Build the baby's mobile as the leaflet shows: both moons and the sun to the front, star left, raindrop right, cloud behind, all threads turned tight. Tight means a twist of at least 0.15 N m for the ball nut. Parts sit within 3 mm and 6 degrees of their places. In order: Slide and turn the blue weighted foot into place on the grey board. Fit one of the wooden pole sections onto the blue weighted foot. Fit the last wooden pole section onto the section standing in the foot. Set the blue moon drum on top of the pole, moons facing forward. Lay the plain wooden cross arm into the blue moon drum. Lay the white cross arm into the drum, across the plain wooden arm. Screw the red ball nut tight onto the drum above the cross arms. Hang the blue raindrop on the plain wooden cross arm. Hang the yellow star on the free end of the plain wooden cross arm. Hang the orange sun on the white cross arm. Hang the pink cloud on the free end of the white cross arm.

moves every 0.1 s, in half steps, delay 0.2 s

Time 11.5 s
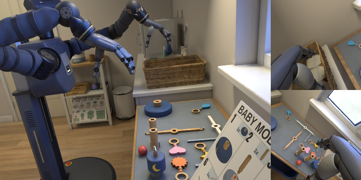C519 R477541428500600500600500507096t515488623i521606624m504606625r487607622l472604602e376507409 L525539544500600500400500493096t515512623i521394624m504394625r487393622l472396602e465521609

hold
R500494500 L500494500
R500482500e500482500 L500482500e500482500
R498468501e500464500 L500466500e501466502
R498454501e500454500 L498454501e500456500
R498446501e503456500 L498448501e499452498
R500450500e503458500 L500450500e499454498
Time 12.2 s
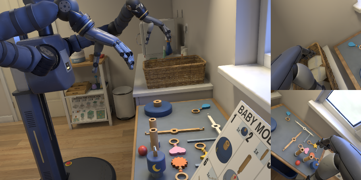C519 R477533428500600500600500507096t515488623i521606624m504606625r487607622l472604602e376500409 L525530544500600500400500493096t515512623i521394624m504394625r487393622l472396602e465514609

R500458500e500460500 L500456500e500458500
R500460500e500460500 L500460500e500460500
R500460500e500460500 L500462500e500460500
R500464500e500460500 L498466501e501462502
R500476500e497462500 L498474501e501470504
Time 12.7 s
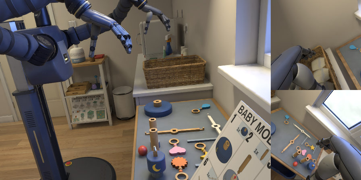C519 R477521427500600500600500507096t515488623i521606624m504606625r487607622l472604602e376489409 L525518543500600500400500493096t515512623i521394624m504394625r487393622l472396602e465502608

R501490502
hold
R500500500
hold
L500498500
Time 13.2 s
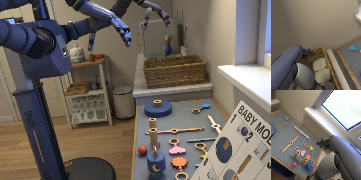C519 R477519428500600500600500507096t515488623i521606624m504606625r487607622l472604602e376484409 L525516544500600500400500493096t515512623i521394624m504394625r487393622l472396602e465499609

hold
B500500495
B500500486
B500500476
R497500497 L497498497 B500500468
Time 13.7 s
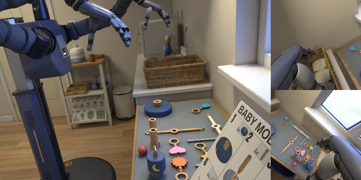C519 R474519425500600500600500505096t515488623i521606624m504606625r487607622l472604602e374484409 L525516540500600500400500496096t515512623i521394624m504394625r487393622l472396602e467498607

B500500460
B500500452
R497498500 L500500497 B500500444
B500500438
B500500433
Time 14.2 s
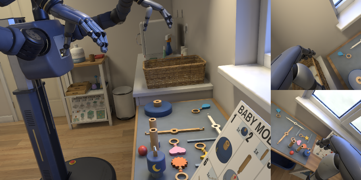C519 R452519408500600500599500487096t515488623i521606624m504606625r487607622l472604602e352484411 L523516512500600500401500514096t515512623i521394624m504394625r487393622l472396602e477498591

B500500429
B500500425
R498500501 B500500422
B500500420
B500500419
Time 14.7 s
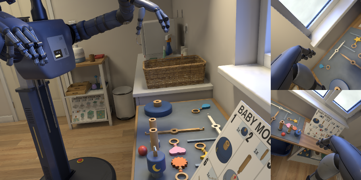C519 R417519393500600500593500462096t515488623i521606624m504606625r487607622l472604602e318484421 L511516475500600500407500538096t515512623i521394624m504394625r487393622l472396602e487498560

B500500419
L498498501 B500500421
B500500424
B500500427
B500500432
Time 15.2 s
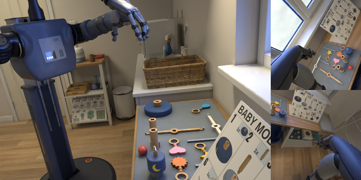C519 R370519386500600500577500436096t515488623i521606624m504606625r487607622l472604602e285484443 L485516436500600500423500564096t515512623i521394624m504394625r487393622l472396602e488498524

B500500437
B500500443
B500500450
R503498500 B500500458
L504500502 B500500466
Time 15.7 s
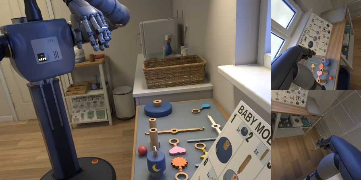C519 R333519391500600500559500419096t515488623i521606624m504606625r487607622l472604602e265484466 L457516411500600500441500581096t515512623i521394624m504394625r487393622l472396602e481498498

R503500500 B500500475
B500500484
R503500500 L504500502 B500500493
B505500498
B516500500
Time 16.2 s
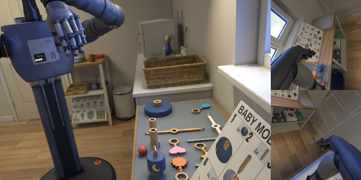C519 R323519394500600500553500415096t515488623i521606624m504606625r487607622l472604602e259484475 L448516406500600500447500585096t515512623i521394624m504394625r487393622l472396602e478498489

B530500500
B541500500
B550500500
B557500500
B561500499
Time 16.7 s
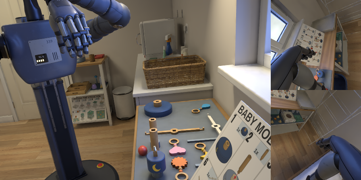C519 R334519376500600500553500415096t515488623i521606624m504606625r487607622l472604602e269484460 L459516388500600500447500585096t515512623i521394624m504394625r487393622l472396602e487498474

B561500499
R502500499 B558500499
B552500499
B543500499
B532500500
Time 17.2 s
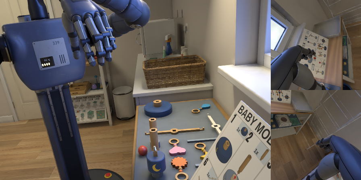C519 R350519349500600500553500415096t515488623i521606624m504606625r487607622l472604602e285484433 L476517361500600500447500585096t515512623i521394624m504394625r487393622l472396602e504498447

B520500500
B507500501
B500500506
B499500515
B500500526
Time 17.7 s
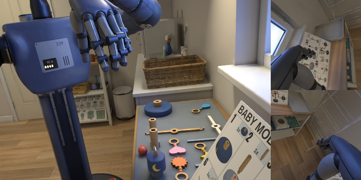C519 R355519344500600500553500415096t515488623i521606624m504606625r487607622l472604602e291484424 L480516356500600500447500585096t515512623i521394624m504394625r487393622l472396602e509498439

R507502496 L506504498 B500500536
L507504499 B500500544
B500500551
B500500558
R500498503 L500498503 B500500565
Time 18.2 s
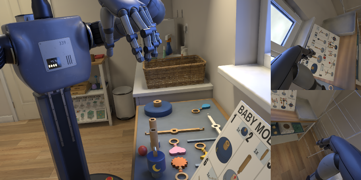C519 R376519338500600500565500424096t515488623i521606624m504606625r487607622l472604602e301484409 L498516368500600500435500576096t515512623i521394624m504394625r487393622l472396602e515499455

B500500570
B500500574
L503500503 B500500577
R501498502 B500500579
B500500580
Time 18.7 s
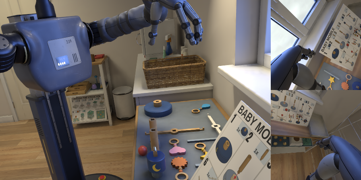C519 R417519336500600500583500444096t515488623i521606624m504606625r487607622l472604602e326484384 L527516398500600500417500556096t515512623i521394624m504394625r487393622l472396602e520499486

B500500580
B500500578
B500500575
B500500571
B500500566
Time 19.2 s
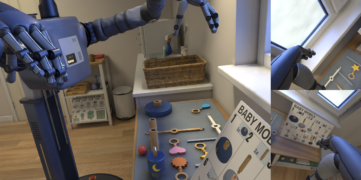C519 R466519349500600500597500474096t515488623i521606624m504606625r487607622l472604602e361484366 L549516443500600500404500527096t515512623i521394624m504394625r487393622l472396602e516499521

B500500560
R497500500 L499500498 B500500553
B500500546
L499498498 B500500537
L499498498 B500500528
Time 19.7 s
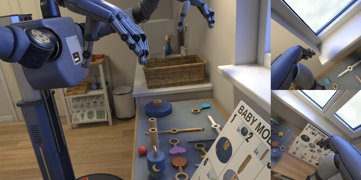C519 R491519364500600500600500493096t515488623i521606624m504606625r487607622l472604602e389484360 L555516472500600500400500507096t515512623i521394624m504394625r487393622l472396602e506499545

R499500498 B500500518
R497500497 L500500497 B500500509
L499500496
hold
hold
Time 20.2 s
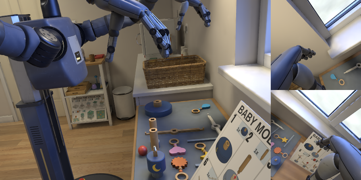C519 R499519369500600500600500499096t515488623i521606624m504606625r487607622l472604602e397484359 L556516481500600500400500501096t515512623i521394624m504394625r487393622l472396602e502499551

hold
hold
R501500504500498500500
R503504516501494502500
R507512536501484504500e521520485
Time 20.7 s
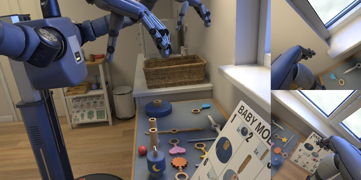C519 R499519370500600500600500500096t515488623i521606624m504606625r487607622l472604602e397484359 L556516481500600500400500501096t515512623i521394624m504394625r487393622l472396602e502499551

R510518557502474506500e536534477
R510520573502468506500e547548472
R506520587502462506500e556560470
R500518592503456503500e564568474
R493516593501454502500e571574478
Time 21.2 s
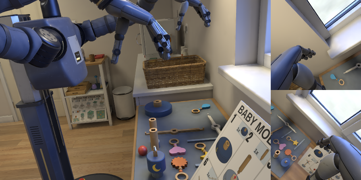C519 R500523386495600501597505525096t515488623i521606624m504606625r487607622l472604602e407495353 L556516481500600500400500501096t515512623i521394624m504394625r487393622l472396602e502499551

R488512590502454499500e571576484
R484508580503456497500e569574491
R481504567502460496500e565570499
R480504554500466494500e559566504 Le500502500
R483502541500472494500e549556508
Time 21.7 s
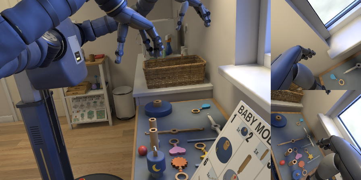C519 R497526409496600500578503562096t515488623i521606624m504606625r487607622l472604602e426515350 L556516481500600500400500501096t515512623i521394624m504394625r487393622l472396602e502499551

R488502529502480496500e536542508
R492500518500488497500e524526506
R497500508500494500500
hold
R498500501
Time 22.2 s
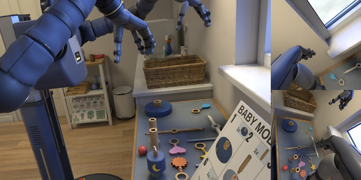C519 R494527416500600500567500574096t515488623i521606624m504606625r487607622l472604602e434525351 L556516481500600500400500501096t515512623i521394624m504394625r487393622l472396602e502499551

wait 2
Lm500502500
Li498500500m500519499r500511501l500502501
Li496500500m500544485r500542494l502524507
Li495500500m501555462r502563467l506554496
Lm502540457r503550448l507560468
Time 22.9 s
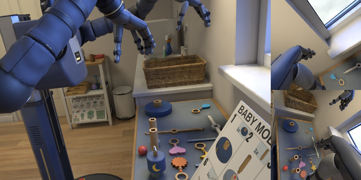C519 R494527416500600500567500574096t515488623i521606624m504606625r487607622l472604602e434525351 L556516481500600500400500501096t515512623i520394624m504407625r487401622l472398603e502499551

Li498500500m502517470l505537455
Ll501510465
Lm500501494l500500486
Lm500500495r500499495l500499494
Rm500498500
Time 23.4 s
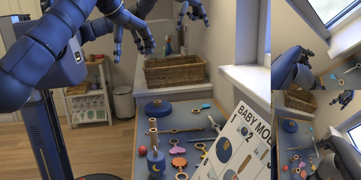C519 R494527416500600500567500574096t515488623i521606624m504606625r487607622l472604602e434525351 L556516481500600500400500501071t515512623i515395624m506457579r490461571l478461564e502499551

Ri498500500m500481499r500489501l500498501
Ri496500500m500456485r500458494l502476507
Ri495500500m502445462r502437467l506446496
Rm502460457r503450448l507440468
Ri498500500m502483470l505463455
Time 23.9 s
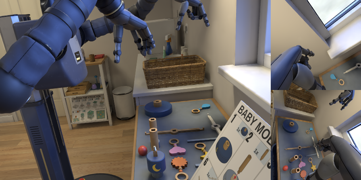C519 R494527416500600500567500574085t515488623i518605624m504571617r487576620l473588608e434525351 L556516481500600500400500501072t515512623i515394624m506457574r490460566l479461560e502499551

Rl501490465
R500500500m500499494l500500486
Rt500501500i500499500m500500495r500501495l500501494 Lt500499500i500501500
R503510510500502500500t500509501i500491501 L492512507t500491502i500509502
R509528526501506502500t500514501i500488501 L479532515t500487501i500512501
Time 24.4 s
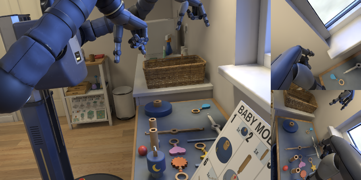C519 R494527416500600500567500574071t515488623i515605624m506543577r490539570l478538562e434525351 L556516481500600500400500501072t515512623i515395624m506457574r490460566l479461560e502499551

R516546547505510503500t500515501i500485501 L468556527t500485501i500515501
R521560561507514505500t500513500i500486500 L459572535t500489500i500512500
R524570571507516505500t500513500i500487500 L453582540t500489500i500512500
R526574573507516505500t500513500i500488500 L450586540t500488500i500512500e488546563
R526576573507518505500t500512500i500488500 L449586539t500489500i500512500e487546559
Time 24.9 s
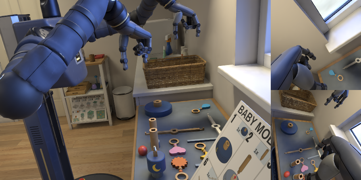C519 R498540429496600504574500567039t515509624i515583625m506543574r490540566l479539560e443533355 L546532488501600500400501501042t515493625i515415625m506457574r490460566l479461560e502510563

R524576574507518505500t500509500i500495500 L447586540t500490500i500505500e482550555
R524576574507518505500t500502500i500496500 L447586540t500492500i500505500
R524576574508518503500t500502500 L447586540t500498499i500506499
R526576573508516503500t500502499i500496499 L449586541498498501500t501484496i502521495m500500497r500500497l500500498
R526576570508516503500t501513497i501486497m500500498r500500497l500500498 L449586541496494501500t500495499i500505499m500499500r500500499l501500500
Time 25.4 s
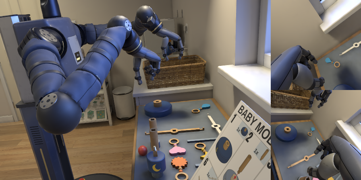C519 R505561450492599512584500554023t515520624i516572625m506543574r490540566l479539560e456550366 L532556499501600500400501501021t515479624i515428625m506457574r490460566l479461560e496523579

R524574571508518503500t500504499i500496499m500501500r500500499l501500500 L449586539490488501500t501485497i501511497m500500498r500500498l500500498
R523574570508518503500t501510498i501491498m500500498r500501498l500500498 L449584539484482500500t499507502i498489503m500500502r500500502l500500501e455550549
R523576570507518502500t499494502i499508502m500500501r500500502l500500501 L449578541480478499500e448546553
R525576569507518502500 L447570546479476497500i499490502e439544558
R521574561507514502500m500500502 L443564554482476497500
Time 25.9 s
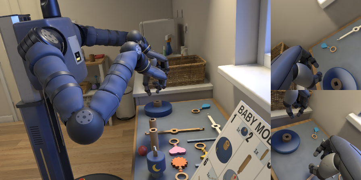C519 R512582470491597521592500540009t516530623i516564624m506543572r490540565l479539558e461567383 L518579510502599488401501488014t515474624i515432625m506457574r490460566l479461559e484538593

R518572548506512500500 L440558559485480497500
R510562531503508500500 L445552555487484498500
R505546515503504500500 L456552543490488498500
R503530503 L471548528493492498500
R502514499500502500500 L485540513497496500500
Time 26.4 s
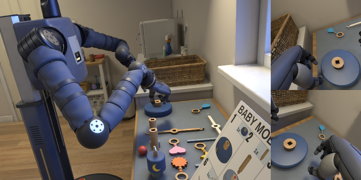C519 R516599482491596526595500532020t515522625i515571626m506543574r490540566l479539560e459577393 L504595524508597475404500471020t515477624i515429625m506457574r490460566l479461560e465545608

L494526505
hold
hold
hold
hold
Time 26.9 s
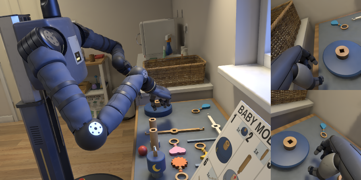C519 R516601482491596526595500531020t515522625i515571626m506543574r490540566l479539560e458577393 L501601525509596474405500469020t515477624i515429625m506457574r490460566l479461560e461547610

R500514500 L503514497
R500530503 L505530493e505508493
R500540506 L503540492e505512490
R498540507 L503540492
R495530512 L502530487
R494518518 L504518483
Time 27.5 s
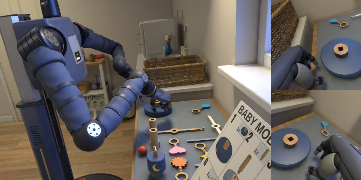C519 R516607482491596526595500531020t515522625i515571626m506543574r490540566l479539560e456579394 L502607524508596474405500469020t515477624i515429625m506457574r490460566l479461560e462550608

R493506522 L507506478
R491500523 L508500475
R491494523 L506494476
R491490523503496500500i501500500 L506488474
R495484522506490500500 L508482469494500500500
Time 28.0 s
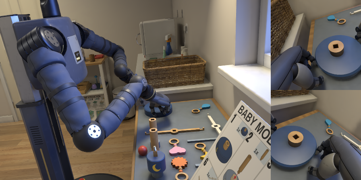C519 R515610486492597525596500529020t515522625i514572625m506543574r490540566l479539560e455581398 L503611521508597476405500468020t515477624i514429625m506457574r490460566l479461560e464553604

R499478520506484500500 L507478465493494498500
R507478515506474500500i502498500 L503478455493486495500i502502500
R512482508507462499500i503494500 L497480447495478494500i503507500e533538440
R514484507507458499500i503493500 L496482443495474494500i503511499e535540430
R512486508507460499500i503492499 L498486446495476494500i504513499
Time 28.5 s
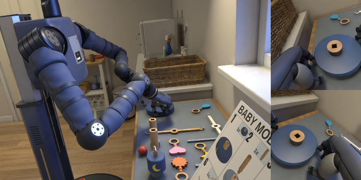C519 R518609485489597522592502539023t515522625i513576626m506543574r490540566l479539560e460577395 L503610517510597478411498455024t515477624i513420626m506457574r490460566l479461560e469560595

R505492512509470498500i503492499 L502494456493486492500i504515499
R497498515509480498500i503491499 L502500469495496491500i504516498
R493500514i503492499 L498500483496502493500i505517498
R495502507i503493499 L493502492i505519497
R502502496i503494499 L487502503496508498500i505520497
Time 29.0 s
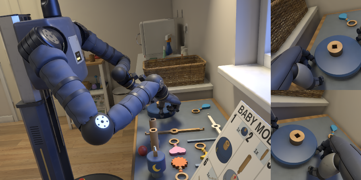C519 R523610482485597520582501557020t515522625i514572626m506543574r490540566l479539560e464572393 L502610511516597480422500437024t515478624i513420626m506457574r490460566l479461560e471567585

R507502486i503494499 L482502510i504519497
R510500484i502495499 L485500513
R510498487i500501500 L490500513i499495501
R508498493500498500500i498505501 Li498489502
Ri498505501 L498500504i497489502
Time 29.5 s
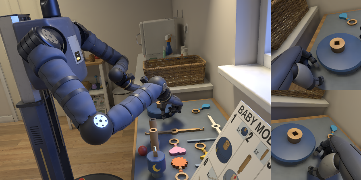C519 R525611479484596522580500560017t515522625i517566624m506543574r490540566l479539560e464571391 L499611514517596478420500440014t515477624i518440623m506457574r490460566l479461560e468566589

R500500500 Li498494501
hold
R497500500500502500500 L503500503500502500500i500499500
R494500500500516500500 L515500514500514500500
R486500499500530500500 L529500525500530500500e496450554
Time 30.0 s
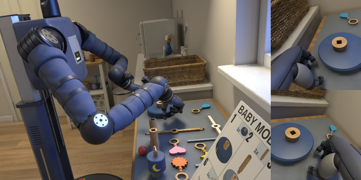C519 R525611479484596522580500560020t515522625i515571625m506543574r490540566l479539560e464571391 L498611514517596478420500440019t515477624i515429625m506457574r490460566l479461560e468565590

R472500498500542500500 L535498528500544500500e489434567
R462502496500550500500 L535498525500550500500e482432568
R456500498500552500500 L535498523498552501500
R459500504500548500500 L533498517498548501500
R472500511500536500500 L527498503499536498500
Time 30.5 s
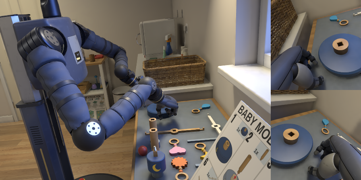C519 R519611478492596527596500529020t515522625i515571625m506543574r490540566l479539560e453579392 L506611520508596474404500471020t515478624i515429625m506457574r490460566l479461560e465550606

R483500517500522500500 L519498492499522498500
R490500522498510501500 L508498482
R494500524 L505498478500504500500
R498498523 L502498477
R498494525 L499494474
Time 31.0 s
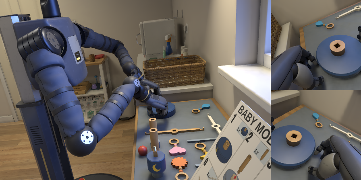C519 R513611482499596527600500505019t515522625i514570625m506543574r490540566l479539560e449585400 L511611519501596473400500494020t515478624i514429625m506457574r490460566l479461560e465546607

R498488525i501501500 L498488470i501499501
R500482521504492499500i501501500 L498482467494500500500
R506478513506482498500 L496478459493494498500e523510475
R513478502507472496500i502498500 L493478448495486497500i502502500e531522463
R515480493507464496500i503494500 L489482441495480497500i503506499e535534449
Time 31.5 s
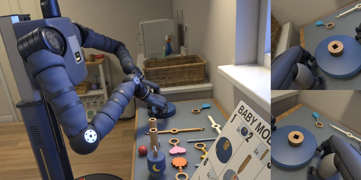C519 R514610482497597525600501506023t515522625i513577626m506543574r490540566l479539560e451585401 L511610518502597475401499487023t515478624i513423626m506457574r490460566l479461560e468548604

R516484488506460498500i503492500 L486484435493478495500i503509499
R518484490506458498500i503491499 L488484434495476494500i504511499
R518484493509460498500i504490499 L492486436495476494500i504512499
R515486495509462498500i504490499 L495486439495478494500i504513498
R510488502509466498500i504489498 L496488443495482494500i504514498
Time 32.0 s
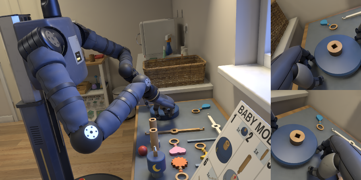C519 R520609474490597522595502531022t515522625i513576626m506543574r490540566l479539560e456576389 L509610508508597477407498463023t515478624i513422626m506457574r490460566l479461560e475559589

R502494509509474498500i504489498 L498494457493490492500i504514498
R495498515509482498500i504489498 L501498470493498492500i504514498
R493500514 L497502484i505515497
R497502505i504490499 L493504495495506497500e499496508
R500502494 L488502505i505516497
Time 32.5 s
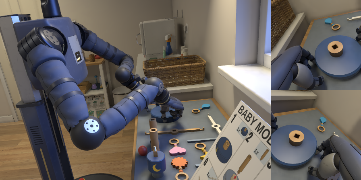C519 R525610470487597522588501547021t515522625i514572625m506543574r490540566l479539560e458572386 L507610502514597478415500448022t515478624i513424626m506457574r490460566l479461560e476565580

R504500486i504492499 L484500512i504516497
R506498482 L485500513i502510498
R507498486i499502500 L490500513i498495502
R505500493i497507501 Li497489503
Ri497507501 L500500503i497490502
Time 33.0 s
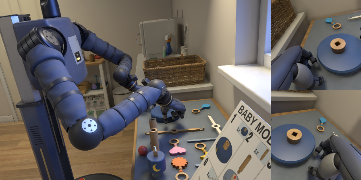C519 R526611467486596524587500549016t515522625i518564624m506543574r490540566l479539560e458570384 L504611505514596476413500450014t515477624i518439623m506457574r490460566l479461560e475564585

Ri498505501 Li498494501
R500500500
R498500501499502498500 L501500502500502500500
R493500501500516500500 L515500511500516500500
R483500499500532500500 L530500519500532500500
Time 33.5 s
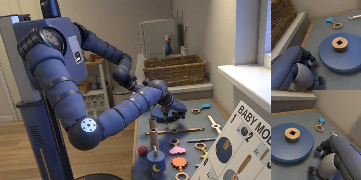C519 R526611467487596524587500549020t515523625i515571626m506543574r490540566l479539560e458570384 L505611505514596476413500451020t515477624i515429626m506457574r490460566l479461560e474564585

R469500500500542500500 L536498524500544500500
R459500501500550500500 L538498523500550500500e491438560
R459500504500550500500 L537498516500550500500e493440551
R464500510500544500500 L533498508498544501500e495454534
R476500518500530500500 L523500496498530501500e502474514
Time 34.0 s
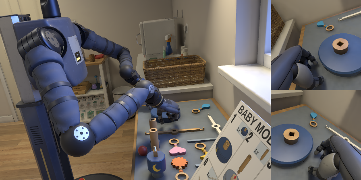C519 R518611467497596528599500512020t515523625i515571626m506543574r490540566l479539560e447578387 L513611510503596473401500488020t515477624i515429626m506457574r490460566l479461560e472550599

R489500520500516500500 L512500487499516498500e509492498
R497500524 L505498478
R500500524e515506521 L500498476
R500494524e516502518 L498494476
R499490527e514502517 L496488471i501499500
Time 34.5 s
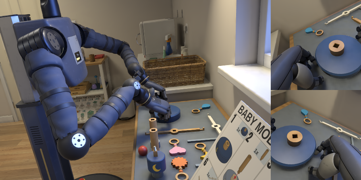C519 R515611471501596528600500496020t515523625i514571625m506543574r490540566l479539560e446584394 L517611508499596473400500503019t515477624i514429626m506457574r490460566l479461560e474548599

R501484526503492500500 L497482469496502501500
R504478523504486499500 L495476467494500500500
R507478518506478498500i502499500 L490476464493492498500i502502499
R509480511507470496500 L480478459493484495500i503507499
R509482508507462496500i503493499 L475482456493480495500i504511499
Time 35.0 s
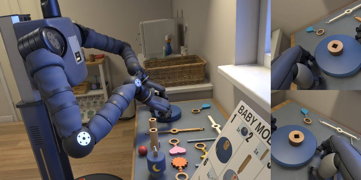C519 R517610471499597525600502499023t515523625i513577626m506543574r490540566l479539560e448582393 L516610507500597475400498494024t515478624i513420626m506457574r490460566l479461560e476549596

R509484508507460496500i503492499 L477482454493478495500i504514499
R511486509507460496500i503491499 L479484454493478495500i504515498
R510484512507460496500i504491498 L482484455495478494500i504516498e517530446
R507484515507462496500i504490498 L483486456495480494500i505516498e517526446
R504488517509466498500i504490498 L488488458493482492500i505516497e514524451
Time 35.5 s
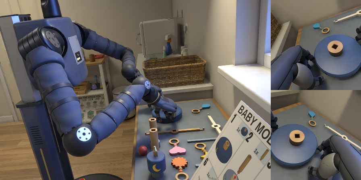C519 R521610467492597524597502524022t515522625i513575626m506543574r490540566l479539560e453574385 L512610502506597476405498469023t515478624i513422626m506457574r490460566l479461560e479558585

R499496520507474499500i504490498 L494492466492490494500i505516497e507518465
R494500521 L499496474493498495500
R493500516509488498500 L498496486i504514497
R494500508i504490499 L493498495
R499500498 L490500506
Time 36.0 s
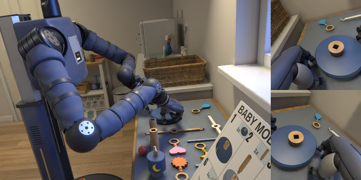C519 R524610466489597523592501540021t515522625i514573625m506543574r490540566l479539560e455571383 L509611499511597477411499454020t515478624i514428625m506457574r490460566l479461560e479563579

R504500489i504491499 L486498515i504512498
R504498486 L489498518i502504500
R504498486i500498500 L492500515i498493502
Ri498506501 Li497489502
Ri497508502 L500500503i497490502
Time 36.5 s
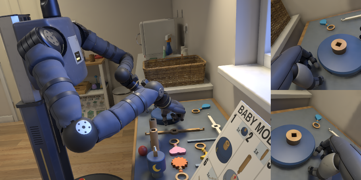C519 R525611463488596525590500543016t515522625i518563624m506543574r490540566l479539560e455570381 L506611502512596475410500456014t515477624i519441623m506457574r490460566l479461560e477562584

R502500499
hold
R499500498500502500500i499501500 L501500502500502500500
R489500496498516501500 L512500505500514500500
R478500495498530501500 L525500510500530500500
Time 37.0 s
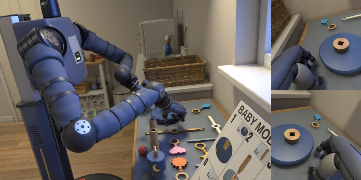C519 R526611462488596525590500543020t515523625i515571626m506543574r490540566l479539560e454570381 L506611502512596475410500457019t515477624i515429626m506457574r490460566l479461560e476562584

R466500500500540500500 L533500517500542500500e497448555
R460500503499548498500 L535498520500548500500e496442556
R462500508499546498500 L535498513499546498500e495450544
R472498513500538500500 L528498505499538498500
R483498517500522500500 L518498493500522500500
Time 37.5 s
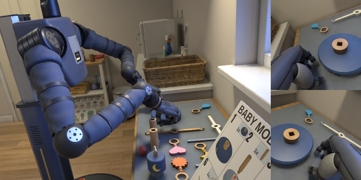C519 R517611463498596527600500507020t515522625i515571626m506543574r490540566l479539560e444577384 L514611506502596473400500493019t515477624i515429626m506457574r490460566l479461560e476550596

R493500522500510500500 L507500481500508500500
R498502525 L502500475
R500500524 L499498477i500499500
R500494524 L498492476497502500500
R501488526i501500500 L496488471
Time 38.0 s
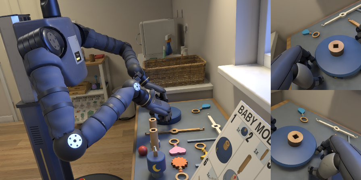C519 R515611467502596526600500495020t515522625i514571626m506543574r490540566l479539560e444582390 L517611503500597474400500501019t515477624i514430625m506457574r490460566l479461560e477549595

R502484524504490499500 L496482471494500500500i501498500
R507478523506482498500 L492476470494496500500
R510478521506472498500i502497499 L487476469493488498500i502502500
R513480518506464498500i503494499 L480478467493480495500i503507500
R513482518507458496500i503492499 L476482466493474495500i503509499e514526459
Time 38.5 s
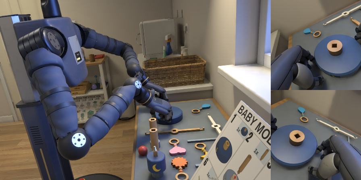C519 R517610467498597524600502501023t515522625i513577626m506543574r490540566l479539560e447581390 L516610502501597475400498492024t515478624i513421626m506457574r490460566l479461560e479551592

R516484518507456496500i503491499 L477484464493472495500i504512499
R514484520509456498500i504490499 L482484463493472495500i504513499
R511484522509458498500i504490498 L484484463495474494500i504514498
R505484525507466496500i504489498 L490484467495482494500i504514498
R501484526507474496500i504489498 L494484471495490494500i504514498
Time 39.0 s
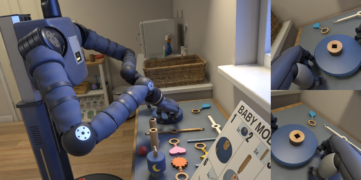C519 R523610465489597523594503533022t515522625i513575626m506543574r490540566l479539560e454573384 L511610499509597477408499460023t515478624i513423626m506457574r490460566l479461560e480560581

R494484526509482498500i504489498 Li504514498
Li504513498
Ri504488498
Li504511497
Ri505488498
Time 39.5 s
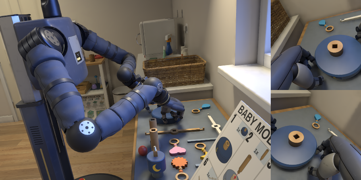C519 R525609465488597522592502540021t515522625i514574625m506543574r490540566l479539560e456571384 L509610498510597478411499454020t515478624i514429626m506457574r490460566l479461560e480562578

Ri505488498 Li504510498
Ri505488498 Li504508498
Ri505487498
R484490527509494498500 L507484481495508494500i505508498
R482492526509496498500e500500500 L508488482493510495500
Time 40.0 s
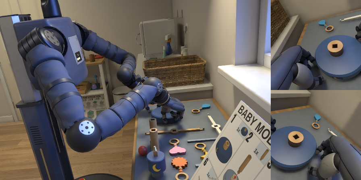C519 R525609465488597522592502540020t515522625i514572625m506543574r490540566l479539560e456571384 L509610498510597478411499454019t515477624i514431625m506457574r490460566l479461560e480562578

R482496526 L507492484492510494500i505507499
R485500523507494499500i505489498 L505496485
R490500516 L501498492i505506499e502492506
R495500507 L497498500i505505499e499492511
R499500496i505489498 L494498508
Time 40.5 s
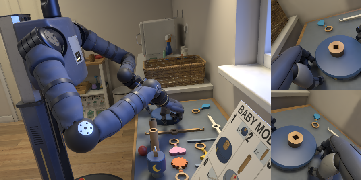C519 R525610465490597523593501538020t515522625i514571625m506543574r490540566l479539560e455571383 L509611499511597477410500457018t515477624i515431625m506457574r490460566l479461560e480561580

R501500489i504490498 L489498515i503504500
R501498489i503493498 L490498516i502502500
R504498489i501499500 L493500514i498496501
R503500492i498507502 Li496494501
Ri496510502 L500500503
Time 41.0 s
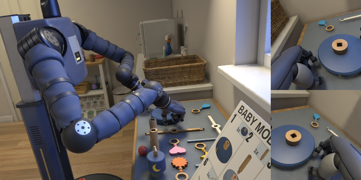C519 R525611463489596525591500541015t515522625i520560623m506543574r490540566l479539560e454570381 L508611502512596474409500459016t515477624i520435625m506457574r490460566l479461560e478561585

Li497497500
Ri497504500
hold
Ri499501500
R500492500
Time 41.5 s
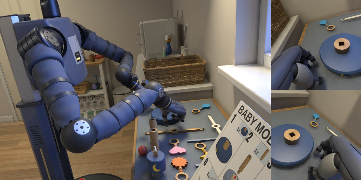C519 R525611462489596525591500541020t515522625i515571625m506543574r490540566l479539560e454570380 L507611502512596474409500459020t515477624i515429625m506457574r490460566l479461560e477560585

R500480500
R500468500
R500462500
R500460500
R500466500
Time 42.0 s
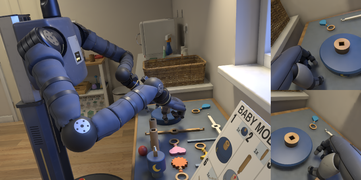C519 R525604462489596525591500541020t515522625i515571625m506543574r490540566l479539560e456568380 L507611502512596474409500459020t515477624i515429625m506457574r490460566l479461560e477560585

R500476500
R500488500
hold
R500500500
hold
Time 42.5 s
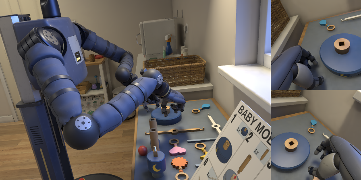C519 R526599462489596525591500541020t515522625i515571625m506543574r490540566l479539560e457566379 L507611502512596474409500459020t515477624i515429625m506457574r490460566l479461560e477560585

Rt500499500i500502501
Rt500492501i501511502m499501511
Rt500480501i502519501m498513533
Rt500471499i505524499m498544547
Rt501474497i506520498m499557536
Ri506515497m502543515
Rm503524501
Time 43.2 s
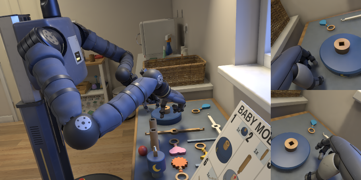C519 R526599462489596525591500541089t515492624i521600626m504591625r490540566l479539560e457566379 L507611502512596474409500459020t515477624i515429625m506457574r490460566l479461560e477560585

Ri502504499m502510500
hold
hold
hold
hold
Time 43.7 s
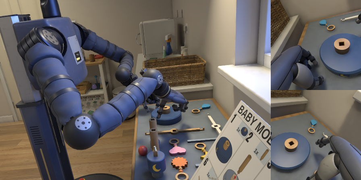C519 R526599462489596525591500541096t516488623i524606624m507606625r490540566l479539560e457566379 L507611502512596474409500459020t515477624i515429625m506457574r490460566l479461560e477560585

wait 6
R490482488499498498500t500506502i500495502m500497500 L500486500
R478462474496494498500t499517502i500486501m500489500 L500470500
R468444459492488497500i500486501m500488500 L500454503503502500500
R462436446489484494500t500511500i500490500m500488500 L501442507503506500500e516468510
R460438435485478492500t500509500i500490500m500488500 L504428517504512502500e515452524
R460444429481474490500t500511500i500489500m500488500 L508420528505520503500e508442538
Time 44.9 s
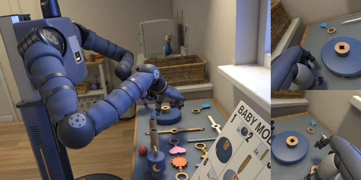C519 R519589453491598519588499548073t515504625i524591626m506594625r490540566l479539560e453558370 L508601503511596475408500461020t515477624i515429625m506457574r490460566l479461560e480556586

R456454427482476489500t500510500i500490500m500488500 L508414538508526503500e502432551
R453466427485478489500t500502500i500496500m500495500 L509408545511532504500e493422559
R457486437488482492500t500502500i500497500m500495500 L510404549513534502500e481420561
R465504453490486495500t500501499m500498499r500500499 L510404549511534501500e471420562
R479518473495492497500t501511498i499493499m500494499r500500498l500500498 L510406549511534501500e466424553
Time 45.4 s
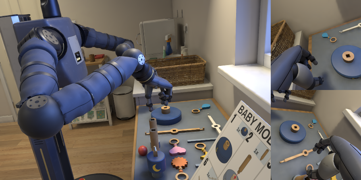C519 R508578433499600503576499565050t515514625i524579626m506580626r490540566l479539560e439539355 L510577514503598482401500485020t515477624i515429625m506457574r490460566l479461560e479537600

R491524489t500502500i500497500m500498500r500500499l501500500 L510406549511534501500e461430547
R497518497t500499501i500501500m500501501r500500501 L512406548511534501500
Rl500500501 L512408548510532499500
Rt500498500m500501500 L509410547511532498500
L507414544511532498500
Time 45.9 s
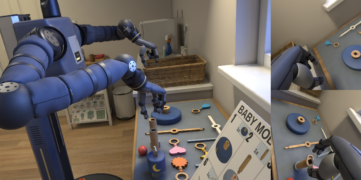C519 R505582429500600500573500568044t515517625i524576626m506577625r490540566l479539559e434534353 L512554526499600492401500514020t515477624i515429625m506457574r490460566l479461560e468519613

L507428536509526498500
L506446529506520498500
L503470516504512499500
hold
hold
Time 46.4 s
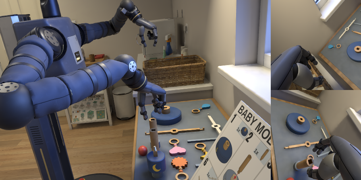C519 R505582429500600500573500568046t515516625i524577626m506577625r490540566l478539560e434534353 L514534537500600500407500538020t515477624i515429625m506457574r490460566l479461560e462513617

hold
hold
R500512500500498500500
R500526497
R500534497
R500534500498500501500
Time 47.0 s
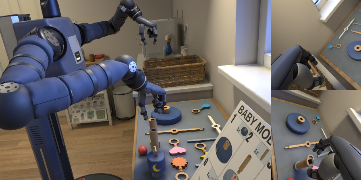C519 R505584429500600500573500569046t515516625i524577626m506577625r490540566l478539560e434535353 L514534537500600500407500538020t515477624i515429625m506457574r490460566l479461560e462513617

R500532500
R500526500
R498514501
hold
hold
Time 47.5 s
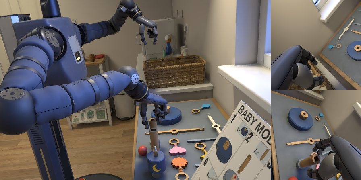C519 R505592429499600500573501569046t515516625i524577626m506577625r490540566l478539560e434538354 L514534537500600500407500538020t515477624i515429625m506457574r490460566l479461560e462513617

hold
Rt500509500i500491500m500492500
Rt500513500i500488500m500488500
Rt500512500i500487500m500488500
Rt500502499i500498499m500499499
Rt501508498i500495499m500496499r500500498l500500499
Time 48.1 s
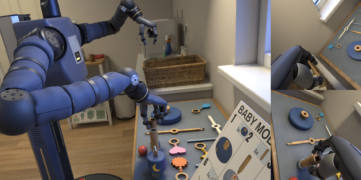C519 R505592429500600500573501569022t515528625i524565626m506565625r490540566l478539560e434538354 L514534537500600500407500538020t515477624i515429625m506457574r490460566l479461560e462513617

Rt501514496i499493498m500494498r500500497l501500497
Rt501516496i499491498m499492498
Rr500500497l501501497
R500494500t501515496i499492498m500492497r500500497
R500482500m500492497r500500497l500500498
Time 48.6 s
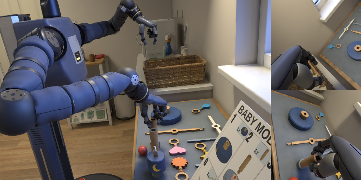C519 R505592429500600500573500569019t515531624i524564625m506565625r490540563l479540556e434538354 L514534537500600500407500538020t515477624i515429625m506457574r490460566l479461560e462513617

R500468500i498491497r500500497l500500498
R501456502
R503454513t502515495r500501497l500501498
R509458529
R517464554
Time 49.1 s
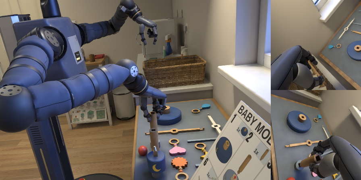C519 R505582431500600500573500569018t515530624i523563625m506564625r491540558l479541553e435536354 L514534537500600500407500538020t515477624i515429625m506457574r490460566l479461560e462513617

R525472579i499492498r499501499l500501498
R531478595500502500500
R534482600
R533482603r500501499
R532482605500502500500
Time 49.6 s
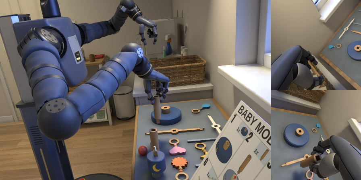C519 R513576454499600500573501568018t515530624i524563625m506564625r490542557l478542551e457552369 L514534537500600500407500538020t515477624i515429625m506457574r490460566l479461560e462513617

R532482602
R531486597
R525494584
R519506562500502497500
R511516538
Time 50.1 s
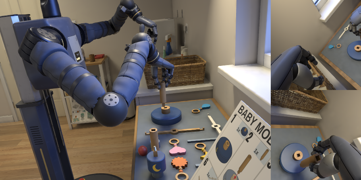C519 R521573480499600499574501567018t515530624i524563625m506564625r490542556l478542551e479558393 L514534537500600500407500538020t515477624i515429625m506457574r490460566l479461560e462513617

R504522517
R501520504
R500510500
hold
hold
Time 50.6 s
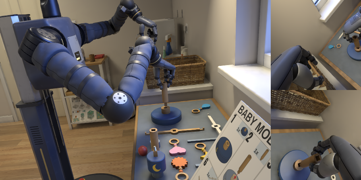C519 R522577484500600500575500567018t515530624i524563625m506564625r490542556l478542551e480560398 L514534537500600500407500538020t515477624i515429625m506457574r490460566l479461560e462513617

hold
R497500500502500499500
R496502501504502499500
R496510501
R497516500502502499500
R500520500
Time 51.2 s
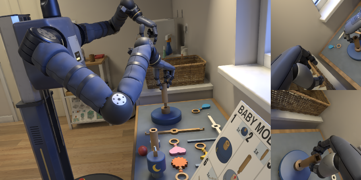C519 R522577484501600501575499566018t515530624i524563625m506564625r490542556l478542551e479561397 L514534537500600500407500538020t515477624i515429625m506457574r490460566l479461560e462513617

R500524500
R500522500
R499516498
hold
R500502500
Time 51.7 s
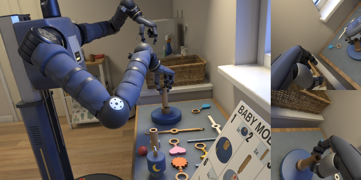C519 R521583484501600502575498566018t515530624i524563625m506564625r490542556l478542551e476564396 L514534537500600500407500538020t515477624i515429625m506457574r490460566l479461560e462513617

hold
hold
Rt501511497i499493498m500494498r500501500
Rt500504499i500498499m500498499
Rt500499500i500501500m500501500r500499500
Rt500498500i500502500m500502500r500499500
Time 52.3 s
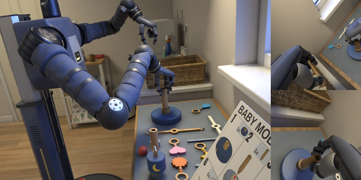C519 R522584484501600502576498566019t515530624i524563625m506564625r490543556l478542551e476564396 L514534537500600500407500538020t515477624i515429625m506457574r490460566l479461560e462513617

Rt500497500i500503500m500503500
Rt500496500i500504500m500504500
Rt500489500i500512500m500511500r500500503l500499504
Rm500509500r500499504l500499503
Rr500499507l501498506
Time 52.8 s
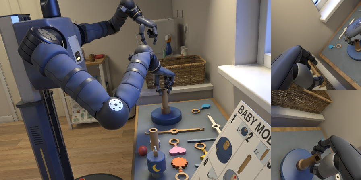C519 R522584484501600502575498566028t515525624i524568625m506569625r490542556l478542551e476564396 L514534537500600500407500538020t515477624i515429625m506457574r490460566l479461560e462513617

Rl500499503
R500498500m500501500r500499504l500500503
R500484500r500500502l500500502
R499470498r500500502
R497460490500498500500
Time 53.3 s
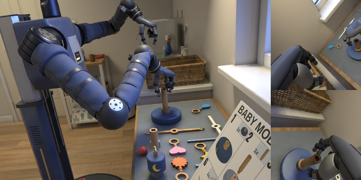C519 R522583484501600502576498566046t515517624i524578625m506577625r490540564l478540557e477563396 L514534537500600500407500538020t515477624i515429625m506457574r490460566l479461560e462513617

R493452477500494500500l500500501e510472478
R488454455500488500500e496466456
R482462433500482500500
R477472415498478501500
R476482402498476501500
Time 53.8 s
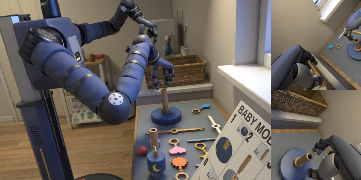C519 R520572477502600502571498570046t515516624i524578625m506577625r490540566l478540559e476556387 L514534537500600500407500538020t515477624i515429625m506457574r490460566l479461560e462513617

R480492396498476501500
R480500394498478501500
R480508394500478503500
R480514394501478502500
R480516396500480500500
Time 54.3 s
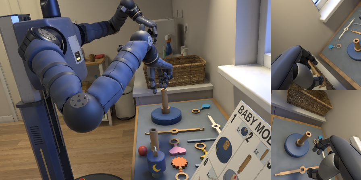C519 R513569446501600501552499585046t515516624i524578625m506577625r490540566l478540559e456547365 L514534537500600500407500538020t515477624i515429625m506457574r490460566l479461560e462513617

R476518399498480501500
R475520403498480501500
R476522410498480501500
R479528426498484501500
R483534443500488500500
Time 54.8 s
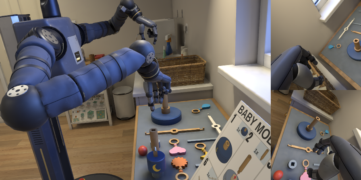C519 R507574421500600501537499593046t515516624i524578625m506577625r490540566l478540559e435532353 L514534537500600500407500538020t515477624i515429625m506457574r490460566l479461560e462513617

R490536467
R495532485497496500500
R499518496497498500500
hold
hold
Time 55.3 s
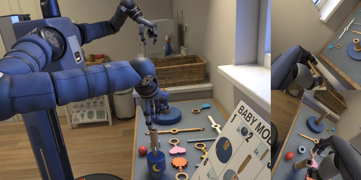C519 R504582411500600500529500596046t515516624i524578625m506577625r490540566l478540559e430528351 L514534537500600500407500538020t515477624i515429625m506457574r490460566l479461560e462513617

hold
R500512500
R500526500
R500532500
R500534500
R500532500
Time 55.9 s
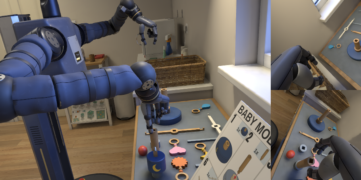C519 R504587411500600500529500596046t515516624i524578625m506577625r490540566l478540559e430530352 L514534537500600500407500538020t515477624i515429625m506457574r490460566l479461560e462513617

R500526500
R498514501
hold
hold
hold
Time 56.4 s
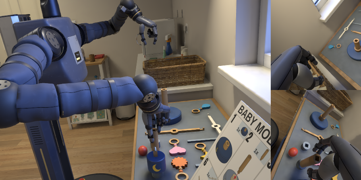C519 R504592411500600500529500596046t515516624i524578625m506577625r490540566l478540559e430532352 L514534537500600500407500538020t515477624i515429625m506457574r490460566l479461560e462513617

Rt500508500i500492500m500492500
Rt500512500i500488500m500489500
Rt500511500i500488500m500488500
Rt500501500i499499500m501500500
Rt501504499i499497499m500498499r500500499l501500500
Rt500501500i500496500m500497500r499500500
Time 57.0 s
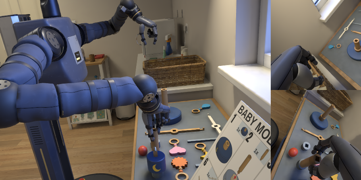C519 R504592411500600500529500596023t515527624i524566625m506566625r490540566l478540559e430532352 L514534537500600500407500538020t515477624i515429625m506457574r490460566l479461560e462513617

Rt500503500i500496500
Rt500498500i500501500m500499500r500500501
Rt501506499i499499499m500500499r500500499
Rt501513497i499495498m500497498r500500497l500500497
Rt501516496i499493498m500494498
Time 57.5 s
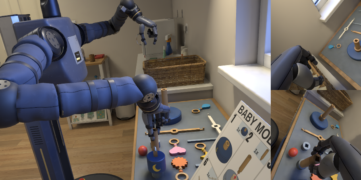C519 R504592411500600500529500596023t515527624i524565625m506564625r490540566l479540559e430532352 L514534537500600500407500538020t515477624i515429625m506457574r490460566l479461560e462513617

R500500500t501513496i499492498m500493498r500500497
R500494500t501513496i499491498m500492497r500500497l501501498
R500480500l501501498
R500466500t501514496r500500497l501501498
R501456502l500500498
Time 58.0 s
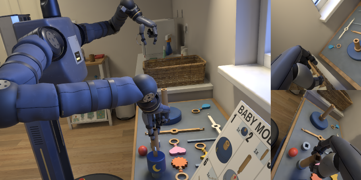C519 R504590411500600500529500596019t515530624i524564625m506564624r490540561l479540555e430532352 L514534537500600500407500538020t515477624i515429625m506457574r490460566l479461560e462513617

R503450513m499493498r500501497l500500498
R508450530
R513452552501500502500r500501498l500501498
R519454574
R522458587
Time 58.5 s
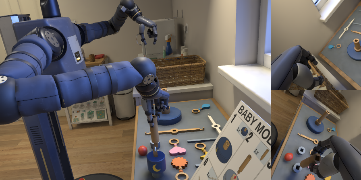C519 R505579415500600500529500596018t515530624i524564625m506563625r490541558l478541552e434533353 L514534537500600500407500538020t515477624i515429625m506457574r490460566l479461560e462513617

R524458595r500501499
R524456598500502500500
R524456601
R525456600
R524456598
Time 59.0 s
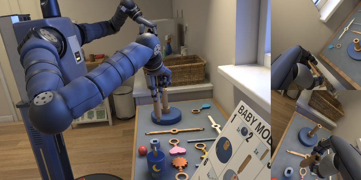C519 R512567440500600500530500595018t515530624i524564625m506563625r490542556l478542551e458546365 L514534537500600500407500538020t515477624i515429625m506457574r490460566l479461560e462513617

R522458597
R522458597500502500500
R523460594
R523462591
R520474578
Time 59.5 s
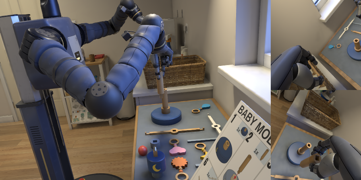C519 R519554470499600500531501595018t515530624i524564625m506563625r490542556l478542551e482545386 L514534537500600500407500538020t515477624i515429625m506457574r490460566l479461560e462513617

R514492559
R507508536
R503518516
R501518504
hold
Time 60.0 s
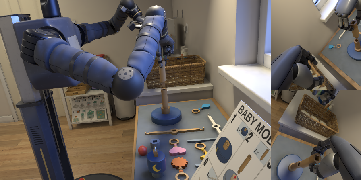C519 R522552484499600500531501595018t515530624i524564625m506563625r490542556l478542551e489544398 L514534537500600500407500538020t515477624i515429625m506457574r490460566l479461560e462513617

hold
hold
R499506498503500497500
R497514497
R497520497503500500500
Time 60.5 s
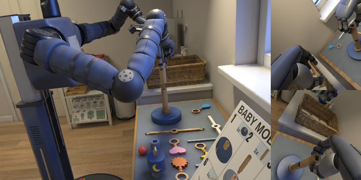C519 R522554484500600500531500595018t515530624i524564625m506563625r490542556l478542551e488546397 L514534537500600500407500538020t515477624i515429625m506457574r490460566l479461560e462513617

R499526498
R500526500
R500522500
R500512500
hold
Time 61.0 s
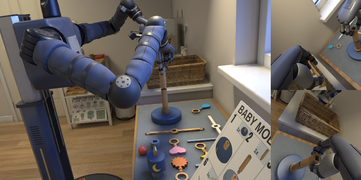C519 R522561484500600502531498595018t515530624i524564625m506563625r490542556l478542551e486549396 L514534537500600500407500538020t515477624i515429625m506457574r490460566l479461560e462513617

hold
Rt500511497i499493498m500496498r500501500
Rt500504499i500498499m500499499
Rt500499500i500501500m500501500r500499500
Rt500498500i500502500m500502500r500499500
Rt500497500i500503500m500503500
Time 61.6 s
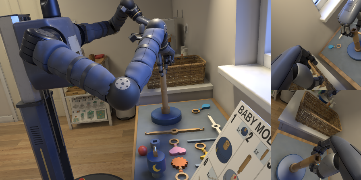C519 R522562484500600502531498595020t515529624i524564625m506564625r490543556l478542551e486550396 L514534537500600500407500538020t515477624i515429625m506457574r490460566l479461560e462513617

Rt500496500i500504500m500504500
Rt500488500i500512500m500512500r500500503l500499501
Rt500481500i500519500m500519500r500499504l501498505
Rt500478500i500522500m500522500r500499507l500499504
Rm501515500l500499503
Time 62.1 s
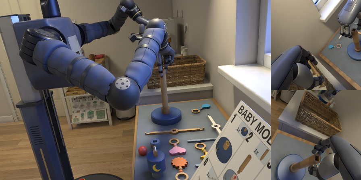C519 R522561484500600502531498595054t515513624i524582625m506581625r490541560l479540554e486549396 L514534537500600500407500538020t515477624i515429625m506457574r490460566l479461560e462513617

Rr500500504l500500502
hold
Rr500500502l500500502
hold
R500498500l500500502
R500486500l501499502
R500470497
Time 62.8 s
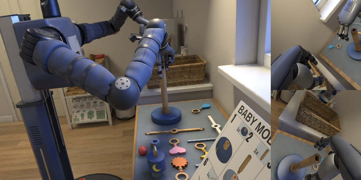C519 R522561484500600502531498595076t515501624i524592625m507592625r490540566l478540558e486549396 L514534537500600500407500538020t515477624i515429625m506457574r490460566l479461560e462513617

R498460491500498500500
R492456481500496500500e505472485
R483462459500494500500
R477472436500492500500
R472490416500488500500
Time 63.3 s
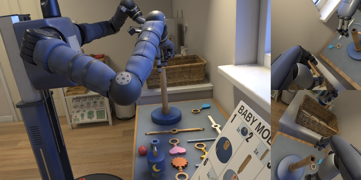C519 R520552479500600502528498596076t515501624i524592625m507592625r490540566l479539560e487544392 L514534537500600500407500538020t515477624i515429625m506457574r490460566l479461560e462513617

R469506405500484500500
R471522401498482501500
R475534400498480501500
R476542399498478501500
R476544399498476501500
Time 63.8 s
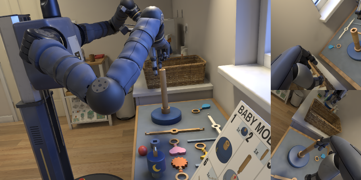C519 R513554454501600502514498599076t515501624i524592625m507592625r490540566l479539560e470545374 L514534537500600500407500538020t515477624i515429625m506457574r490460566l479461560e462513617

R476546399498476501500
R478546400498476501500
R478546400498476501500
R479546402499476498500
R483550404499474498500
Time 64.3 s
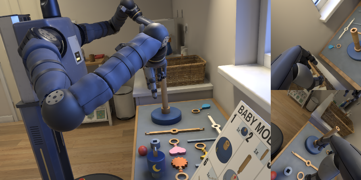C519 R507565429500600502493498600076t515501624i524592625m507592625r490540566l479539560e450542360 L514534537500600500407500538020t515477624i515429625m506457574r490460566l479461560e462513617

R489554404498470501500
R494556407498466501500
R498558415497466500500
R500560429497470500500
R498558446497478500500
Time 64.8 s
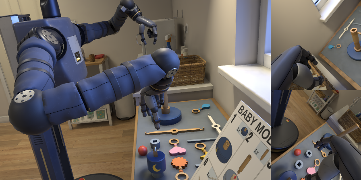C519 R504580402500600502466499594076t515501624i524592625m507592625r490540566l479539560e442541357 L514534537500600500407500538020t515477624i515429625m506457574r490460566l479461560e462513617

R500548469497486500500
R500536487
R500520497
hold
hold
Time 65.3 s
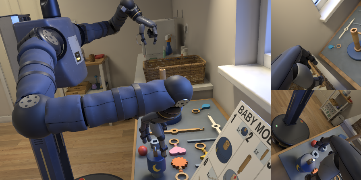C519 R503593392500600500453500588076t515501624i524592625m507592625r490540566l479539560e442544358 L514534537500600500407500538020t515477624i515429625m506457574r490460566l479461560e462513617

hold
hold
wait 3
R503510500500498500500
R503524500
R500532500
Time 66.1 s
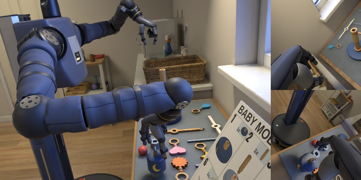C519 R504594392500600500453500588076t515501624i524592625m507592625r490540566l479539560e443544358 L514534537500600500407500538020t515477624i515429625m506457574r490460566l479461560e462513617

R500536500
R500532500
R500526500
R500514500
hold
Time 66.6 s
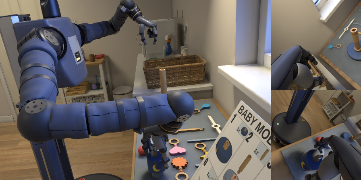C519 R504602392500600500452500588076t515501624i524592625m507592625r490540566l479539560e443547360 L514534537500600500407500538020t515477624i515429625m506457574r490460566l479461560e462513617

hold
Rt500506500i500495500m500496500
Rt500514500i500488500m500488500
Rt500514500i500488500m500488500
Rt501504500i500498500m500498500
Rt501516498i499493499m500493499r500500498l500501498
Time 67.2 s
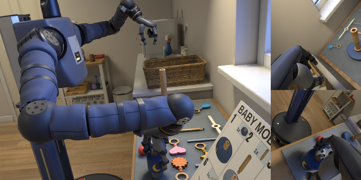C519 R504603392500600500452500588053t515513624i524581625m507581625r490540566l479539560e443548360 L514534537500600500407500538020t515477624i515429625m506457574r490460566l479461560e462513617

Rt502530494i498485498m499487497r500500497l500500497
Rt503539489i498479497m499481495l501500497
Rt503533491i499482497m500484496r500500497l501500497
R498498501t503530493i499483498r500500497
R498486501t502524495i499486499m500488498l500500498
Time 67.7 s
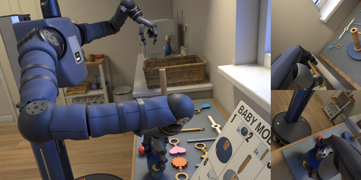C519 R504603392500600500452500588048t515517624i524580625m506580625r491540563l479539556e443548360 L514534537500600500407500538020t515477624i515429625m506457574r490460566l479461560e462513617

R500472500t502518497i498490499m500491499r499500497l500500498
R501460502t501513498i499492499m500494499l500500498e501478492
R500452506500502500500t501509499i499494499m500496499r500501497l500501498e501478492
R504446520500510500500t501507499i499495499m500497499r500501498e499482493
R507444539500520500500t501506500i499496500m500498500l500501499e502488496
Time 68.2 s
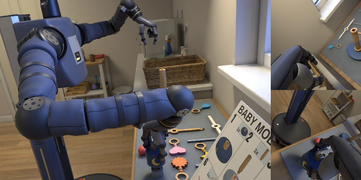C519 R504593393500600500454500589050t515515624i524580625m506580625r490541558l479540553e443544358 L514534537500600500407500538020t515477624i515429625m506457574r490460566l479461560e462513617

R512442563500530500500t501508499m500497500r500502499l500501500e500492497
R517444581500540500500t501513498i499494499m500495499l500501500
R519444589501544502500t501515498i499492499m500494499l500501499
R519444592503546500500r499501499
R519446592502548499500
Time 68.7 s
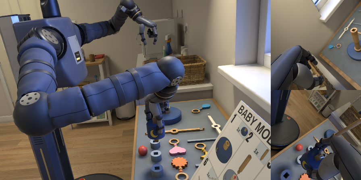C519 R508579410500600499481500598050t515515624i524581625m506580625r490543557l478541552e445542358 L514534537500600500407500538020t515477624i515429625m506457574r490460566l479461560e462513617

R520446594502548499500
R520444597502548499500
R520442597500548500500t501512499
R520442597500548500500
R520444597502548499500i499493500m500495499
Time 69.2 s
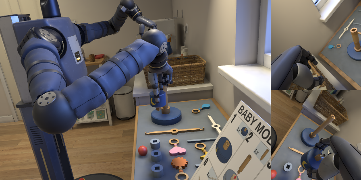C519 R513563439500600499531501595050t515515625i524580625m506580625r490543556l478542551e455544363 L514534537500600500407500538020t515477624i515429625m506457574r490460566l479461560e462513617

R520442597503548500500t500512498
R518442595503548500500t500511498m500496499
R518442595500548500500i500494499
R518444595500548500500t501510499
R519448592502546499500t501512499
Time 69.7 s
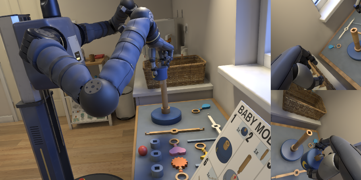C519 R519547465500600500569500572050t515515624i524580625m506580625r490543556l478542551e479542380 L514534537500600500407500538020t515477624i515429625m506457574r490460566l479461560e462513617

R516454586502542499500
R512472566500534500500t501513498i499493499m500495499
R508494546500524500500
R504512523500512500500i499493500
R501518507500504500500t501512499
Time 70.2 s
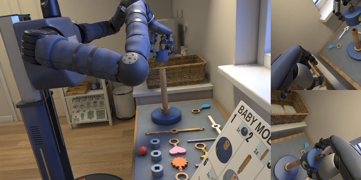C519 R522540483500600500588500548050t515515624i524580625m506580625r490543556l478542551e495534403 L514534537500600500407500538020t515477624i515429625m506457574r490460566l479461560e462513617

R500512500
R500504500502500499500
hold
Rt502511498i499494499
R499500498m500496499
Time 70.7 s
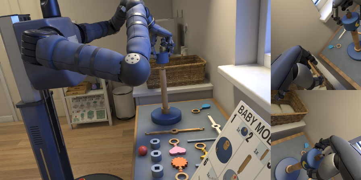C519 R522542484500600500589500546050t515515625i524580626m506580625r490543556l478542551e495536403 L514534537500600500407500538020t515477624i515429625m506457574r490460566l479461560e462513617

R499502496t501510498
R499504496500500503500t501512498i499493499m500495499
R499510498t501514498i499492499m500494499
R499518498501502502500
R499522498
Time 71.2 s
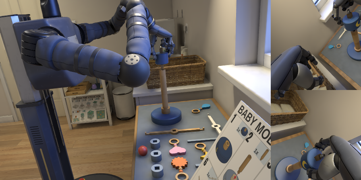C519 R522543484499600500589501546050t515515624i524580625m506580625r490543556l478542551e494536403 L514534537500600500407500538020t515477624i515429625m506457574r490460566l479461560e462513617

R499522498500500500500
R500518500
R500514500
R500508500
hold
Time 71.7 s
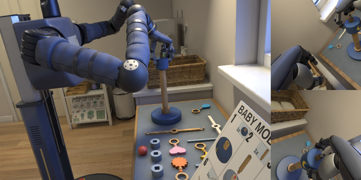C519 R522549483499600501589501546050t515515624i524580625m506579625r490543556l478542551e493540402 L514534537500600500407500538020t515477624i515429625m506457574r490460566l479461560e462513617

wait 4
R497500500
hold
hold
Rt500514499
hold
Rt500507500i499496500m500497500
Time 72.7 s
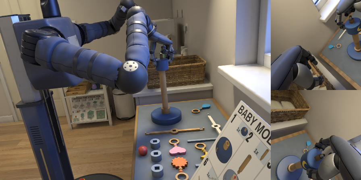C519 R522549483499600501589501546050t515515624i524580625m506579625r490543556l478542551e493540401 L514534537500600500407500538020t515477624i515429625m506457574r490460566l479461560e462513617

Rt501500500i500501500m500499500
Rt501499499i500502500m500501500
Rt501498500i500503500m500503500
Rt500497500i500504500m500504500
Rt500492500i500507500m500508500r500499502l500499501
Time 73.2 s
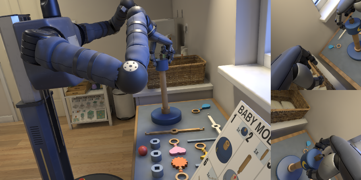C519 R522549483499600501589501546053t515513624i524582625m506581625r490543556l478542551e493540401 L514534537500600500407500538020t515477624i515429625m506457574r490460566l479461560e462513617

Rt500491500i500506500m500508500r500500504l500500503
Ri500504500r500499504l500499503
Rl501497504
Rr501497504l501498504
R500492500l501499504
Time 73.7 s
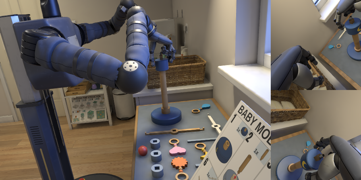C519 R522549483499600501589501546071t515504624i524590625m506590625r490542560l478540555e493540401 L514534537500600500407500538020t515477624i515429625m506457574r490460566l479461560e462513617

R500480500r500499505
R500466500r500500502
R500454500r500500502l500500501e513462502
R502452499500498500500r500500501e512446495
R508460493500496500500e505456488
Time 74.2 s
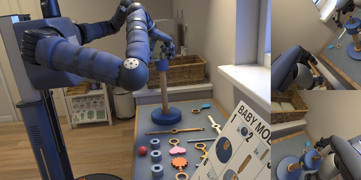C519 R522543483499600501589501546072t515503624i524590625m506590625r490540565l479539559e494535402 L514534537500600500407500538020t515477624i515429625m506457574r490460566l479461560e462513617

R517480483500490500500e496480480
R531506471500482500500
R541532459500476500500
R546554450500472500500
R541566444500468500500e458554454
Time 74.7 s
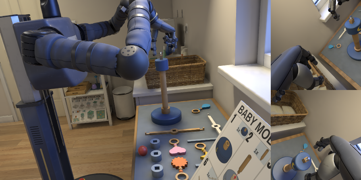C519 R527539479499600500584501555072t515503624i524590625m506590625r490540566l478539559e492532395 L514534537500600500407500538020t515477624i515429625m506457574r490460566l479461560e462513617

R532570439502468499500
R526574435502470499500
R523574435499470498500
R520576441499468498500
R517580449502466499500
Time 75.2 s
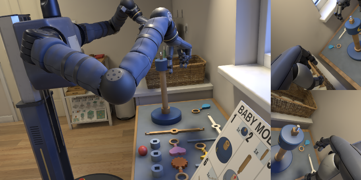C519 R537560461499600500562501578072t515503624i524590625m506590625r490540566l478539559e480543383 L514534537500600500407500538020t515477624i515429625m506457574r490460566l479461560e462513617

R509588461502464499500
R502594475499460498500
R498598486499456498500
R496600493500456500500
R495596494500460500500
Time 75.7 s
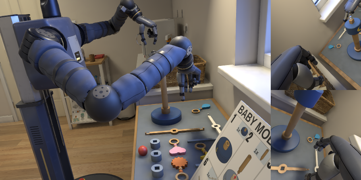C519 R540585451500600500530500595072t515503624i524590625m506590625r490540566l478539559e474552381 L514534537500600500407500538020t515477624i515429625m506457574r490460566l479461560e462513617

R495588497500468497500
R497570497500478497500
R499548498
R499530498500496500500
hold
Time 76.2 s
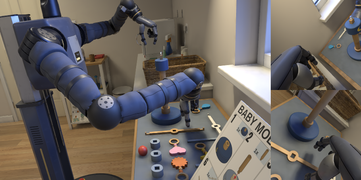C519 R539605450500600500505500600072t515503624i524590625m506590625r490540566l478539559e473559386 L514534537500600500407500538020t515477624i515429625m506457574r490460566l479461560e462513617

hold
hold
hold
Rt500504500i500496500m500496500
Rt500512500i500488500m500488500
Rt499512500i500488500m500488500
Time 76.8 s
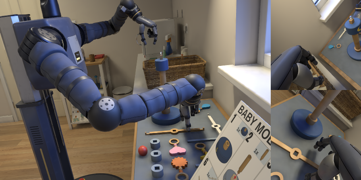C519 R539607450500600500504500600071t516504624i524589625m506590625r490540566l478539559e473559387 L514534537500600500407500538020t515477624i515429625m506457574r490460566l479461560e462513617

Rt499511500i500488500m500488500
Rt500510500i500488500m500488500
Rt500509500i500495500m500495500
Rt500504500i500495500m500495500
Rt500503500m500497500
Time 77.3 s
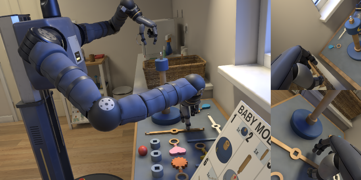C519 R539607450500600500504500600034t515521625i524570625m506571626r490540566l478539559e473559387 L514534537500600500407500538020t515477624i515429625m506457574r490460566l479461560e462513617

Rt500502499m500498499
Rt501512497i499494498m500494498r500501498l501501499
R500502500t500503500i500498500m500498500r500501500l501500500
R500508500t501507499i499496499m500496499r500500498l500500499
R500514500t500496501i500503501m500502501r500500501l500500501
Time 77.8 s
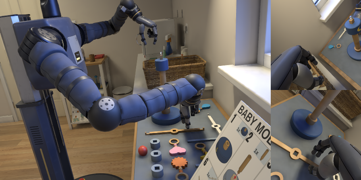C519 R539608450500600500504500600020t515530623i523565625m506565624r490540565l479539559e473559387 L514534537500600500407500538020t515477624i515429625m506457574r490460566l479461560e462513617

R500520500497500500500
R500526500m500503501
R500524500
R500516500
R500508500
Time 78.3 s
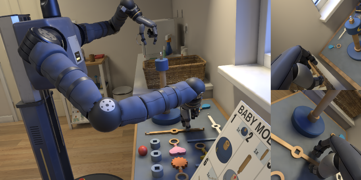C519 R539613450500600499504501600026t515527624i523568625m506568625r490540566l479539560e473561388 L514534537500600500407500538020t515477624i515429625m506457574r490460566l479461560e462513617

hold
hold
hold
Rt500507500i500492500m500492500
Rt500501500i500499500m500499500
Rt500506499i500496499m500497499r500500499l500500499
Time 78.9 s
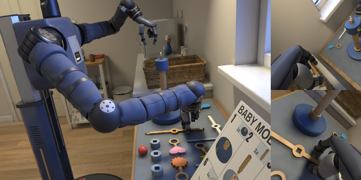C519 R539614451500600500504500600021t515529624i524566626m506564625r490540566l479539560e473561388 L514534537500600500407500538020t515477624i515429625m506457574r490460566l479461560e462513617

Rt501511497i499493498m500495498r500500497l500500497
Rt501514497i499491498m500493498l501500497
Rr500500497
Rt500507498m500496499r500500497l501501498
Rt500507498i499494499m499495499l500500498
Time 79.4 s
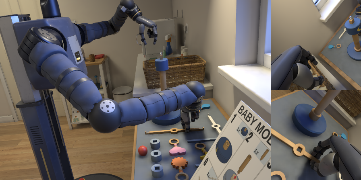C519 R539614450500600500504500600008t516537623i523561625m506561624r490540563l479539557e473561388 L514534537500600500407500538020t515477624i515429625m506457574r490460566l479461560e462513617

R500494500t500508497m499495498r500500497l500500498
R502484499m500494498r500500497l500500498
R500466500500502500500t500509497i500494498l500501498
R493448504500506500500r499501497l500501498
R483434504500514500500e491478468
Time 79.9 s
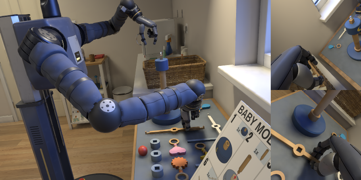C519 R539610450500600499505501600008t516537623i523560625m507560624r491540559l479540553e473560387 L514534537500600500407500538020t515477624i515429625m506457574r490460566l479461560e462513617

R474422509500526500500e485474461 L498500501
R465412512500534500500t500510497r500501499l500501499
R459404514501540502500
R456402514501542502500
R456402514501542502500t501511497m499494498r500502499
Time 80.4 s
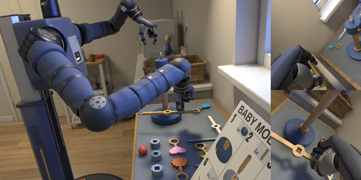C519 R530585453500600499534501594008t516537623i524559625m507560624r490542556l478542551e469554378 L514534537500600500407500538020t515477624i515429625m506457574r490460566l479461560e462513617

R456402514501544502500
R459402514498546501500
R462402511498548501500
R467400510501550502500
R469398510501552502500
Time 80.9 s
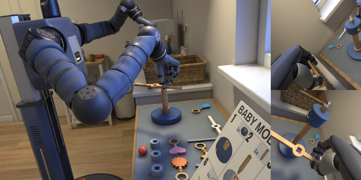C519 R520561456500600499567501574008t516537624i524560625m506559625r490543556l478542551e470545374 L514534537500600500407500538020t515477624i515429625m506457574r490460566l479461560e462513617

R471396509500554503500
R479404515500554503500e565426542
R492416525500554503500e563406546
R510438536500554503500e557402551
R530462548498552501500e551408559 L500500500
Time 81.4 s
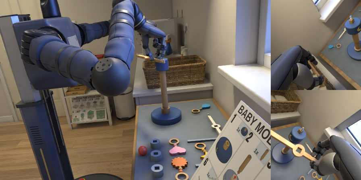C519 R513535460499600500595501532008t516537624i524560625m506559625r490543556l478542551e485527383 L514534537500600500407500538020t515477624i515429625m506457574r490460566l479461560e462513617

R539486548500544500500e538430560
R535506541500532500500e524450543
R524520524500520500500e512472526
R511524509500510500500e504492507
R503520503e500500500
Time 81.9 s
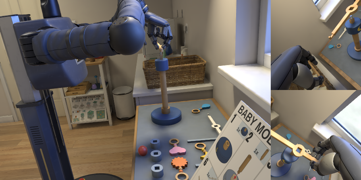C519 R522533471498600499600502496008t516537624i524560625m506559625r490543556l478542551e494510395 L514534537500600500407500538020t515477624i515429625m506457574r490460566l479461560e462513617

Re499498498
R498500501502500499500
L500500500
hold
R499500498501500502500
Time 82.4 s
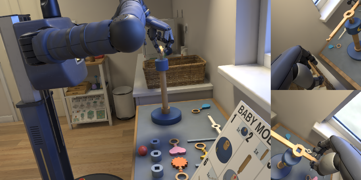C519 R522535472499600500600501495008t516537624i524560625m506559625r490543556l478542551e494510395 L514534537500600500407500538020t515477624i515429625m506457574r490460566l479461560e462513617

R497502497505502506500e495494491
R496508498507502508500e492488488
R496514498504502505500e494492490
R496520498e495498491
R499524498e495498491
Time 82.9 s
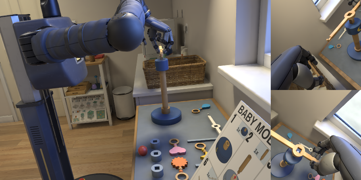C519 R521537471495600503600505494008t516537624i524560625m506559625r490543556l478542551e493508393 L514534537500600500407500538020t515477624i515429625m506457574r490460566l479461560e462513617

R500524500501504502500e497498497
R497520500501508502500e500496503
R494516502500512500500e502490506
R493512501500512500500e501482507
R496508501500508500500e500486503
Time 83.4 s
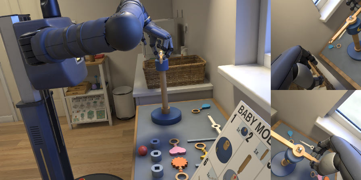C519 R520542471494600504599506488008t516537624i524560625m506559625r490543556l478542551e492507393 L514534537500600500407500538020t515477624i515429625m506457574r490460566l479461560e462513617

R497504500500504500500
hold
Rt501512496i499495499
hold
Rt500506498i499497499m500497499
Rt500499500i500500499m500499500
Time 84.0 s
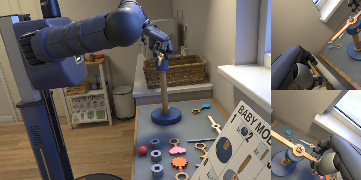C519 R520543471495600504599506484008t516537624i524560625m506559625r490543556l478542551e492505393 L514534537500600500407500538020t515477624i515429625m506457574r490460566l479461560e462513617

Rt500498500i500501500m500501500
Rt500497500i500503500m500503500
Rt500497500i500504500m500504500
R500500500t500493500i500506500m500506500r500499502l500499501
Rm500505500r500496504l500500503
Rt499495500r500499505l500499504
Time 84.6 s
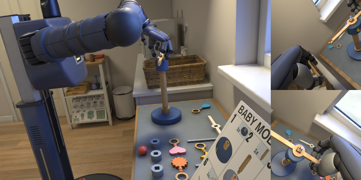C519 R520543471495600504599506484018t516532624i524564625m506564625r490543556l478542551e492505393 L514534537500600500407500538020t515477624i515429625m506457574r490460566l479461560e462513617

Rm500502500r500499503
Rr500501504l501498504
R500492500
R500480500r500501503l501499503
R503470497t500499500r500500502
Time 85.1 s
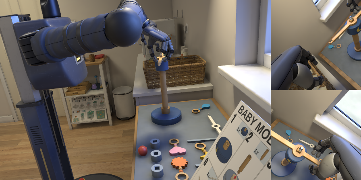C519 R520543471494600504599506484026t515527624i524567625m506568625r490541562l478540557e492505393 L514534537500600500407500538020t515477624i515429625m506457574r490460566l479461560e462513617

R510466494e494474500
R525470486499498498500r500499501l500500501e487464488
R543482476499496498500r500499501e484476482
R555504469499496498500
R565528465499496498500
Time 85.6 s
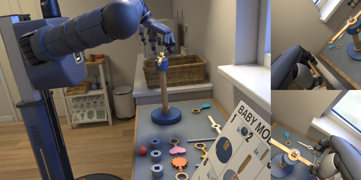C519 R524536469495600504599505485027t515526624i524567625m506568625r490541565l479539559e490499391 L514534537500600500407500538020t515477624i515429625m506457574r490460566l479461560e462513617

R562552465497494497500
R553572470499494496500
R545584472499496496500
R540588473499496496500
R539590472500496497500
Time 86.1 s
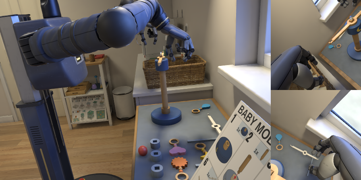C519 R540548461496600502599504490027t515526624i524567625m506568625r490540566l479539560e488509386 L514534537500600500407500538020t515477624i515429625m506457574r490460566l479461560e462513617

R542588469500496497500
R542586464499496498500
R544584459499496498500
R547584457
R547582457500498497500e492534497
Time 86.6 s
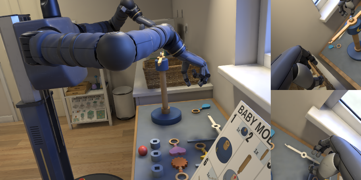C519 R553575451498600501600502494027t515526624i524567625m506568625r490540566l479539560e486521382 L514534537500600500407500538020t515477624i515429625m506457574r490460566l479461560e462513617

R544582457499498496500e494530500
R543580458499498496500e497528503
R537576466500498497500
R530568474500498497500
R520560483
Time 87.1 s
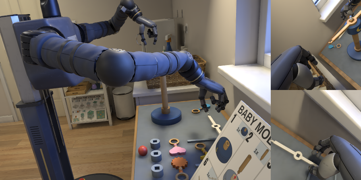C519 R564595440500600500600500496027t515526624i524567625m506568625r490540566l479539560e485530383 L514534537500600500407500538020t515477624i515429625m506457574r490460566l479461560e462513617

R511544491
R503526497
R500510500500500500500
hold
hold
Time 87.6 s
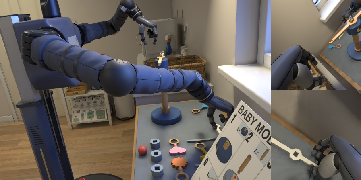C519 R568607437500600500600500497027t515526624i524567625m506568625r490540566l479539560e485535385 L514534537500600500407500538020t515477624i515429625m506457574r490460566l479461560e462513617

hold
R497506500
R497514500
R499522498
R500524500
R500522500
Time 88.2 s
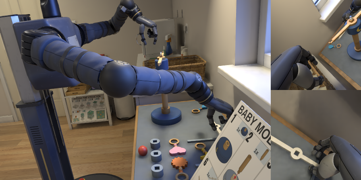C519 R568609437500600500600500497027t515526624i524567625m506568625r490540566l479539560e485537386 L514534537500600500407500538020t515477624i515429625m506457574r490460566l479461560e462513617

R499516498
hold
R498502501
hold
hold
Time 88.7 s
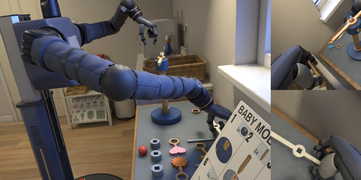C519 R567614437500600500600500497027t515526624i524567625m506568625r490540566l479539560e485539387 L514534537500600500407500538020t515477624i515429625m506457574r490460566l479461560e462513617

R500500500t500502500i500497500m500496500
Rt500510500i500489500m500489500
hold
Rt500508501i500495500m500495500
Rt500500501m500497500
Rt501502499i499497499m500498499
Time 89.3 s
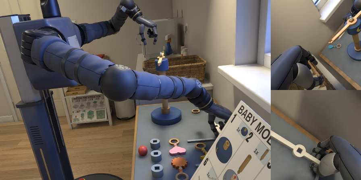C519 R567614436500600500600500497010t515534624i524558626m506559625r490540566l479539560e485539387 L514534537500600500407500538020t515477624i515429625m506457574r490460566l479461560e462513617

Rt501508496i499494498m500495497r500500497l500500497
Rt501513495i499493498m500494497l501500497
R500498500r500500497
R500488500t501513496i499494498m499494498r500500497l501501497
R500472500i499493498
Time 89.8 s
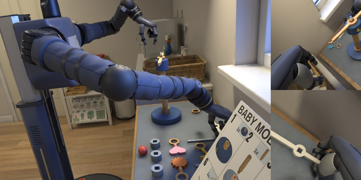C519 R567613437500600500600500497008t515534624i524557625m507557625r490540562l479539557e485539387 L514534537500600500407500538020t515477624i515429625m506457574r490460566l479461560e462513617

R497456503500498500500r500500497l500500498e501474489
R494442508500496500500r500500497l500500498e501466486
R489424518500492500500e500460484
R481412527500490500500
R476404531500488500500r499501498l500501498
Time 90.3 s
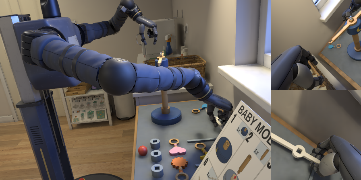C519 R566600439500600500600500501007t515534624i524557625m506557625r491540558l479540553e485532383 L514534537500600500407500538020t515477624i515429625m506457574r490460566l479461560e462513617

R473400533501486502500
R473398536501484502500
R473398536498484501500r500502499l500501499e502452496
R474396538498484501500e506448500 Le498496501
R474396538500482500500e505450503
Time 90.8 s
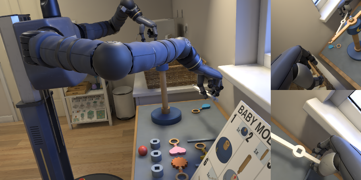C519 R559573448501600500599499514007t515534624i524556625m506557625r490541556l478541551e484520380 L514534537500600500407500538020t515477624i515429625m506457574r490460566l479461560e462513617

R477398541501476502500e505456506 Le497496500
R482398544501470502500e508456512
R486402549500460500500e511460519
R492400552500452500500
R496404554500446500500
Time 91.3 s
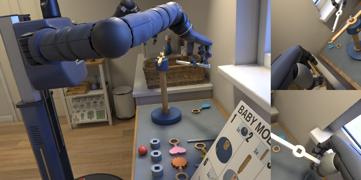C519 R553542461501600500590499544007t515534624i524556625m506557625r490543556l478542551e486507383 L514534537500600500407500538020t515477624i515429625m506457574r490460566l479461560e461512617

R496408554500444500500
R486428549500444500500
R475450545500444500500
R463482537500444500500
R454506532500444500500e508518509
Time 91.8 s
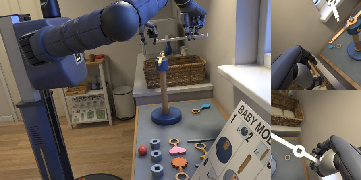C519 R550523474501600500560500580007t515534624i524556625m506557625r490543556l478542551e492502393 L514534537500600500407500538020t515477624i515429625m506457574r490460566l479461560e461512617

R448522529501444502500e508518509 Le503504500
R448526529501448502500e508524509
R459534522500460500500
R471536515500472500500
R484534509500484500500
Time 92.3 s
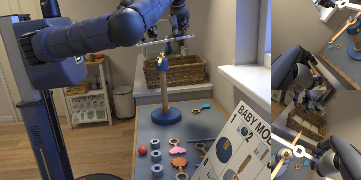C519 R537528481501600500516500599007t515534624i524556625m506557625r490543556l478542551e494507396 L514534537500600500407500538020t515477624i515429625m506457574r490460566l479461560e462512617

R494526502501494502500
R498514501
R500506500
hold
hold
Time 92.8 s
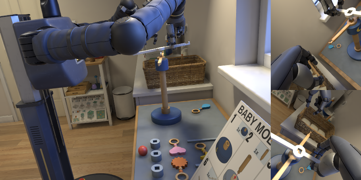C519 R535534483500600501508499600007t515534624i524556625m506557625r490543556l478542551e494511396 L514534537500600500407500538020t515477624i515429625m506457574r490460566l479461560e462512617

R499500498501502502500
R499504498504506505500
R499510498507508508500
R499512496507508508500
R500518497
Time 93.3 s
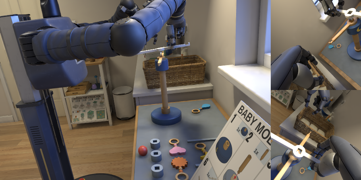C519 R534536483496600504513496599007t515534624i524556625m506557625r490543556l478542551e494513395 L514534537500600500407500538020t515477624i515429625m506457574r490460566l479461560e461512617

R499522498501502502500
R499522498501504502500
R499520498500506500500
R499514496500508500500
R499506496500510500500
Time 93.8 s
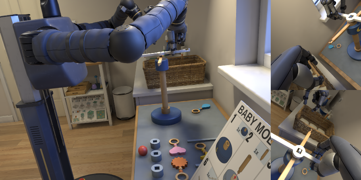C519 R534541482495600506517495598007t515534624i524556625m506557625r490543556l478542551e493516393 L514534537500600500407500538020t515477624i515429625m506457574r490460566l479461560e461512617

R500502497
R499500498500502500500
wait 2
Rt501510497i498495498m500496498
Rt500503499i499498499m500499499
Rt500499500i500501500m500501500
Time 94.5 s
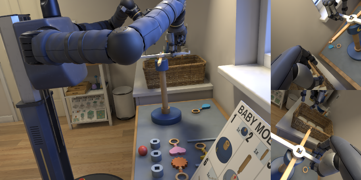C519 R534542481495600506521495598007t515534624i524557625m506557625r490543556l478542551e492517391 L514534537500600500407500538020t515477624i515429625m506457574r490460566l479461560e461512617

Rt500498500i501502500m500502500
Rt500497500i501503500m500503500
Rt500496500i500504500m500504500
Rt500488500i500513500m500513500r500500503l500498504
Rt500486500i500517500m500516500r500499504l500499503
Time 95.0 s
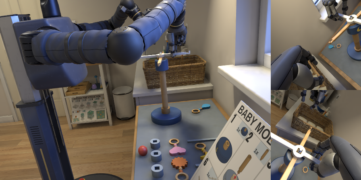C519 R534542481495600506521495598015t515530624i524560625m506561625r490543556l478542551e492517391 L514534537500600500407500538020t515477624i515429625m506457574r490460566l479461560e461512617

Ri500513500r500498507l501498506
Rr500499504
Rr500501503l500500503
Rr500500502l500500502
R500498500r500500502
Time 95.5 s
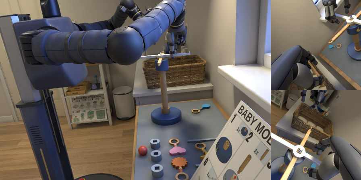C519 R534542481495600506521495598045t514517624i524576626m506576625r490541563l479539557e492517391 L514534537500600500407500538020t515477624i515429625m506457574r490460566l479461560e461512617

R500486500
R499472498r500499501l501500501e503482500
R497464487r500499501e496476493 Le500500500
R495464470499498498500l500500501
R491470444499496498500r500500501
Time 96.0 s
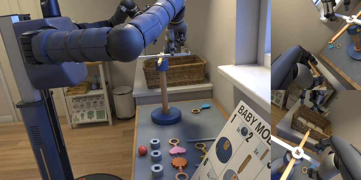C519 R534536480495600506521495598045t514516624i524577626m506577625r490540565l479539559e492513391 L514534537500600500407500538020t515477624i515429625m506457574r490460566l479461560e461512617

R487480424499494498500
R486494410499494498500
R484506408497494500500
R485528415497494500500
R487550427497494500500e451524450
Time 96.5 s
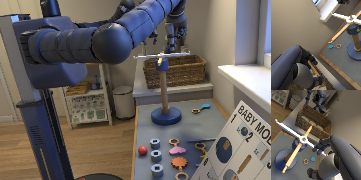C519 R531533460497600504516496599045t514516624i524577626m506577625r490541566l478539560e483514378 L514534537500600500407500538020t515477624i515429625m506457574r490460566l479461560e461512617

R488572437e455524457
R489584444500498500500
R484588448499496498500
R477586451499496498500
R462582456499496498500
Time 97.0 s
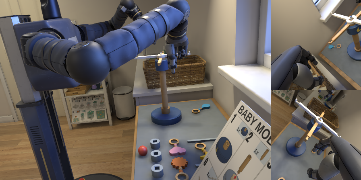C519 R526555441498600503512497599045t514516624i524577626m506577625r490541566l478539560e470522367 L514534537500600500407500538020t515477624i515429625m506457574r490460566l479461560e462513617

R451578458499496498500
R439574460499496498500e434508467
R433574462497496500500e433498468
R433574462499494498500
R433574462499494498500
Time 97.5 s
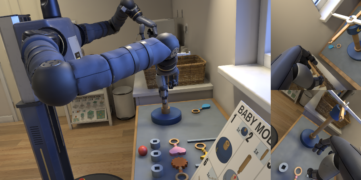C519 R513574431499600501509499600045t514516624i524577626m506577625r490541566l478539560e453526357 L514534537500600500407500538020t515477624i515429625m506457574r490460566l479461560e462513617

R435572464499496498500
R437570467499496498500
R447568472500496500500
R462562477500496500500
R478550487
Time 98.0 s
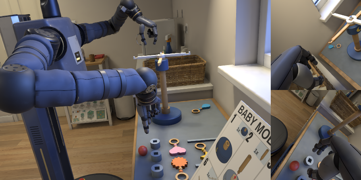C519 R496594421500600501504499600045t515516624i524577626m506577625r490541566l478539560e437525352 L514534537500600500407500538020t515477624i515429625m506457574r490460566l479461560e462513617

R490536495
R497520500
hold
R500500500
hold
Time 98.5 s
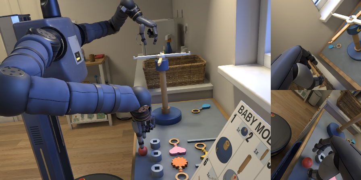C519 R493603420500600501503499600045t515516624i524577626m506577625r490541566l478539560e436527352 L514534537500600500407500538020t515477624i515429625m506457574r490460566l479461560e462513617

R500502500
R500510500
R500520497497500500500
R500528497
R500532500
R500530500
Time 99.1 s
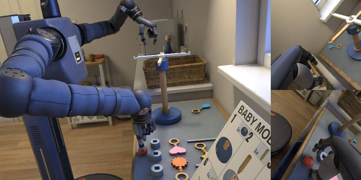C519 R493607419500600499503501600045t515516624i524577626m506577625r490541566l478539560e437528352 L514534537500600500407500538020t515477624i515429625m506457574r490460566l479461560e462513617

R500524500
R500514500
hold
hold
hold
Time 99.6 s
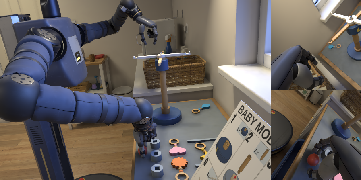C519 R493612419500600499503501600045t515516624i524577626m506577625r490541566l478539560e438530353 L514534537500600500407500538020t515477624i515429625m506457574r490460566l479461560e462513617

Rt500508501i500494500m500495501
Rt500510501m500495501
Rt500504500i500494500m500495500
Rt500501500
Rt501508498i499495499m500494498r500500499l501500499
Rt500503500i500497500m500496500r500499500l501500500
Rt501507498i499495499m500497499r500500499l500500499
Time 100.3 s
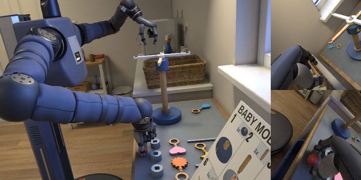C519 R493612419500600499503501600032t515523624i524569626m506571625r490541566l478539560e438530353 L514534537500600500407500538020t515477624i515429625m506457574r490460566l479461560e462513617

Rt502516496i499490498m500493498r500500497l500500498
R500494500t502521494i498489497m500491497 L499490508
R500482500t502518495m500492497r500500497l501500497 L500476524
R500466503500498500500t501517496r500500497 L501460541
R498452510500496500500t501514497i499491498m500494498l501501498 L502448554
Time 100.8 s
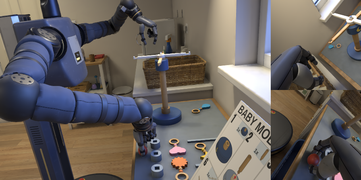C519 R493610419500600499503501600026t515527624i524568625m506567625r490540563l479539557e438530353 L514532539500600500407500538020t515477624i515429625m506457574r490460566l479461560e460512618

R497438521500490500500t501512497i499492498r500500497l500500498 L502444554
R495430534500484500500t501510498i499494499m500496499l500500498 L501454547
R495424546500480500500t501508498i499495499m500497499r500501497l500500498 L502470530
R494418558498476501500t501506499i499496499m500498500l500501498e539496509 L500488513
R495416562498474501500t501504499m500499500e550498512
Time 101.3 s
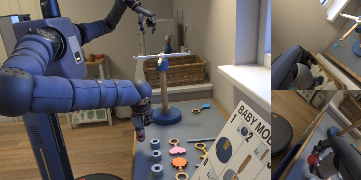C519 R492595425501600499494501600026t515526624i524568626m506567625r490540559l479539554e439527353 L514520551500600500407500538020t515477624i515429625m506457574r490460566l479461560e454510621

R497416561500474500500t500504499i500497499r499501500l500501500e558498519
R502416561500478500500t500503499r499501502l500500501
R511414559500482500500t500504499l500500502
R518414558501484502500t501507499i499496499m500498499
R525414557501484502500t501510498i499495499m500496499r500500499l500500499
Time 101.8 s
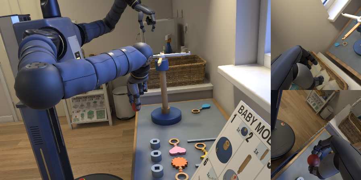C519 R492572441501600499472502596028t515525624i524567625m506568625r490542559l478541553e456526358 L514519552500600500407500538020t515477624i515429625m506457574r490460566l479461560e454510621

R528414557500486500500t501511498i499494499r500501498l500501498
R528414557500486500500t501510498m500496499r500501497
R530418559500486500500t501509498l500501498e575466560
R537424561500484500500t501507499i499495499m500497499e573460569 Le497494500
R546432563500482500500t501505499i499496499m500498499l501500500 L500498500
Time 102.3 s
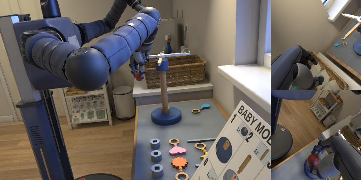C519 R499548457501600499458501591026t515526624i524567626m506567625r490543557l478541552e478521373 L514519552500600500407500538020t515477624i515429625m506457574r490460566l479461560e454510620

R557440567499480498500t501504499i499497499r500500501l501499501
R563452567499478498500t500503499m500499499r500499502l501499502
R564456566502478499500m500499500r500499503l501499503
R557470557502482499500t500507499m500498500
R542490543499486498500t501511498i500495499m500496499r500501500l501500500
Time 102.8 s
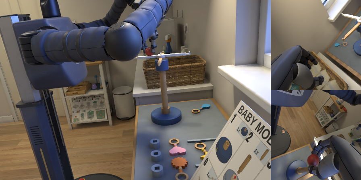C519 R515530477501600499440501580028t515525624i524567625m506567625r490542559l479541553e495512398 L514519552500600500407500538020t515477624i515429625m506457574r490460566l479461560e453509621

R526506525499490498500t501512498i499494499r500501498l500501498
R512518511t501510498i499494499
R504518502t501508498i499495499r500501498l500501498
R502510499t501506499i500496499m500497499r500500499l500500499
Rt501504499i500497499m500498499l500500501
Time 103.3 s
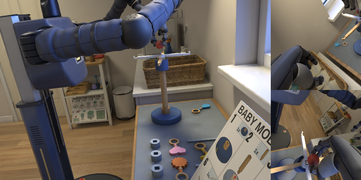C519 R522531484502600499434502575026t515526624i524567626m506567625r490543558l478541552e499511409 L514519552500600500407500538020t515477624i515429625m506457574r490460566l479461560e453509621

Rt501503499m500499499r500499502l500499502
Ri499498500m500499500r500499503l501499503
Rt500505499i499497500m500499500r500499503
R498502501t501509498i499495499m500497499r500500501e499494498
R497508503t501510498m500496498r500501498l500501498
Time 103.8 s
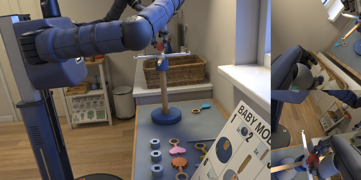C519 R522532484502600499434502575028t515525624i524568626m506568625r490542560l479540554e499511408 L514519552500600500407500538020t515477624i515429625m506457574r490460566l479461560e453509621

R498514501t501509499m500496499
R498514501t501508499m500497499r500501497
R500514500l500500499
R500510500t500506498i499496499m500498499
Rt500504499i499497499r500499501l500500501
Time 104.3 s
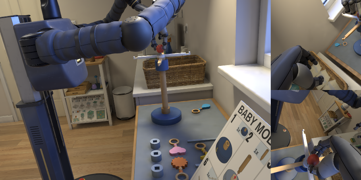C519 R522534484502600499434502575027t515526625i524567626m506567625r490543558l478541552e499512408 L514519552500600500407500538020t515477624i515429625m506457574r490460566l479461560e454510620

Rt500503499m500499500r500499502l501499502
R499500498t501506499r500499503
Rt501508498i500496499m500498499r500500501
R500500500502522499500t501510498i500495499m500497499r499500499l500501499
R500500500502564499500r499501498l500501498
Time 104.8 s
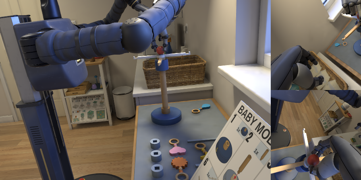C519 R522535484502600499434502575027t515525624i524567625m506567625r490542560l479540554e499513407 L514519552500600500407500538020t515477624i515429625m506457574r490460566l479461560e454510620

R500500497502592499500m500496499r500501497
R499500496502602499500r500501498l500501498e463482423
R499500498503602497500
R498500501504600499500t502508498
R500500503504598499500t502507499m500497499
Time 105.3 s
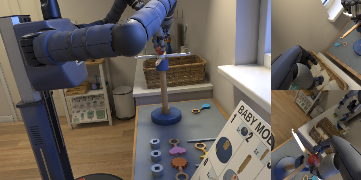C519 R522536484502600498499502600026t514526624i525567625m506567625r490543557l478542551e492510391 L514519552500600500407500538020t515477624i515429625m506457574r490460566l479461560e454510620

R498500501502596499500i499496499e487450490
R500500500502598499500l501499501
R500500500502600499500t502507499r500500501
R500500503504602499500t502506499m500498500
R500500503503602497500r500499501l500500501
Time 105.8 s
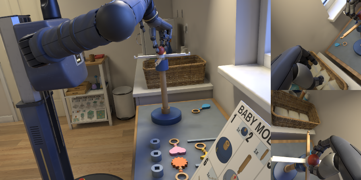C519 R522536484502600499579499561027t514526624i524567625m506567625r490543557l478541552e490498391 L514519552500600500407500538020t515477624i515429625m506457574r490460566l479461560e454510620

R500500500502602499500t502505499i499497499r500499501e523454585
R500500500500604500500r500499501l500499501e516442595
R498500501500604500500t502504499m500498499r500500502l501499502e497416600
R498500501500602500500t502505499r500500502e481406603
R500500500500602500500t502507499i499496500m500497499r500500501e475422603
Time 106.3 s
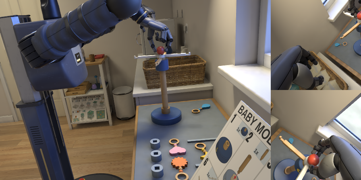C519 R522536484502600500592498461027t514525624i524567625m506567625r490542559l478540553e493482414 L514519552500600500407500538020t515477624i515429625m506457574r490460566l479461560e454510620

R500500500502602499500t502510498i499495499m500496499r500500499l500501499e474442599
R500500500502602499500i499494499r500501497l500501498e473456592
R500498500503602500500t502508499i499495499e501502568
R500498500503596500500t502507499m500497499e528546536
R502500499502578499500t502505499i499496499m500498499
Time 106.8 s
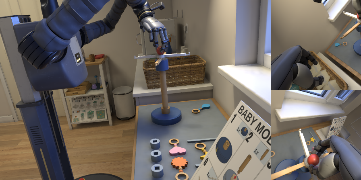C519 R522535484503600499529498404026t515526624i524567626m506567625r490542558l479541553e488469437 L514519552500600500407500538020t515477624i515429625m506457574r490460566l479461560e454510620

R500502497500564500500t501504499i500497499m500499499r500499501l500500501e499504527
R497502500500556500500t501503499r500499502l500499502e468462546
R497500503502536499500i500498499r500499503e466460540
Rt501506499i499497500m500498500l501499502
Rt501510498i499495499m500497499r499500500l501500500
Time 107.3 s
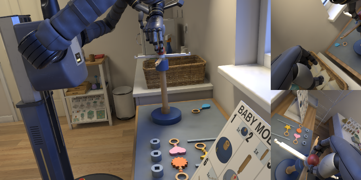C519 R522536484502600498463499407027t515525624i524567625m506567625r490542559l478540554e487469447 L514519552500600500407500538020t515477624i515429625m506457574r490460566l479461560e454510620

Rt502512498i499494499m500496499r500501498l500501498
Rt502509498
Rt501508499i499495499r500501497l500501498
Rt501506499i499496499m500498500
Rt501504499i499497499r499500500l501500500
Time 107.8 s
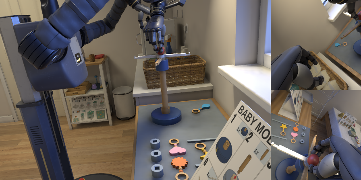C519 R522535484502600499462500408026t515526624i524567626m506567625r490542558l478541553e486469447 L514519552500600500407500538020t515477624i515429625m506457574r490460566l479461560e454510620

Rt501503499m500499500r500499502l501499502
Ri499498499r500499503
Rr500499503l500499503
R498500501t501507499i500497499m500498499
R498500501500498500500t501504500i500498500m500499500r500500501l500500501
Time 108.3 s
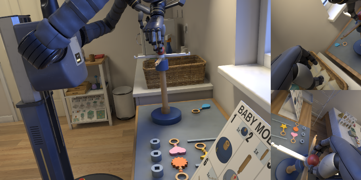C519 R522536484502600499462500408027t515525624i524567625m506567625r490541560l479540554e486469447 L514519552500600500407500538020t515477624i515429625m506457574r490460566l479461560e454510620

R500500500500490500500t500501500i500499500m500500501r500500499l500500499
R500500500498468501500t500498500i500501500m500501500e510508481
R499502498498432501500t500497500i500503500m500503500e525524455
R502502499498408501500t500496500i500504500m500504500
R502498499499400498500t500495500i500506500m500506500r500500501l501500501e479466460
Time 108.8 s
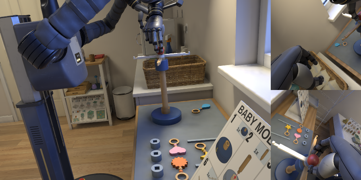C519 R522536484502600499498499400032t515523625i524570625m506569625r490541560l478540554e489471442 L514519552500600500407500538020t515477624i515429625m506457574r490460566l479461560e454510620

R497496500499398498500r500500502l501500502e469452455
R496498501497398500500t500498500r500499504l501499503
R499500498497398503500r500499504
R503502497497400503500i499500500l500500502
R502500499498400501500r500500502l500500502
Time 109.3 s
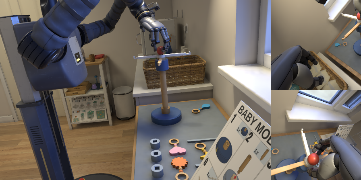C519 R521535485502600499575498434041t515519625i524575625m506575625r490540564l479539557e485465426 L514519552500600500407500538020t515477624i515429625m506457574r490460566l479461560e454510620

R497500500498398501500
R497500500498398501500r500500501
R499500498498398501500e489546401
R502500499498402501500
R502500499500408503500
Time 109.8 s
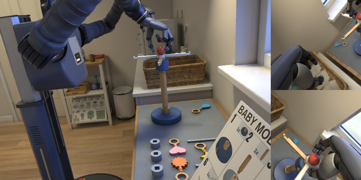C519 R521536484502600498594498534041t515519625i523575625m506575625r490540566l479539559e483473400 L514519552500600500407500538020t515477624i515429625m506457574r490460566l479461560e454510620

R502500499500412503500
R502500499501414502500
R502500499500414503500e521580479
R502502499498412501500
R502502499498410501500
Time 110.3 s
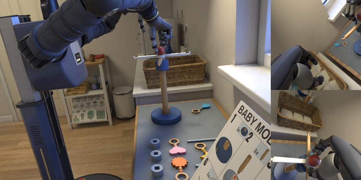C519 R521535484502600499537500593041t515519625i523575625m506575625r490540566l479539559e485491387 L514519552500600500407500538020t515477624i515429625m506457574r490460566l479461560e454510620

R501500502498406501500
R501500502497400503500
R501502502497396503500
R500502500498396501500
R498500501497398500500e533504590
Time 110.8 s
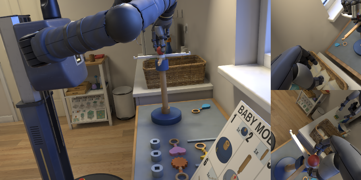C519 R522536484502600499448502585041t515519625i523575625m506575625r490540566l479539559e495505399 L514519552500600500407500538020t515477624i515429625m506457574r490460566l479461560e454510620

R498500501497398500500
R498500501496402501500e516476589
R500500500494412500500e506456577
R500498500496422498500e496442566
R500498500497452500500e494456542
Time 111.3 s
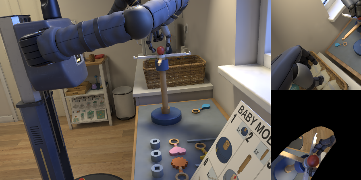C519 R522536484502600500401502513041t515519625i523575625m506575625r490540566l479539559e501502422 L514519552500600500407500538020t515477624i515429625m506457574r490460566l479461560e454510620

R502498499499484498500
hold
R500500497499500498500
Rt500504500i500497500m500496500
R500502500t500506500i500495500m500495500
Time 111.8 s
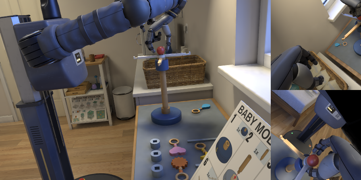C519 R522536484502600499400502498041t515519625i523575625m506575625r490540566l479539559e500496427 L514519552500600500407500538020t515477624i515429625m506457574r490460566l479461560e454510620

R502504499i500495500m500495500
Rt500505500i500495500m500496500
R502502499500504500500t500508498i500496499m500496499r500500499
R500500500500540500500t501518495i499492498m500492497r500500497l500501498
R499500498503580500500t502523493i499490497m500490496l501500497e492496433
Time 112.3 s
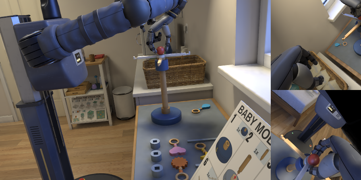C519 R522536484503600499400503500029t515525625i523569625m506569625r490540566l479539559e500496427 L514519552500600500407500538020t515477624i515429625m506457574r490460566l479461560e454510620

R499500498504600499500t502519494r500500497l501501497
R499500496504606499500t503518495r500500497l501501498
R499500498504606499500t503517496i499491498r500500497l500500498e466486402
R498498501503604500500t502516496i499492498m499491497r500500497l500500498
R498498501503604500500m499492497r500501497l500500498e452466420
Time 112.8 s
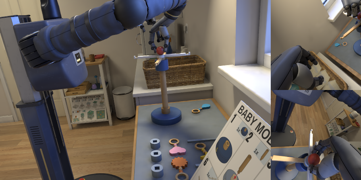C519 R522536484503600498436503577027t515526624i524568625m507568625r490540561l479540555e495495404 L514519552500600500407500538020t515477624i515429625m506457574r490460566l479461560e454510620

R498500501504604499500t502514497i499493499m500493498l500501498
R499500498506600498500t502513497r500501498l500501498e445436455
R497500500503592497500i499494499m500494498r500501498l500501498
R498500501503584497500t502512497
R500500503504578499500t502510498i499495499m499495499r499501499l500501499e447398530
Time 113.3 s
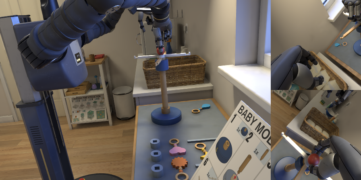C519 R522536484502600498525501597027t515526624i524568625m507568625r490541557l478541552e482480390 L514519551500600500407500538020t515477624i515429625m506457574r490460566l479461560e454510620

R500500503503576500500t502509498i499496499r499501499
R498500501502576499500e438388585
R498500501502578499500t502508498m500496498r500501499
R500500500502580499500r500501500
R502500499502588499500e479462584
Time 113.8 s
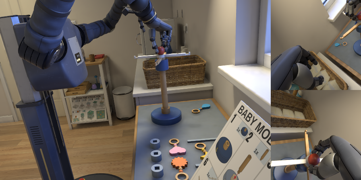C519 R522536484502600499583499556028t515526624i523569625m506568626r490542556l478542551e466452407 L514519552500600500407500538020t515477624i515429625m506457574r490460566l479461560e454510620

R502500499502596499500t502511497i499494498m500494498e520498557
R503500500502600499500t502514497i499493498m500493498e548524546
R501500502502604499500i499492498e564542547
R500500503502606499500t502516496m500492497e571554549
R498500501502604499500
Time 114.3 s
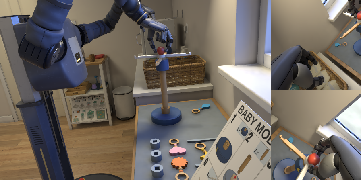C519 R522536484502600499595498469027t516526624i523568625m506568625r490543556l478542551e472452424 L514519552500600500407500538020t515477624i515429625m506457574r490460566l479461560e454510620

R497502503503604500500t501514496m500493497e533530575
R497500503503600500500t501514497m500494498e543546556
R497500503501566502500t501513497i499493498e539544527
R499502498500526503500
hold
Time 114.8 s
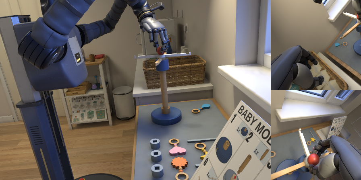C519 R522536484503600499537498407027t515526624i523568625m506567625r490543556l478542551e483463438 L515519552500600500407500538020t515477624i515429625m506457574r490460566l479461560e454510620

Rt501512497i500494499
hold
hold
R503502500m500495498
Rt501507499i499496499m500497499
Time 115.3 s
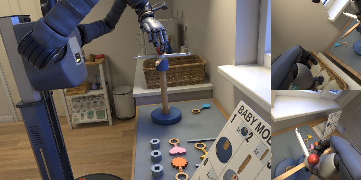C519 R522536484502600499536498407027t515526624i524568625m506568625r490543556l478542551e483463438 L514519552500600500407500538020t515477624i515429625m506457574r490460566l479461560e454510620

R502502499t501508499
Rt501509498i499495499m500496499
Rt501511498m500495499
hold
R500502500500496500500t501506499i500497499m500497499
R500502500500488500500t500501500i500499500m500500499
R500502500500468500500t500498500i500501500m500501500
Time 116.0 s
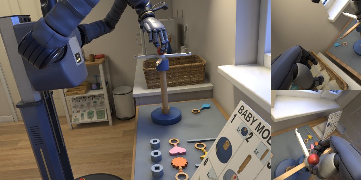C519 R522536484502600499537498407028t515526624i524568625m506568625r490543556l478542551e483463438 L514519552500600500407500538020t515477624i515429625m506457574r490460566l479461560e454510620

R500502497498432501500t500497500i500503500m500503500
R500500497498406501500t500496500i500504500m500504500
R499498498498400501500t500495500i500505500m500505500r500499502l500499501e488494415
R499498498497398500500m500504500r500497503l501498503
R500498500497398500500r500497504l501498506
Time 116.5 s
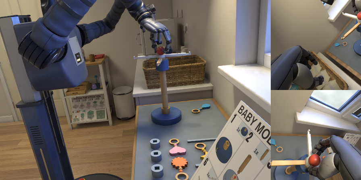C519 R522537484501600499586498449037t515521625i524573625m506572625r490543557l478542551e482462423 L514519552500600500407500538020t515477624i515429625m506457574r490460566l479461560e454510620

R500500500498398501500r500499506l500500504e492534396
R499500498500398503500l500500502
R499500498501402502500r500500502l500500502e493552409
R502500499500408500500r500500502
R502500499500414500500r500500502
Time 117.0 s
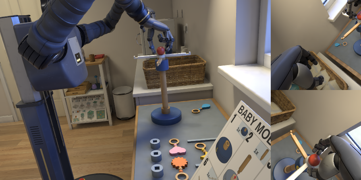C519 R522537484502600498591499542041t515519625i524575625m506575625r490540563l478540557e480472397 L514519552500600500407500538020t515477624i515429625m506457574r490460566l479461560e454510620

R503500500498418501500r500500502l501500501
R503500500500418503500e529592472
R500500500500414503500r500500501l500500501e543618489
R502502496498408501500l500499501e543606510
R502502499498402501500
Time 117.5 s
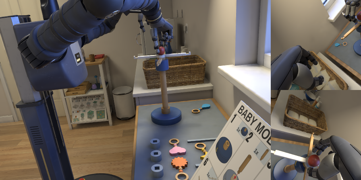C519 R522536484502600499532501595041t515519625i524575625m506575625r490540566l479540559e486494388 L514519552500600500407500538020t515477624i515429625m506457574r490460566l479461560e454510620

R500500503498400501500
R500500503497398500500
R498500501497396500500e538512581
R500500500496396501500e532494589
R500500500496398501500
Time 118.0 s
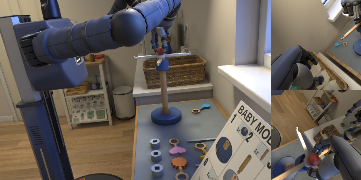C519 R522536484502600500434502575041t515519625i524575625m506575625r490540566l478539559e497507403 L515519552500600500407500538020t515477624i515429625m506457574r490460566l479461560e454510620

R498500501496398501500e518474595
R498500501494396500500e507444594
R500498500496416498500e499444572
R500498500497458500500
hold
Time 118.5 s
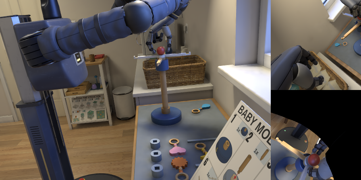C519 R522537484502600500400502503041t515519625i524575625m506575625r490540566l478539559e501498426 L514519552500600500407500538020t515477624i515429625m506457574r490460566l479461560e454510620

hold
hold
R500500500499500498500
Rt500504500i500497500m500497500
Rt500506500i500495500m500496500
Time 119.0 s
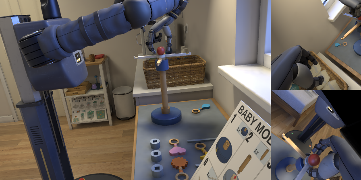C519 R522537484502600499400502498041t515519625i524575625m506575625r490540566l478539559e501498427 L514519552500600500407500538020t515477624i515429625m506457574r490460566l479461560e454510620

Ri500495500m500496500
Rt500505500i500495500m500496500
Rt500503499i500498500m500499500
Rt501514496i499493498m500494498r500500498l501500499
R500500500500504500500t502524492i498488496m500490496r500500497l501500497
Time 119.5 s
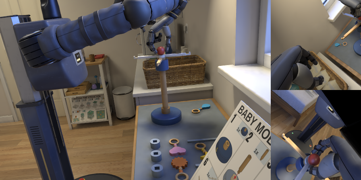C519 R522537484502600499400502498030t515525625i524569626m506569625r490540566l478539559e501497427 L514519552500600500407500538020t515477624i515429625m506457574r490460566l479461560e454510620

R500500500500540500500t502525492i498487496m499489496e495494470
R499498498502580499500t502523493r500500497l501500497
R497498497503600497500t502522493r500500497e482494405
R500498497504604499500t502520494i499489497l501501498
R499498498504606499500t502518495i499490498m501491498r500500497l500500498e466484402
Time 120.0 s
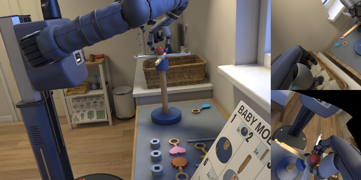C519 R522537484503600498411503546026t515528624i524568625m505568624r490540562l479539556e499496415 L514519552500600500407500538020t515477624i515429625m506457574r490460566l479461560e454510620

R498498501504606499500t502517495m501492498l500500498
R498498501504606499500t502516496i498492498m500493498r500501497l500500498e452464420
R500498500504604499500t502514496l500501498
R499498498504598499500t502512497i499493498m500494498r500501498e447438456
R498500501504592499500t501511497i499494498m500495498r500501499l500501499
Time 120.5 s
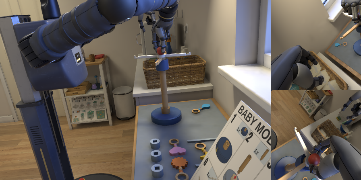C519 R522537484502600498490502599026t515527624i524568625m506568625r490540558l479540552e488489393 L514519552500600500407500538020t515477624i515429625m506457574r490460566l479461560e454510620

R498498501503584497500t501510498i499494499l500501499e450412503
R498498501503578497500r499501499e448398529
R498498501502576499500t502514497i499492499m500494498r499501499l500501499e443388557
R498498501502576499500i499493498r500501499
R501498502502576499500t502512497r500502499e443406594
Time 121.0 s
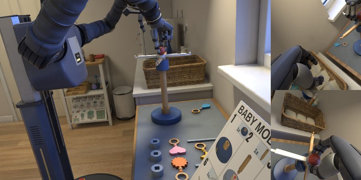C519 R522537484502600499564500577027t515527624i524568625m506568625r490542556l478541551e473464397 L514519552500600500407500538020t515477624i515429625m506457574r490460566l479461560e454510620

R501500502502576499500t501510497i499494498m500495498
R500500500502584499500t501509498e481460579
R500500500503594497500t501511498e517498554
R503500500503602497500t502513497i498493498m500494498e546524545
R503500500503604500500t502514496e563540546
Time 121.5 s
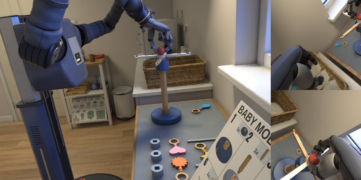C519 R522537484502600499599498510027t515526624i524568625m506568625r490543556l478542550e466449418 L514519552500600500407500538020t515477624i515429625m506457574r490460566l479461560e454510620

R501498502503604500500e572552547
R498498501502606499500t502512497e555544561
R497500503502606499500 L498500501
R496500501501602502500t502514497i499492498m500493498e529534567
R497500500501570502500e527534535
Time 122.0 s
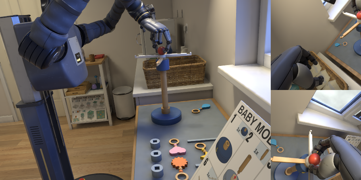C519 R523537484503600499556498417026t515527624i523568625m506568625r490543556l478542550e480459434 L514519552500600500407500538020t515477624i515429625m506457574r490460566l479461560e454510620

R500500500
Rt501513496m500494498
R496500498t501512497i499493498
Rt501511497m500495498
L500500500
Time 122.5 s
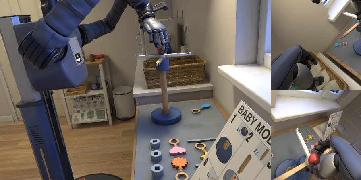C519 R522537484502600499537498407026t515527624i524568625m506568625r490543556l478542550e483463438 L514519552500600500407500538020t515477624i515429625m506457574r490460566l479461560e454510620

Rt501512497
R500498497500502500500
hold
R500498500500494500500t500505499i500497499m500498499
R500498500500484500500t500499500i500501500m500501500
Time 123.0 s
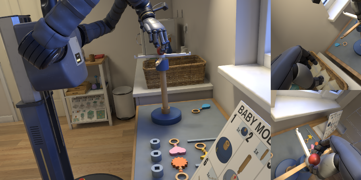C519 R522537484502600499536498407026t515527624i524568625m506568625r490543556l478542550e483463438 L514519552500600500407500538020t515477624i515429625m506457574r490460566l479461560e454510620

R500500500498454501500t500498500i500502500m500502500
R499500498498420501500t500497500i500503500m500503500
R499500498497402500500t500496500i500504500m500504500e489490420
R499498498497398500500i500503500
R499498498498398501500t500497500r500499502l500499501e491512400
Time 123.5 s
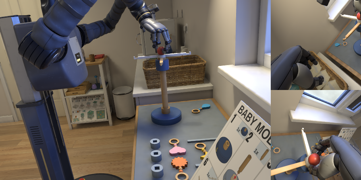C519 R522537484502600499579498439034t515523624i524572625m506572625r490543556l478542550e482462426 L514519552500600500407500538020t515477624i515429625m506457574r490460566l479461560e454510620

R500500500498398501500t500497500i500501500r500498504l500499503
R500500500498398501500m500501500r500496505l501498506e494538395
R499502498498398501500r500498506l500499504
R499500498501404502500i500501500r500500504l500500502e495554415
R502500499501410502500m501500500r500501503l500500502
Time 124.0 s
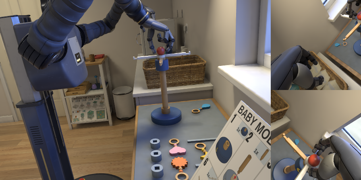C519 R522537484502600498591499540040t515519624i524574625m506574625r490540562l478540556e481470400 L514519552500600500407500538020t515477624i515429625m506457574r490460566l479461560e454510620

R503500500498414501500r500500502
R503502500498418501500r500500502e520578465
R501500502500418503500r500500502l501500502e534606476
R502500499500414503500e540604497
R502502496498410501500
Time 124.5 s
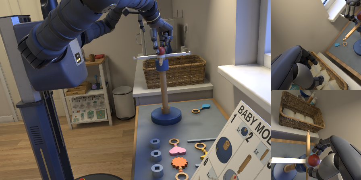C519 R522537484502600499534501594041t515519624i524575625m507574625r490540566l479540558e485490388 L514519552500600500407500538020t515477624i515429625m506457574r490460566l479461560e454510620

R500502500498404501500l500499501
R500500503498400501500
R500500503497398500500
R498502501497396500500e538512584
R500502500496396501500
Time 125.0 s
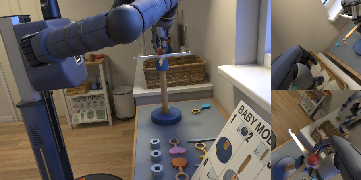C519 R522537484503600499454502589041t515519624i524575625m507574625r490540566l478539560e495505399 L514519552500600500407500538020t515477624i515429625m506457574r490460566l479461560e454510620

R500500500496398501500
R498500501496398501500e516472595
R498500501494398500500e503438590
R500498500496428498500e498442565
R500498500497470500500
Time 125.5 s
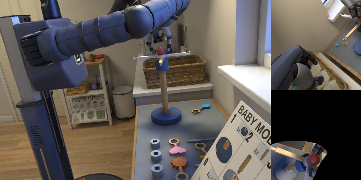C519 R522537484502600500400502505041t515519624i524575625m507574625r490540566l478539560e501500424 L515519552500600500407500538020t515477624i515429625m506457574r490460566l479461560e454510620

hold
R502500496499500498500
Rt500501500i500499500m500499500
Rt500505500i500496500m500496500
hold
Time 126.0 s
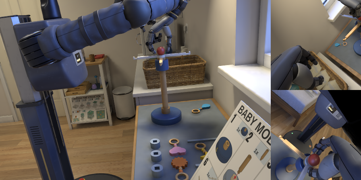C519 R522537484502600499400502498040t515520624i524574625m507574625r490540566l478539560e500497427 L514519552500600500407500538020t515477624i515429625m506457574r490460566l479461560e454510620

Ri500496500m500496500
Rt500503500i500496500m500496500
Rt500501500i500499500m500499500
Rt501512497i499495499m499495498r500500499l500501499
Rt503526492i498488497m499489496r500500497l501500497
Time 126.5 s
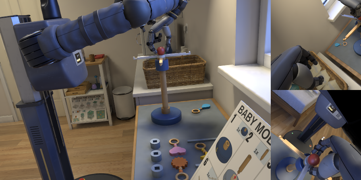C519 R522537484502600499400502498030t515524624i524569625m507569625r490540566l478539560e500497427 L514519552500600500407500538020t515477624i515429625m506457574r490460566l479461560e454510620

R500500500500502500500t503532488i498484495m499485494l501501497
R500500500500532500500t503528490i498485496m500487495r500500497
R499500498502574499500t502526491i498485496m500486496r500500497l501500498e493500437
R500500497503596497500t502523492i498486496m500488496l500500498
R500500497504604499500t502520494i499489498m500490497r500500497l500500498e478492403
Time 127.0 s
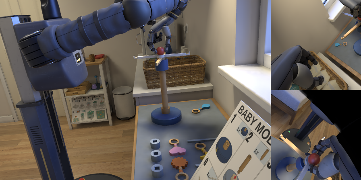C519 R522537484503600499403503525025t515528624i524568625m506567624r490540562l479540556e500497421 L514519552500600500407500538020t515477624i515429625m506457574r490460566l479461560e454510620

R499500498503606500500t501517495i499492498m500492497l500500498
R499500498503606500500t501513497i499493499m500494498r500501497l500501498e459478406
R498500501504604499500t501510498i499495499m500496499l500501498
R500500500504604499500t501508498i499496499m500497499r500501498l500501498e449456431
R499500498504600499500t501507498r500501498
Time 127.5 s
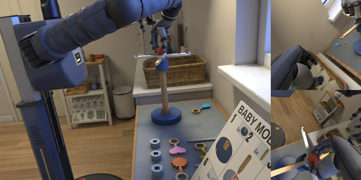C519 R522537484502600498467503594026t515526624i524568625m506567625r490541558l479541553e491492397 L514519552500600500407500538020t515477624i515429625m506457574r490460566l479461560e454510620

R497500500503592497500t501507499i499497499l500501499e448428473
R498500501503586497500t501509499i499496499m500496499r499501499
R500500503503580497500t501512497i499494498m500494498r499501499e447398524
R500500503503576497500e445386553
R500500500502574499500t502511497i499494499
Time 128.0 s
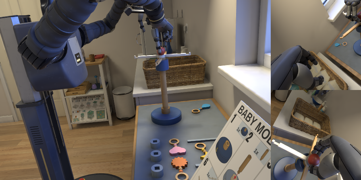C519 R522537484502600499550500587027t514526624i524568625m506568625r490542556l478542551e477471393 L514519552500600500407500538020t515477624i515429625m506457574r490460566l479461560e454510620

R500500500503576500500e447406588
R500500500503576500500t502513497i499493499m500493498
R500500500502584499500e477454583
R500500500502596499500t502512497m500494498e514492562
R501500502502604499500t502511498i499494498e544522552
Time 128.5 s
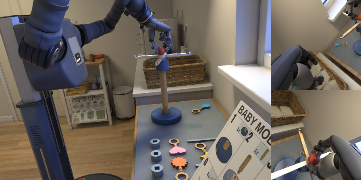C519 R522537484502600499597498522026t514527624i524568625m506568625r490543556l478542551e465449414 L514519552500600500407500538020t515477624i515429625m506457574r490460566l479461560e454510620

R503502500502606499500t502510498m500495498e563542549
R501500502502606499500t502509498i499495498e567548553
R498500501503606500500t502510498e556546562
R498502501503604500500t502511498
R497502500501602502500t502513497i498494499m500494498
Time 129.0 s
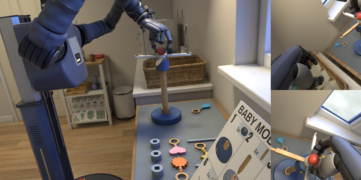C519 R523537484503600500578498438027t515526624i524568625m506568625r490543556l478542551e479458428 L514519552500600500407500538020t515477624i515429625m506457574r490460566l479461560e454510620

R496502501501574502500e522526547
R498502501500532500500
Rt502512497
Rt502511497
Rm500495498
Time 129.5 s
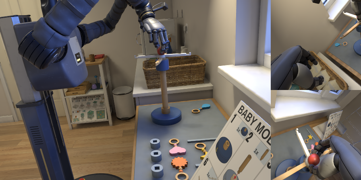C519 R522537484503600499536498407027t515526624i523568625m506567625r490543556l478542551e483463439 L514519552500600500407500538020t515477624i515429625m506457574r490460566l479461560e454510620

hold
Rt501512497
Rm500494498
R499500498500498500500t501508498i500496499m500496499
R499500498500492500500t500502500i500499500m500499500
R500502500498474501500t500499500i500501500m500501500
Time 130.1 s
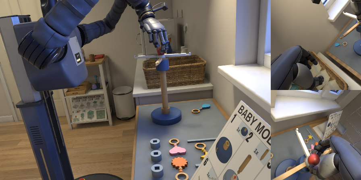C519 R522537484503600499537498407027t515526624i523568625m506567625r490543556l478542551e483463438 L514519552500600500407500538020t515477624i515429625m506457574r490460566l479461560e454510620

R500502500498438501500t500498500i500503500m500503500
R502500499498410501500t500497500i500504500m500504500
R500498497498400501500t500495500i500505500m500505500r500500501l500500501e489494414
R499498498498398501500i500503500r500500503l501498503
R499498498498398501500r500499503l500499503
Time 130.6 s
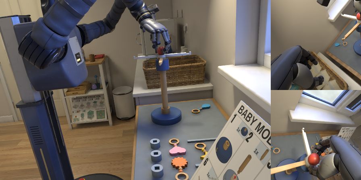C519 R522537484502600499584498446035t515522624i524573625m506572625r490543556l478542551e482461425 L514519552500600500407500538020t515477624i515429625m506457574r490460566l479461560e454510620

R500500500498398501500m500501500r500498506l501498505e492530396
R500500500500398500500t500499500l500500503
R499502498500400500500r500500504l500500503
R500500497498408501500r500500502l500500502e499554425
R502500499498414501500r500500502
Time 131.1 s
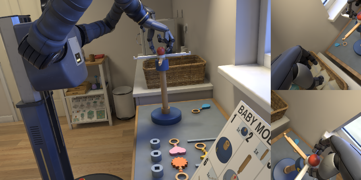C519 R522537484502600498595498530040t515519624i524574625m506574625r490540563l478540557e480471398 L514519552500600500407500538020t515477624i515429625m506457574r490460566l479461560e454510620

R501500502500416503500r500500502l501500501
R503500500500418503500r500500502l501500501e527590467
R503500500498416501500e541616483
R503502497498410501500l500499501e546620508
R500502497498404501500
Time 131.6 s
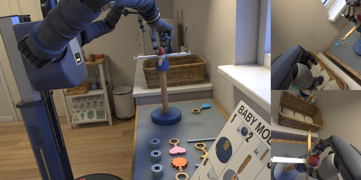C519 R522537484502600498543500590040t515519624i524574625m506574625r490541566l479540559e486492388 L514519552500600500407500538020t515477624i515429625m506457574r490460566l479461560e454510620

R500502500498400501500
R500500503498398501500
R500500503497396503500e539516582
R498500501496396501500
R498500501497396500500
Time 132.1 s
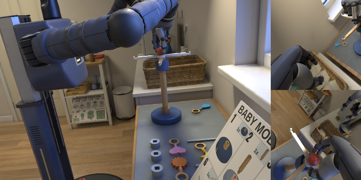C519 R522537484502600500445501584040t515519624i524574625m506574625r490541566l478539560e497507402 L514519552500600500407500538020t515477624i515429625m506457574r490460566l479461560e454510620

R498502501496396501500e520474597
R498500501494398500500e509434593
R500496500496412498500e499432575
R500496500496450498500
R502500499497484500500
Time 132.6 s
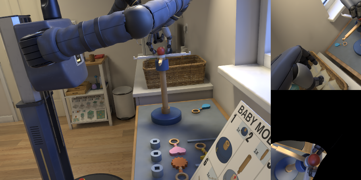C519 R522537484502600500401502513040t515519624i524574625m506574625r490541566l478539560e501499425 L515519552500600500407500538020t515477624i515429625m506457574r490460566l479461560e454510620

hold
hold
hold
hold
R497498500
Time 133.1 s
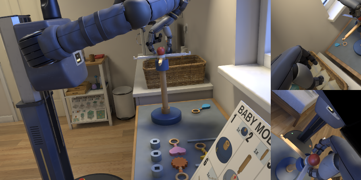C519 R522537484502600499400502498040t515519624i524574625m506574625r490541566l478539560e501498427 L515519552500600500407500538020t515477624i515429625m506457574r490460566l479461560e454510620

R497498500
hold
hold
hold
Rt500506500i500495500m500495500
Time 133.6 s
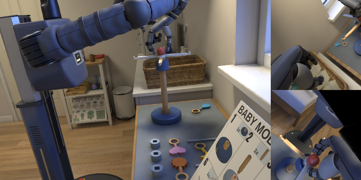C519 R522537484502600499400502499040t515519624i524574625m506574625r490541566l478539560e501498427 L514519552500600500407500538020t515477624i515429625m506457574r490460566l479461560e454510620

Rt500512500i500488500m500489500
Rt500509500i500492500m500492500
Rt501507498i499497499m500498499r500500499l501500499
Rt502516495i499495498m500496497r500500497l501500497
Rt503524492i498490497m500492496
R500500500500512500500t502522493m500490496r500500497l501500497
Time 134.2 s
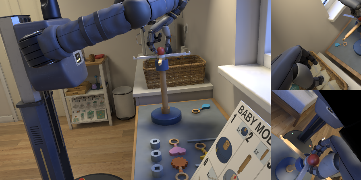C519 R522537484502600499400502499026t515527624i524569625m506568624r490540564l479539558e501498427 L514519552500600500407500538020t515477624i515429625m506457574r490460566l479461560e454510620

R500498500502552499500t502523493i498486496m499488496r500500497l501501497e493494456
R499498498502588499500
R499500496502602499500t503525492i498485496m500487496r500500497l500500498e479490405
R500500497504606499500t503526491m500488496l500500498
R499498498504606499500r500501497l500500498
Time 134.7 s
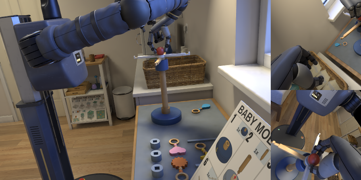C519 R522537484502600498414503551025t515527624i524568625m506567624r490540561l479540554e498496414 L514519552500600500407500538020t515477624i515429625m506457574r490460566l479461560e454510620

R500498500504606499500r500501497l500501498e456474409
R500500500504606499500
R497500500503604497500e446446441
R497498500503596497500r500501499l500501499
R498498501504590499500e449420486
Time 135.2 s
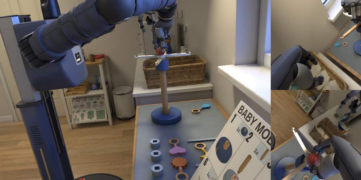C519 R522537484502600498505502600025t515527624i524568625m506567625r490541557l478541552e487488392 L514519552500600500407500538020t515477624i515429625m506457574r490460566l479461560e454510620

R500500503504582499500
R498500501503576497500r499501499l500501500e445392540
R498500501502576499500
R500500500502576499500
R501500502502576499500e452414591
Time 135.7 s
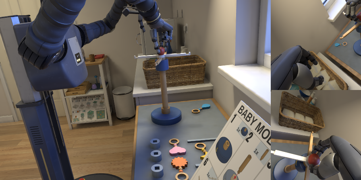C519 R522537484502600499567500574025t514527624i524568625m506567625r490542556l478542551e472462398 L514519552500600500407500538020t515477624i515429625m506457574r490460566l479461560e454510620

R500500500502580499500e463436592
R500500500502590499500e496474572
R501500502502600499500e533510554
R503500500503606497500t508526491m500487495e556532550
R503500500503608497500e566546552
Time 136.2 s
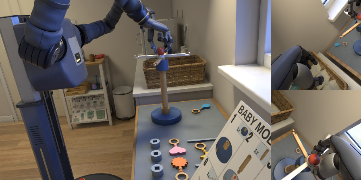C519 R522537484502600499600498502025t511528623i524567625m506568625r489543556l478542551e468451418 L514519552500600500407500538020t515477624i515429625m506457574r490460566l479461560e454510620

R500500500503606500500
R498500501501592502500t512526491e535526568
R495502504500554500500m500491496
Rt514526491
Rt511526491i496479494m500495499 L499500498
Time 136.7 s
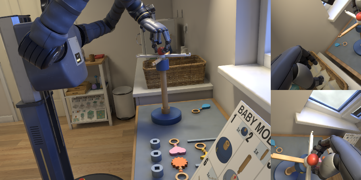C519 R522537484503600499570497429019t511531623i525568625m506560622r489543556l478542551e479458432 L514519552500600500407500538020t515477624i515429625m506457574r490460566l479461560e454510620

hold
hold
Rt509520493m500494498
Rt496484506i502506503m500507504r501498507l501498506
Ri502506502
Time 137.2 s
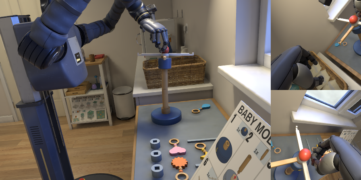C519 R522537484503600499569497428000t519547619i522556623m506554621r490542556l478542551e479458433 L514519552500600500407500538020t515477624i515429625m506457574r490460566l479461560e454510620

Rr500499506 L500500497
hold
Rr500500502l500500502
Rt500496500i500504500m500504500r500500502
R500498500t500492500i500508500m500508500r500500502
R499496498l500499501
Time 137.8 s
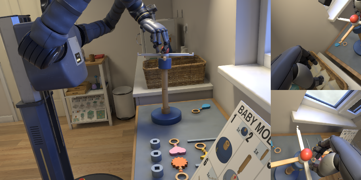C519 R522537484503600499569497428018t515531625i524563625m506563625r490541564l478540558e480459433 L514519552500600500407500538020t515477624i515429625m506457574r490460566l479461560e454510620

R500494497
R502492499
R500488500
R498486501
R500484500
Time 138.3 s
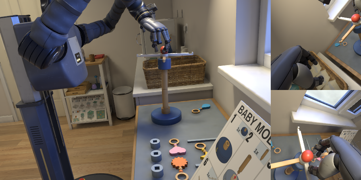C519 R522536484503600499569497428032t515524625i524570625m506570625r490541566l478539559e479458432 L514519552500600500407500538020t515477624i515429625m506457574r490460566l479461560e454510620

R500482500
R499480498
R499480498
R500480500
R500482500
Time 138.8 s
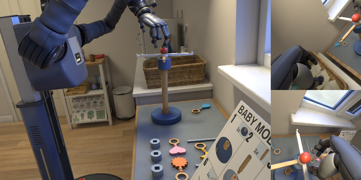C519 R522531484503600499569497428032t515524625i524570625m506570625r490541566l478539559e477457431 L514519552500600500407500538020t515477624i515429625m506457574r490460566l479461560e454510620

R500486500
R500490500
hold
hold
hold
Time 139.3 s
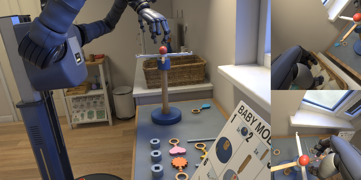C519 R522527484503600499569497428032t515524625i524570625m506570625r490541566l478539559e477456430 L514519552500600500407500538020t515477624i515429625m506457574r490460566l479461560e454510620

hold
hold
hold
hold
hold
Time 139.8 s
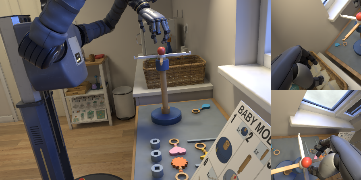C519 R522527484503600499569497428032t515524625i524570625m506570625r490541566l478539559e477456430 L514519552500600500407500538020t515477624i515429625m506457574r490460566l479461560e454510620

hold
hold
hold
R502502499t500499500i500501500m500501500
R503502500t500493500i500507500m500506500
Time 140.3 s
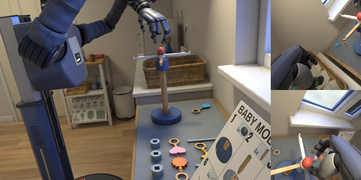C519 R522527484503600499569497428032t515524625i524570625m506570625r490541566l478539559e477456430 L514519552500600500407500538020t515477624i515429625m506457574r490460566l479461560e454510620

Rm500506500
hold
hold
hold
R500510500
R500524500
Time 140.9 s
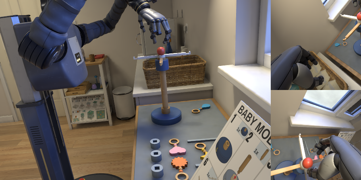C519 R522527484503600499569497428045t515517625i524577625m506577625r490541566l478539559e477456431 L514519552500600500407500538020t515477624i515429625m506457574r490460566l479461560e454510620

R500532500
R499536498
R499534498
R500526500
R500514500
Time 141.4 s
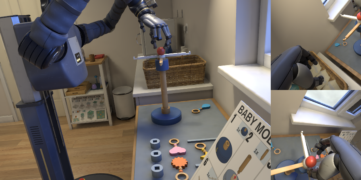C519 R522535484503600499569497428045t515517625i524577625m506577625r490541566l478539559e480459432 L514519552500600500407500538020t515477624i515429625m506457574r490460566l479461560e454510620

hold
hold
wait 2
R500500500500494500500t500504499m500499499
R500500500500484500500t501509499i500497500m500496499r500500499l501500499
R500500500498478501500t500503500i500500501m500499500r500500501l501500500
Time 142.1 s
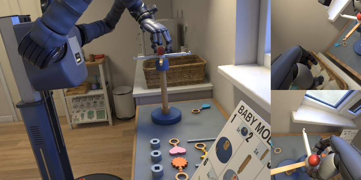C519 R522537484503600499570497429044t515518624i524577625m506576625r490541566l478539559e480459431 L514519552500600500407500538020t515477624i515429625m506457574r490460566l479461560e454510620

R499500498498476501500t500505500i500498500m500498500r500500499
R499500498500484500500t499496501i500499500m500501501r500500501l500500501e494496487
hold
Rt500496500
hold
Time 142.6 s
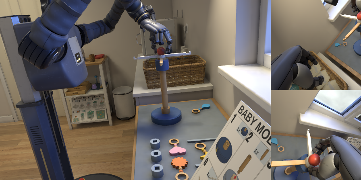C519 R522537484502600499580497441039t515520625i524575625m506575626r490541566l479539559e480459428 L514519552500600500407500538020t515477624i515429625m506457574r490460566l479461560e454510620

hold
hold
Rt500504500i500496500m500495500
Rt500512500i500488500m500487500
Rt500506500i500494500m500494500
Rt501508498i500496499m500496498r500500499l500500499
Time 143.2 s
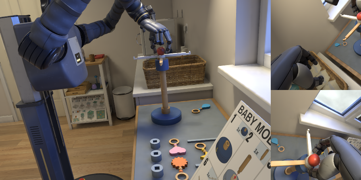C519 R522537484502600499580497441031t515523624i524570626m506569626r490541566l479539560e480459428 L514519552500600500407500538020t515477624i515429625m506457574r490460566l479461560e454510620

Rt502518495i499494498m500494496r500500497l500500497
Rt503528490i498488496m500488494l501500497
R500498500500506500500i498487496r500500497
R500498500502540499500t502526491i498486496m499487495r500500497l501501498
R500498500503576500500l501500498
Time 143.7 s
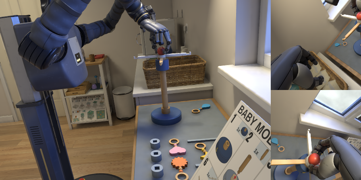C519 R522537484502600499580498440026t516527624i524568625m506568625r490540563l479539557e480459428 L515519552500600500407500538020t515477624i515429625m506457574r490460566l479461560e454510620

R500500503503592500500r500500497l500500498e528534555
R501500502502588499500m500486495l500500498e547560531
R502500499500554500500t507526491r500501497l500500498
Rt510526492i498490497l500501498e515520503
R496498498500504500500t512526491r500501498l500501498
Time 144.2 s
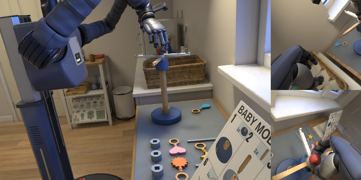C519 R523537484502600499523499403024t508528623i524565625m506568625r490541559l479540553e487468438 L515520552500600500407500538020t515477624i515429625m506457574r490460566l479461560e454510620

hold
Rt513526491m499485494r499501498l500501499
hold
hold
Rt513526491i498490497r500501499
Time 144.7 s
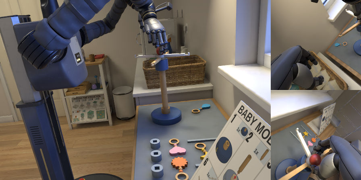C519 R522537484502600499521498402024t510528623i524565625m506568625r490542557l478541551e488469438 L515520552500600500407500538020t515477624i515429625m506457574r490460566l479461560e454510620

R499496498
hold
hold
R499498498500486500500t511524492i498491497m500488496
R499498498500470500500t510519494i498493498m500491497
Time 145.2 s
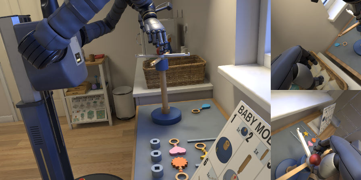C519 R522537484502600499522499402024t513527624i524565625m505568625r490543556l478541551e488469438 L515520552500600500407500538020t515477624i515429625m506457574r490460566l479461560e454510620

R499498498500466500500t509516496i498495499m500493498
R500498500500466500500t507513497i498496499m500494498
R500498500500464500500t504510498m501495499
R500498500498464501500t501509498i499496499
R500498500498466501500t500508498
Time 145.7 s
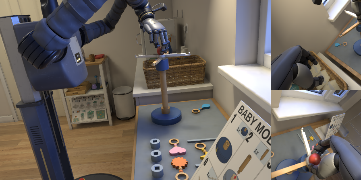C519 R522537484502600499548498413025t519527624i524567625m505568625r490543556l478541551e487467432 L514519552500600500407500538020t515477624i515429625m506457574r490460566l479461560e454510620

R499498498500468500500t499507498i499496499m500496498
R499498498500480500500e493492485
Rt498507498i499497499m500497499
hold
R498500501500500500500r500500501
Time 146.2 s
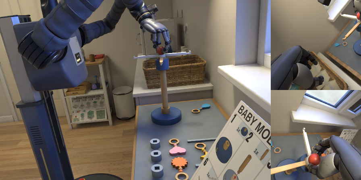C519 R522537484502600499569498428026t519526624i523567625m506567625r490543556l478541551e486466428 L514519552500600500407500538020t515477624i515429625m506457574r490460566l479461560e454510620

R500500500t498506499
hold
hold
Rl500500501
Ri500498500
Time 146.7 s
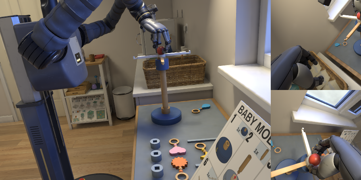C519 R522537484502600499570498428027t516526624i523567625m506568625r490543557l478541551e486466428 L514519552500600500407500538020t515477624i515429625m506457574r490460566l479461560e454510620

R500500500500502500500
R499500498500504500500
R499498498500504500500
R500498500500504500500
hold
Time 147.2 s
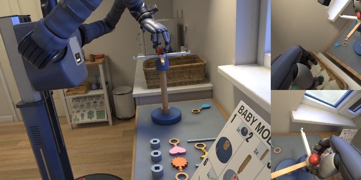C519 R522537484502600499568498426027t516526624i524568625m506568625r490543557l478541552e486466428 L514519552500600500407500538020t515477624i515429625m506457574r490460566l479461560e454510620

hold
Rt498506499
hold
hold
Rt500505499m501497499
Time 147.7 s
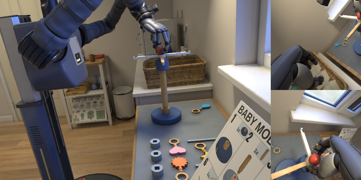C519 R522537484502600499567498426027t515526624i523567625m506568626r490543557l478541552e486466429 L514519552500600500407500538020t515477624i515429625m506457574r490460566l479461560e454510620

Rt500504499i500499500m501498499r500499501l501499501
R500498500500502500500r500499502
R499500498502506499500m500497499l501499502
R499500498502508499500
R500498500500508500500
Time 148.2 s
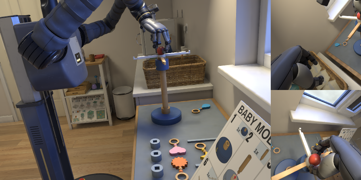C519 R522537484502600499566498424028t515526624i524568626m507569626r490542559l479540553e486466429 L514519552500600500407500538020t515477624i515429625m506457574r490460566l479461560e454510620

R500498500
hold
hold
hold
R500498500500502500500
hold
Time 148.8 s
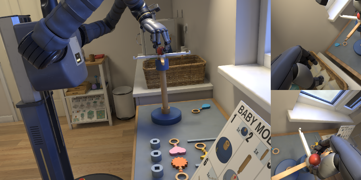C519 R523537484502600499563498422028t515526624i524568626m506569626r490542559l479540554e486467430 L514519552500600500407500538020t515477624i515429625m506457574r490460566l479461560e454510620

R498500501500504500500
hold
R499498498500502500500
hold
R500498500
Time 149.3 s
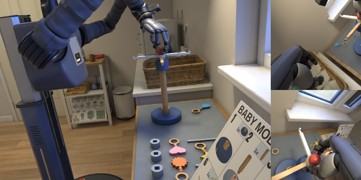C519 R522537484502600499561498421028t515526624i524568626m506569626r490542559l479540554e486467430 L514519552500600500407500538020t515477624i515429625m506457574r490460566l479461560e454510620

hold
R500500500
hold
Rt501502500i500499500m500499500 L506508495t500507500i500493500
Rt501500500i500499500m500499500 L520524483500504500500
Rt500498500i500502500m500501500 L535540473500508500500
Rt499497500i500503500m500503500 L547554465500512500500
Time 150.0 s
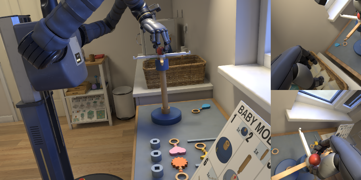C519 R522537484502600499561498420028t515525625i524568626m506569626r490542559l479540554e486467430 L516522550500600500408500539027t515482625i515424625m506457574r490460566l479461560e455511620

Rt499497500i500505500m500505500 L555564460500514500500
Rt500494500i500507500m500507500r500500502l500500501 L557570456500514500500
Rr500500503l500500503 L559570455499518498500
Rm500502500r500501503 L559570455499522498500
R500492500r500500502l500500503 L560570454502528499500e545526467
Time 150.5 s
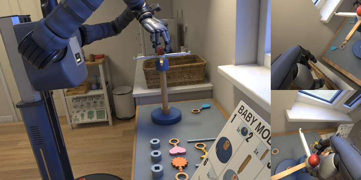C519 R522537484502600499561498420042t515519625i524575626m507576626r490542561l478540555e486467430 L531539539499600500414500551030t515484624i515422625m506457574r490460566l479461560e467518614

R500480500r500500502 L559568452502534499500
R500466497 L560568451499536498500
R498456494500496500500r500500502l500500501 L560570451499538498500
R494448484500488500500r500499501 L560570451499538498500
R487448469500478500500r500499501 L558570450499538498500
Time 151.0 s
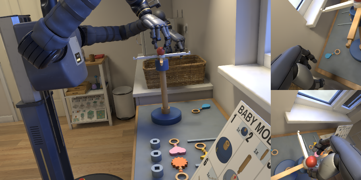C519 R522529483502600499563498422044t515517625i524576626m507576626r490542564l478540558e484464429 L549560525499600501437499578030t515484624i515422625m506457574r490460566l479461560e480526602

R482448452500468500500r500499501l501499501 L555574450499534498500
R481450438500456500500e459486400 L550576451500530497500
R480458428501450502500r500499501e455500383 L545578454500526497500
R483470422498448501500e454518376 L540580455499524498500
R486484420498446501500e454536376 L540582458499522498500
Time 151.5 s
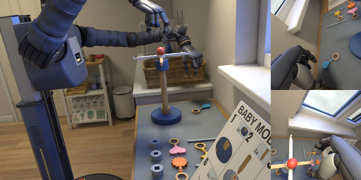C519 R518517470502600500584498446044t515517625i524576626m507576626r490540566l479539560e475460405 L562579513500600500460500592030t515484624i515422625m506457574r490460566l479461560e492536583

R489496420498446501500e453552377 L540582458502520499500
R488504418500448503500e448564384 L534576463502516499500
R485510418501448502500e440576391 L525570471499512498500
R482512423500448500500e435578403 L517558483499508498500
R480514428498450501500 L509542492500504497500
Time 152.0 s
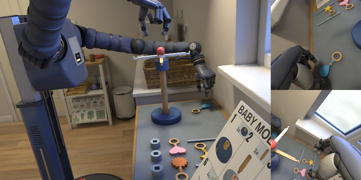C519 R515516448501600501600499494044t515517625i524576626m507576626r490540566l479539560e461476373 L572601503499600500477500597030t515484624i515422625m506457574r490460566l479461560e498543558

R482512436498456501500 L503526497
R485510449500466500500 L501512502
R490508467498478501500
R495504485498490501500 L500500503500500500500
hold
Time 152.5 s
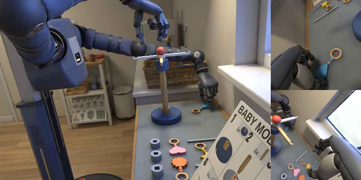C519 R510519431500600500595500531044t515517625i524576626m507576626r490540566l479539560e447492357 L573607501500600500479500598030t515484624i515422625m506457574r490460566l479461560e499545552

R500498503500500500500
L500498500
R500500500
hold
R500502500 L500498500
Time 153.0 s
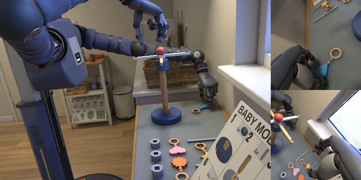C519 R510519432500600500595500531044t515517625i524576626m507576626r490540566l479539560e446493357 L573607502500600500479500598030t515484624i515422625m506457574r490460566l479461560e499545552

R501502502
hold
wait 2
L500506500
L501514502
L503522500
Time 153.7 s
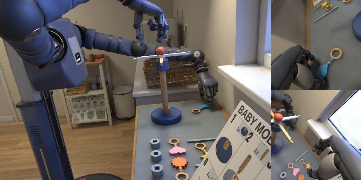C519 R511519432500600500595500531044t515517625i524576626m507576626r490540566l479539560e447493357 L573608502500600500479500598030t515484624i515422625m506457574r490460566l479461560e499545552

L502524499500502500500
L500522500
L500516500
L500508500
hold
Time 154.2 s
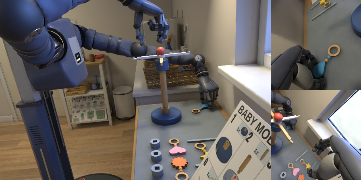C519 R511519432500600500595500531044t515517625i524576626m507576626r490540566l479539560e447493357 L573613501500600500480500598030t515484624i515422625m506457574r490460566l479461560e499545546

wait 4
L498502501
hold
hold
hold
Rt500497501i499504501m499496498 Lt501501500
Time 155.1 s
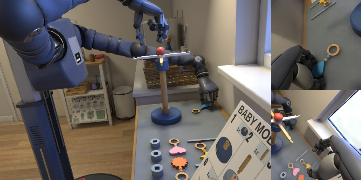C519 R510519432500600500595500531044t515517625i524576626m506576626r490540566l479539560e446493357 L573614502500600500480500598030t515484624i515422625m506457574r490460566l479461560e499546546

Rt500488501i497514501m499482487
Rt500478500i495523500m499470468
Rt500476498i493523497m500475459
Rt500482497m501487468
Rm501499484
Rm501499492
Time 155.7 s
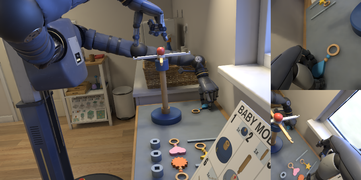C519 R510519432500600500595500531067t515491624i517602625m506544583r490540566l479539560e446493357 L573614502500600500480500598030t515484624i515422625m506457574r490460566l479461560e499546546

hold
Rm500499497 Lt500501500
hold
Lt501502500
hold
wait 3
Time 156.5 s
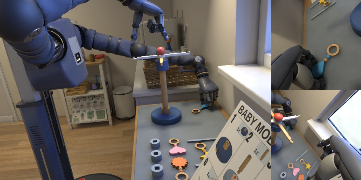C519 R510519432500600500595500531070t515488623i516602625m506543574r490540566l479539560e446493357 L573614502500600500480500598032t515486624i515422625m506457574r490460566l479461560e498546546

hold
Lt499500500
hold
Rt500512502i499493501 Lt499493500i500507500
Rt500517502i499488501 Lt500498500i500503500
Rt500515501 L501502502t500493499i501507499m500500499r500500498l500500499
R500500500t500511500 Lt501487498i502512498m500500497r500500497l501500497
Rt500509500i500494499 Lt501485498i502515498
Rt500506500i500492500 Lt501488498i501511498m500500497r500500497l501499497
Rt500504500i500493500 Lt501487498i501512498m500500497r500500497
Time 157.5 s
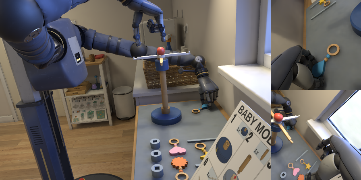C519 R510519432500600500595500531043t515508625i515589626m506543574r490540566l479539560e446493357 L573614502500600500480500598020t515478624i516429625m506457572r490460564l479461557e499545546

Lt501487497i501513497m500500497r500500497l500500498
Rt500500499i500500499 Lt501486497m500500497r500500497l500500498
Rt500505499i500495499m500500498r500500499l500500499 Lm500500497l500500498
Rt500499500i500499500m500500499r500501500l500501500 Lm500500497r500499497l500499498
Rt500499500m500500501r500500501l500500501
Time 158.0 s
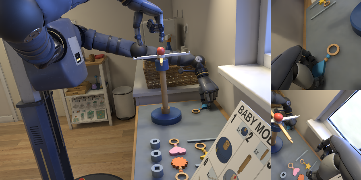C519 R510519432500600500595500531034t515513624i515581625m506544574r490540566l479539559e446493357 L573614502500600500480500598019t515477624i516430625m506456567r491460560l479460554e499545545

Ri500502500m500500501r500500501l500500501 L500496500m500500497l500499498
L500486500m500499498r499499498
L496472501500498500500
L485460505498496504500
L467456510495494510500m500499499r500498499
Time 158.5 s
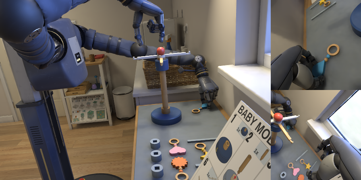C519 R511519432500600500595500531035t515512624i515581625m506543574r490540566l479539560e446493357 L573612502500600500480500598020t515477624i515430625m506456564r490459557l478459551e498546550

L445456516490490516500e480504596
L425458523489488520500e471504607
L414458526487486525500e463506601
L410456527484484527500e453506596
L407458527482482526500e448506592
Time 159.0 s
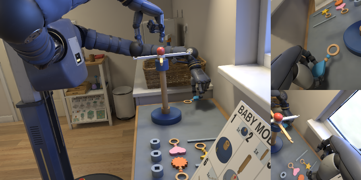C519 R511519432500600500595500531035t515512624i515581625m506543574r490540566l479539560e446493357 L559600506488599493471503596020t515477624i515430625m506455563r490457556l478459551e492547575

L406458525482482526500e442504586
L408460521480484525500e442502576
L412460507477482525500
L416460488474480525500
L420460471471480525500
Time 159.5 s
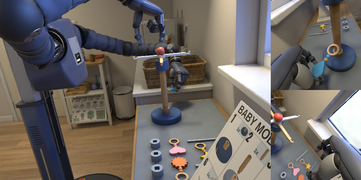C519 R510519432500600500595500531035t515512624i515581625m506543574r490540566l479539560e446493357 L533589511469591473454510588020t515477624i515430625m506455563r490457556l478459551e476548598

L424462455470480526500
L425462443468480525500
L427464439467478523500e466512519
L427464439467478520500
L425466440466478519500
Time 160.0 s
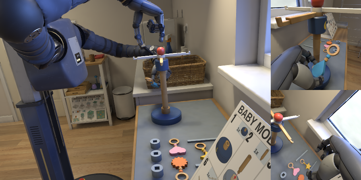C519 R511519432500600500595500531035t515512624i515581625m506543574r490540566l479539560e446493357 L511577499459571443435520573020t515477624i515430625m506455563r490457556l478459551e464551606

L432468442468480515500
L450474448472484511500
L464480452477486510500
R499502498500504500500 L473484447478488508500e503536473
R493506495500512500500 L486486435478488505500e488582447
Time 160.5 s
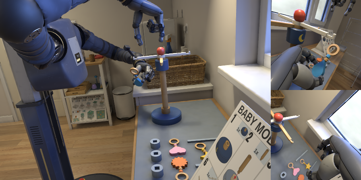C519 R510519432500600500595500531035t515512624i515581625m506543574r490540566l479539560e446493357 L494568482463546419420528552020t515477624i515430625m506455563r490457556l478459551e460555607

R488508492500518500500 L499490425478488505500e472614418
R482512489500528500500 L515492416478486505500e467618394
R477518485500538500500 L526494407477484504500e468608377
R477522485500542500500 L529496401477484504500
R478526487500538500500 L526496401479486503500
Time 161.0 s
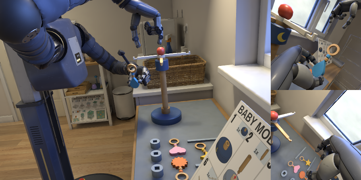C519 R507522430500600500599500513035t515512624i515581625m506543574r490540566l479539560e445493357 L494563462471525408413533536020t515477624i515430625m506455563r490457556l478459551e455581583

R484528490498526501500 L526496404477486501500
R489530494498516501500 L526496407479486500500
R496528498500510500500 L522498421484488500500
R497524500 L516498439487490500500
R498512501e497498500 L508500467492494499500
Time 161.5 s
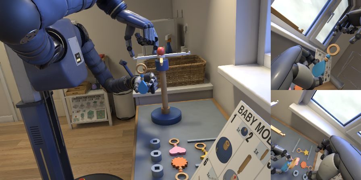C519 R503529427500600500599500487035t515512624i515581625m506543574r490540566l479539560e445494357 L501561435483505402409537518020t515477624i515430625m506455563r490457556l478459551e450593551

hold
R500500503 L500500500
hold
hold
hold
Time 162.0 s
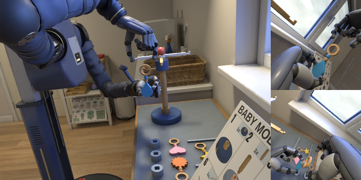C519 R503532427500600500599500486035t515512624i515581625m506543574r490540566l479539560e445494356 L503561429486500401408538513020t515477624i515430625m506455563r490457556l478459551e449594546

hold
hold
L500500500
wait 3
R503510500
R504520499498500501500
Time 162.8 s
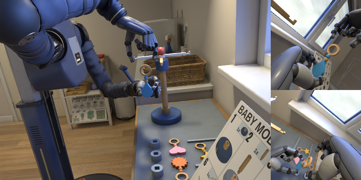C519 R503532427500600500599500486035t515512624i515581625m506543574r490540566l479539560e445494356 L503561429486500401408538513020t515477624i515430625m506455563r490457556l478459551e449594545

R503528500
R503532500
R500530500
R498524501
R498512501
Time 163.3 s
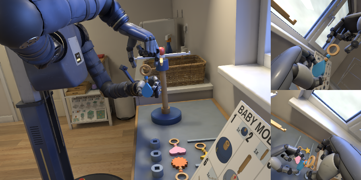C519 R504539427500600500599500486035t515512624i515581625m506543574r490540566l479539560e446496356 L503561429486500401408538513020t515477624i515430625m506455563r490457556l478459551e449594545

R500504500
hold
hold
Rt500505500i500496500
Rt500513500i500488500
Ri500488500
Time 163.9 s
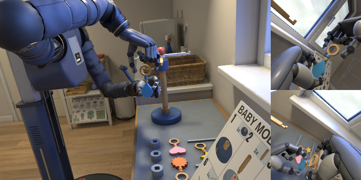C519 R504541427500600500599500486034t515513624i515580625m506543574r490540566l479539560e446497356 L503561429486500401408538513020t515477624i515430625m506455563r490457556l478459551e449594545

Rt500501500i500498500l500500499
Rt501504499i501495499m500500498r500500498l500500498
Rt501507499i501493499m500500497r500500497l501500497
Rt501508499i501492499m500500497r500500497
Rt500508499m500500497r500500497l501501497
Rt500508499i500492499m500500497r500500497
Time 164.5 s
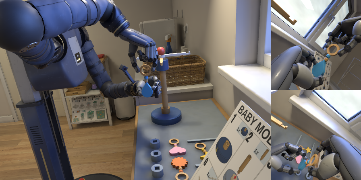C519 R504541427500600500599500486019t515523624i516570625m506544571r490540563l479539557e446497356 L503561429486500401408538513020t515477624i515430625m506455563r490457556l478459551e449594546

Rm500500497r500500497l500500498
Ri501491498m500500497r500500497l500500498
Rm500500497l500500498 Lt500490498i501510498
Ri501492498m500500497r500501497l500501498 Lt500497500i500503500
Lt500501500i500499500
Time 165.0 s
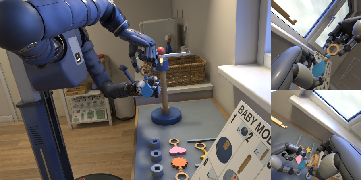C519 R504541427500600500599500486019t515522624i515570625m506544566r490540559l479540553e446497356 L503561429486500401408538513020t515477624i515430625m506455563r490457556l478459551e449594546

Rt501509498m500501498l500501498 Lt500502500i500498500
Rm500501498r499501499 Lt500503500i500497500
Lt500504500i500496500
Lt500506500i500494500m500501505r500502504l500500503
Rr500501499l500501499 Lt500505500i500495500m500502507l500501503
Li500496500m500502507r500502507l501502506
Lt500502500m500500506r500500504
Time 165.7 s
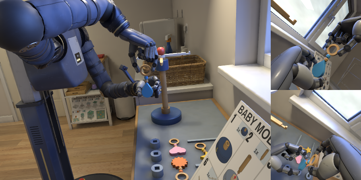C519 R504541427500600500599500486020t515523624i515570625m506545563r490542557l478541551e446497356 L503561429486500401408538513030t515484624i515423625m506456565r490458558l478459553e449594545

Lm500500505r500500504l500500503
Ll500500502
L500500503r500500502
L502500514
L504500529r500501501l500500501
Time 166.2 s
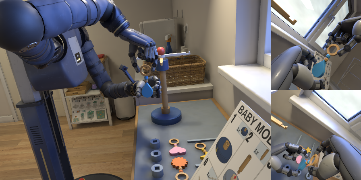C519 R504541427500600500599500486019t515523624i515570625m506545563r490542556l478542551e446497356 L503561429486500401408538513033t515486624i515420625m506457574r490459564l479460558e449594546

L505500543r500501501
R501500504 L502500554503500500500
R510502515 L491502566508502501500
R522502529499498498500 L479504574511504501500
R533504545499496498500 L468506583516506500500
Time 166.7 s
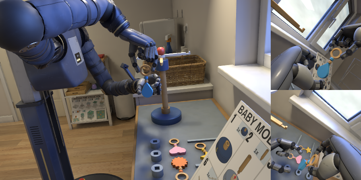C519 R504541427500600500599500486020t515523624i515570625m506545563r490542556l478542551e448496357 L503561440486502401408538514033t515487624i515420625m506457574r490460566l478461560e449593558

R541506557499496498500e565462545 L456508587518508500500
R544506560497496497500 L452506591521508500500
R541504557 L453504590524508498500e486448612
R535506549500498497500 L466500587529508496500e508424614
R526504536500498497500 L485494587533510495500e528402613
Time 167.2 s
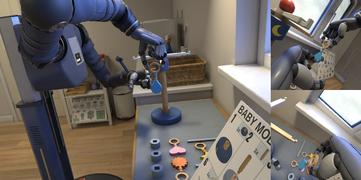C519 R515543442501600498599498489019t515523624i515570625m506545563r490542556l478542551e465487369 L491564466480522404410534526033t515487624i515420625m506457574r490460566l478461560e443585586

R516502518 L506484587540514495500e549376606
L522476587546516492500e557360591
L532472586549514490500e546364572
R499500498500498500500 L536470585549514487500
L535470583548516485500
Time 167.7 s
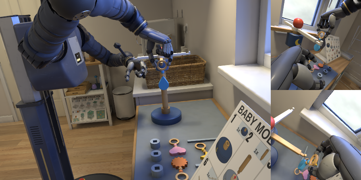C519 R519543447502600498599497490019t515523624i515570625m506545563r490542556l478542551e470486373 L493561491473557423415525547033t515487624i515420625m506457574r490460566l478461560e453552612

R498498501500500500500 L533468582547516484500
L535460581545514482500
R500500500 L535454578544514481500
L536446572543516476500
L536440569542516475500
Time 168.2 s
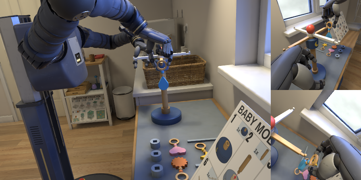C519 R519543448502600498600497491019t515523624i515570625m506545563r490542556l478542551e470486373 L502553513476586455425513565033t515487624i515420625m506457574r490460566l478461560e456534618

R499500498t499508499r500501500 L535438565540514476500
L532440562537512476500
L527450553531510478500
L521462540523508483500
L513480521513504491500
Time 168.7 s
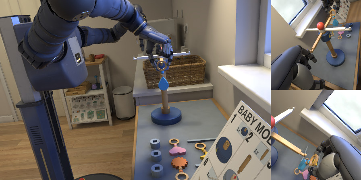C519 R519543447502600498600497491020t514523624i515570625m506545563r490543556l478542550e470486373 L512537534496600494437502577033t515487624i515420625m506457574r490460566l478461560e461524616

Rt502509498
L500500500
hold
hold
hold
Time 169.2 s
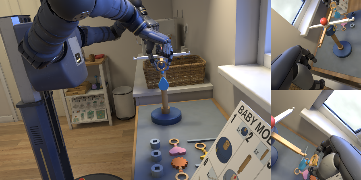C519 R519543447502600498600497491019t515523624i515570625m506545563r490543556l478542550e470486373 L514534537500600500438500579033t515487624i515420625m506457574r490460566l478461560e463523616

hold
R500498500
hold
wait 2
R501502507
R500502516
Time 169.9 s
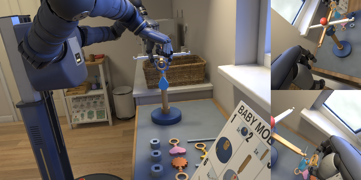C519 R519543447502600498600497491019t515523624i515570625m506545563r490543556l478542550e470486373 L514534537500600500438500579033t515487624i515420625m506457574r490460566l478461560e463523616

R501502520
R502502524
R501502526
R501502526
R503502521
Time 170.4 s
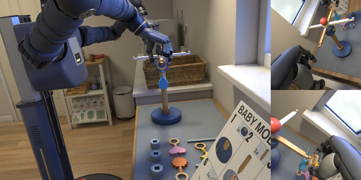C519 R519544452502600498600497491019t515523624i515570625m506545563r490543556l478542550e474485378 L514534537500600500438500579033t515487624i515420625m506457574r490460566l478461560e463523616

R503504519
R502508511
R501512504e505498506
R500514500
R500510500
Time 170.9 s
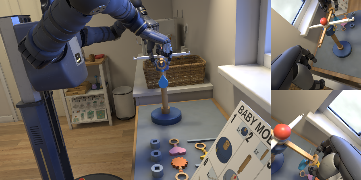C519 R520546457502600498600498491019t515523624i515570625m506545563r490543556l478542550e477484382 L514534537500600500438500579033t515487624i515420625m506457574r490460566l478461560e463523616

R500506500
hold
hold
hold
Rt500504499i501496499
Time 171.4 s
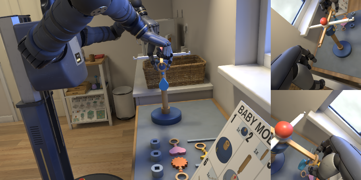C519 R520547457502600498600497491019t515523624i515570625m506545563r490543556l478542550e478484382 L514534537500600500438500579033t515487624i515420625m506457574r490460566l478461560e462523616

Rt499500500i500499500
Rt500499500i500501500
Rt500497500i500503500
Rt501496500i500504500
Rt501492500i500508500m500499503r500499502l500499501
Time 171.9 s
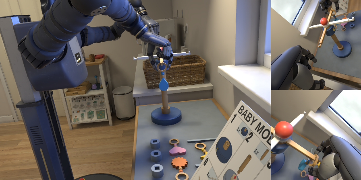C519 R520547457502600498600497491022t514521624i515572625m506545563r490543556l478542550e478484382 L514534537500600500438500579033t515487624i515420625m506457574r490460566l478461560e462523616

Ri500508500m500500506r500500504l501498505
Rt500495500m500499507r500499504l500498504
Rm500500506r500497504l501498505
Rm500500505r500498504l500499504
R498492501r500499505l501499504
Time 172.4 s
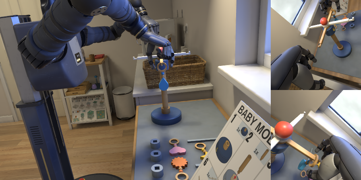C519 R520547457502600498600497491034t515513624i515581625m506543570r490541561l478540555e478484382 L514534537500600500438500579033t515487624i515420625m506457574r490460566l478461560e462523616

R498480501m500500502l500500502
R499464498l500500501
R500454497l500500501
R501460489
R503476473500496500500
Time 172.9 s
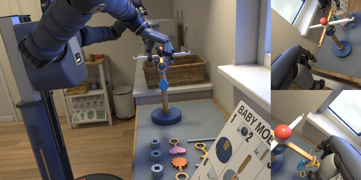C519 R520542457502600498600497491035t515512624i515581625m506544574r490540566l478539559e476482381 L514534537500600500438500579033t515487624i515420625m506457574r490460566l478461560e462523616

R509504455501494502500
R516530439501492502500e463534448
R521552429500492500500e460546445
R524566429500492500500e463552450
R526574433501492502500
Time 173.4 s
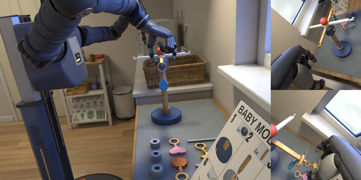C519 R522542446502600498600498495035t515512624i515581625m506544574r490540566l478539560e467489370 L514534537500600500438500579033t515487624i515420625m506457574r490460566l478461560e462523616

R532576436500492500500
R533578437500492500500
R532578439502492499500
R532578439502492499500
R533578440500492500500e483526486
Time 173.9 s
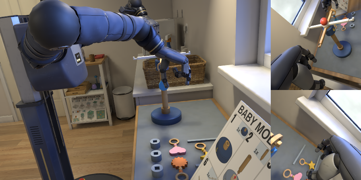C519 R531562428501600499600499503035t515512624i515581625m506544574r490540566l478539560e459503360 L514534537500600500438500579033t515487624i515420625m506457574r490460566l478461560e462523616

R534580442500494500500 Le497496503
R535580446500494500500
R537582447500492500500
R535584449502492499500
R533582456502494499500
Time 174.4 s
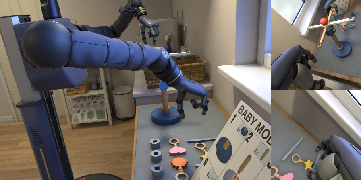C519 R541587411500600499599500512035t515512624i515581625m506544574r490540566l478539560e459510359 L514534537500600500438500579033t515487624i515420625m506457574r490460566l478461560e462522616

R527576464500494500500
R517562477500496500500
R509546489
R503528497
R502510499
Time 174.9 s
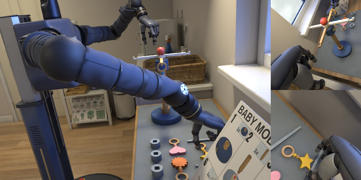C519 R547606402500600500599500516035t515512624i515581625m506544574r490540566l478539560e464517362 L514534537500600500438500579033t515487624i515420625m506457574r490460566l478461560e462522616

hold
hold
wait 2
Rt500504500i500496500
Rt500505500i500495500
Rt500505500i500495500
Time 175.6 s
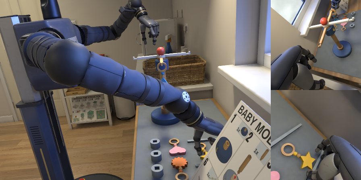C519 R547607402500600500599500516035t515512624i515581625m506544574r490540566l478539560e464518362 L514534537500600500438500579033t515487624i515420625m506457574r490460566l478461560e462522616

hold
Rt501507499i501493499m500500498r500500498l501501498
Rt500501500i500498500m500500501r500500501l501500500
R500502500t500504500i500495500m500500499r500500499l500500499
R500508500500498500500t499498501i499503501m500500501r500500501l500500501
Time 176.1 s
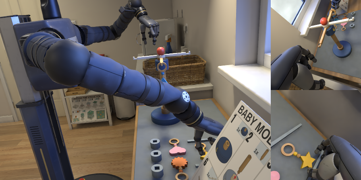C519 R547607402500600500599500516022t516521624i516572625m506544573r490540565l479539559e464518362 L514534537500600500438500579033t515487624i515420625m506457574r490460566l478461560e462522616

R500514500
R500522500
R500524500t500499500
R500522500
R500516500e507502505
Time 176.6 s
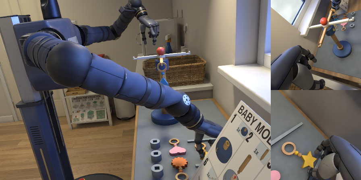C519 R547611402500600500599500517025t515519625i515575626m506544574r490540566l479539560e465520363 L514534537500600500438500579033t515487624i515420625m506457574r490460566l478461560e462522616

R500508500
L500500500
hold
hold
Rt500506500i500493500 Lt500501500i500499500
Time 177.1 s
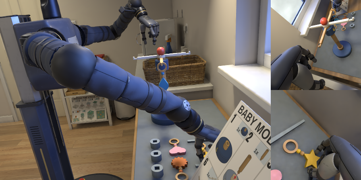C519 R547614402500600500599500517026t515519625i515575626m506544574r490540566l479539560e466520364 L514534537500600500438500579033t515487624i515420625m506457574r490460566l478461560e462522616

hold
Rt500506500i500492500
Rt500505500i500493500
Rt500505499i500494499
Ri501492498
Rt501509498i502487497m500500498r500500498l500500498
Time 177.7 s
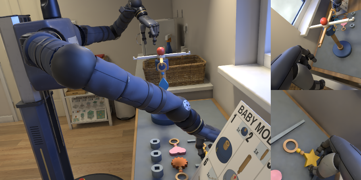C519 R548614402500600500599500517015t515526625i514569626m507544574r490540566l479539560e466520364 L514534537500600500438500579034t514487624i515419625m506457574r490460566l478461560e462522616

Rt501514496i502484495m500500497r500500497
R500496500t501515496i502484496m500500497r500500497l501500497
R498484501t501515496m500500497r500500497
R494470505503500500500m500500497r500500497l501501498
R484462512506502500500m500500497r500500497l500500498
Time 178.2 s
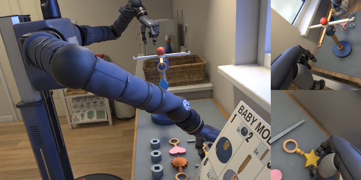C519 R547611402500600500599500517013t515527624i515566626m507544570r490540562l479539556e466520363 L514534537500600500438500579034t514487624i515419625m506457574r490460566l478461560e462522616

R468462525510502502500
R450466537515504503500t501514497m500500497r500500497l500500498
R435468550520506501500
R425472557521508503500t501513497i502486496m500500497r500501498l500501498
R419474559524508503500t501513497i502487496m500500497l500501498
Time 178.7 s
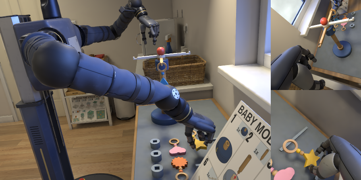C519 R537603411499599511599499513014t515526624i515566626m507544566r490540558l479540553e456518358 L514534537500600500438500579034t514487624i515419625m506457574r490460566l478461560e462522616

R420474561524506503500t501511497i502489497m500501498r499501499
R424476562524506503500r499501499l500501499
R431480567525508502500m500501499l500501499
R443484575525508502500t502514496i502487496r500501499e493508498
R458490583525508502500t502515496i502486496r500501499e518510506
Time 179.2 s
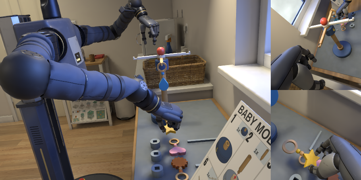C519 R516596428499594533600499506014t515526624i515566626m507545563r490541557l478541551e444520353 L514534537500600500438500579034t514487624i515419625m506457574r490460566l478461560e462522616

R472494593527508501500i502485496r500502499
R480498599527508501500t501515496
R482500602527508501500
R482500602528508499500
R482498602528508499500
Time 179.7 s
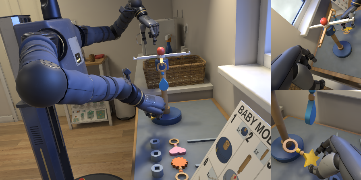C519 R507594458502582557600499497014t515527624i515566626m507545562r490543556l478542551e454528358 L514534537500600500438500579034t514487624i515419625m506457574r490460566l478461560e462523616

R484498601527508498500e550568549
R484500601527508498500e548570556
R484500601527510498500e540580565
R485496600526510496500e532586570 L497498503499496498500
R488488597527510495500e523582573 L494492505499486498500
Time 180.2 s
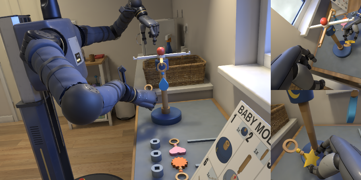C519 R503593484508567574599500490014t515527624i515566626m507545562r490543556l478542551e467548372 L514534537500600500438500579034t514487624i515419625m506457574r490460566l478461560e462522616

R493476593530510495500e516574574 L488484508500476500500
R497464589532510494500e511564575 L484480512500466500500
R504454584532510494500e510558576 L482478513500460500500
R507446581533510493500 L480476514500458500500
R508442580535512491500e484568585 L482480513500460500500
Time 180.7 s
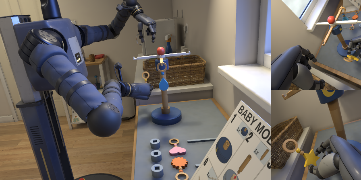C519 R502582512519540590598499480014t515527624i515566626m507545562r490543556l478542551e472567393 L510530540500600500418500557034t514487624i515419625m506457574r490460566l478461560e460519618

R508442580532512491500e473568592 L484488512500466500500
R507444579532510491500e463566598 L487500509501474502500
R508446577532510491500 L491510505501482502500
R508454567529510491500 L496518501
R506462556522508492500 L500520500500498500500
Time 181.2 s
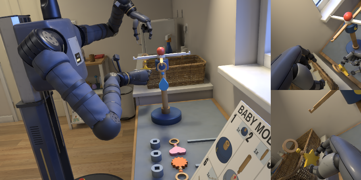C519 R505567532529512595596499470014t515527624i515566626m507545562r490543556l478542551e465584418 L507528542500600500406500535034t514487624i515419625m506457574r490460566l478461560e459517618

R502476536515506495500 L500516500
R502488514
hold
hold
hold
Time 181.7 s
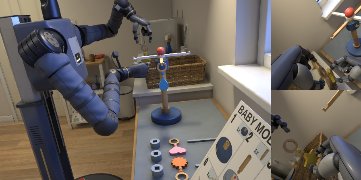C519 R506561540534500594594499466014t515527624i515566626m507545562r490543556l478542551e463587429 L507532542500600500406500534034t514487624i515419625m506457574r490460566l478461560e457518619

L501508502500498500500
L501518502500496500500
L503526500
L502530499
L500528500
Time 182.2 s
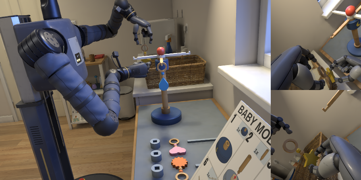C519 R506561540534500594594499466014t515527624i515566626m507545562r490543556l478542551e463587429 L507535542500600500406500533034t514487624i515419625m506457574r490460566l478461560e456519619

L499522498
L500512500
hold
hold
hold
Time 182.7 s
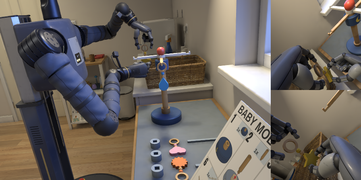C519 R506561540534500594594499466014t515527624i515566626m507545562r490543556l478542551e463587429 L507540542500600500406500533034t514487624i515419625m506457574r490460566l478461560e454520620

Lt501491500i500509500
Lt501488500i500512500
Lt500489500i500511500
Lt500497500i500503500
Lt500494499i501506499m500500497r500500497l501500497
Lt501493498i501507498
Lt501491498i501509498m500500497r500500497
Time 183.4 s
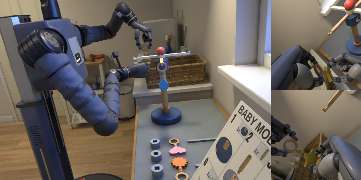C519 R506561540534500594594499466014t515527624i515566626m507545562r490543556l478542551e463587429 L507540542500600500406500533020t515478625i515429626m506457574r490460566l478461559e454520620

Lm500500497r500500497l501500498
Lm500500497l500500498
Lm500500497r500500497l500500498
Lm500500497r500500497l500500498
Rt500508498i501492498
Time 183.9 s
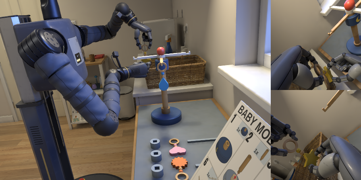C519 R506561540534500594594499466014t515527624i515566626m507545562r490543556l478542551e463587429 L507540542500600500406500533019t515477624i515430625m507457568r490460560l479460555e454520620

Rt500499500i500499500 Lm500500497r500499498l500499498
Rt500498500i500501500
Rt500498500i500503500
Rt500497500i500504500 Lm500499498r499499499l500499499
Rt500493500i500509500m500499503r500499502l500499501
Rt500492500i500510499m500499506r500498505l501497503
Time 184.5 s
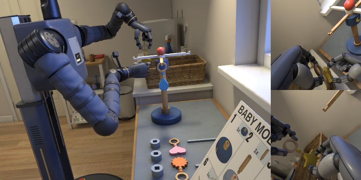C519 R506561540534500594594499466018t515524624i515569626m507545562r490543556l478542551e463587429 L507540542500600500406500533019t515477624i515430625m507457564r490459558l479459552e454520620

Ri500507499r500499504l501498505 Lm500499500r500499499l500499499
Rm499500506r500498506
Rm499500506r500499505l500500502
R496500493r500499504l500500502e503496492
R492500481i500499500m500500503e500498479
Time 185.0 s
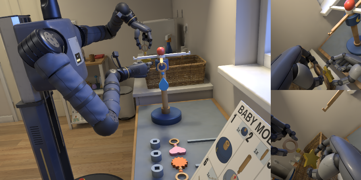C519 R506561540534500594594499466030t515516624i515579625m506544570r490541562l479539556e463587429 L507540542500600500406500533020t515477624i515430625m507455563r490458556l478458551e454520620

R488498468r500500502l500500502e495500467
R486496456e493500458
R489480457493496501500l501500502 L510498502500498500500
R496458464483492504500 L532496507500496500500
R506432474475490508500e567450482 L557494511500492500500
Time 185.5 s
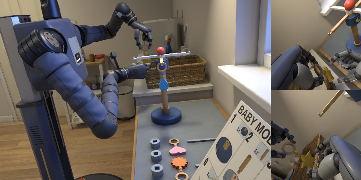C519 R503560532534501594594500466030t515516624i515578625m506544574r490540566l478539558e463586420 L507540542500600500405500533020t515477624i515430625m507455563r490458556l478458551e455520620

R515410484467486510500e598420503 L577494516500490500500
R519398489459484511500e610396514 L575494507500488500500
R516396488458482510500e603382519 L559492489502486499500
R513408475460482508500e582384506 L537494466500484497500
R510428457461482507500e557398480 L513500439500484497500
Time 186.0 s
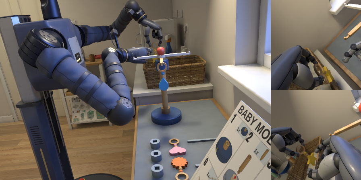C519 R506539527521531593598499478030t515516624i515578625m506544574r490540566l479539559e487563420 L524538545500600500403500524020t515477624i515430625m507455563r490458556l478458551e465522614

R506452434466484506500e529418451 L497508423502486499500
R505474411470488505500e506442424 L493518419502488499500
R503486400473488502500e488458410 L493522427502492499500
R502492398474488501500e476464405 L495524441500496500500
R503494400473488502500 L497518463
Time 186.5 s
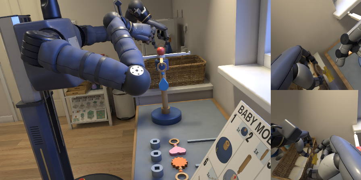C519 R508526506506562578600498494030t515516624i515578625m506544574r490540566l479539559e493543405 L526541525501600501401501511020t515477624i515430625m507455563r490458556l478458551e482523601

R503494400473488502500 L497508487500498500500
R503494400473488502500
R502494398473490499500 L499498498
R504494397473490499500
R502494398473488499500 L500500500
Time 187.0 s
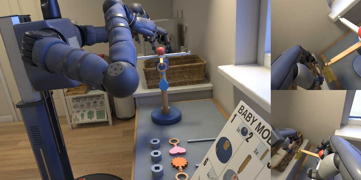C519 R509525480499578562600499504030t515516624i515578625m506544574r490540566l479539559e482535381 L526544521501600500400501509020t515477624i515430625m507455563r490458556l478458551e485524597

R503494400472488498500
R503494400472490498500
R503494405470488496500
R502492414468486496500
R503486426464486494500
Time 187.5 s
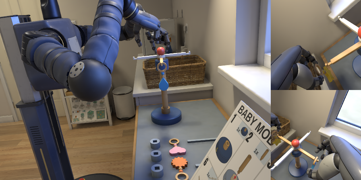C519 R509524451495591540599499514030t515516624i515578625m506544574r490540566l479539559e467528365 L526544520501600500400501509020t515477624i515430625m507455563r490458556l478458551e485524597

R501482443461484491500
R501482462464484492500
R501484473468488493500
R501490483478492495500e506478500
R502496493489496496500e497484497 Le500494500
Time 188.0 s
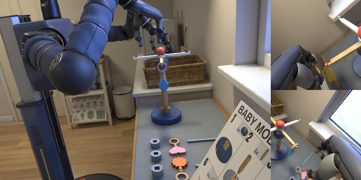C519 R510520433498600508596499528030t515516624i515578625m506544574r490540566l479539559e466522364 L526544521501600500400501509020t515477624i515430625m507455563r490458556l478458551e485524597

hold
R498500501
hold
hold
L499500493
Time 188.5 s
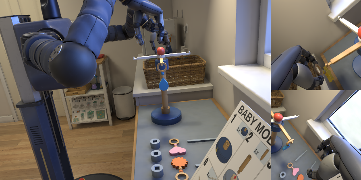C519 R510519432501600500595500531030t515516624i515578625m506544574r490540566l479539559e466519363 L526544520501600500400501509020t515477624i515430625m507455563r490458556l478458551e485523597

L497500484
L497500479
L498500476
L498500476
L499500477
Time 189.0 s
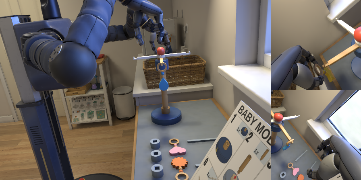C519 R510519432500600500595500531030t515516624i515578625m506544574r490540566l479539559e466519363 L525544516501600500400501509020t515477624i515430625m507455563r490458556l478458551e487523594

L497500479
L497502481
L498508489
L500514497
L500514500
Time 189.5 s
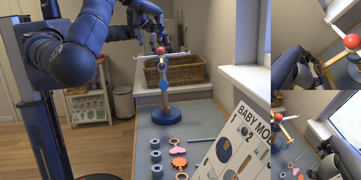C519 R510519432500600500595500531030t515516624i515578625m506544574r490540566l479539559e466519363 L525544511501600500400501509020t515477624i515430625m507455563r490458556l478458551e491523589

L500512500
hold
hold
hold
hold
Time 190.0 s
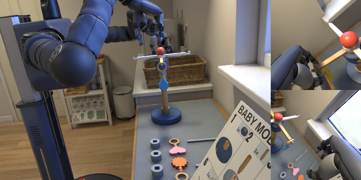C519 R510519432500600500595500531030t515516624i515578625m506544574r490540566l479539559e466519363 L525547511501600500400501509020t515477624i515430625m507455563r490458556l478458551e490525589

R503522492t499494500i500506500 Lt500496499i500504499
R507546484500502500500 Lt499500500i500501500
R509566474t500495500 Lt500501500i500498500
R510578468500504500500 Lt500503500i500497500
R511586464 Lt500504500i500496500
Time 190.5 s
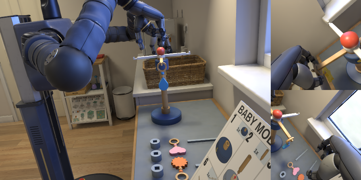C519 R511526429500600500595500530038t515511624i515583625m506544574r490540566l479539559e460524360 L525547511501600500400501509021t515478624i515429625m507455563r490458556l478458551e490525590

R513590465500504500500 L500498500t500508500i500492500m500501503r500501502l500501501
R513592465500504500500 L500488500m500501507r500503503l501502505
R514592464502504499500 L500474500t500505500i500495500m500502507r500501506l500501503
R513592463502506499500 L500462500m500500506r500500504l501502505
R511594464 L497454500m500500504r500501503l501501504e503460503
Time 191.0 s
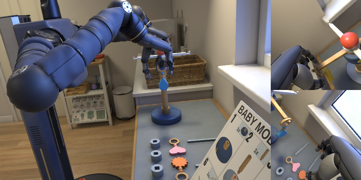C519 R515550420500600500596500527039t515510624i515584625m506544574r490540566l479539559e442527353 L525545511501600500400501509033t515486624i515420625m507456568r490460559l478459554e491523589

R513594465499504498500 L499456498m500500503r500500502e501448504
R513592465499504498500 L500464500r500500502l500500502e500460503
R514592464500506500500 L501476502r500500502
R514590464 L501486502m500500501r500500502l500500501
R513590465500504500500 L500494500
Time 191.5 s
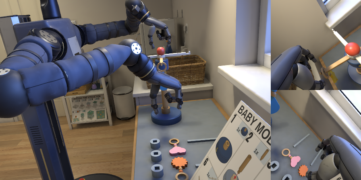C519 R518576410500600500597500523039t515510624i515584625m506544574r490540566l479539559e433528351 L525535511501600500400501509034t515487624i515419625m507457574r490460564l479461559e491514589

R511588470499504498500 Lr500499501
R509582474499504498500
R507572481
R504554489
R502538496
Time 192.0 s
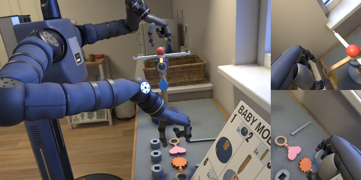C519 R522600401500600500598500519039t515510624i515584625m506544574r490540566l479539559e433534352 L525533511501600500400501509035t515488624i515419625m506457574r490460566l479461559e491514589

R502518499
R500504500
hold
hold
R498506501
R498514501502502499500
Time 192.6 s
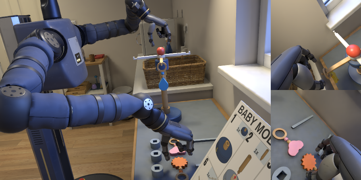C519 R522607400500600500598500519039t515510624i515584625m506544574r490540566l479539559e434536353 L525533511501600500400501509035t515488624i515419625m506457574r490460566l479461559e491514589

R498522501
R500524500
R500522500e507502502
R500516500e507500502
R500508500e503506503
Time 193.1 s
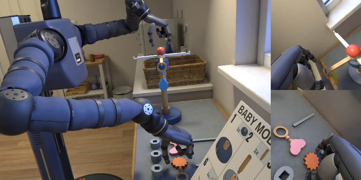C519 R522612401501600500598499518039t515510624i515584625m506544574r490540566l479539559e434538354 L525533511501600500400501509035t515488624i515419625m506457574r490460566l479461559e491513589

Re501504502
R500500500
hold
Rt500506500i500495500
Ri500489500
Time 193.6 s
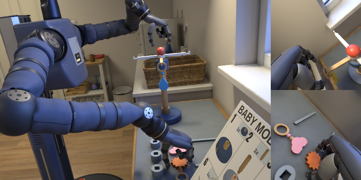C519 R522614401501600500598499518039t515510624i515584625m506544574r490540566l479539559e435538354 L525533511501600500400501509035t515488624i515419625m506457574r490460566l479461559e491514589

Rt500506500i500494500
Rt500499500i501500500
Rt500506500i501496500m500500499r500500499
Rt501511499i501490499m500500497r500500497l500500498
R500498500t501515498i501486498
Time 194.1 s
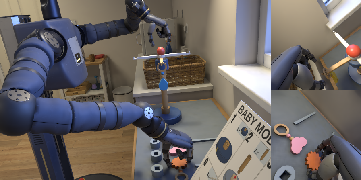C519 R522614401501600500598499518033t515513624i515579625m506544574r490540566l479539559e435538354 L525533511501600500400501509035t515488624i515419625m506457574r490460566l479461559e491514589

R500488500m500500497r500500497l501500497
R500476503498498501500t501515498i501485498m500500497r500500497
R493464516496494501500m500500497r500500497l501501498
R486460533490488498500m500500497r500500497l500500498
R476462555483478496500m500500497r500500497l500500498
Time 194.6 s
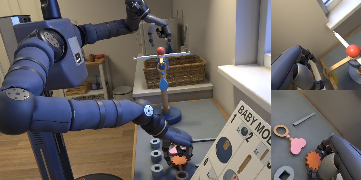C519 R522610401500600500598500519030t515515624i515577625m506544569r490540562l479539556e435537353 L525533511501600500400501509035t515488624i515419625m506457574r490460566l479461559e491514589

R467464578476468494500
R460466595471464494500m500500497r500501497l500501498
R458470602468460493500
R457472600468460490500
R457472600471460488500m500501498r499501499l500501499
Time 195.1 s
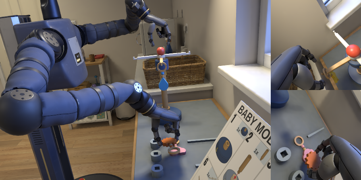C519 R514600420508598480590502544030t515515624i515577625m506544565r490541558l479540553e440543356 L525533511501600500400501509035t515488624i515419625m506457574r490460566l479461559e491514589

R460472600473462487500
R463474601474464485500
R472478603477466485500r500501499l500501499e575558575
R481480606480468486500e580552590
R486480607483472486500e576548601
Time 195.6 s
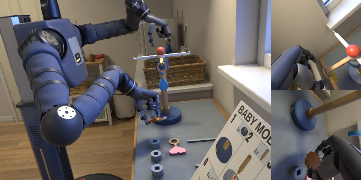C519 R503592450534586461567507574031t515515624i515577625m506545563r490542557l478542551e457559372 L525533511501600500400501509035t515488624i515419625m506457574r490460566l479461559e491513589

R488482608484472485500e571540608 L498500501500502500500
R489482607484472485500e564528608 L492496512500512500500
R489482607486472483500e558516608 L485492526500524500500
R491480606487472482500 L477490538498536501500
R491480603489470481500 L474490546498544501500
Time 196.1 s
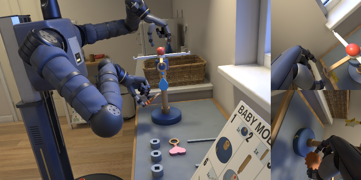C519 R501586479557573461546512588031t515515624i515577625m506545563r490542556l478542551e476568401 L524533513501600501402501519035t515488624i515419625m506457574r490460566l479461559e489514593

R494476595489466478500 L471488549499548498500
R498472586489464472500 L471486549500550500500
R501466578490462469500e536466548 L471486549500552500500
R504464575490458469500e536458535 L469486550498552501500
R507462573491456468500e532454525 L471488552500552503500
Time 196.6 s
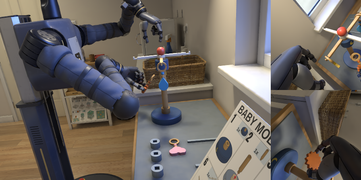C519 R500579503579555474522515596031t515515624i515577625m506545563r490542556l478542551e487564422 L517530525501600500417501556035t515488624i515419625m506457574r490460566l479461559e473518609

R507462570493456467500 L472488550501550502500
R509464569495458467500 L474492546500546500500
R507464570498456467500 L476498539500542500500
R509462569500456466500 L482508528501530502500
R511464565503458466500e518456503 L490516519501518502500
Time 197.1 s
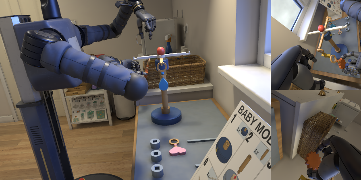C519 R503568525597525506488521597031t515515624i515577625m506545563r490542556l478542551e494553428 L509527539501600499451501587035t515488624i515419625m506457574r490460566l479461559e460520617

R510472555503466473500 L497522508500510500500
R508478540503474482500 L498522501500504500500
R504486523502484490500 L499514498
hold
hold
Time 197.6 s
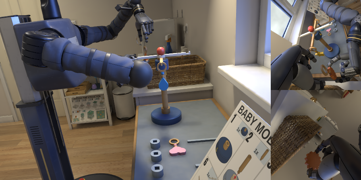C519 R505559541593501537464526590031t515515624i515577625m506545563r490542556l478542551e498544429 L507532542500600500463500593035t515488624i515419625m506457574r490460566l479461559e457522619

hold
L501508502
L503518500500502500500
L503526500
R500500500499500498500 L503530500
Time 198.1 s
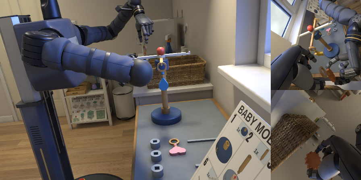C519 R505559541593500537464525590031t515515624i515577625m506545563r490542556l478542551e498544428 L507533542500600500463500593035t515488624i515419625m506457574r490460566l479461559e456522619

L502528499
L499522498
R499500498 L500512500
L500504500
hold
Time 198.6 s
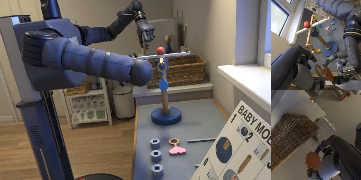C519 R505559541593500537464526590031t515515624i515577625m506545563r490542556l478542551e498544428 L507540542500600500464500593035t515488624i515419625m506457574r490460566l479461559e454524620

hold
Lt500491500i500509500
Lt500488500i500512500
Lt500489500i500511500
Lt500497500i500503500m500500499
Lt501495499i501506499m500500497r500500497l500500498
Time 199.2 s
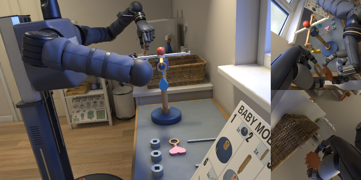C519 R505559541593500537464526590031t515515624i515577625m506545563r490542556l478542551e498544428 L507540542500600500463500593021t515479624i515428625m507457574r490460566l479461559e454524620

Lt501494499i501507499l501500497
Lt501492498i501509498m500500497r500500497
Li501509498m500500497r500500497l501499498
Lm500500497r500500497l501500498
Lt500492499m500500497r500500497l500500498
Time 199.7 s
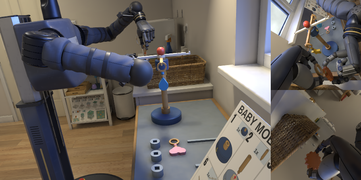C519 R505559541593500537464526590031t515515624i515577625m506545563r490542556l478542551e498544428 L507540542500600500463500593019t515477624i515430625m507457571r490460562l479461557e454524620

Lm500500497r500500497l500500498
Rt501508499i501492499
Rt499500500i500499500 Lm500500497r500499498l500499498
Rt500498500i500502500
Rt500497500i500503500
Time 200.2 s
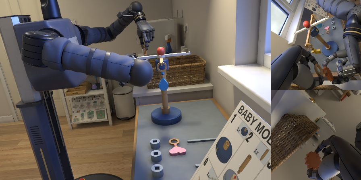C519 R505559541593500537464526590032t515515624i515578625m506545563r490542556l478542551e498544428 L507540542500600500463500593019t515477624i515430625m507457566r490460558l479460553e454524620

Rt500497500i500504500 Lm500499498r499499499l500499499
Rt500494500i500506500m500499503r500499502l500499501
Rm500499507r500497503l501497503
Rm500498507r500499506l500499503 Lr500499499l500500499
Rt500499500m500500506r500499504l500500504
Rm500500505r500500503l501499505
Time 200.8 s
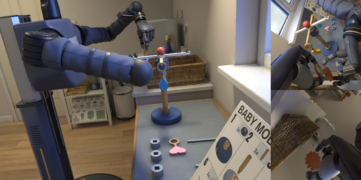C519 R505559541593500537464526590042t514508624i515585625m506544568r490540558l478540553e498544428 L507540542500600500463500593020t515477624i515430625m507456563r490458557l478458552e454524620

R493500498r500500502l500500503
R479500491r500500502l500500502
R467498483501500502500m500500501r500500502l500500502
R459494477500502503500r500500502l501499502
R464484467499508508500r500500502
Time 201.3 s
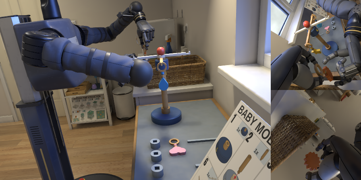C519 R501559539593500538464526590042t515507624i515585625m506543574r490540564l478540558e497546428 L507540542500600500463500593020t515477624i515430625m507456563r490458556l478458551e454524620

R478470453499516517500e505486493
R499456440497524527500
R517442430496530535500
R526434423495532541500
R529432420497534539500
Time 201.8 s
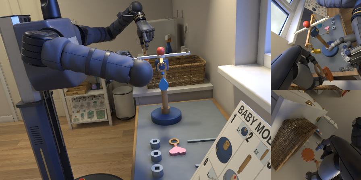C519 R497552527596516525472522593042t515507624i515586625m506543574r490540566l479539560e498542425 L507540542500600500463500593020t515477624i515430625m507456563r490458556l478458551e454524620

R527434418500534540500
R526440414503534540500
R527444411504534539500 L495500485
R528446407507534539500 L487500461
R530448406508534538500e491458434 L477502436501504502500
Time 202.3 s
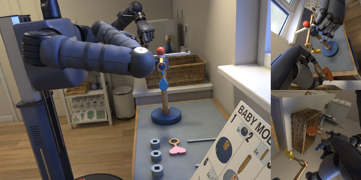C519 R504535501584554494497515599042t515507624i515586625m506543574r490540566l479539560e499532415 L507540541500600500463500593020t515477624i515430625m507456563r490458556l478458551e454524620

R530450403508532538500e483446422 L467504415501508502500
R529450401510532536500e474446414 L458502405500516500500e567504458
R527452403514532535500e465456414 L449500404500530500500e570504453
R523464404517534535500e459480422 L443500406500542500500e577504439
R517484403518534537500 L440500409500546500500
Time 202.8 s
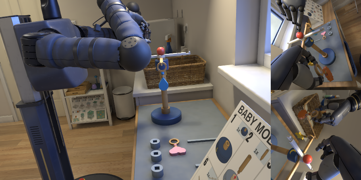C519 R511522474556580480522509597042t515507624i515586625m506543574r490540566l479539560e493521394 L497541519500600501477499597020t515477624i515430625m507456563r490458556l478458551e471526610

R510508402520534536500 L449500410500542500500
R503530400523536536500 L463500408500532500500
R498542399524536534500 L480500415500520500500
R496546400526534533500 L493500430
R497542413523530527500 L498500454498502501500
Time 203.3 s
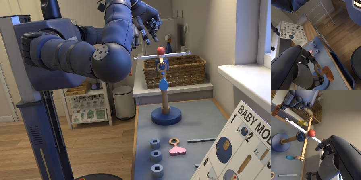C519 R512526447519597486551502586042t515507624i515586625m506543574r490540566l479539560e476528373 L486541494500600502510498599020t515477624i515430625m507456563r490458556l478458551e491526588

R497534432520526520500 L500500482
R498520457512518514500
R498508483505508506500
hold
hold
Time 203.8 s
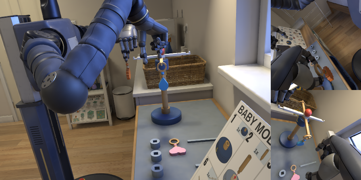C519 R510534432500600500567500574042t515507624i515586625m506543574r490540566l479539560e458532360 L486541488500600501511499599020t515477624i515430625m507456563r490458556l478458551e494526583

hold
L506500498
L514500498
L521500497500498500500t502491499m500499500r500499500
L526500496
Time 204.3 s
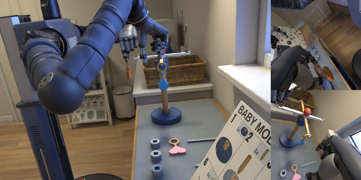C519 R510534432501600500567499574042t515507624i515586625m506543574r490540566l479539560e458532360 L487541488500600501511499599020t515477624i515430625m507456563r490458556l478458551e494526582

L526500496
L523500496
L521500497
L520504499t500491498
L513508500
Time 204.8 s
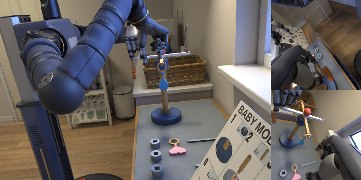C519 R510534432501600500567499574042t515507624i515586625m506543574r490540566l479539560e458532360 L493541487500600501510499599020t516477625i515430625m507455563r490457556l478458551e495527581

L504512499
L503514500
L500512500
hold
hold
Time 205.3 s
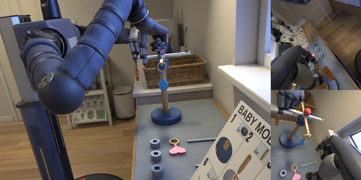C519 R510534432501600500567499574042t515507624i515586625m506543574r490540566l479539560e458532360 L496544486500600501510499599020t516477624i515430625m507455563r490457556l478458551e494529581

L500500500
hold
R500504500t500498500i500502500 Lt500494499i501506499
R503524495501508502500 Lt500498500i500502500
R510548487504516505500 Lt500501500i500499500
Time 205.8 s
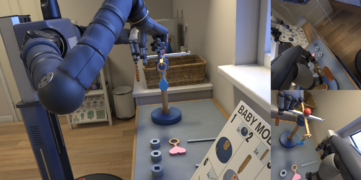C519 R511535432500600500568499574043t514507624i515587625m506543574r490540566l479539560e458533360 L496544486500600501510499599020t516477624i515430625m507455563r490457556l478458551e494529581

R514570483507524505500 Lt500502500i500498500
R517586477507530505500 Lt500503500i500497500
R518594474508534506500 Lt500504500i500496500
R519598476510536505500 L500498500t500508500i500492500m500501505r500502503l500501504
R520600475510536505500 L500486500m500502507r500501503l500501503
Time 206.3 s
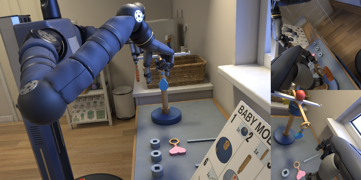C519 R514554427496600506583500556045t514506624i515587625m506543574r490540566l479539560e445536356 L496544486500600501510499600025t516481625i515426625m507455563r490457556l478458551e494529581

R519600473508536503500 L500472500t499505500i500495500m500502507r500502506l501502506
R519602473510536502500 L500458503m500500506l501501503
R519602473510536502500 L501452507500498500500l500500503
R518598474510534502500 L506456519500492500500m500500503r500500502l500500502
R517596477508532501500 L513468536500484500500r500500502
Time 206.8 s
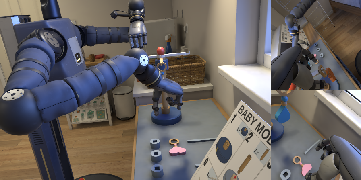C519 R520585419496598518598500522045t514506624i515587625m506543574r490540566l479539560e436540354 L496535487500600501509499600035t515488625i515419625m507456573r490459563l478460557e495524580

R513588481507528499500 L522484560500474500500r500500502
R510576487506522500500 L528496579500466500500r500500502l501500501e455494573
R505558493503512500500 L533502590500462500500e441494585
R502540499 L534504595499460498500e434498580
R502522499500502500500 L534508595500458500500
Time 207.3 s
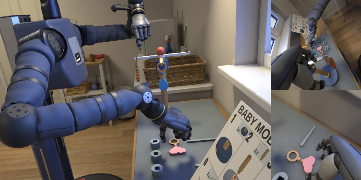C519 R523604416499597524600500503045t514506624i515587625m506543574r490540566l479539560e433548357 L502532504500600501483499599035t515488625i515419625m507457574r490459565l479461559e486521596

L534508595500458500500
L533506590500460500500
L530506585500464500500
L526504570502470499500
L520504554502476499500
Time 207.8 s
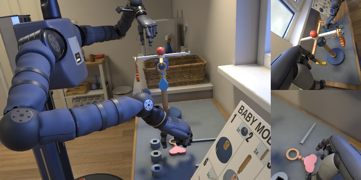C519 R523607415499597525600500502045t514506624i515587625m506543574r490540566l479539560e433550358 L512534532500600499445501584035t515488625i515419625m507457574r490459566l479461559e467522613

L511504528
L504500507501496502500
L500498500
hold
hold
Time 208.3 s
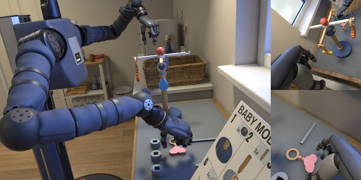C519 R523607415499597525600500502045t514506624i515587625m506543574r490540566l479539560e433550358 L514534537500600500438500579035t515488625i515419625m507457574r490459566l479461559e462522616

R498506501
R498514501
R500522500
R500524500499500498500
R500522500
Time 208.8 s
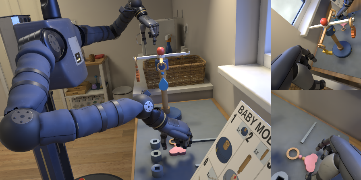C519 R523611415500597524600500502045t514506624i515587625m506543574r490540566l479539560e433551358 L514534537500600500438500579035t515488625i515419625m507457574r490459566l479461559e462522616

R500516500
R500508500
hold
hold
Rt500504500i500496500
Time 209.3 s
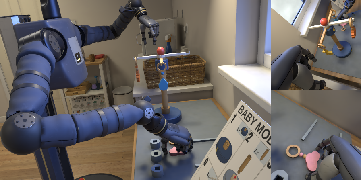C519 R523614415500597524600499502045t514506624i515587625m506543574r490540566l479539560e432553359 L514534537500600500438500579035t515488625i515419625m507457574r490459566l479461559e462522616

Rt500511500i500489500
Rt501504500i501496500
Ri501498500
Rt501502500i501496500
Rt500509499i500490499m500500497r500501498l500500498
Rt501515499i501485498r500500497l501500497
Rm500500497r500500497
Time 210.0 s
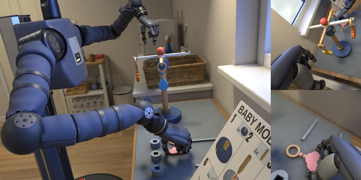C519 R523614415500597524600499502036t515511624i515580625m506543573r490540565l479539559e432553359 L514534537500600500438500579035t515488625i515419625m507457574r490459566l479461559e462522616

R500498500t501516498i502485498m500500497r500500497l501501497 L499500498500502500500
R500488500i501485498m500500497r500500497 L490498488500512500500
R498474501501500502500m500500497r500500497l500500498 L476496476500526500500
R492462509507498502500m500500497r500500497l500500498 L463492460500538500500
R484452519514496501500 L457492453500546500500
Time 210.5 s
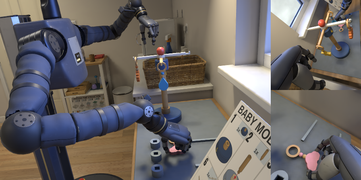C519 R523611416500597524600500502034t515512624i515579625m506544568r490540560l479540555e432552359 L511534534500600500446500584035t515488625i515419625m507457574r490459566l479461559e463522616

R472444535527492501500m500500497r500501497l500501498 L453490448500550500500
R462442548538488501500 L450490448500552500500
R455442558545486503500 L450490448498552501500e544498465
R451444563548486506500m500501498r499501499l500501499 L452492447498552501500
R448448566549484508500 L452490447500552500500
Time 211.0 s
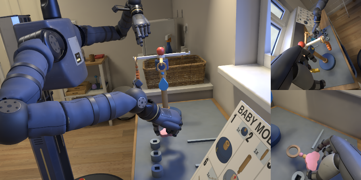C519 R514596427495587549599500511034t515512624i515579625m506544564r490541557l479541552e429541354 L499531520500600500491500600035t515488625i515419625m507457574r490459566l479461559e474523608

R443454565549484508500 L452490447500552500500
R440462565550486509500t500515498r500502499 L452490447498554501500
R435468566549486511500 L450490445498554501500
R434470567547486512500 L450490445500552500500
R432470569549486514500 L450492448500552500500
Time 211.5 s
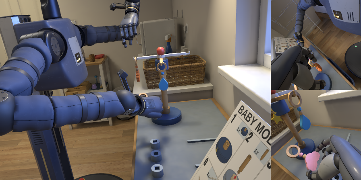C519 R498583446480556581597500524035t515512624i515579625m506545563r490543556l478542551e424538353 L485529505500600500541500591035t515488625i515419625m507457574r490459566l479461559e489523592

R435468569547486515500 L450492448501552502500
R438464569544486515500 L452490447501552502500
R445460571543486516500e482570537 L455494451498548501500e530490416
R450458574543486516500e488572542 L461500457498542501500
R453456574541486517500e494572548 L471510469500532500500
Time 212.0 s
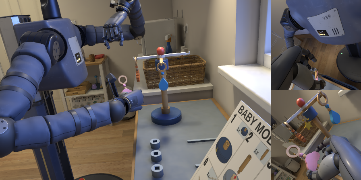C519 R480572466464514592593500537035t515512624i515579625m506545563r490543556l478542551e416557360 L472527491500600500579500561035t515488625i515419625m507457574r490459566l479461559e500521568

R455456573538488517500e495566549 L482520482500520500500
R463462561531490515500 L491522492
R472470548523492512500 L496520498
R485484526514494507500 L500514500
R495494507 L500506500500500500500
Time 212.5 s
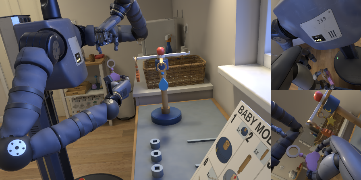C519 R468559484454477586588499547035t515512624i515579625m506545563r490543556l478542551e414573373 L467531486500600500588500547035t515488625i515419625m507457574r490459566l479461559e502523560

L500500500
hold
hold
hold
L500510500
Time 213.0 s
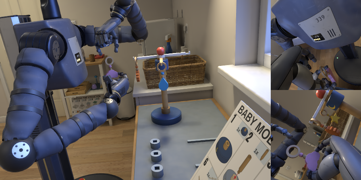C519 R468559484454476585588500547035t515512624i515579625m506545563r490543556l478542551e414574374 L467532486500600500588500547035t515488625i515419625m507457574r490459566l479461559e502524560

L499520498
L497526500
L497530500497498500500
L500528500
L500522500500500500500
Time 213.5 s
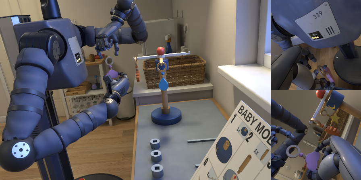C519 R468559484454476585588500547035t515512624i515579625m506545563r490543556l478542551e414574374 L467537486500600500588500548035t515488625i515419625m507457574r490459566l479461559e501528561

L500514500
R500500500
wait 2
Lt500492500i500508500
Lt500488500i500512500
R500500500 Lt500489500i500512500
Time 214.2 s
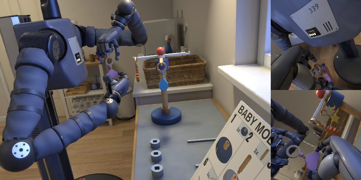C519 R468559484454476585588500547035t515512624i515579625m506545563r490543556l478542551e414574374 L467540486500600500588500548033t515487625i515421625m507457574r490459566l479461559e501530562

Lt500497499i500503499
Lt501495499i501506499m500500498r500500498l500500498
Lt501493498i501507498m500500497r500500497
Lt501492499i501508499m500500497l501500497
Li501508499m500500497r500500497
Lt500493499m500500497r500500497l501500498
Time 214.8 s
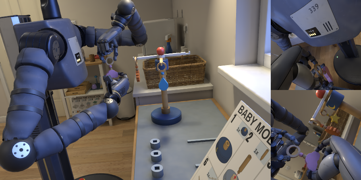C519 R468559484454476585588500547035t515512624i515579625m506545563r490543556l478542551e415574374 L467540486500600500588500548019t515477624i515430625m507457571r490459563l479461557e501530562

Lm500500497l500500498
Lm500500497r500500497l500500498
Rt501508500i501492500
Rt501500500i500499500 Lm500500497r500499497l500499498
Rt500498500i500501500
Rt500497500i500502500
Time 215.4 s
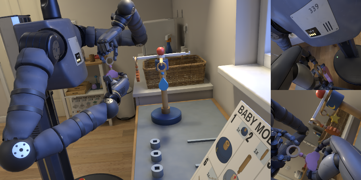C519 R468559484454476585588500547036t515512624i515580625m506545563r490543556l478542551e414574374 L467540486500600500588500548019t515477624i515430625m507457567r490460559l479460554e501530562

Rt500497500i500503500 Lm500499498r499499499l500499499
Rt500493500i500508500m500499503r500499502l500499502
Rt500495500m500500506r500496503l500499504
Rm500500506r500499505l500499503 Lm500499499r500499499l500499499
Ri500501500m500500506r500499503l501498503
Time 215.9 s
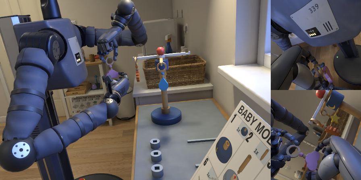C519 R468559484454476585588500547046t515505624i515588625m506544566r490542558l478541553e414574374 L467540486500600500588500548019t515477624i516430625m507456563r490458557l478459552e501530562

Rm500499505r500501505l501498503
R503502495m500500504l501499503
R508506482
R516508470r500500502l500500502
R523508459497500500500m500500501
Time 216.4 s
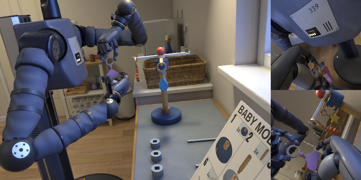C519 R469559483454476585588499547048t515504624i515589625m506544573r490541564l479539558e414574373 L467540486500600500588500548020t515477624i516430625m507455562r490457556l478458551e501530562

R528504452490498495500 L507492508500496500500
R531496453482496489500r500499501 L521478521500490500500
R536484456473494484500 L537462537500482500500
R537472457463492479500 L549448548500476500500
R537466460458492476500 L555440555501472502500
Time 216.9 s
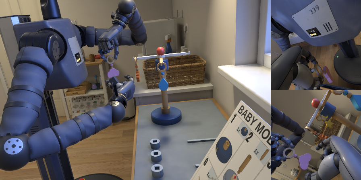C519 R477560470450491586587499550048t515504624i515589625m506544574r490540566l478539559e419565365 L471536490500600500584500554020t515477624i516430625m507455562r490457556l478458551e500528568

R536466462458492473500 L559438560501470502500
R537464460457490471500 L562440557500470500500
R536464462457490471500 L568446552500470500500e481464543
R536466462458490470500 L579458543501474502500e486470530
R536466462458490470500 L590470534503476500500e493478516
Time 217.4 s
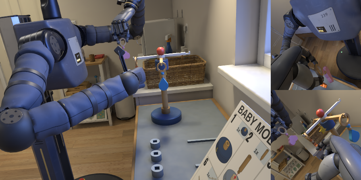C519 R487552459447539576582499557048t515504624i515589625m506544574r490540566l478539559e433545356 L488520505499600499566501576020t515477624i516430625m507455562r490457556l478458551e495519582

R536466462458490470500 L597480524502478499500
R534466463460490469500 L602486518502480499500
R534468466460490466500 L604490516500480500500e500460494
R532470467460490466500e543478508 L605490515500480500500e502458490
R529468467461490467500e542476509 L604490514502480499500e512470471
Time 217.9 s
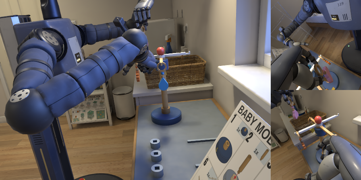C519 R497544447460578548576499565048t515504624i515589625m506544574r490540566l478539559e445538356 L515514512498600500548501587020t515477624i516430625m507455562r490457556l478458551e494512583

R530468464462490464500 L599496505502482499500e517478459
R531472463463490463500 L590510488500482497500e516482460
R531472465464490465500 L575526467500482497500
R525476471468492469500 L561542448502484499500
R519480476475494474500 L549556431502486499500
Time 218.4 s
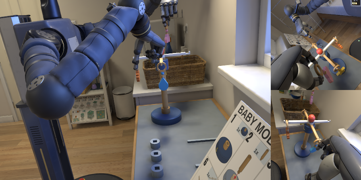C519 R506538437484597517570499571048t515504624i515589625m506544574r490540566l478539559e455532359 L538514513498600499533502594020t515477624i516430625m507455562r490457556l478458551e498507574

R514488483484496482500 L544562423500486497500
R506496492493498492500 L542564419500486497500
L540564418500486497500
L540564421500486500500
L535556430500488500500
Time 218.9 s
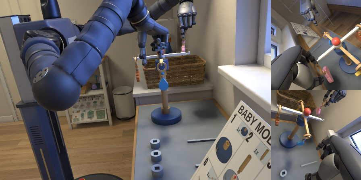C519 R510534432500600500567500574048t515504624i515589625m506544574r490540566l478539559e456530359 L553531492498600500519501598020t515477624i516430625m507455562r490457556l478458551e503512558

L527546442500490497500
L516530460500494497500
L506514482
hold
Lt501493499i500508498
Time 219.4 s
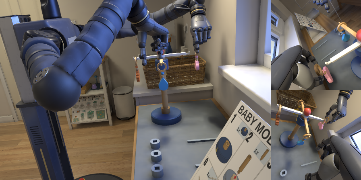C519 R510534432500600500567500574048t515504624i515589625m506544574r490540566l478539559e456530359 L559541480498600500511501599020t515477624i516430625m507455562r490457556l478458551e504514546

hold
L496500498499498498500
L489500499
L481498503500498500500e497502527
L475498505
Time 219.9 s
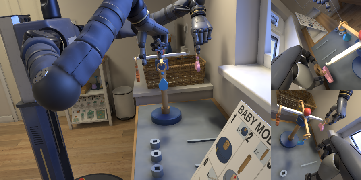C519 R510534432500600500567500574048t515504624i515589625m506544574r490540566l478539559e456530359 L558541480499600499510501599020t515478625i515430625m507455562r490457556l478458551e504515548

L474500504
R500498500 L473500502
L476500502
L479502503
L484506500
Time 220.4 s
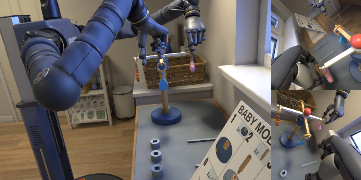C519 R510534432500600500567500574048t515504624i515589625m506544574r490540566l478539559e457530359 L552541481499600499510501600020t516478625i515430625m507455562r490457556l478458551e503517556

L493512501
L496514501
L498514501
L500508500
hold
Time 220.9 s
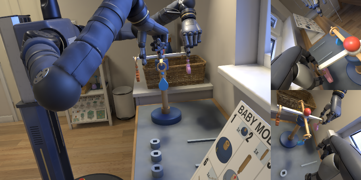C519 R510534432500600500567500574048t515504624i515589625m506544574r490540566l478539559e457530359 L549544481499600499510501600020t516478625i515430625m507455562r490457556l478458551e503520558

L500500500
hold
hold
hold
Lt500496499i501504499
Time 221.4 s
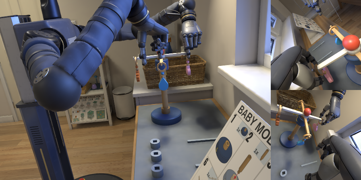C519 R510534432500600500567500574048t515504624i515589625m506544574r490540566l478539559e457530359 L549544481499600499510501600020t516478625i515430625m507455562r490457556l478458551e503520558

Lt500501500i500501500
Lt500502500i500499500
Lt500502500i500497500
Lt500503500i500496500
Lt500507500i500492500m500501503r500501502l500501501
Lt500507500i500492500m500501506r500503503l501502505
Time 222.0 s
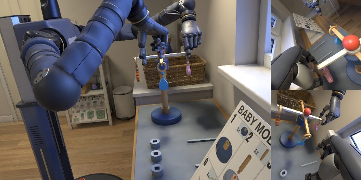C519 R510534432500600500567500574048t515504624i515589625m506544574r490540566l478539559e457530359 L549544481499600499510501600025t515481624i515427625m507455562r490457556l478458551e503520558

Lr500502506l500501503
Lm500500506r500501504l501502505
Lm499500506l500501504
Lr500500502
Lr500500502l500500502
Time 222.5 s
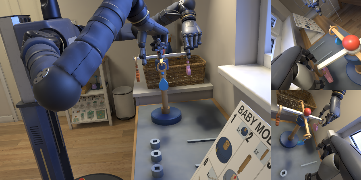C519 R510534432500600500567500574048t515504624i515589625m506544574r490540566l478539559e457530359 L549544481499600499510501600035t515487624i515419625m506456571r490460562l478461557e503520558

L498492501m500500501r500500502
L498478501r500500502l501500501
L500462500r500500502
L499452498r500500502
L499450498
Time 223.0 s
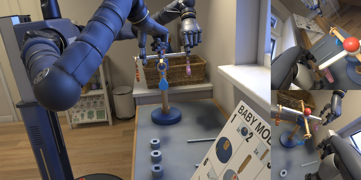C519 R510534432500600500567500574048t515504624i515589625m506544574r490540566l478539559e457530359 L549538481499600499510501600035t515488624i515419625m506456574r490460565l479461559e503518557

L500456500
L501472502
hold
L500498500
hold
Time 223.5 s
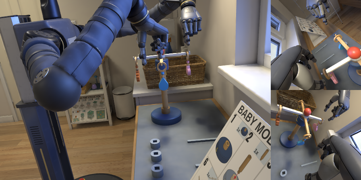C519 R510534432500600500567500574048t515504624i515589625m506544574r490540566l478539559e457530359 L549531481499600499510501600035t515488624i515419625m506456574r490460566l479461559e503512555

hold
Lt500501500i501498501m500500501
Lt500506501i502492502m500500512
Lt500514501i505485501m499486535
Lt500520499i506480498m499463546
Lt500518498i506486498m501443536
Li504491498m501458516
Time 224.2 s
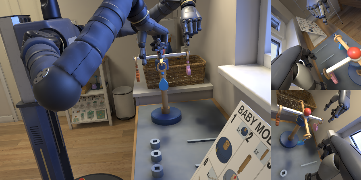C519 R510534432500600500567500574048t515504624i515589625m506544574r490540566l478539559e457530359 L549530481499600499510501600074t515505625i520400626m505433618r490460566l479461559e503512555

Lm501474502
Lm500489499
hold
hold
hold
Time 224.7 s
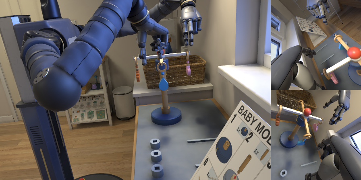C519 R510534432500600500567500574048t515504624i515589625m506544574r490540566l478539559e457530359 L549530481499600499510501600096t515512623i523395624m506394625r490460566l479461559e503512555

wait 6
L481494503500492500500t500492502i500505501m500503500e497498524
L460488505500486500500t500483502i500515501m500511500e494496545
L440482510502480499500t500484501i501515501m500512500
L427478510502476499500t500489500i501511500m500512500
L423480508500474500500t500490500i500511500m500512500
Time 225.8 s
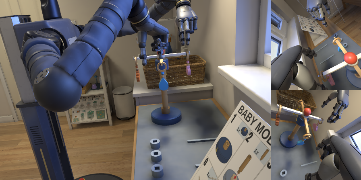C519 R511534432500600500567500574048t515504624i515589625m506544574r490540566l478539559e457530359 L542528482499600500500500600077t515498625i523408626m506404625r490460566l479461559e502512564

L426482509500476500500t500488500i500511500m500512500
L438492508500480500500t500494500i500509500m501512500
L454500505500484500500t500497500m501505500
L473510502501490502500t500502500i500501500
L489514502t500496499i500502499m500501499r500500499
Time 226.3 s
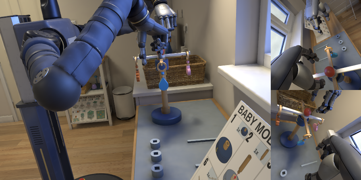C519 R510534432500600500567500574048t515504624i515589625m506544574r490540566l478539559e456530359 L524525484501600500479500598049t515486625i524422626m507421626r490460566l479461559e498511576

Lt500498500i500501500m500503500r500499500
L500502500500500500500t500497500i500502500r500499500
Lt500494500i500503500m500504500r500500498l500500498
L497500500t500499500i500499500m500501500r500501500l500500501
Lt500501500r500500501l500500501
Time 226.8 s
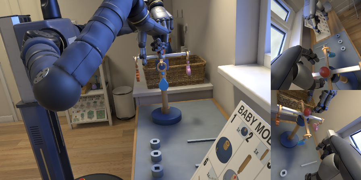C519 R510534432500600500567500574048t515504624i515589625m506544574r490540566l478539559e457530359 L522527484500600500477500597041t515481624i524425625m507424625r490460565l479461558e497512577

L500502500i500498500m500499500
L500510500
L500520500
L500530500
L500534500
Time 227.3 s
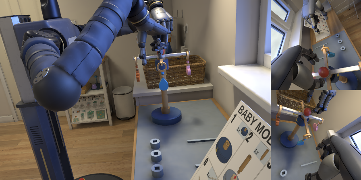C519 R510534432500600500567500574048t515504624i515589625m506544574r490540566l478539559e457530359 L522530484500600500478500597045t515483624i524423625m507423625r490460566l479461560e497513577

L500530500
L500524500e496508511
L500514500
hold
hold
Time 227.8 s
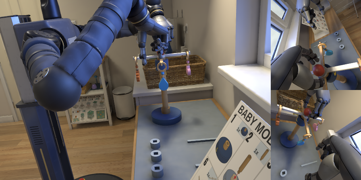C519 R510534432500600500567500574048t515504624i515589625m506544574r490540566l478539559e457530359 L522536484500600500478500597045t515483624i524423625m507423625r490460566l479461560e497516579

Lt500491500i500508500m500508500
Lt500487500i500512500m500512500
Lt500488500i500512500m500512500
Lt500498499i500501499m500501499r500500499
Lt501494498i499500499m499501498r500500497l500500498
Ll501500497
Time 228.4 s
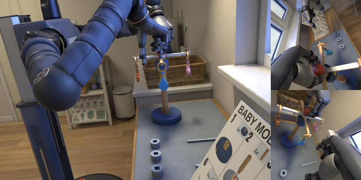C519 R510534432500600500567500574048t515504624i515589625m506544574r490540566l478539559e457530359 L522536484500600500478500597028t515475625i524433626m507433626r490459566l479461560e497516579

L500500500498498501500t501492499i499503500m500504500r500500497
Lt500494499i500504500m500504500r500500497l501500497
L498500501500496500500m500504499r500500497
Lr500500497l500500498
L500500500500496500500r500500497l500500498
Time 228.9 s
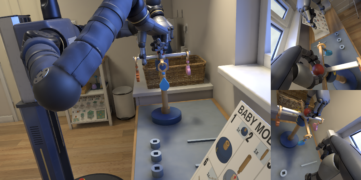C519 R510534432500600500567500574048t515504624i515589625m506544574r490540566l478539559e457530359 L522536484500600500475500597027t515474624i524432626m506432625r490460561l479460555e497516579

L500500500500498500500
hold
Lr499499499l500499499
hold
Lt500497499i500501499m500501499
Lt499500500i500501500m500501500r501501500l500501501
Lt500501500i500498500m500499500
Lt500503500i500497500m500497500
Lt500504500i500496500m500496500
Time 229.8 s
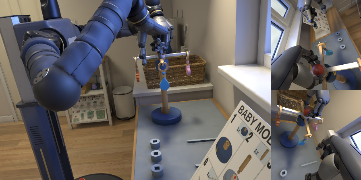C519 R510534432500600500567500574048t515504624i515589625m506544574r490540566l478539559e457530359 L522536484500600500474500597029t515476624i524431625m506431625r491460558l478460554e497516579

Lt500507500i500493500m500493500r500500502l501500501
Ll501500502
Lr499499504l500500502
Lr499500504
Ll500500502
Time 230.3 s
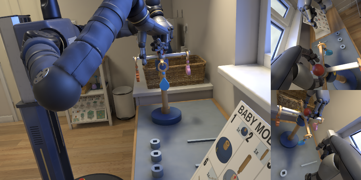C519 R510534432500600500567500574048t515504624i515589625m506544574r490540566l478539559e457530359 L522536484500600500474500597044t515483624i524424625m506424625r490460562l479461556e497516579

L500494500r500500502
L500482500r500500502l500500502
L498468501r500500502l500500502
L498460504
L496458514
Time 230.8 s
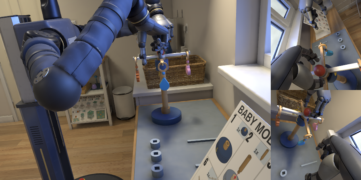C519 R510534432500600500567500574048t515504624i515589625m506544574r490540566l478539559e457530359 L522533484500600500475500597044t515483624i524423625m506424625r490460565l478461558e497514578

L489462528l501500501
L485466544
L478474561
L476480571
L474484575
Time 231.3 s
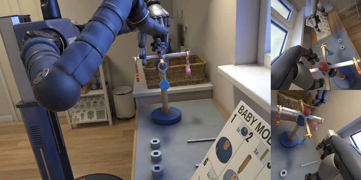C519 R510534432500600500567500574048t515504624i515589625m506544574r490540566l478539559e457530359 L518522495500600500474500597044t515483624i524423625m506424625r490460566l479461560e493511585

L476484573e460500558
L476484571e459496554
L478486561
L482488550
L488494532
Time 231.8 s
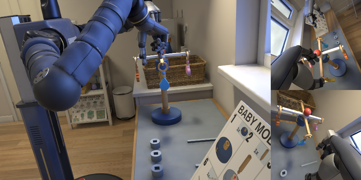C519 R510534432500600500567500574048t515504624i515589625m506544574r490540566l478539559e456530359 L512518514500600499474501597044t515483624i524423625m506424625r490460566l479461560e483511600

L496496514
hold
R500500500
hold
hold
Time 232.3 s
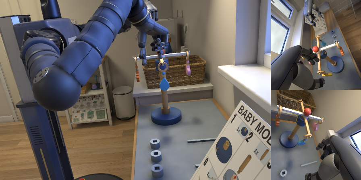C519 R510534432500600500567500574048t515504624i515589625m506544574r490540566l478539559e456530359 L511518517500600500474500597044t515483624i524423625m506424625r490460566l479461560e480511603

hold
hold
hold
hold
hold
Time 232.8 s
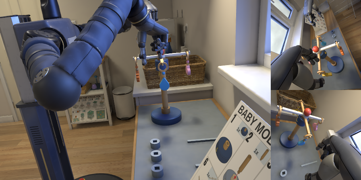C519 R510534432500600500567500574048t515504624i515589625m506544574r490540566l478539559e456530359 L511518517500600500474500597044t515483624i524423625m506424625r490460566l479461560e480511602

hold
hold
hold
hold
hold
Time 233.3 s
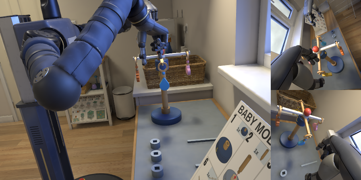C519 R510534432500600500567500574048t515504624i515589625m506544574r490540566l478539559e456530359 L511518517500600500474500597044t515483624i524423625m506424625r490460566l479461560e480511602

done
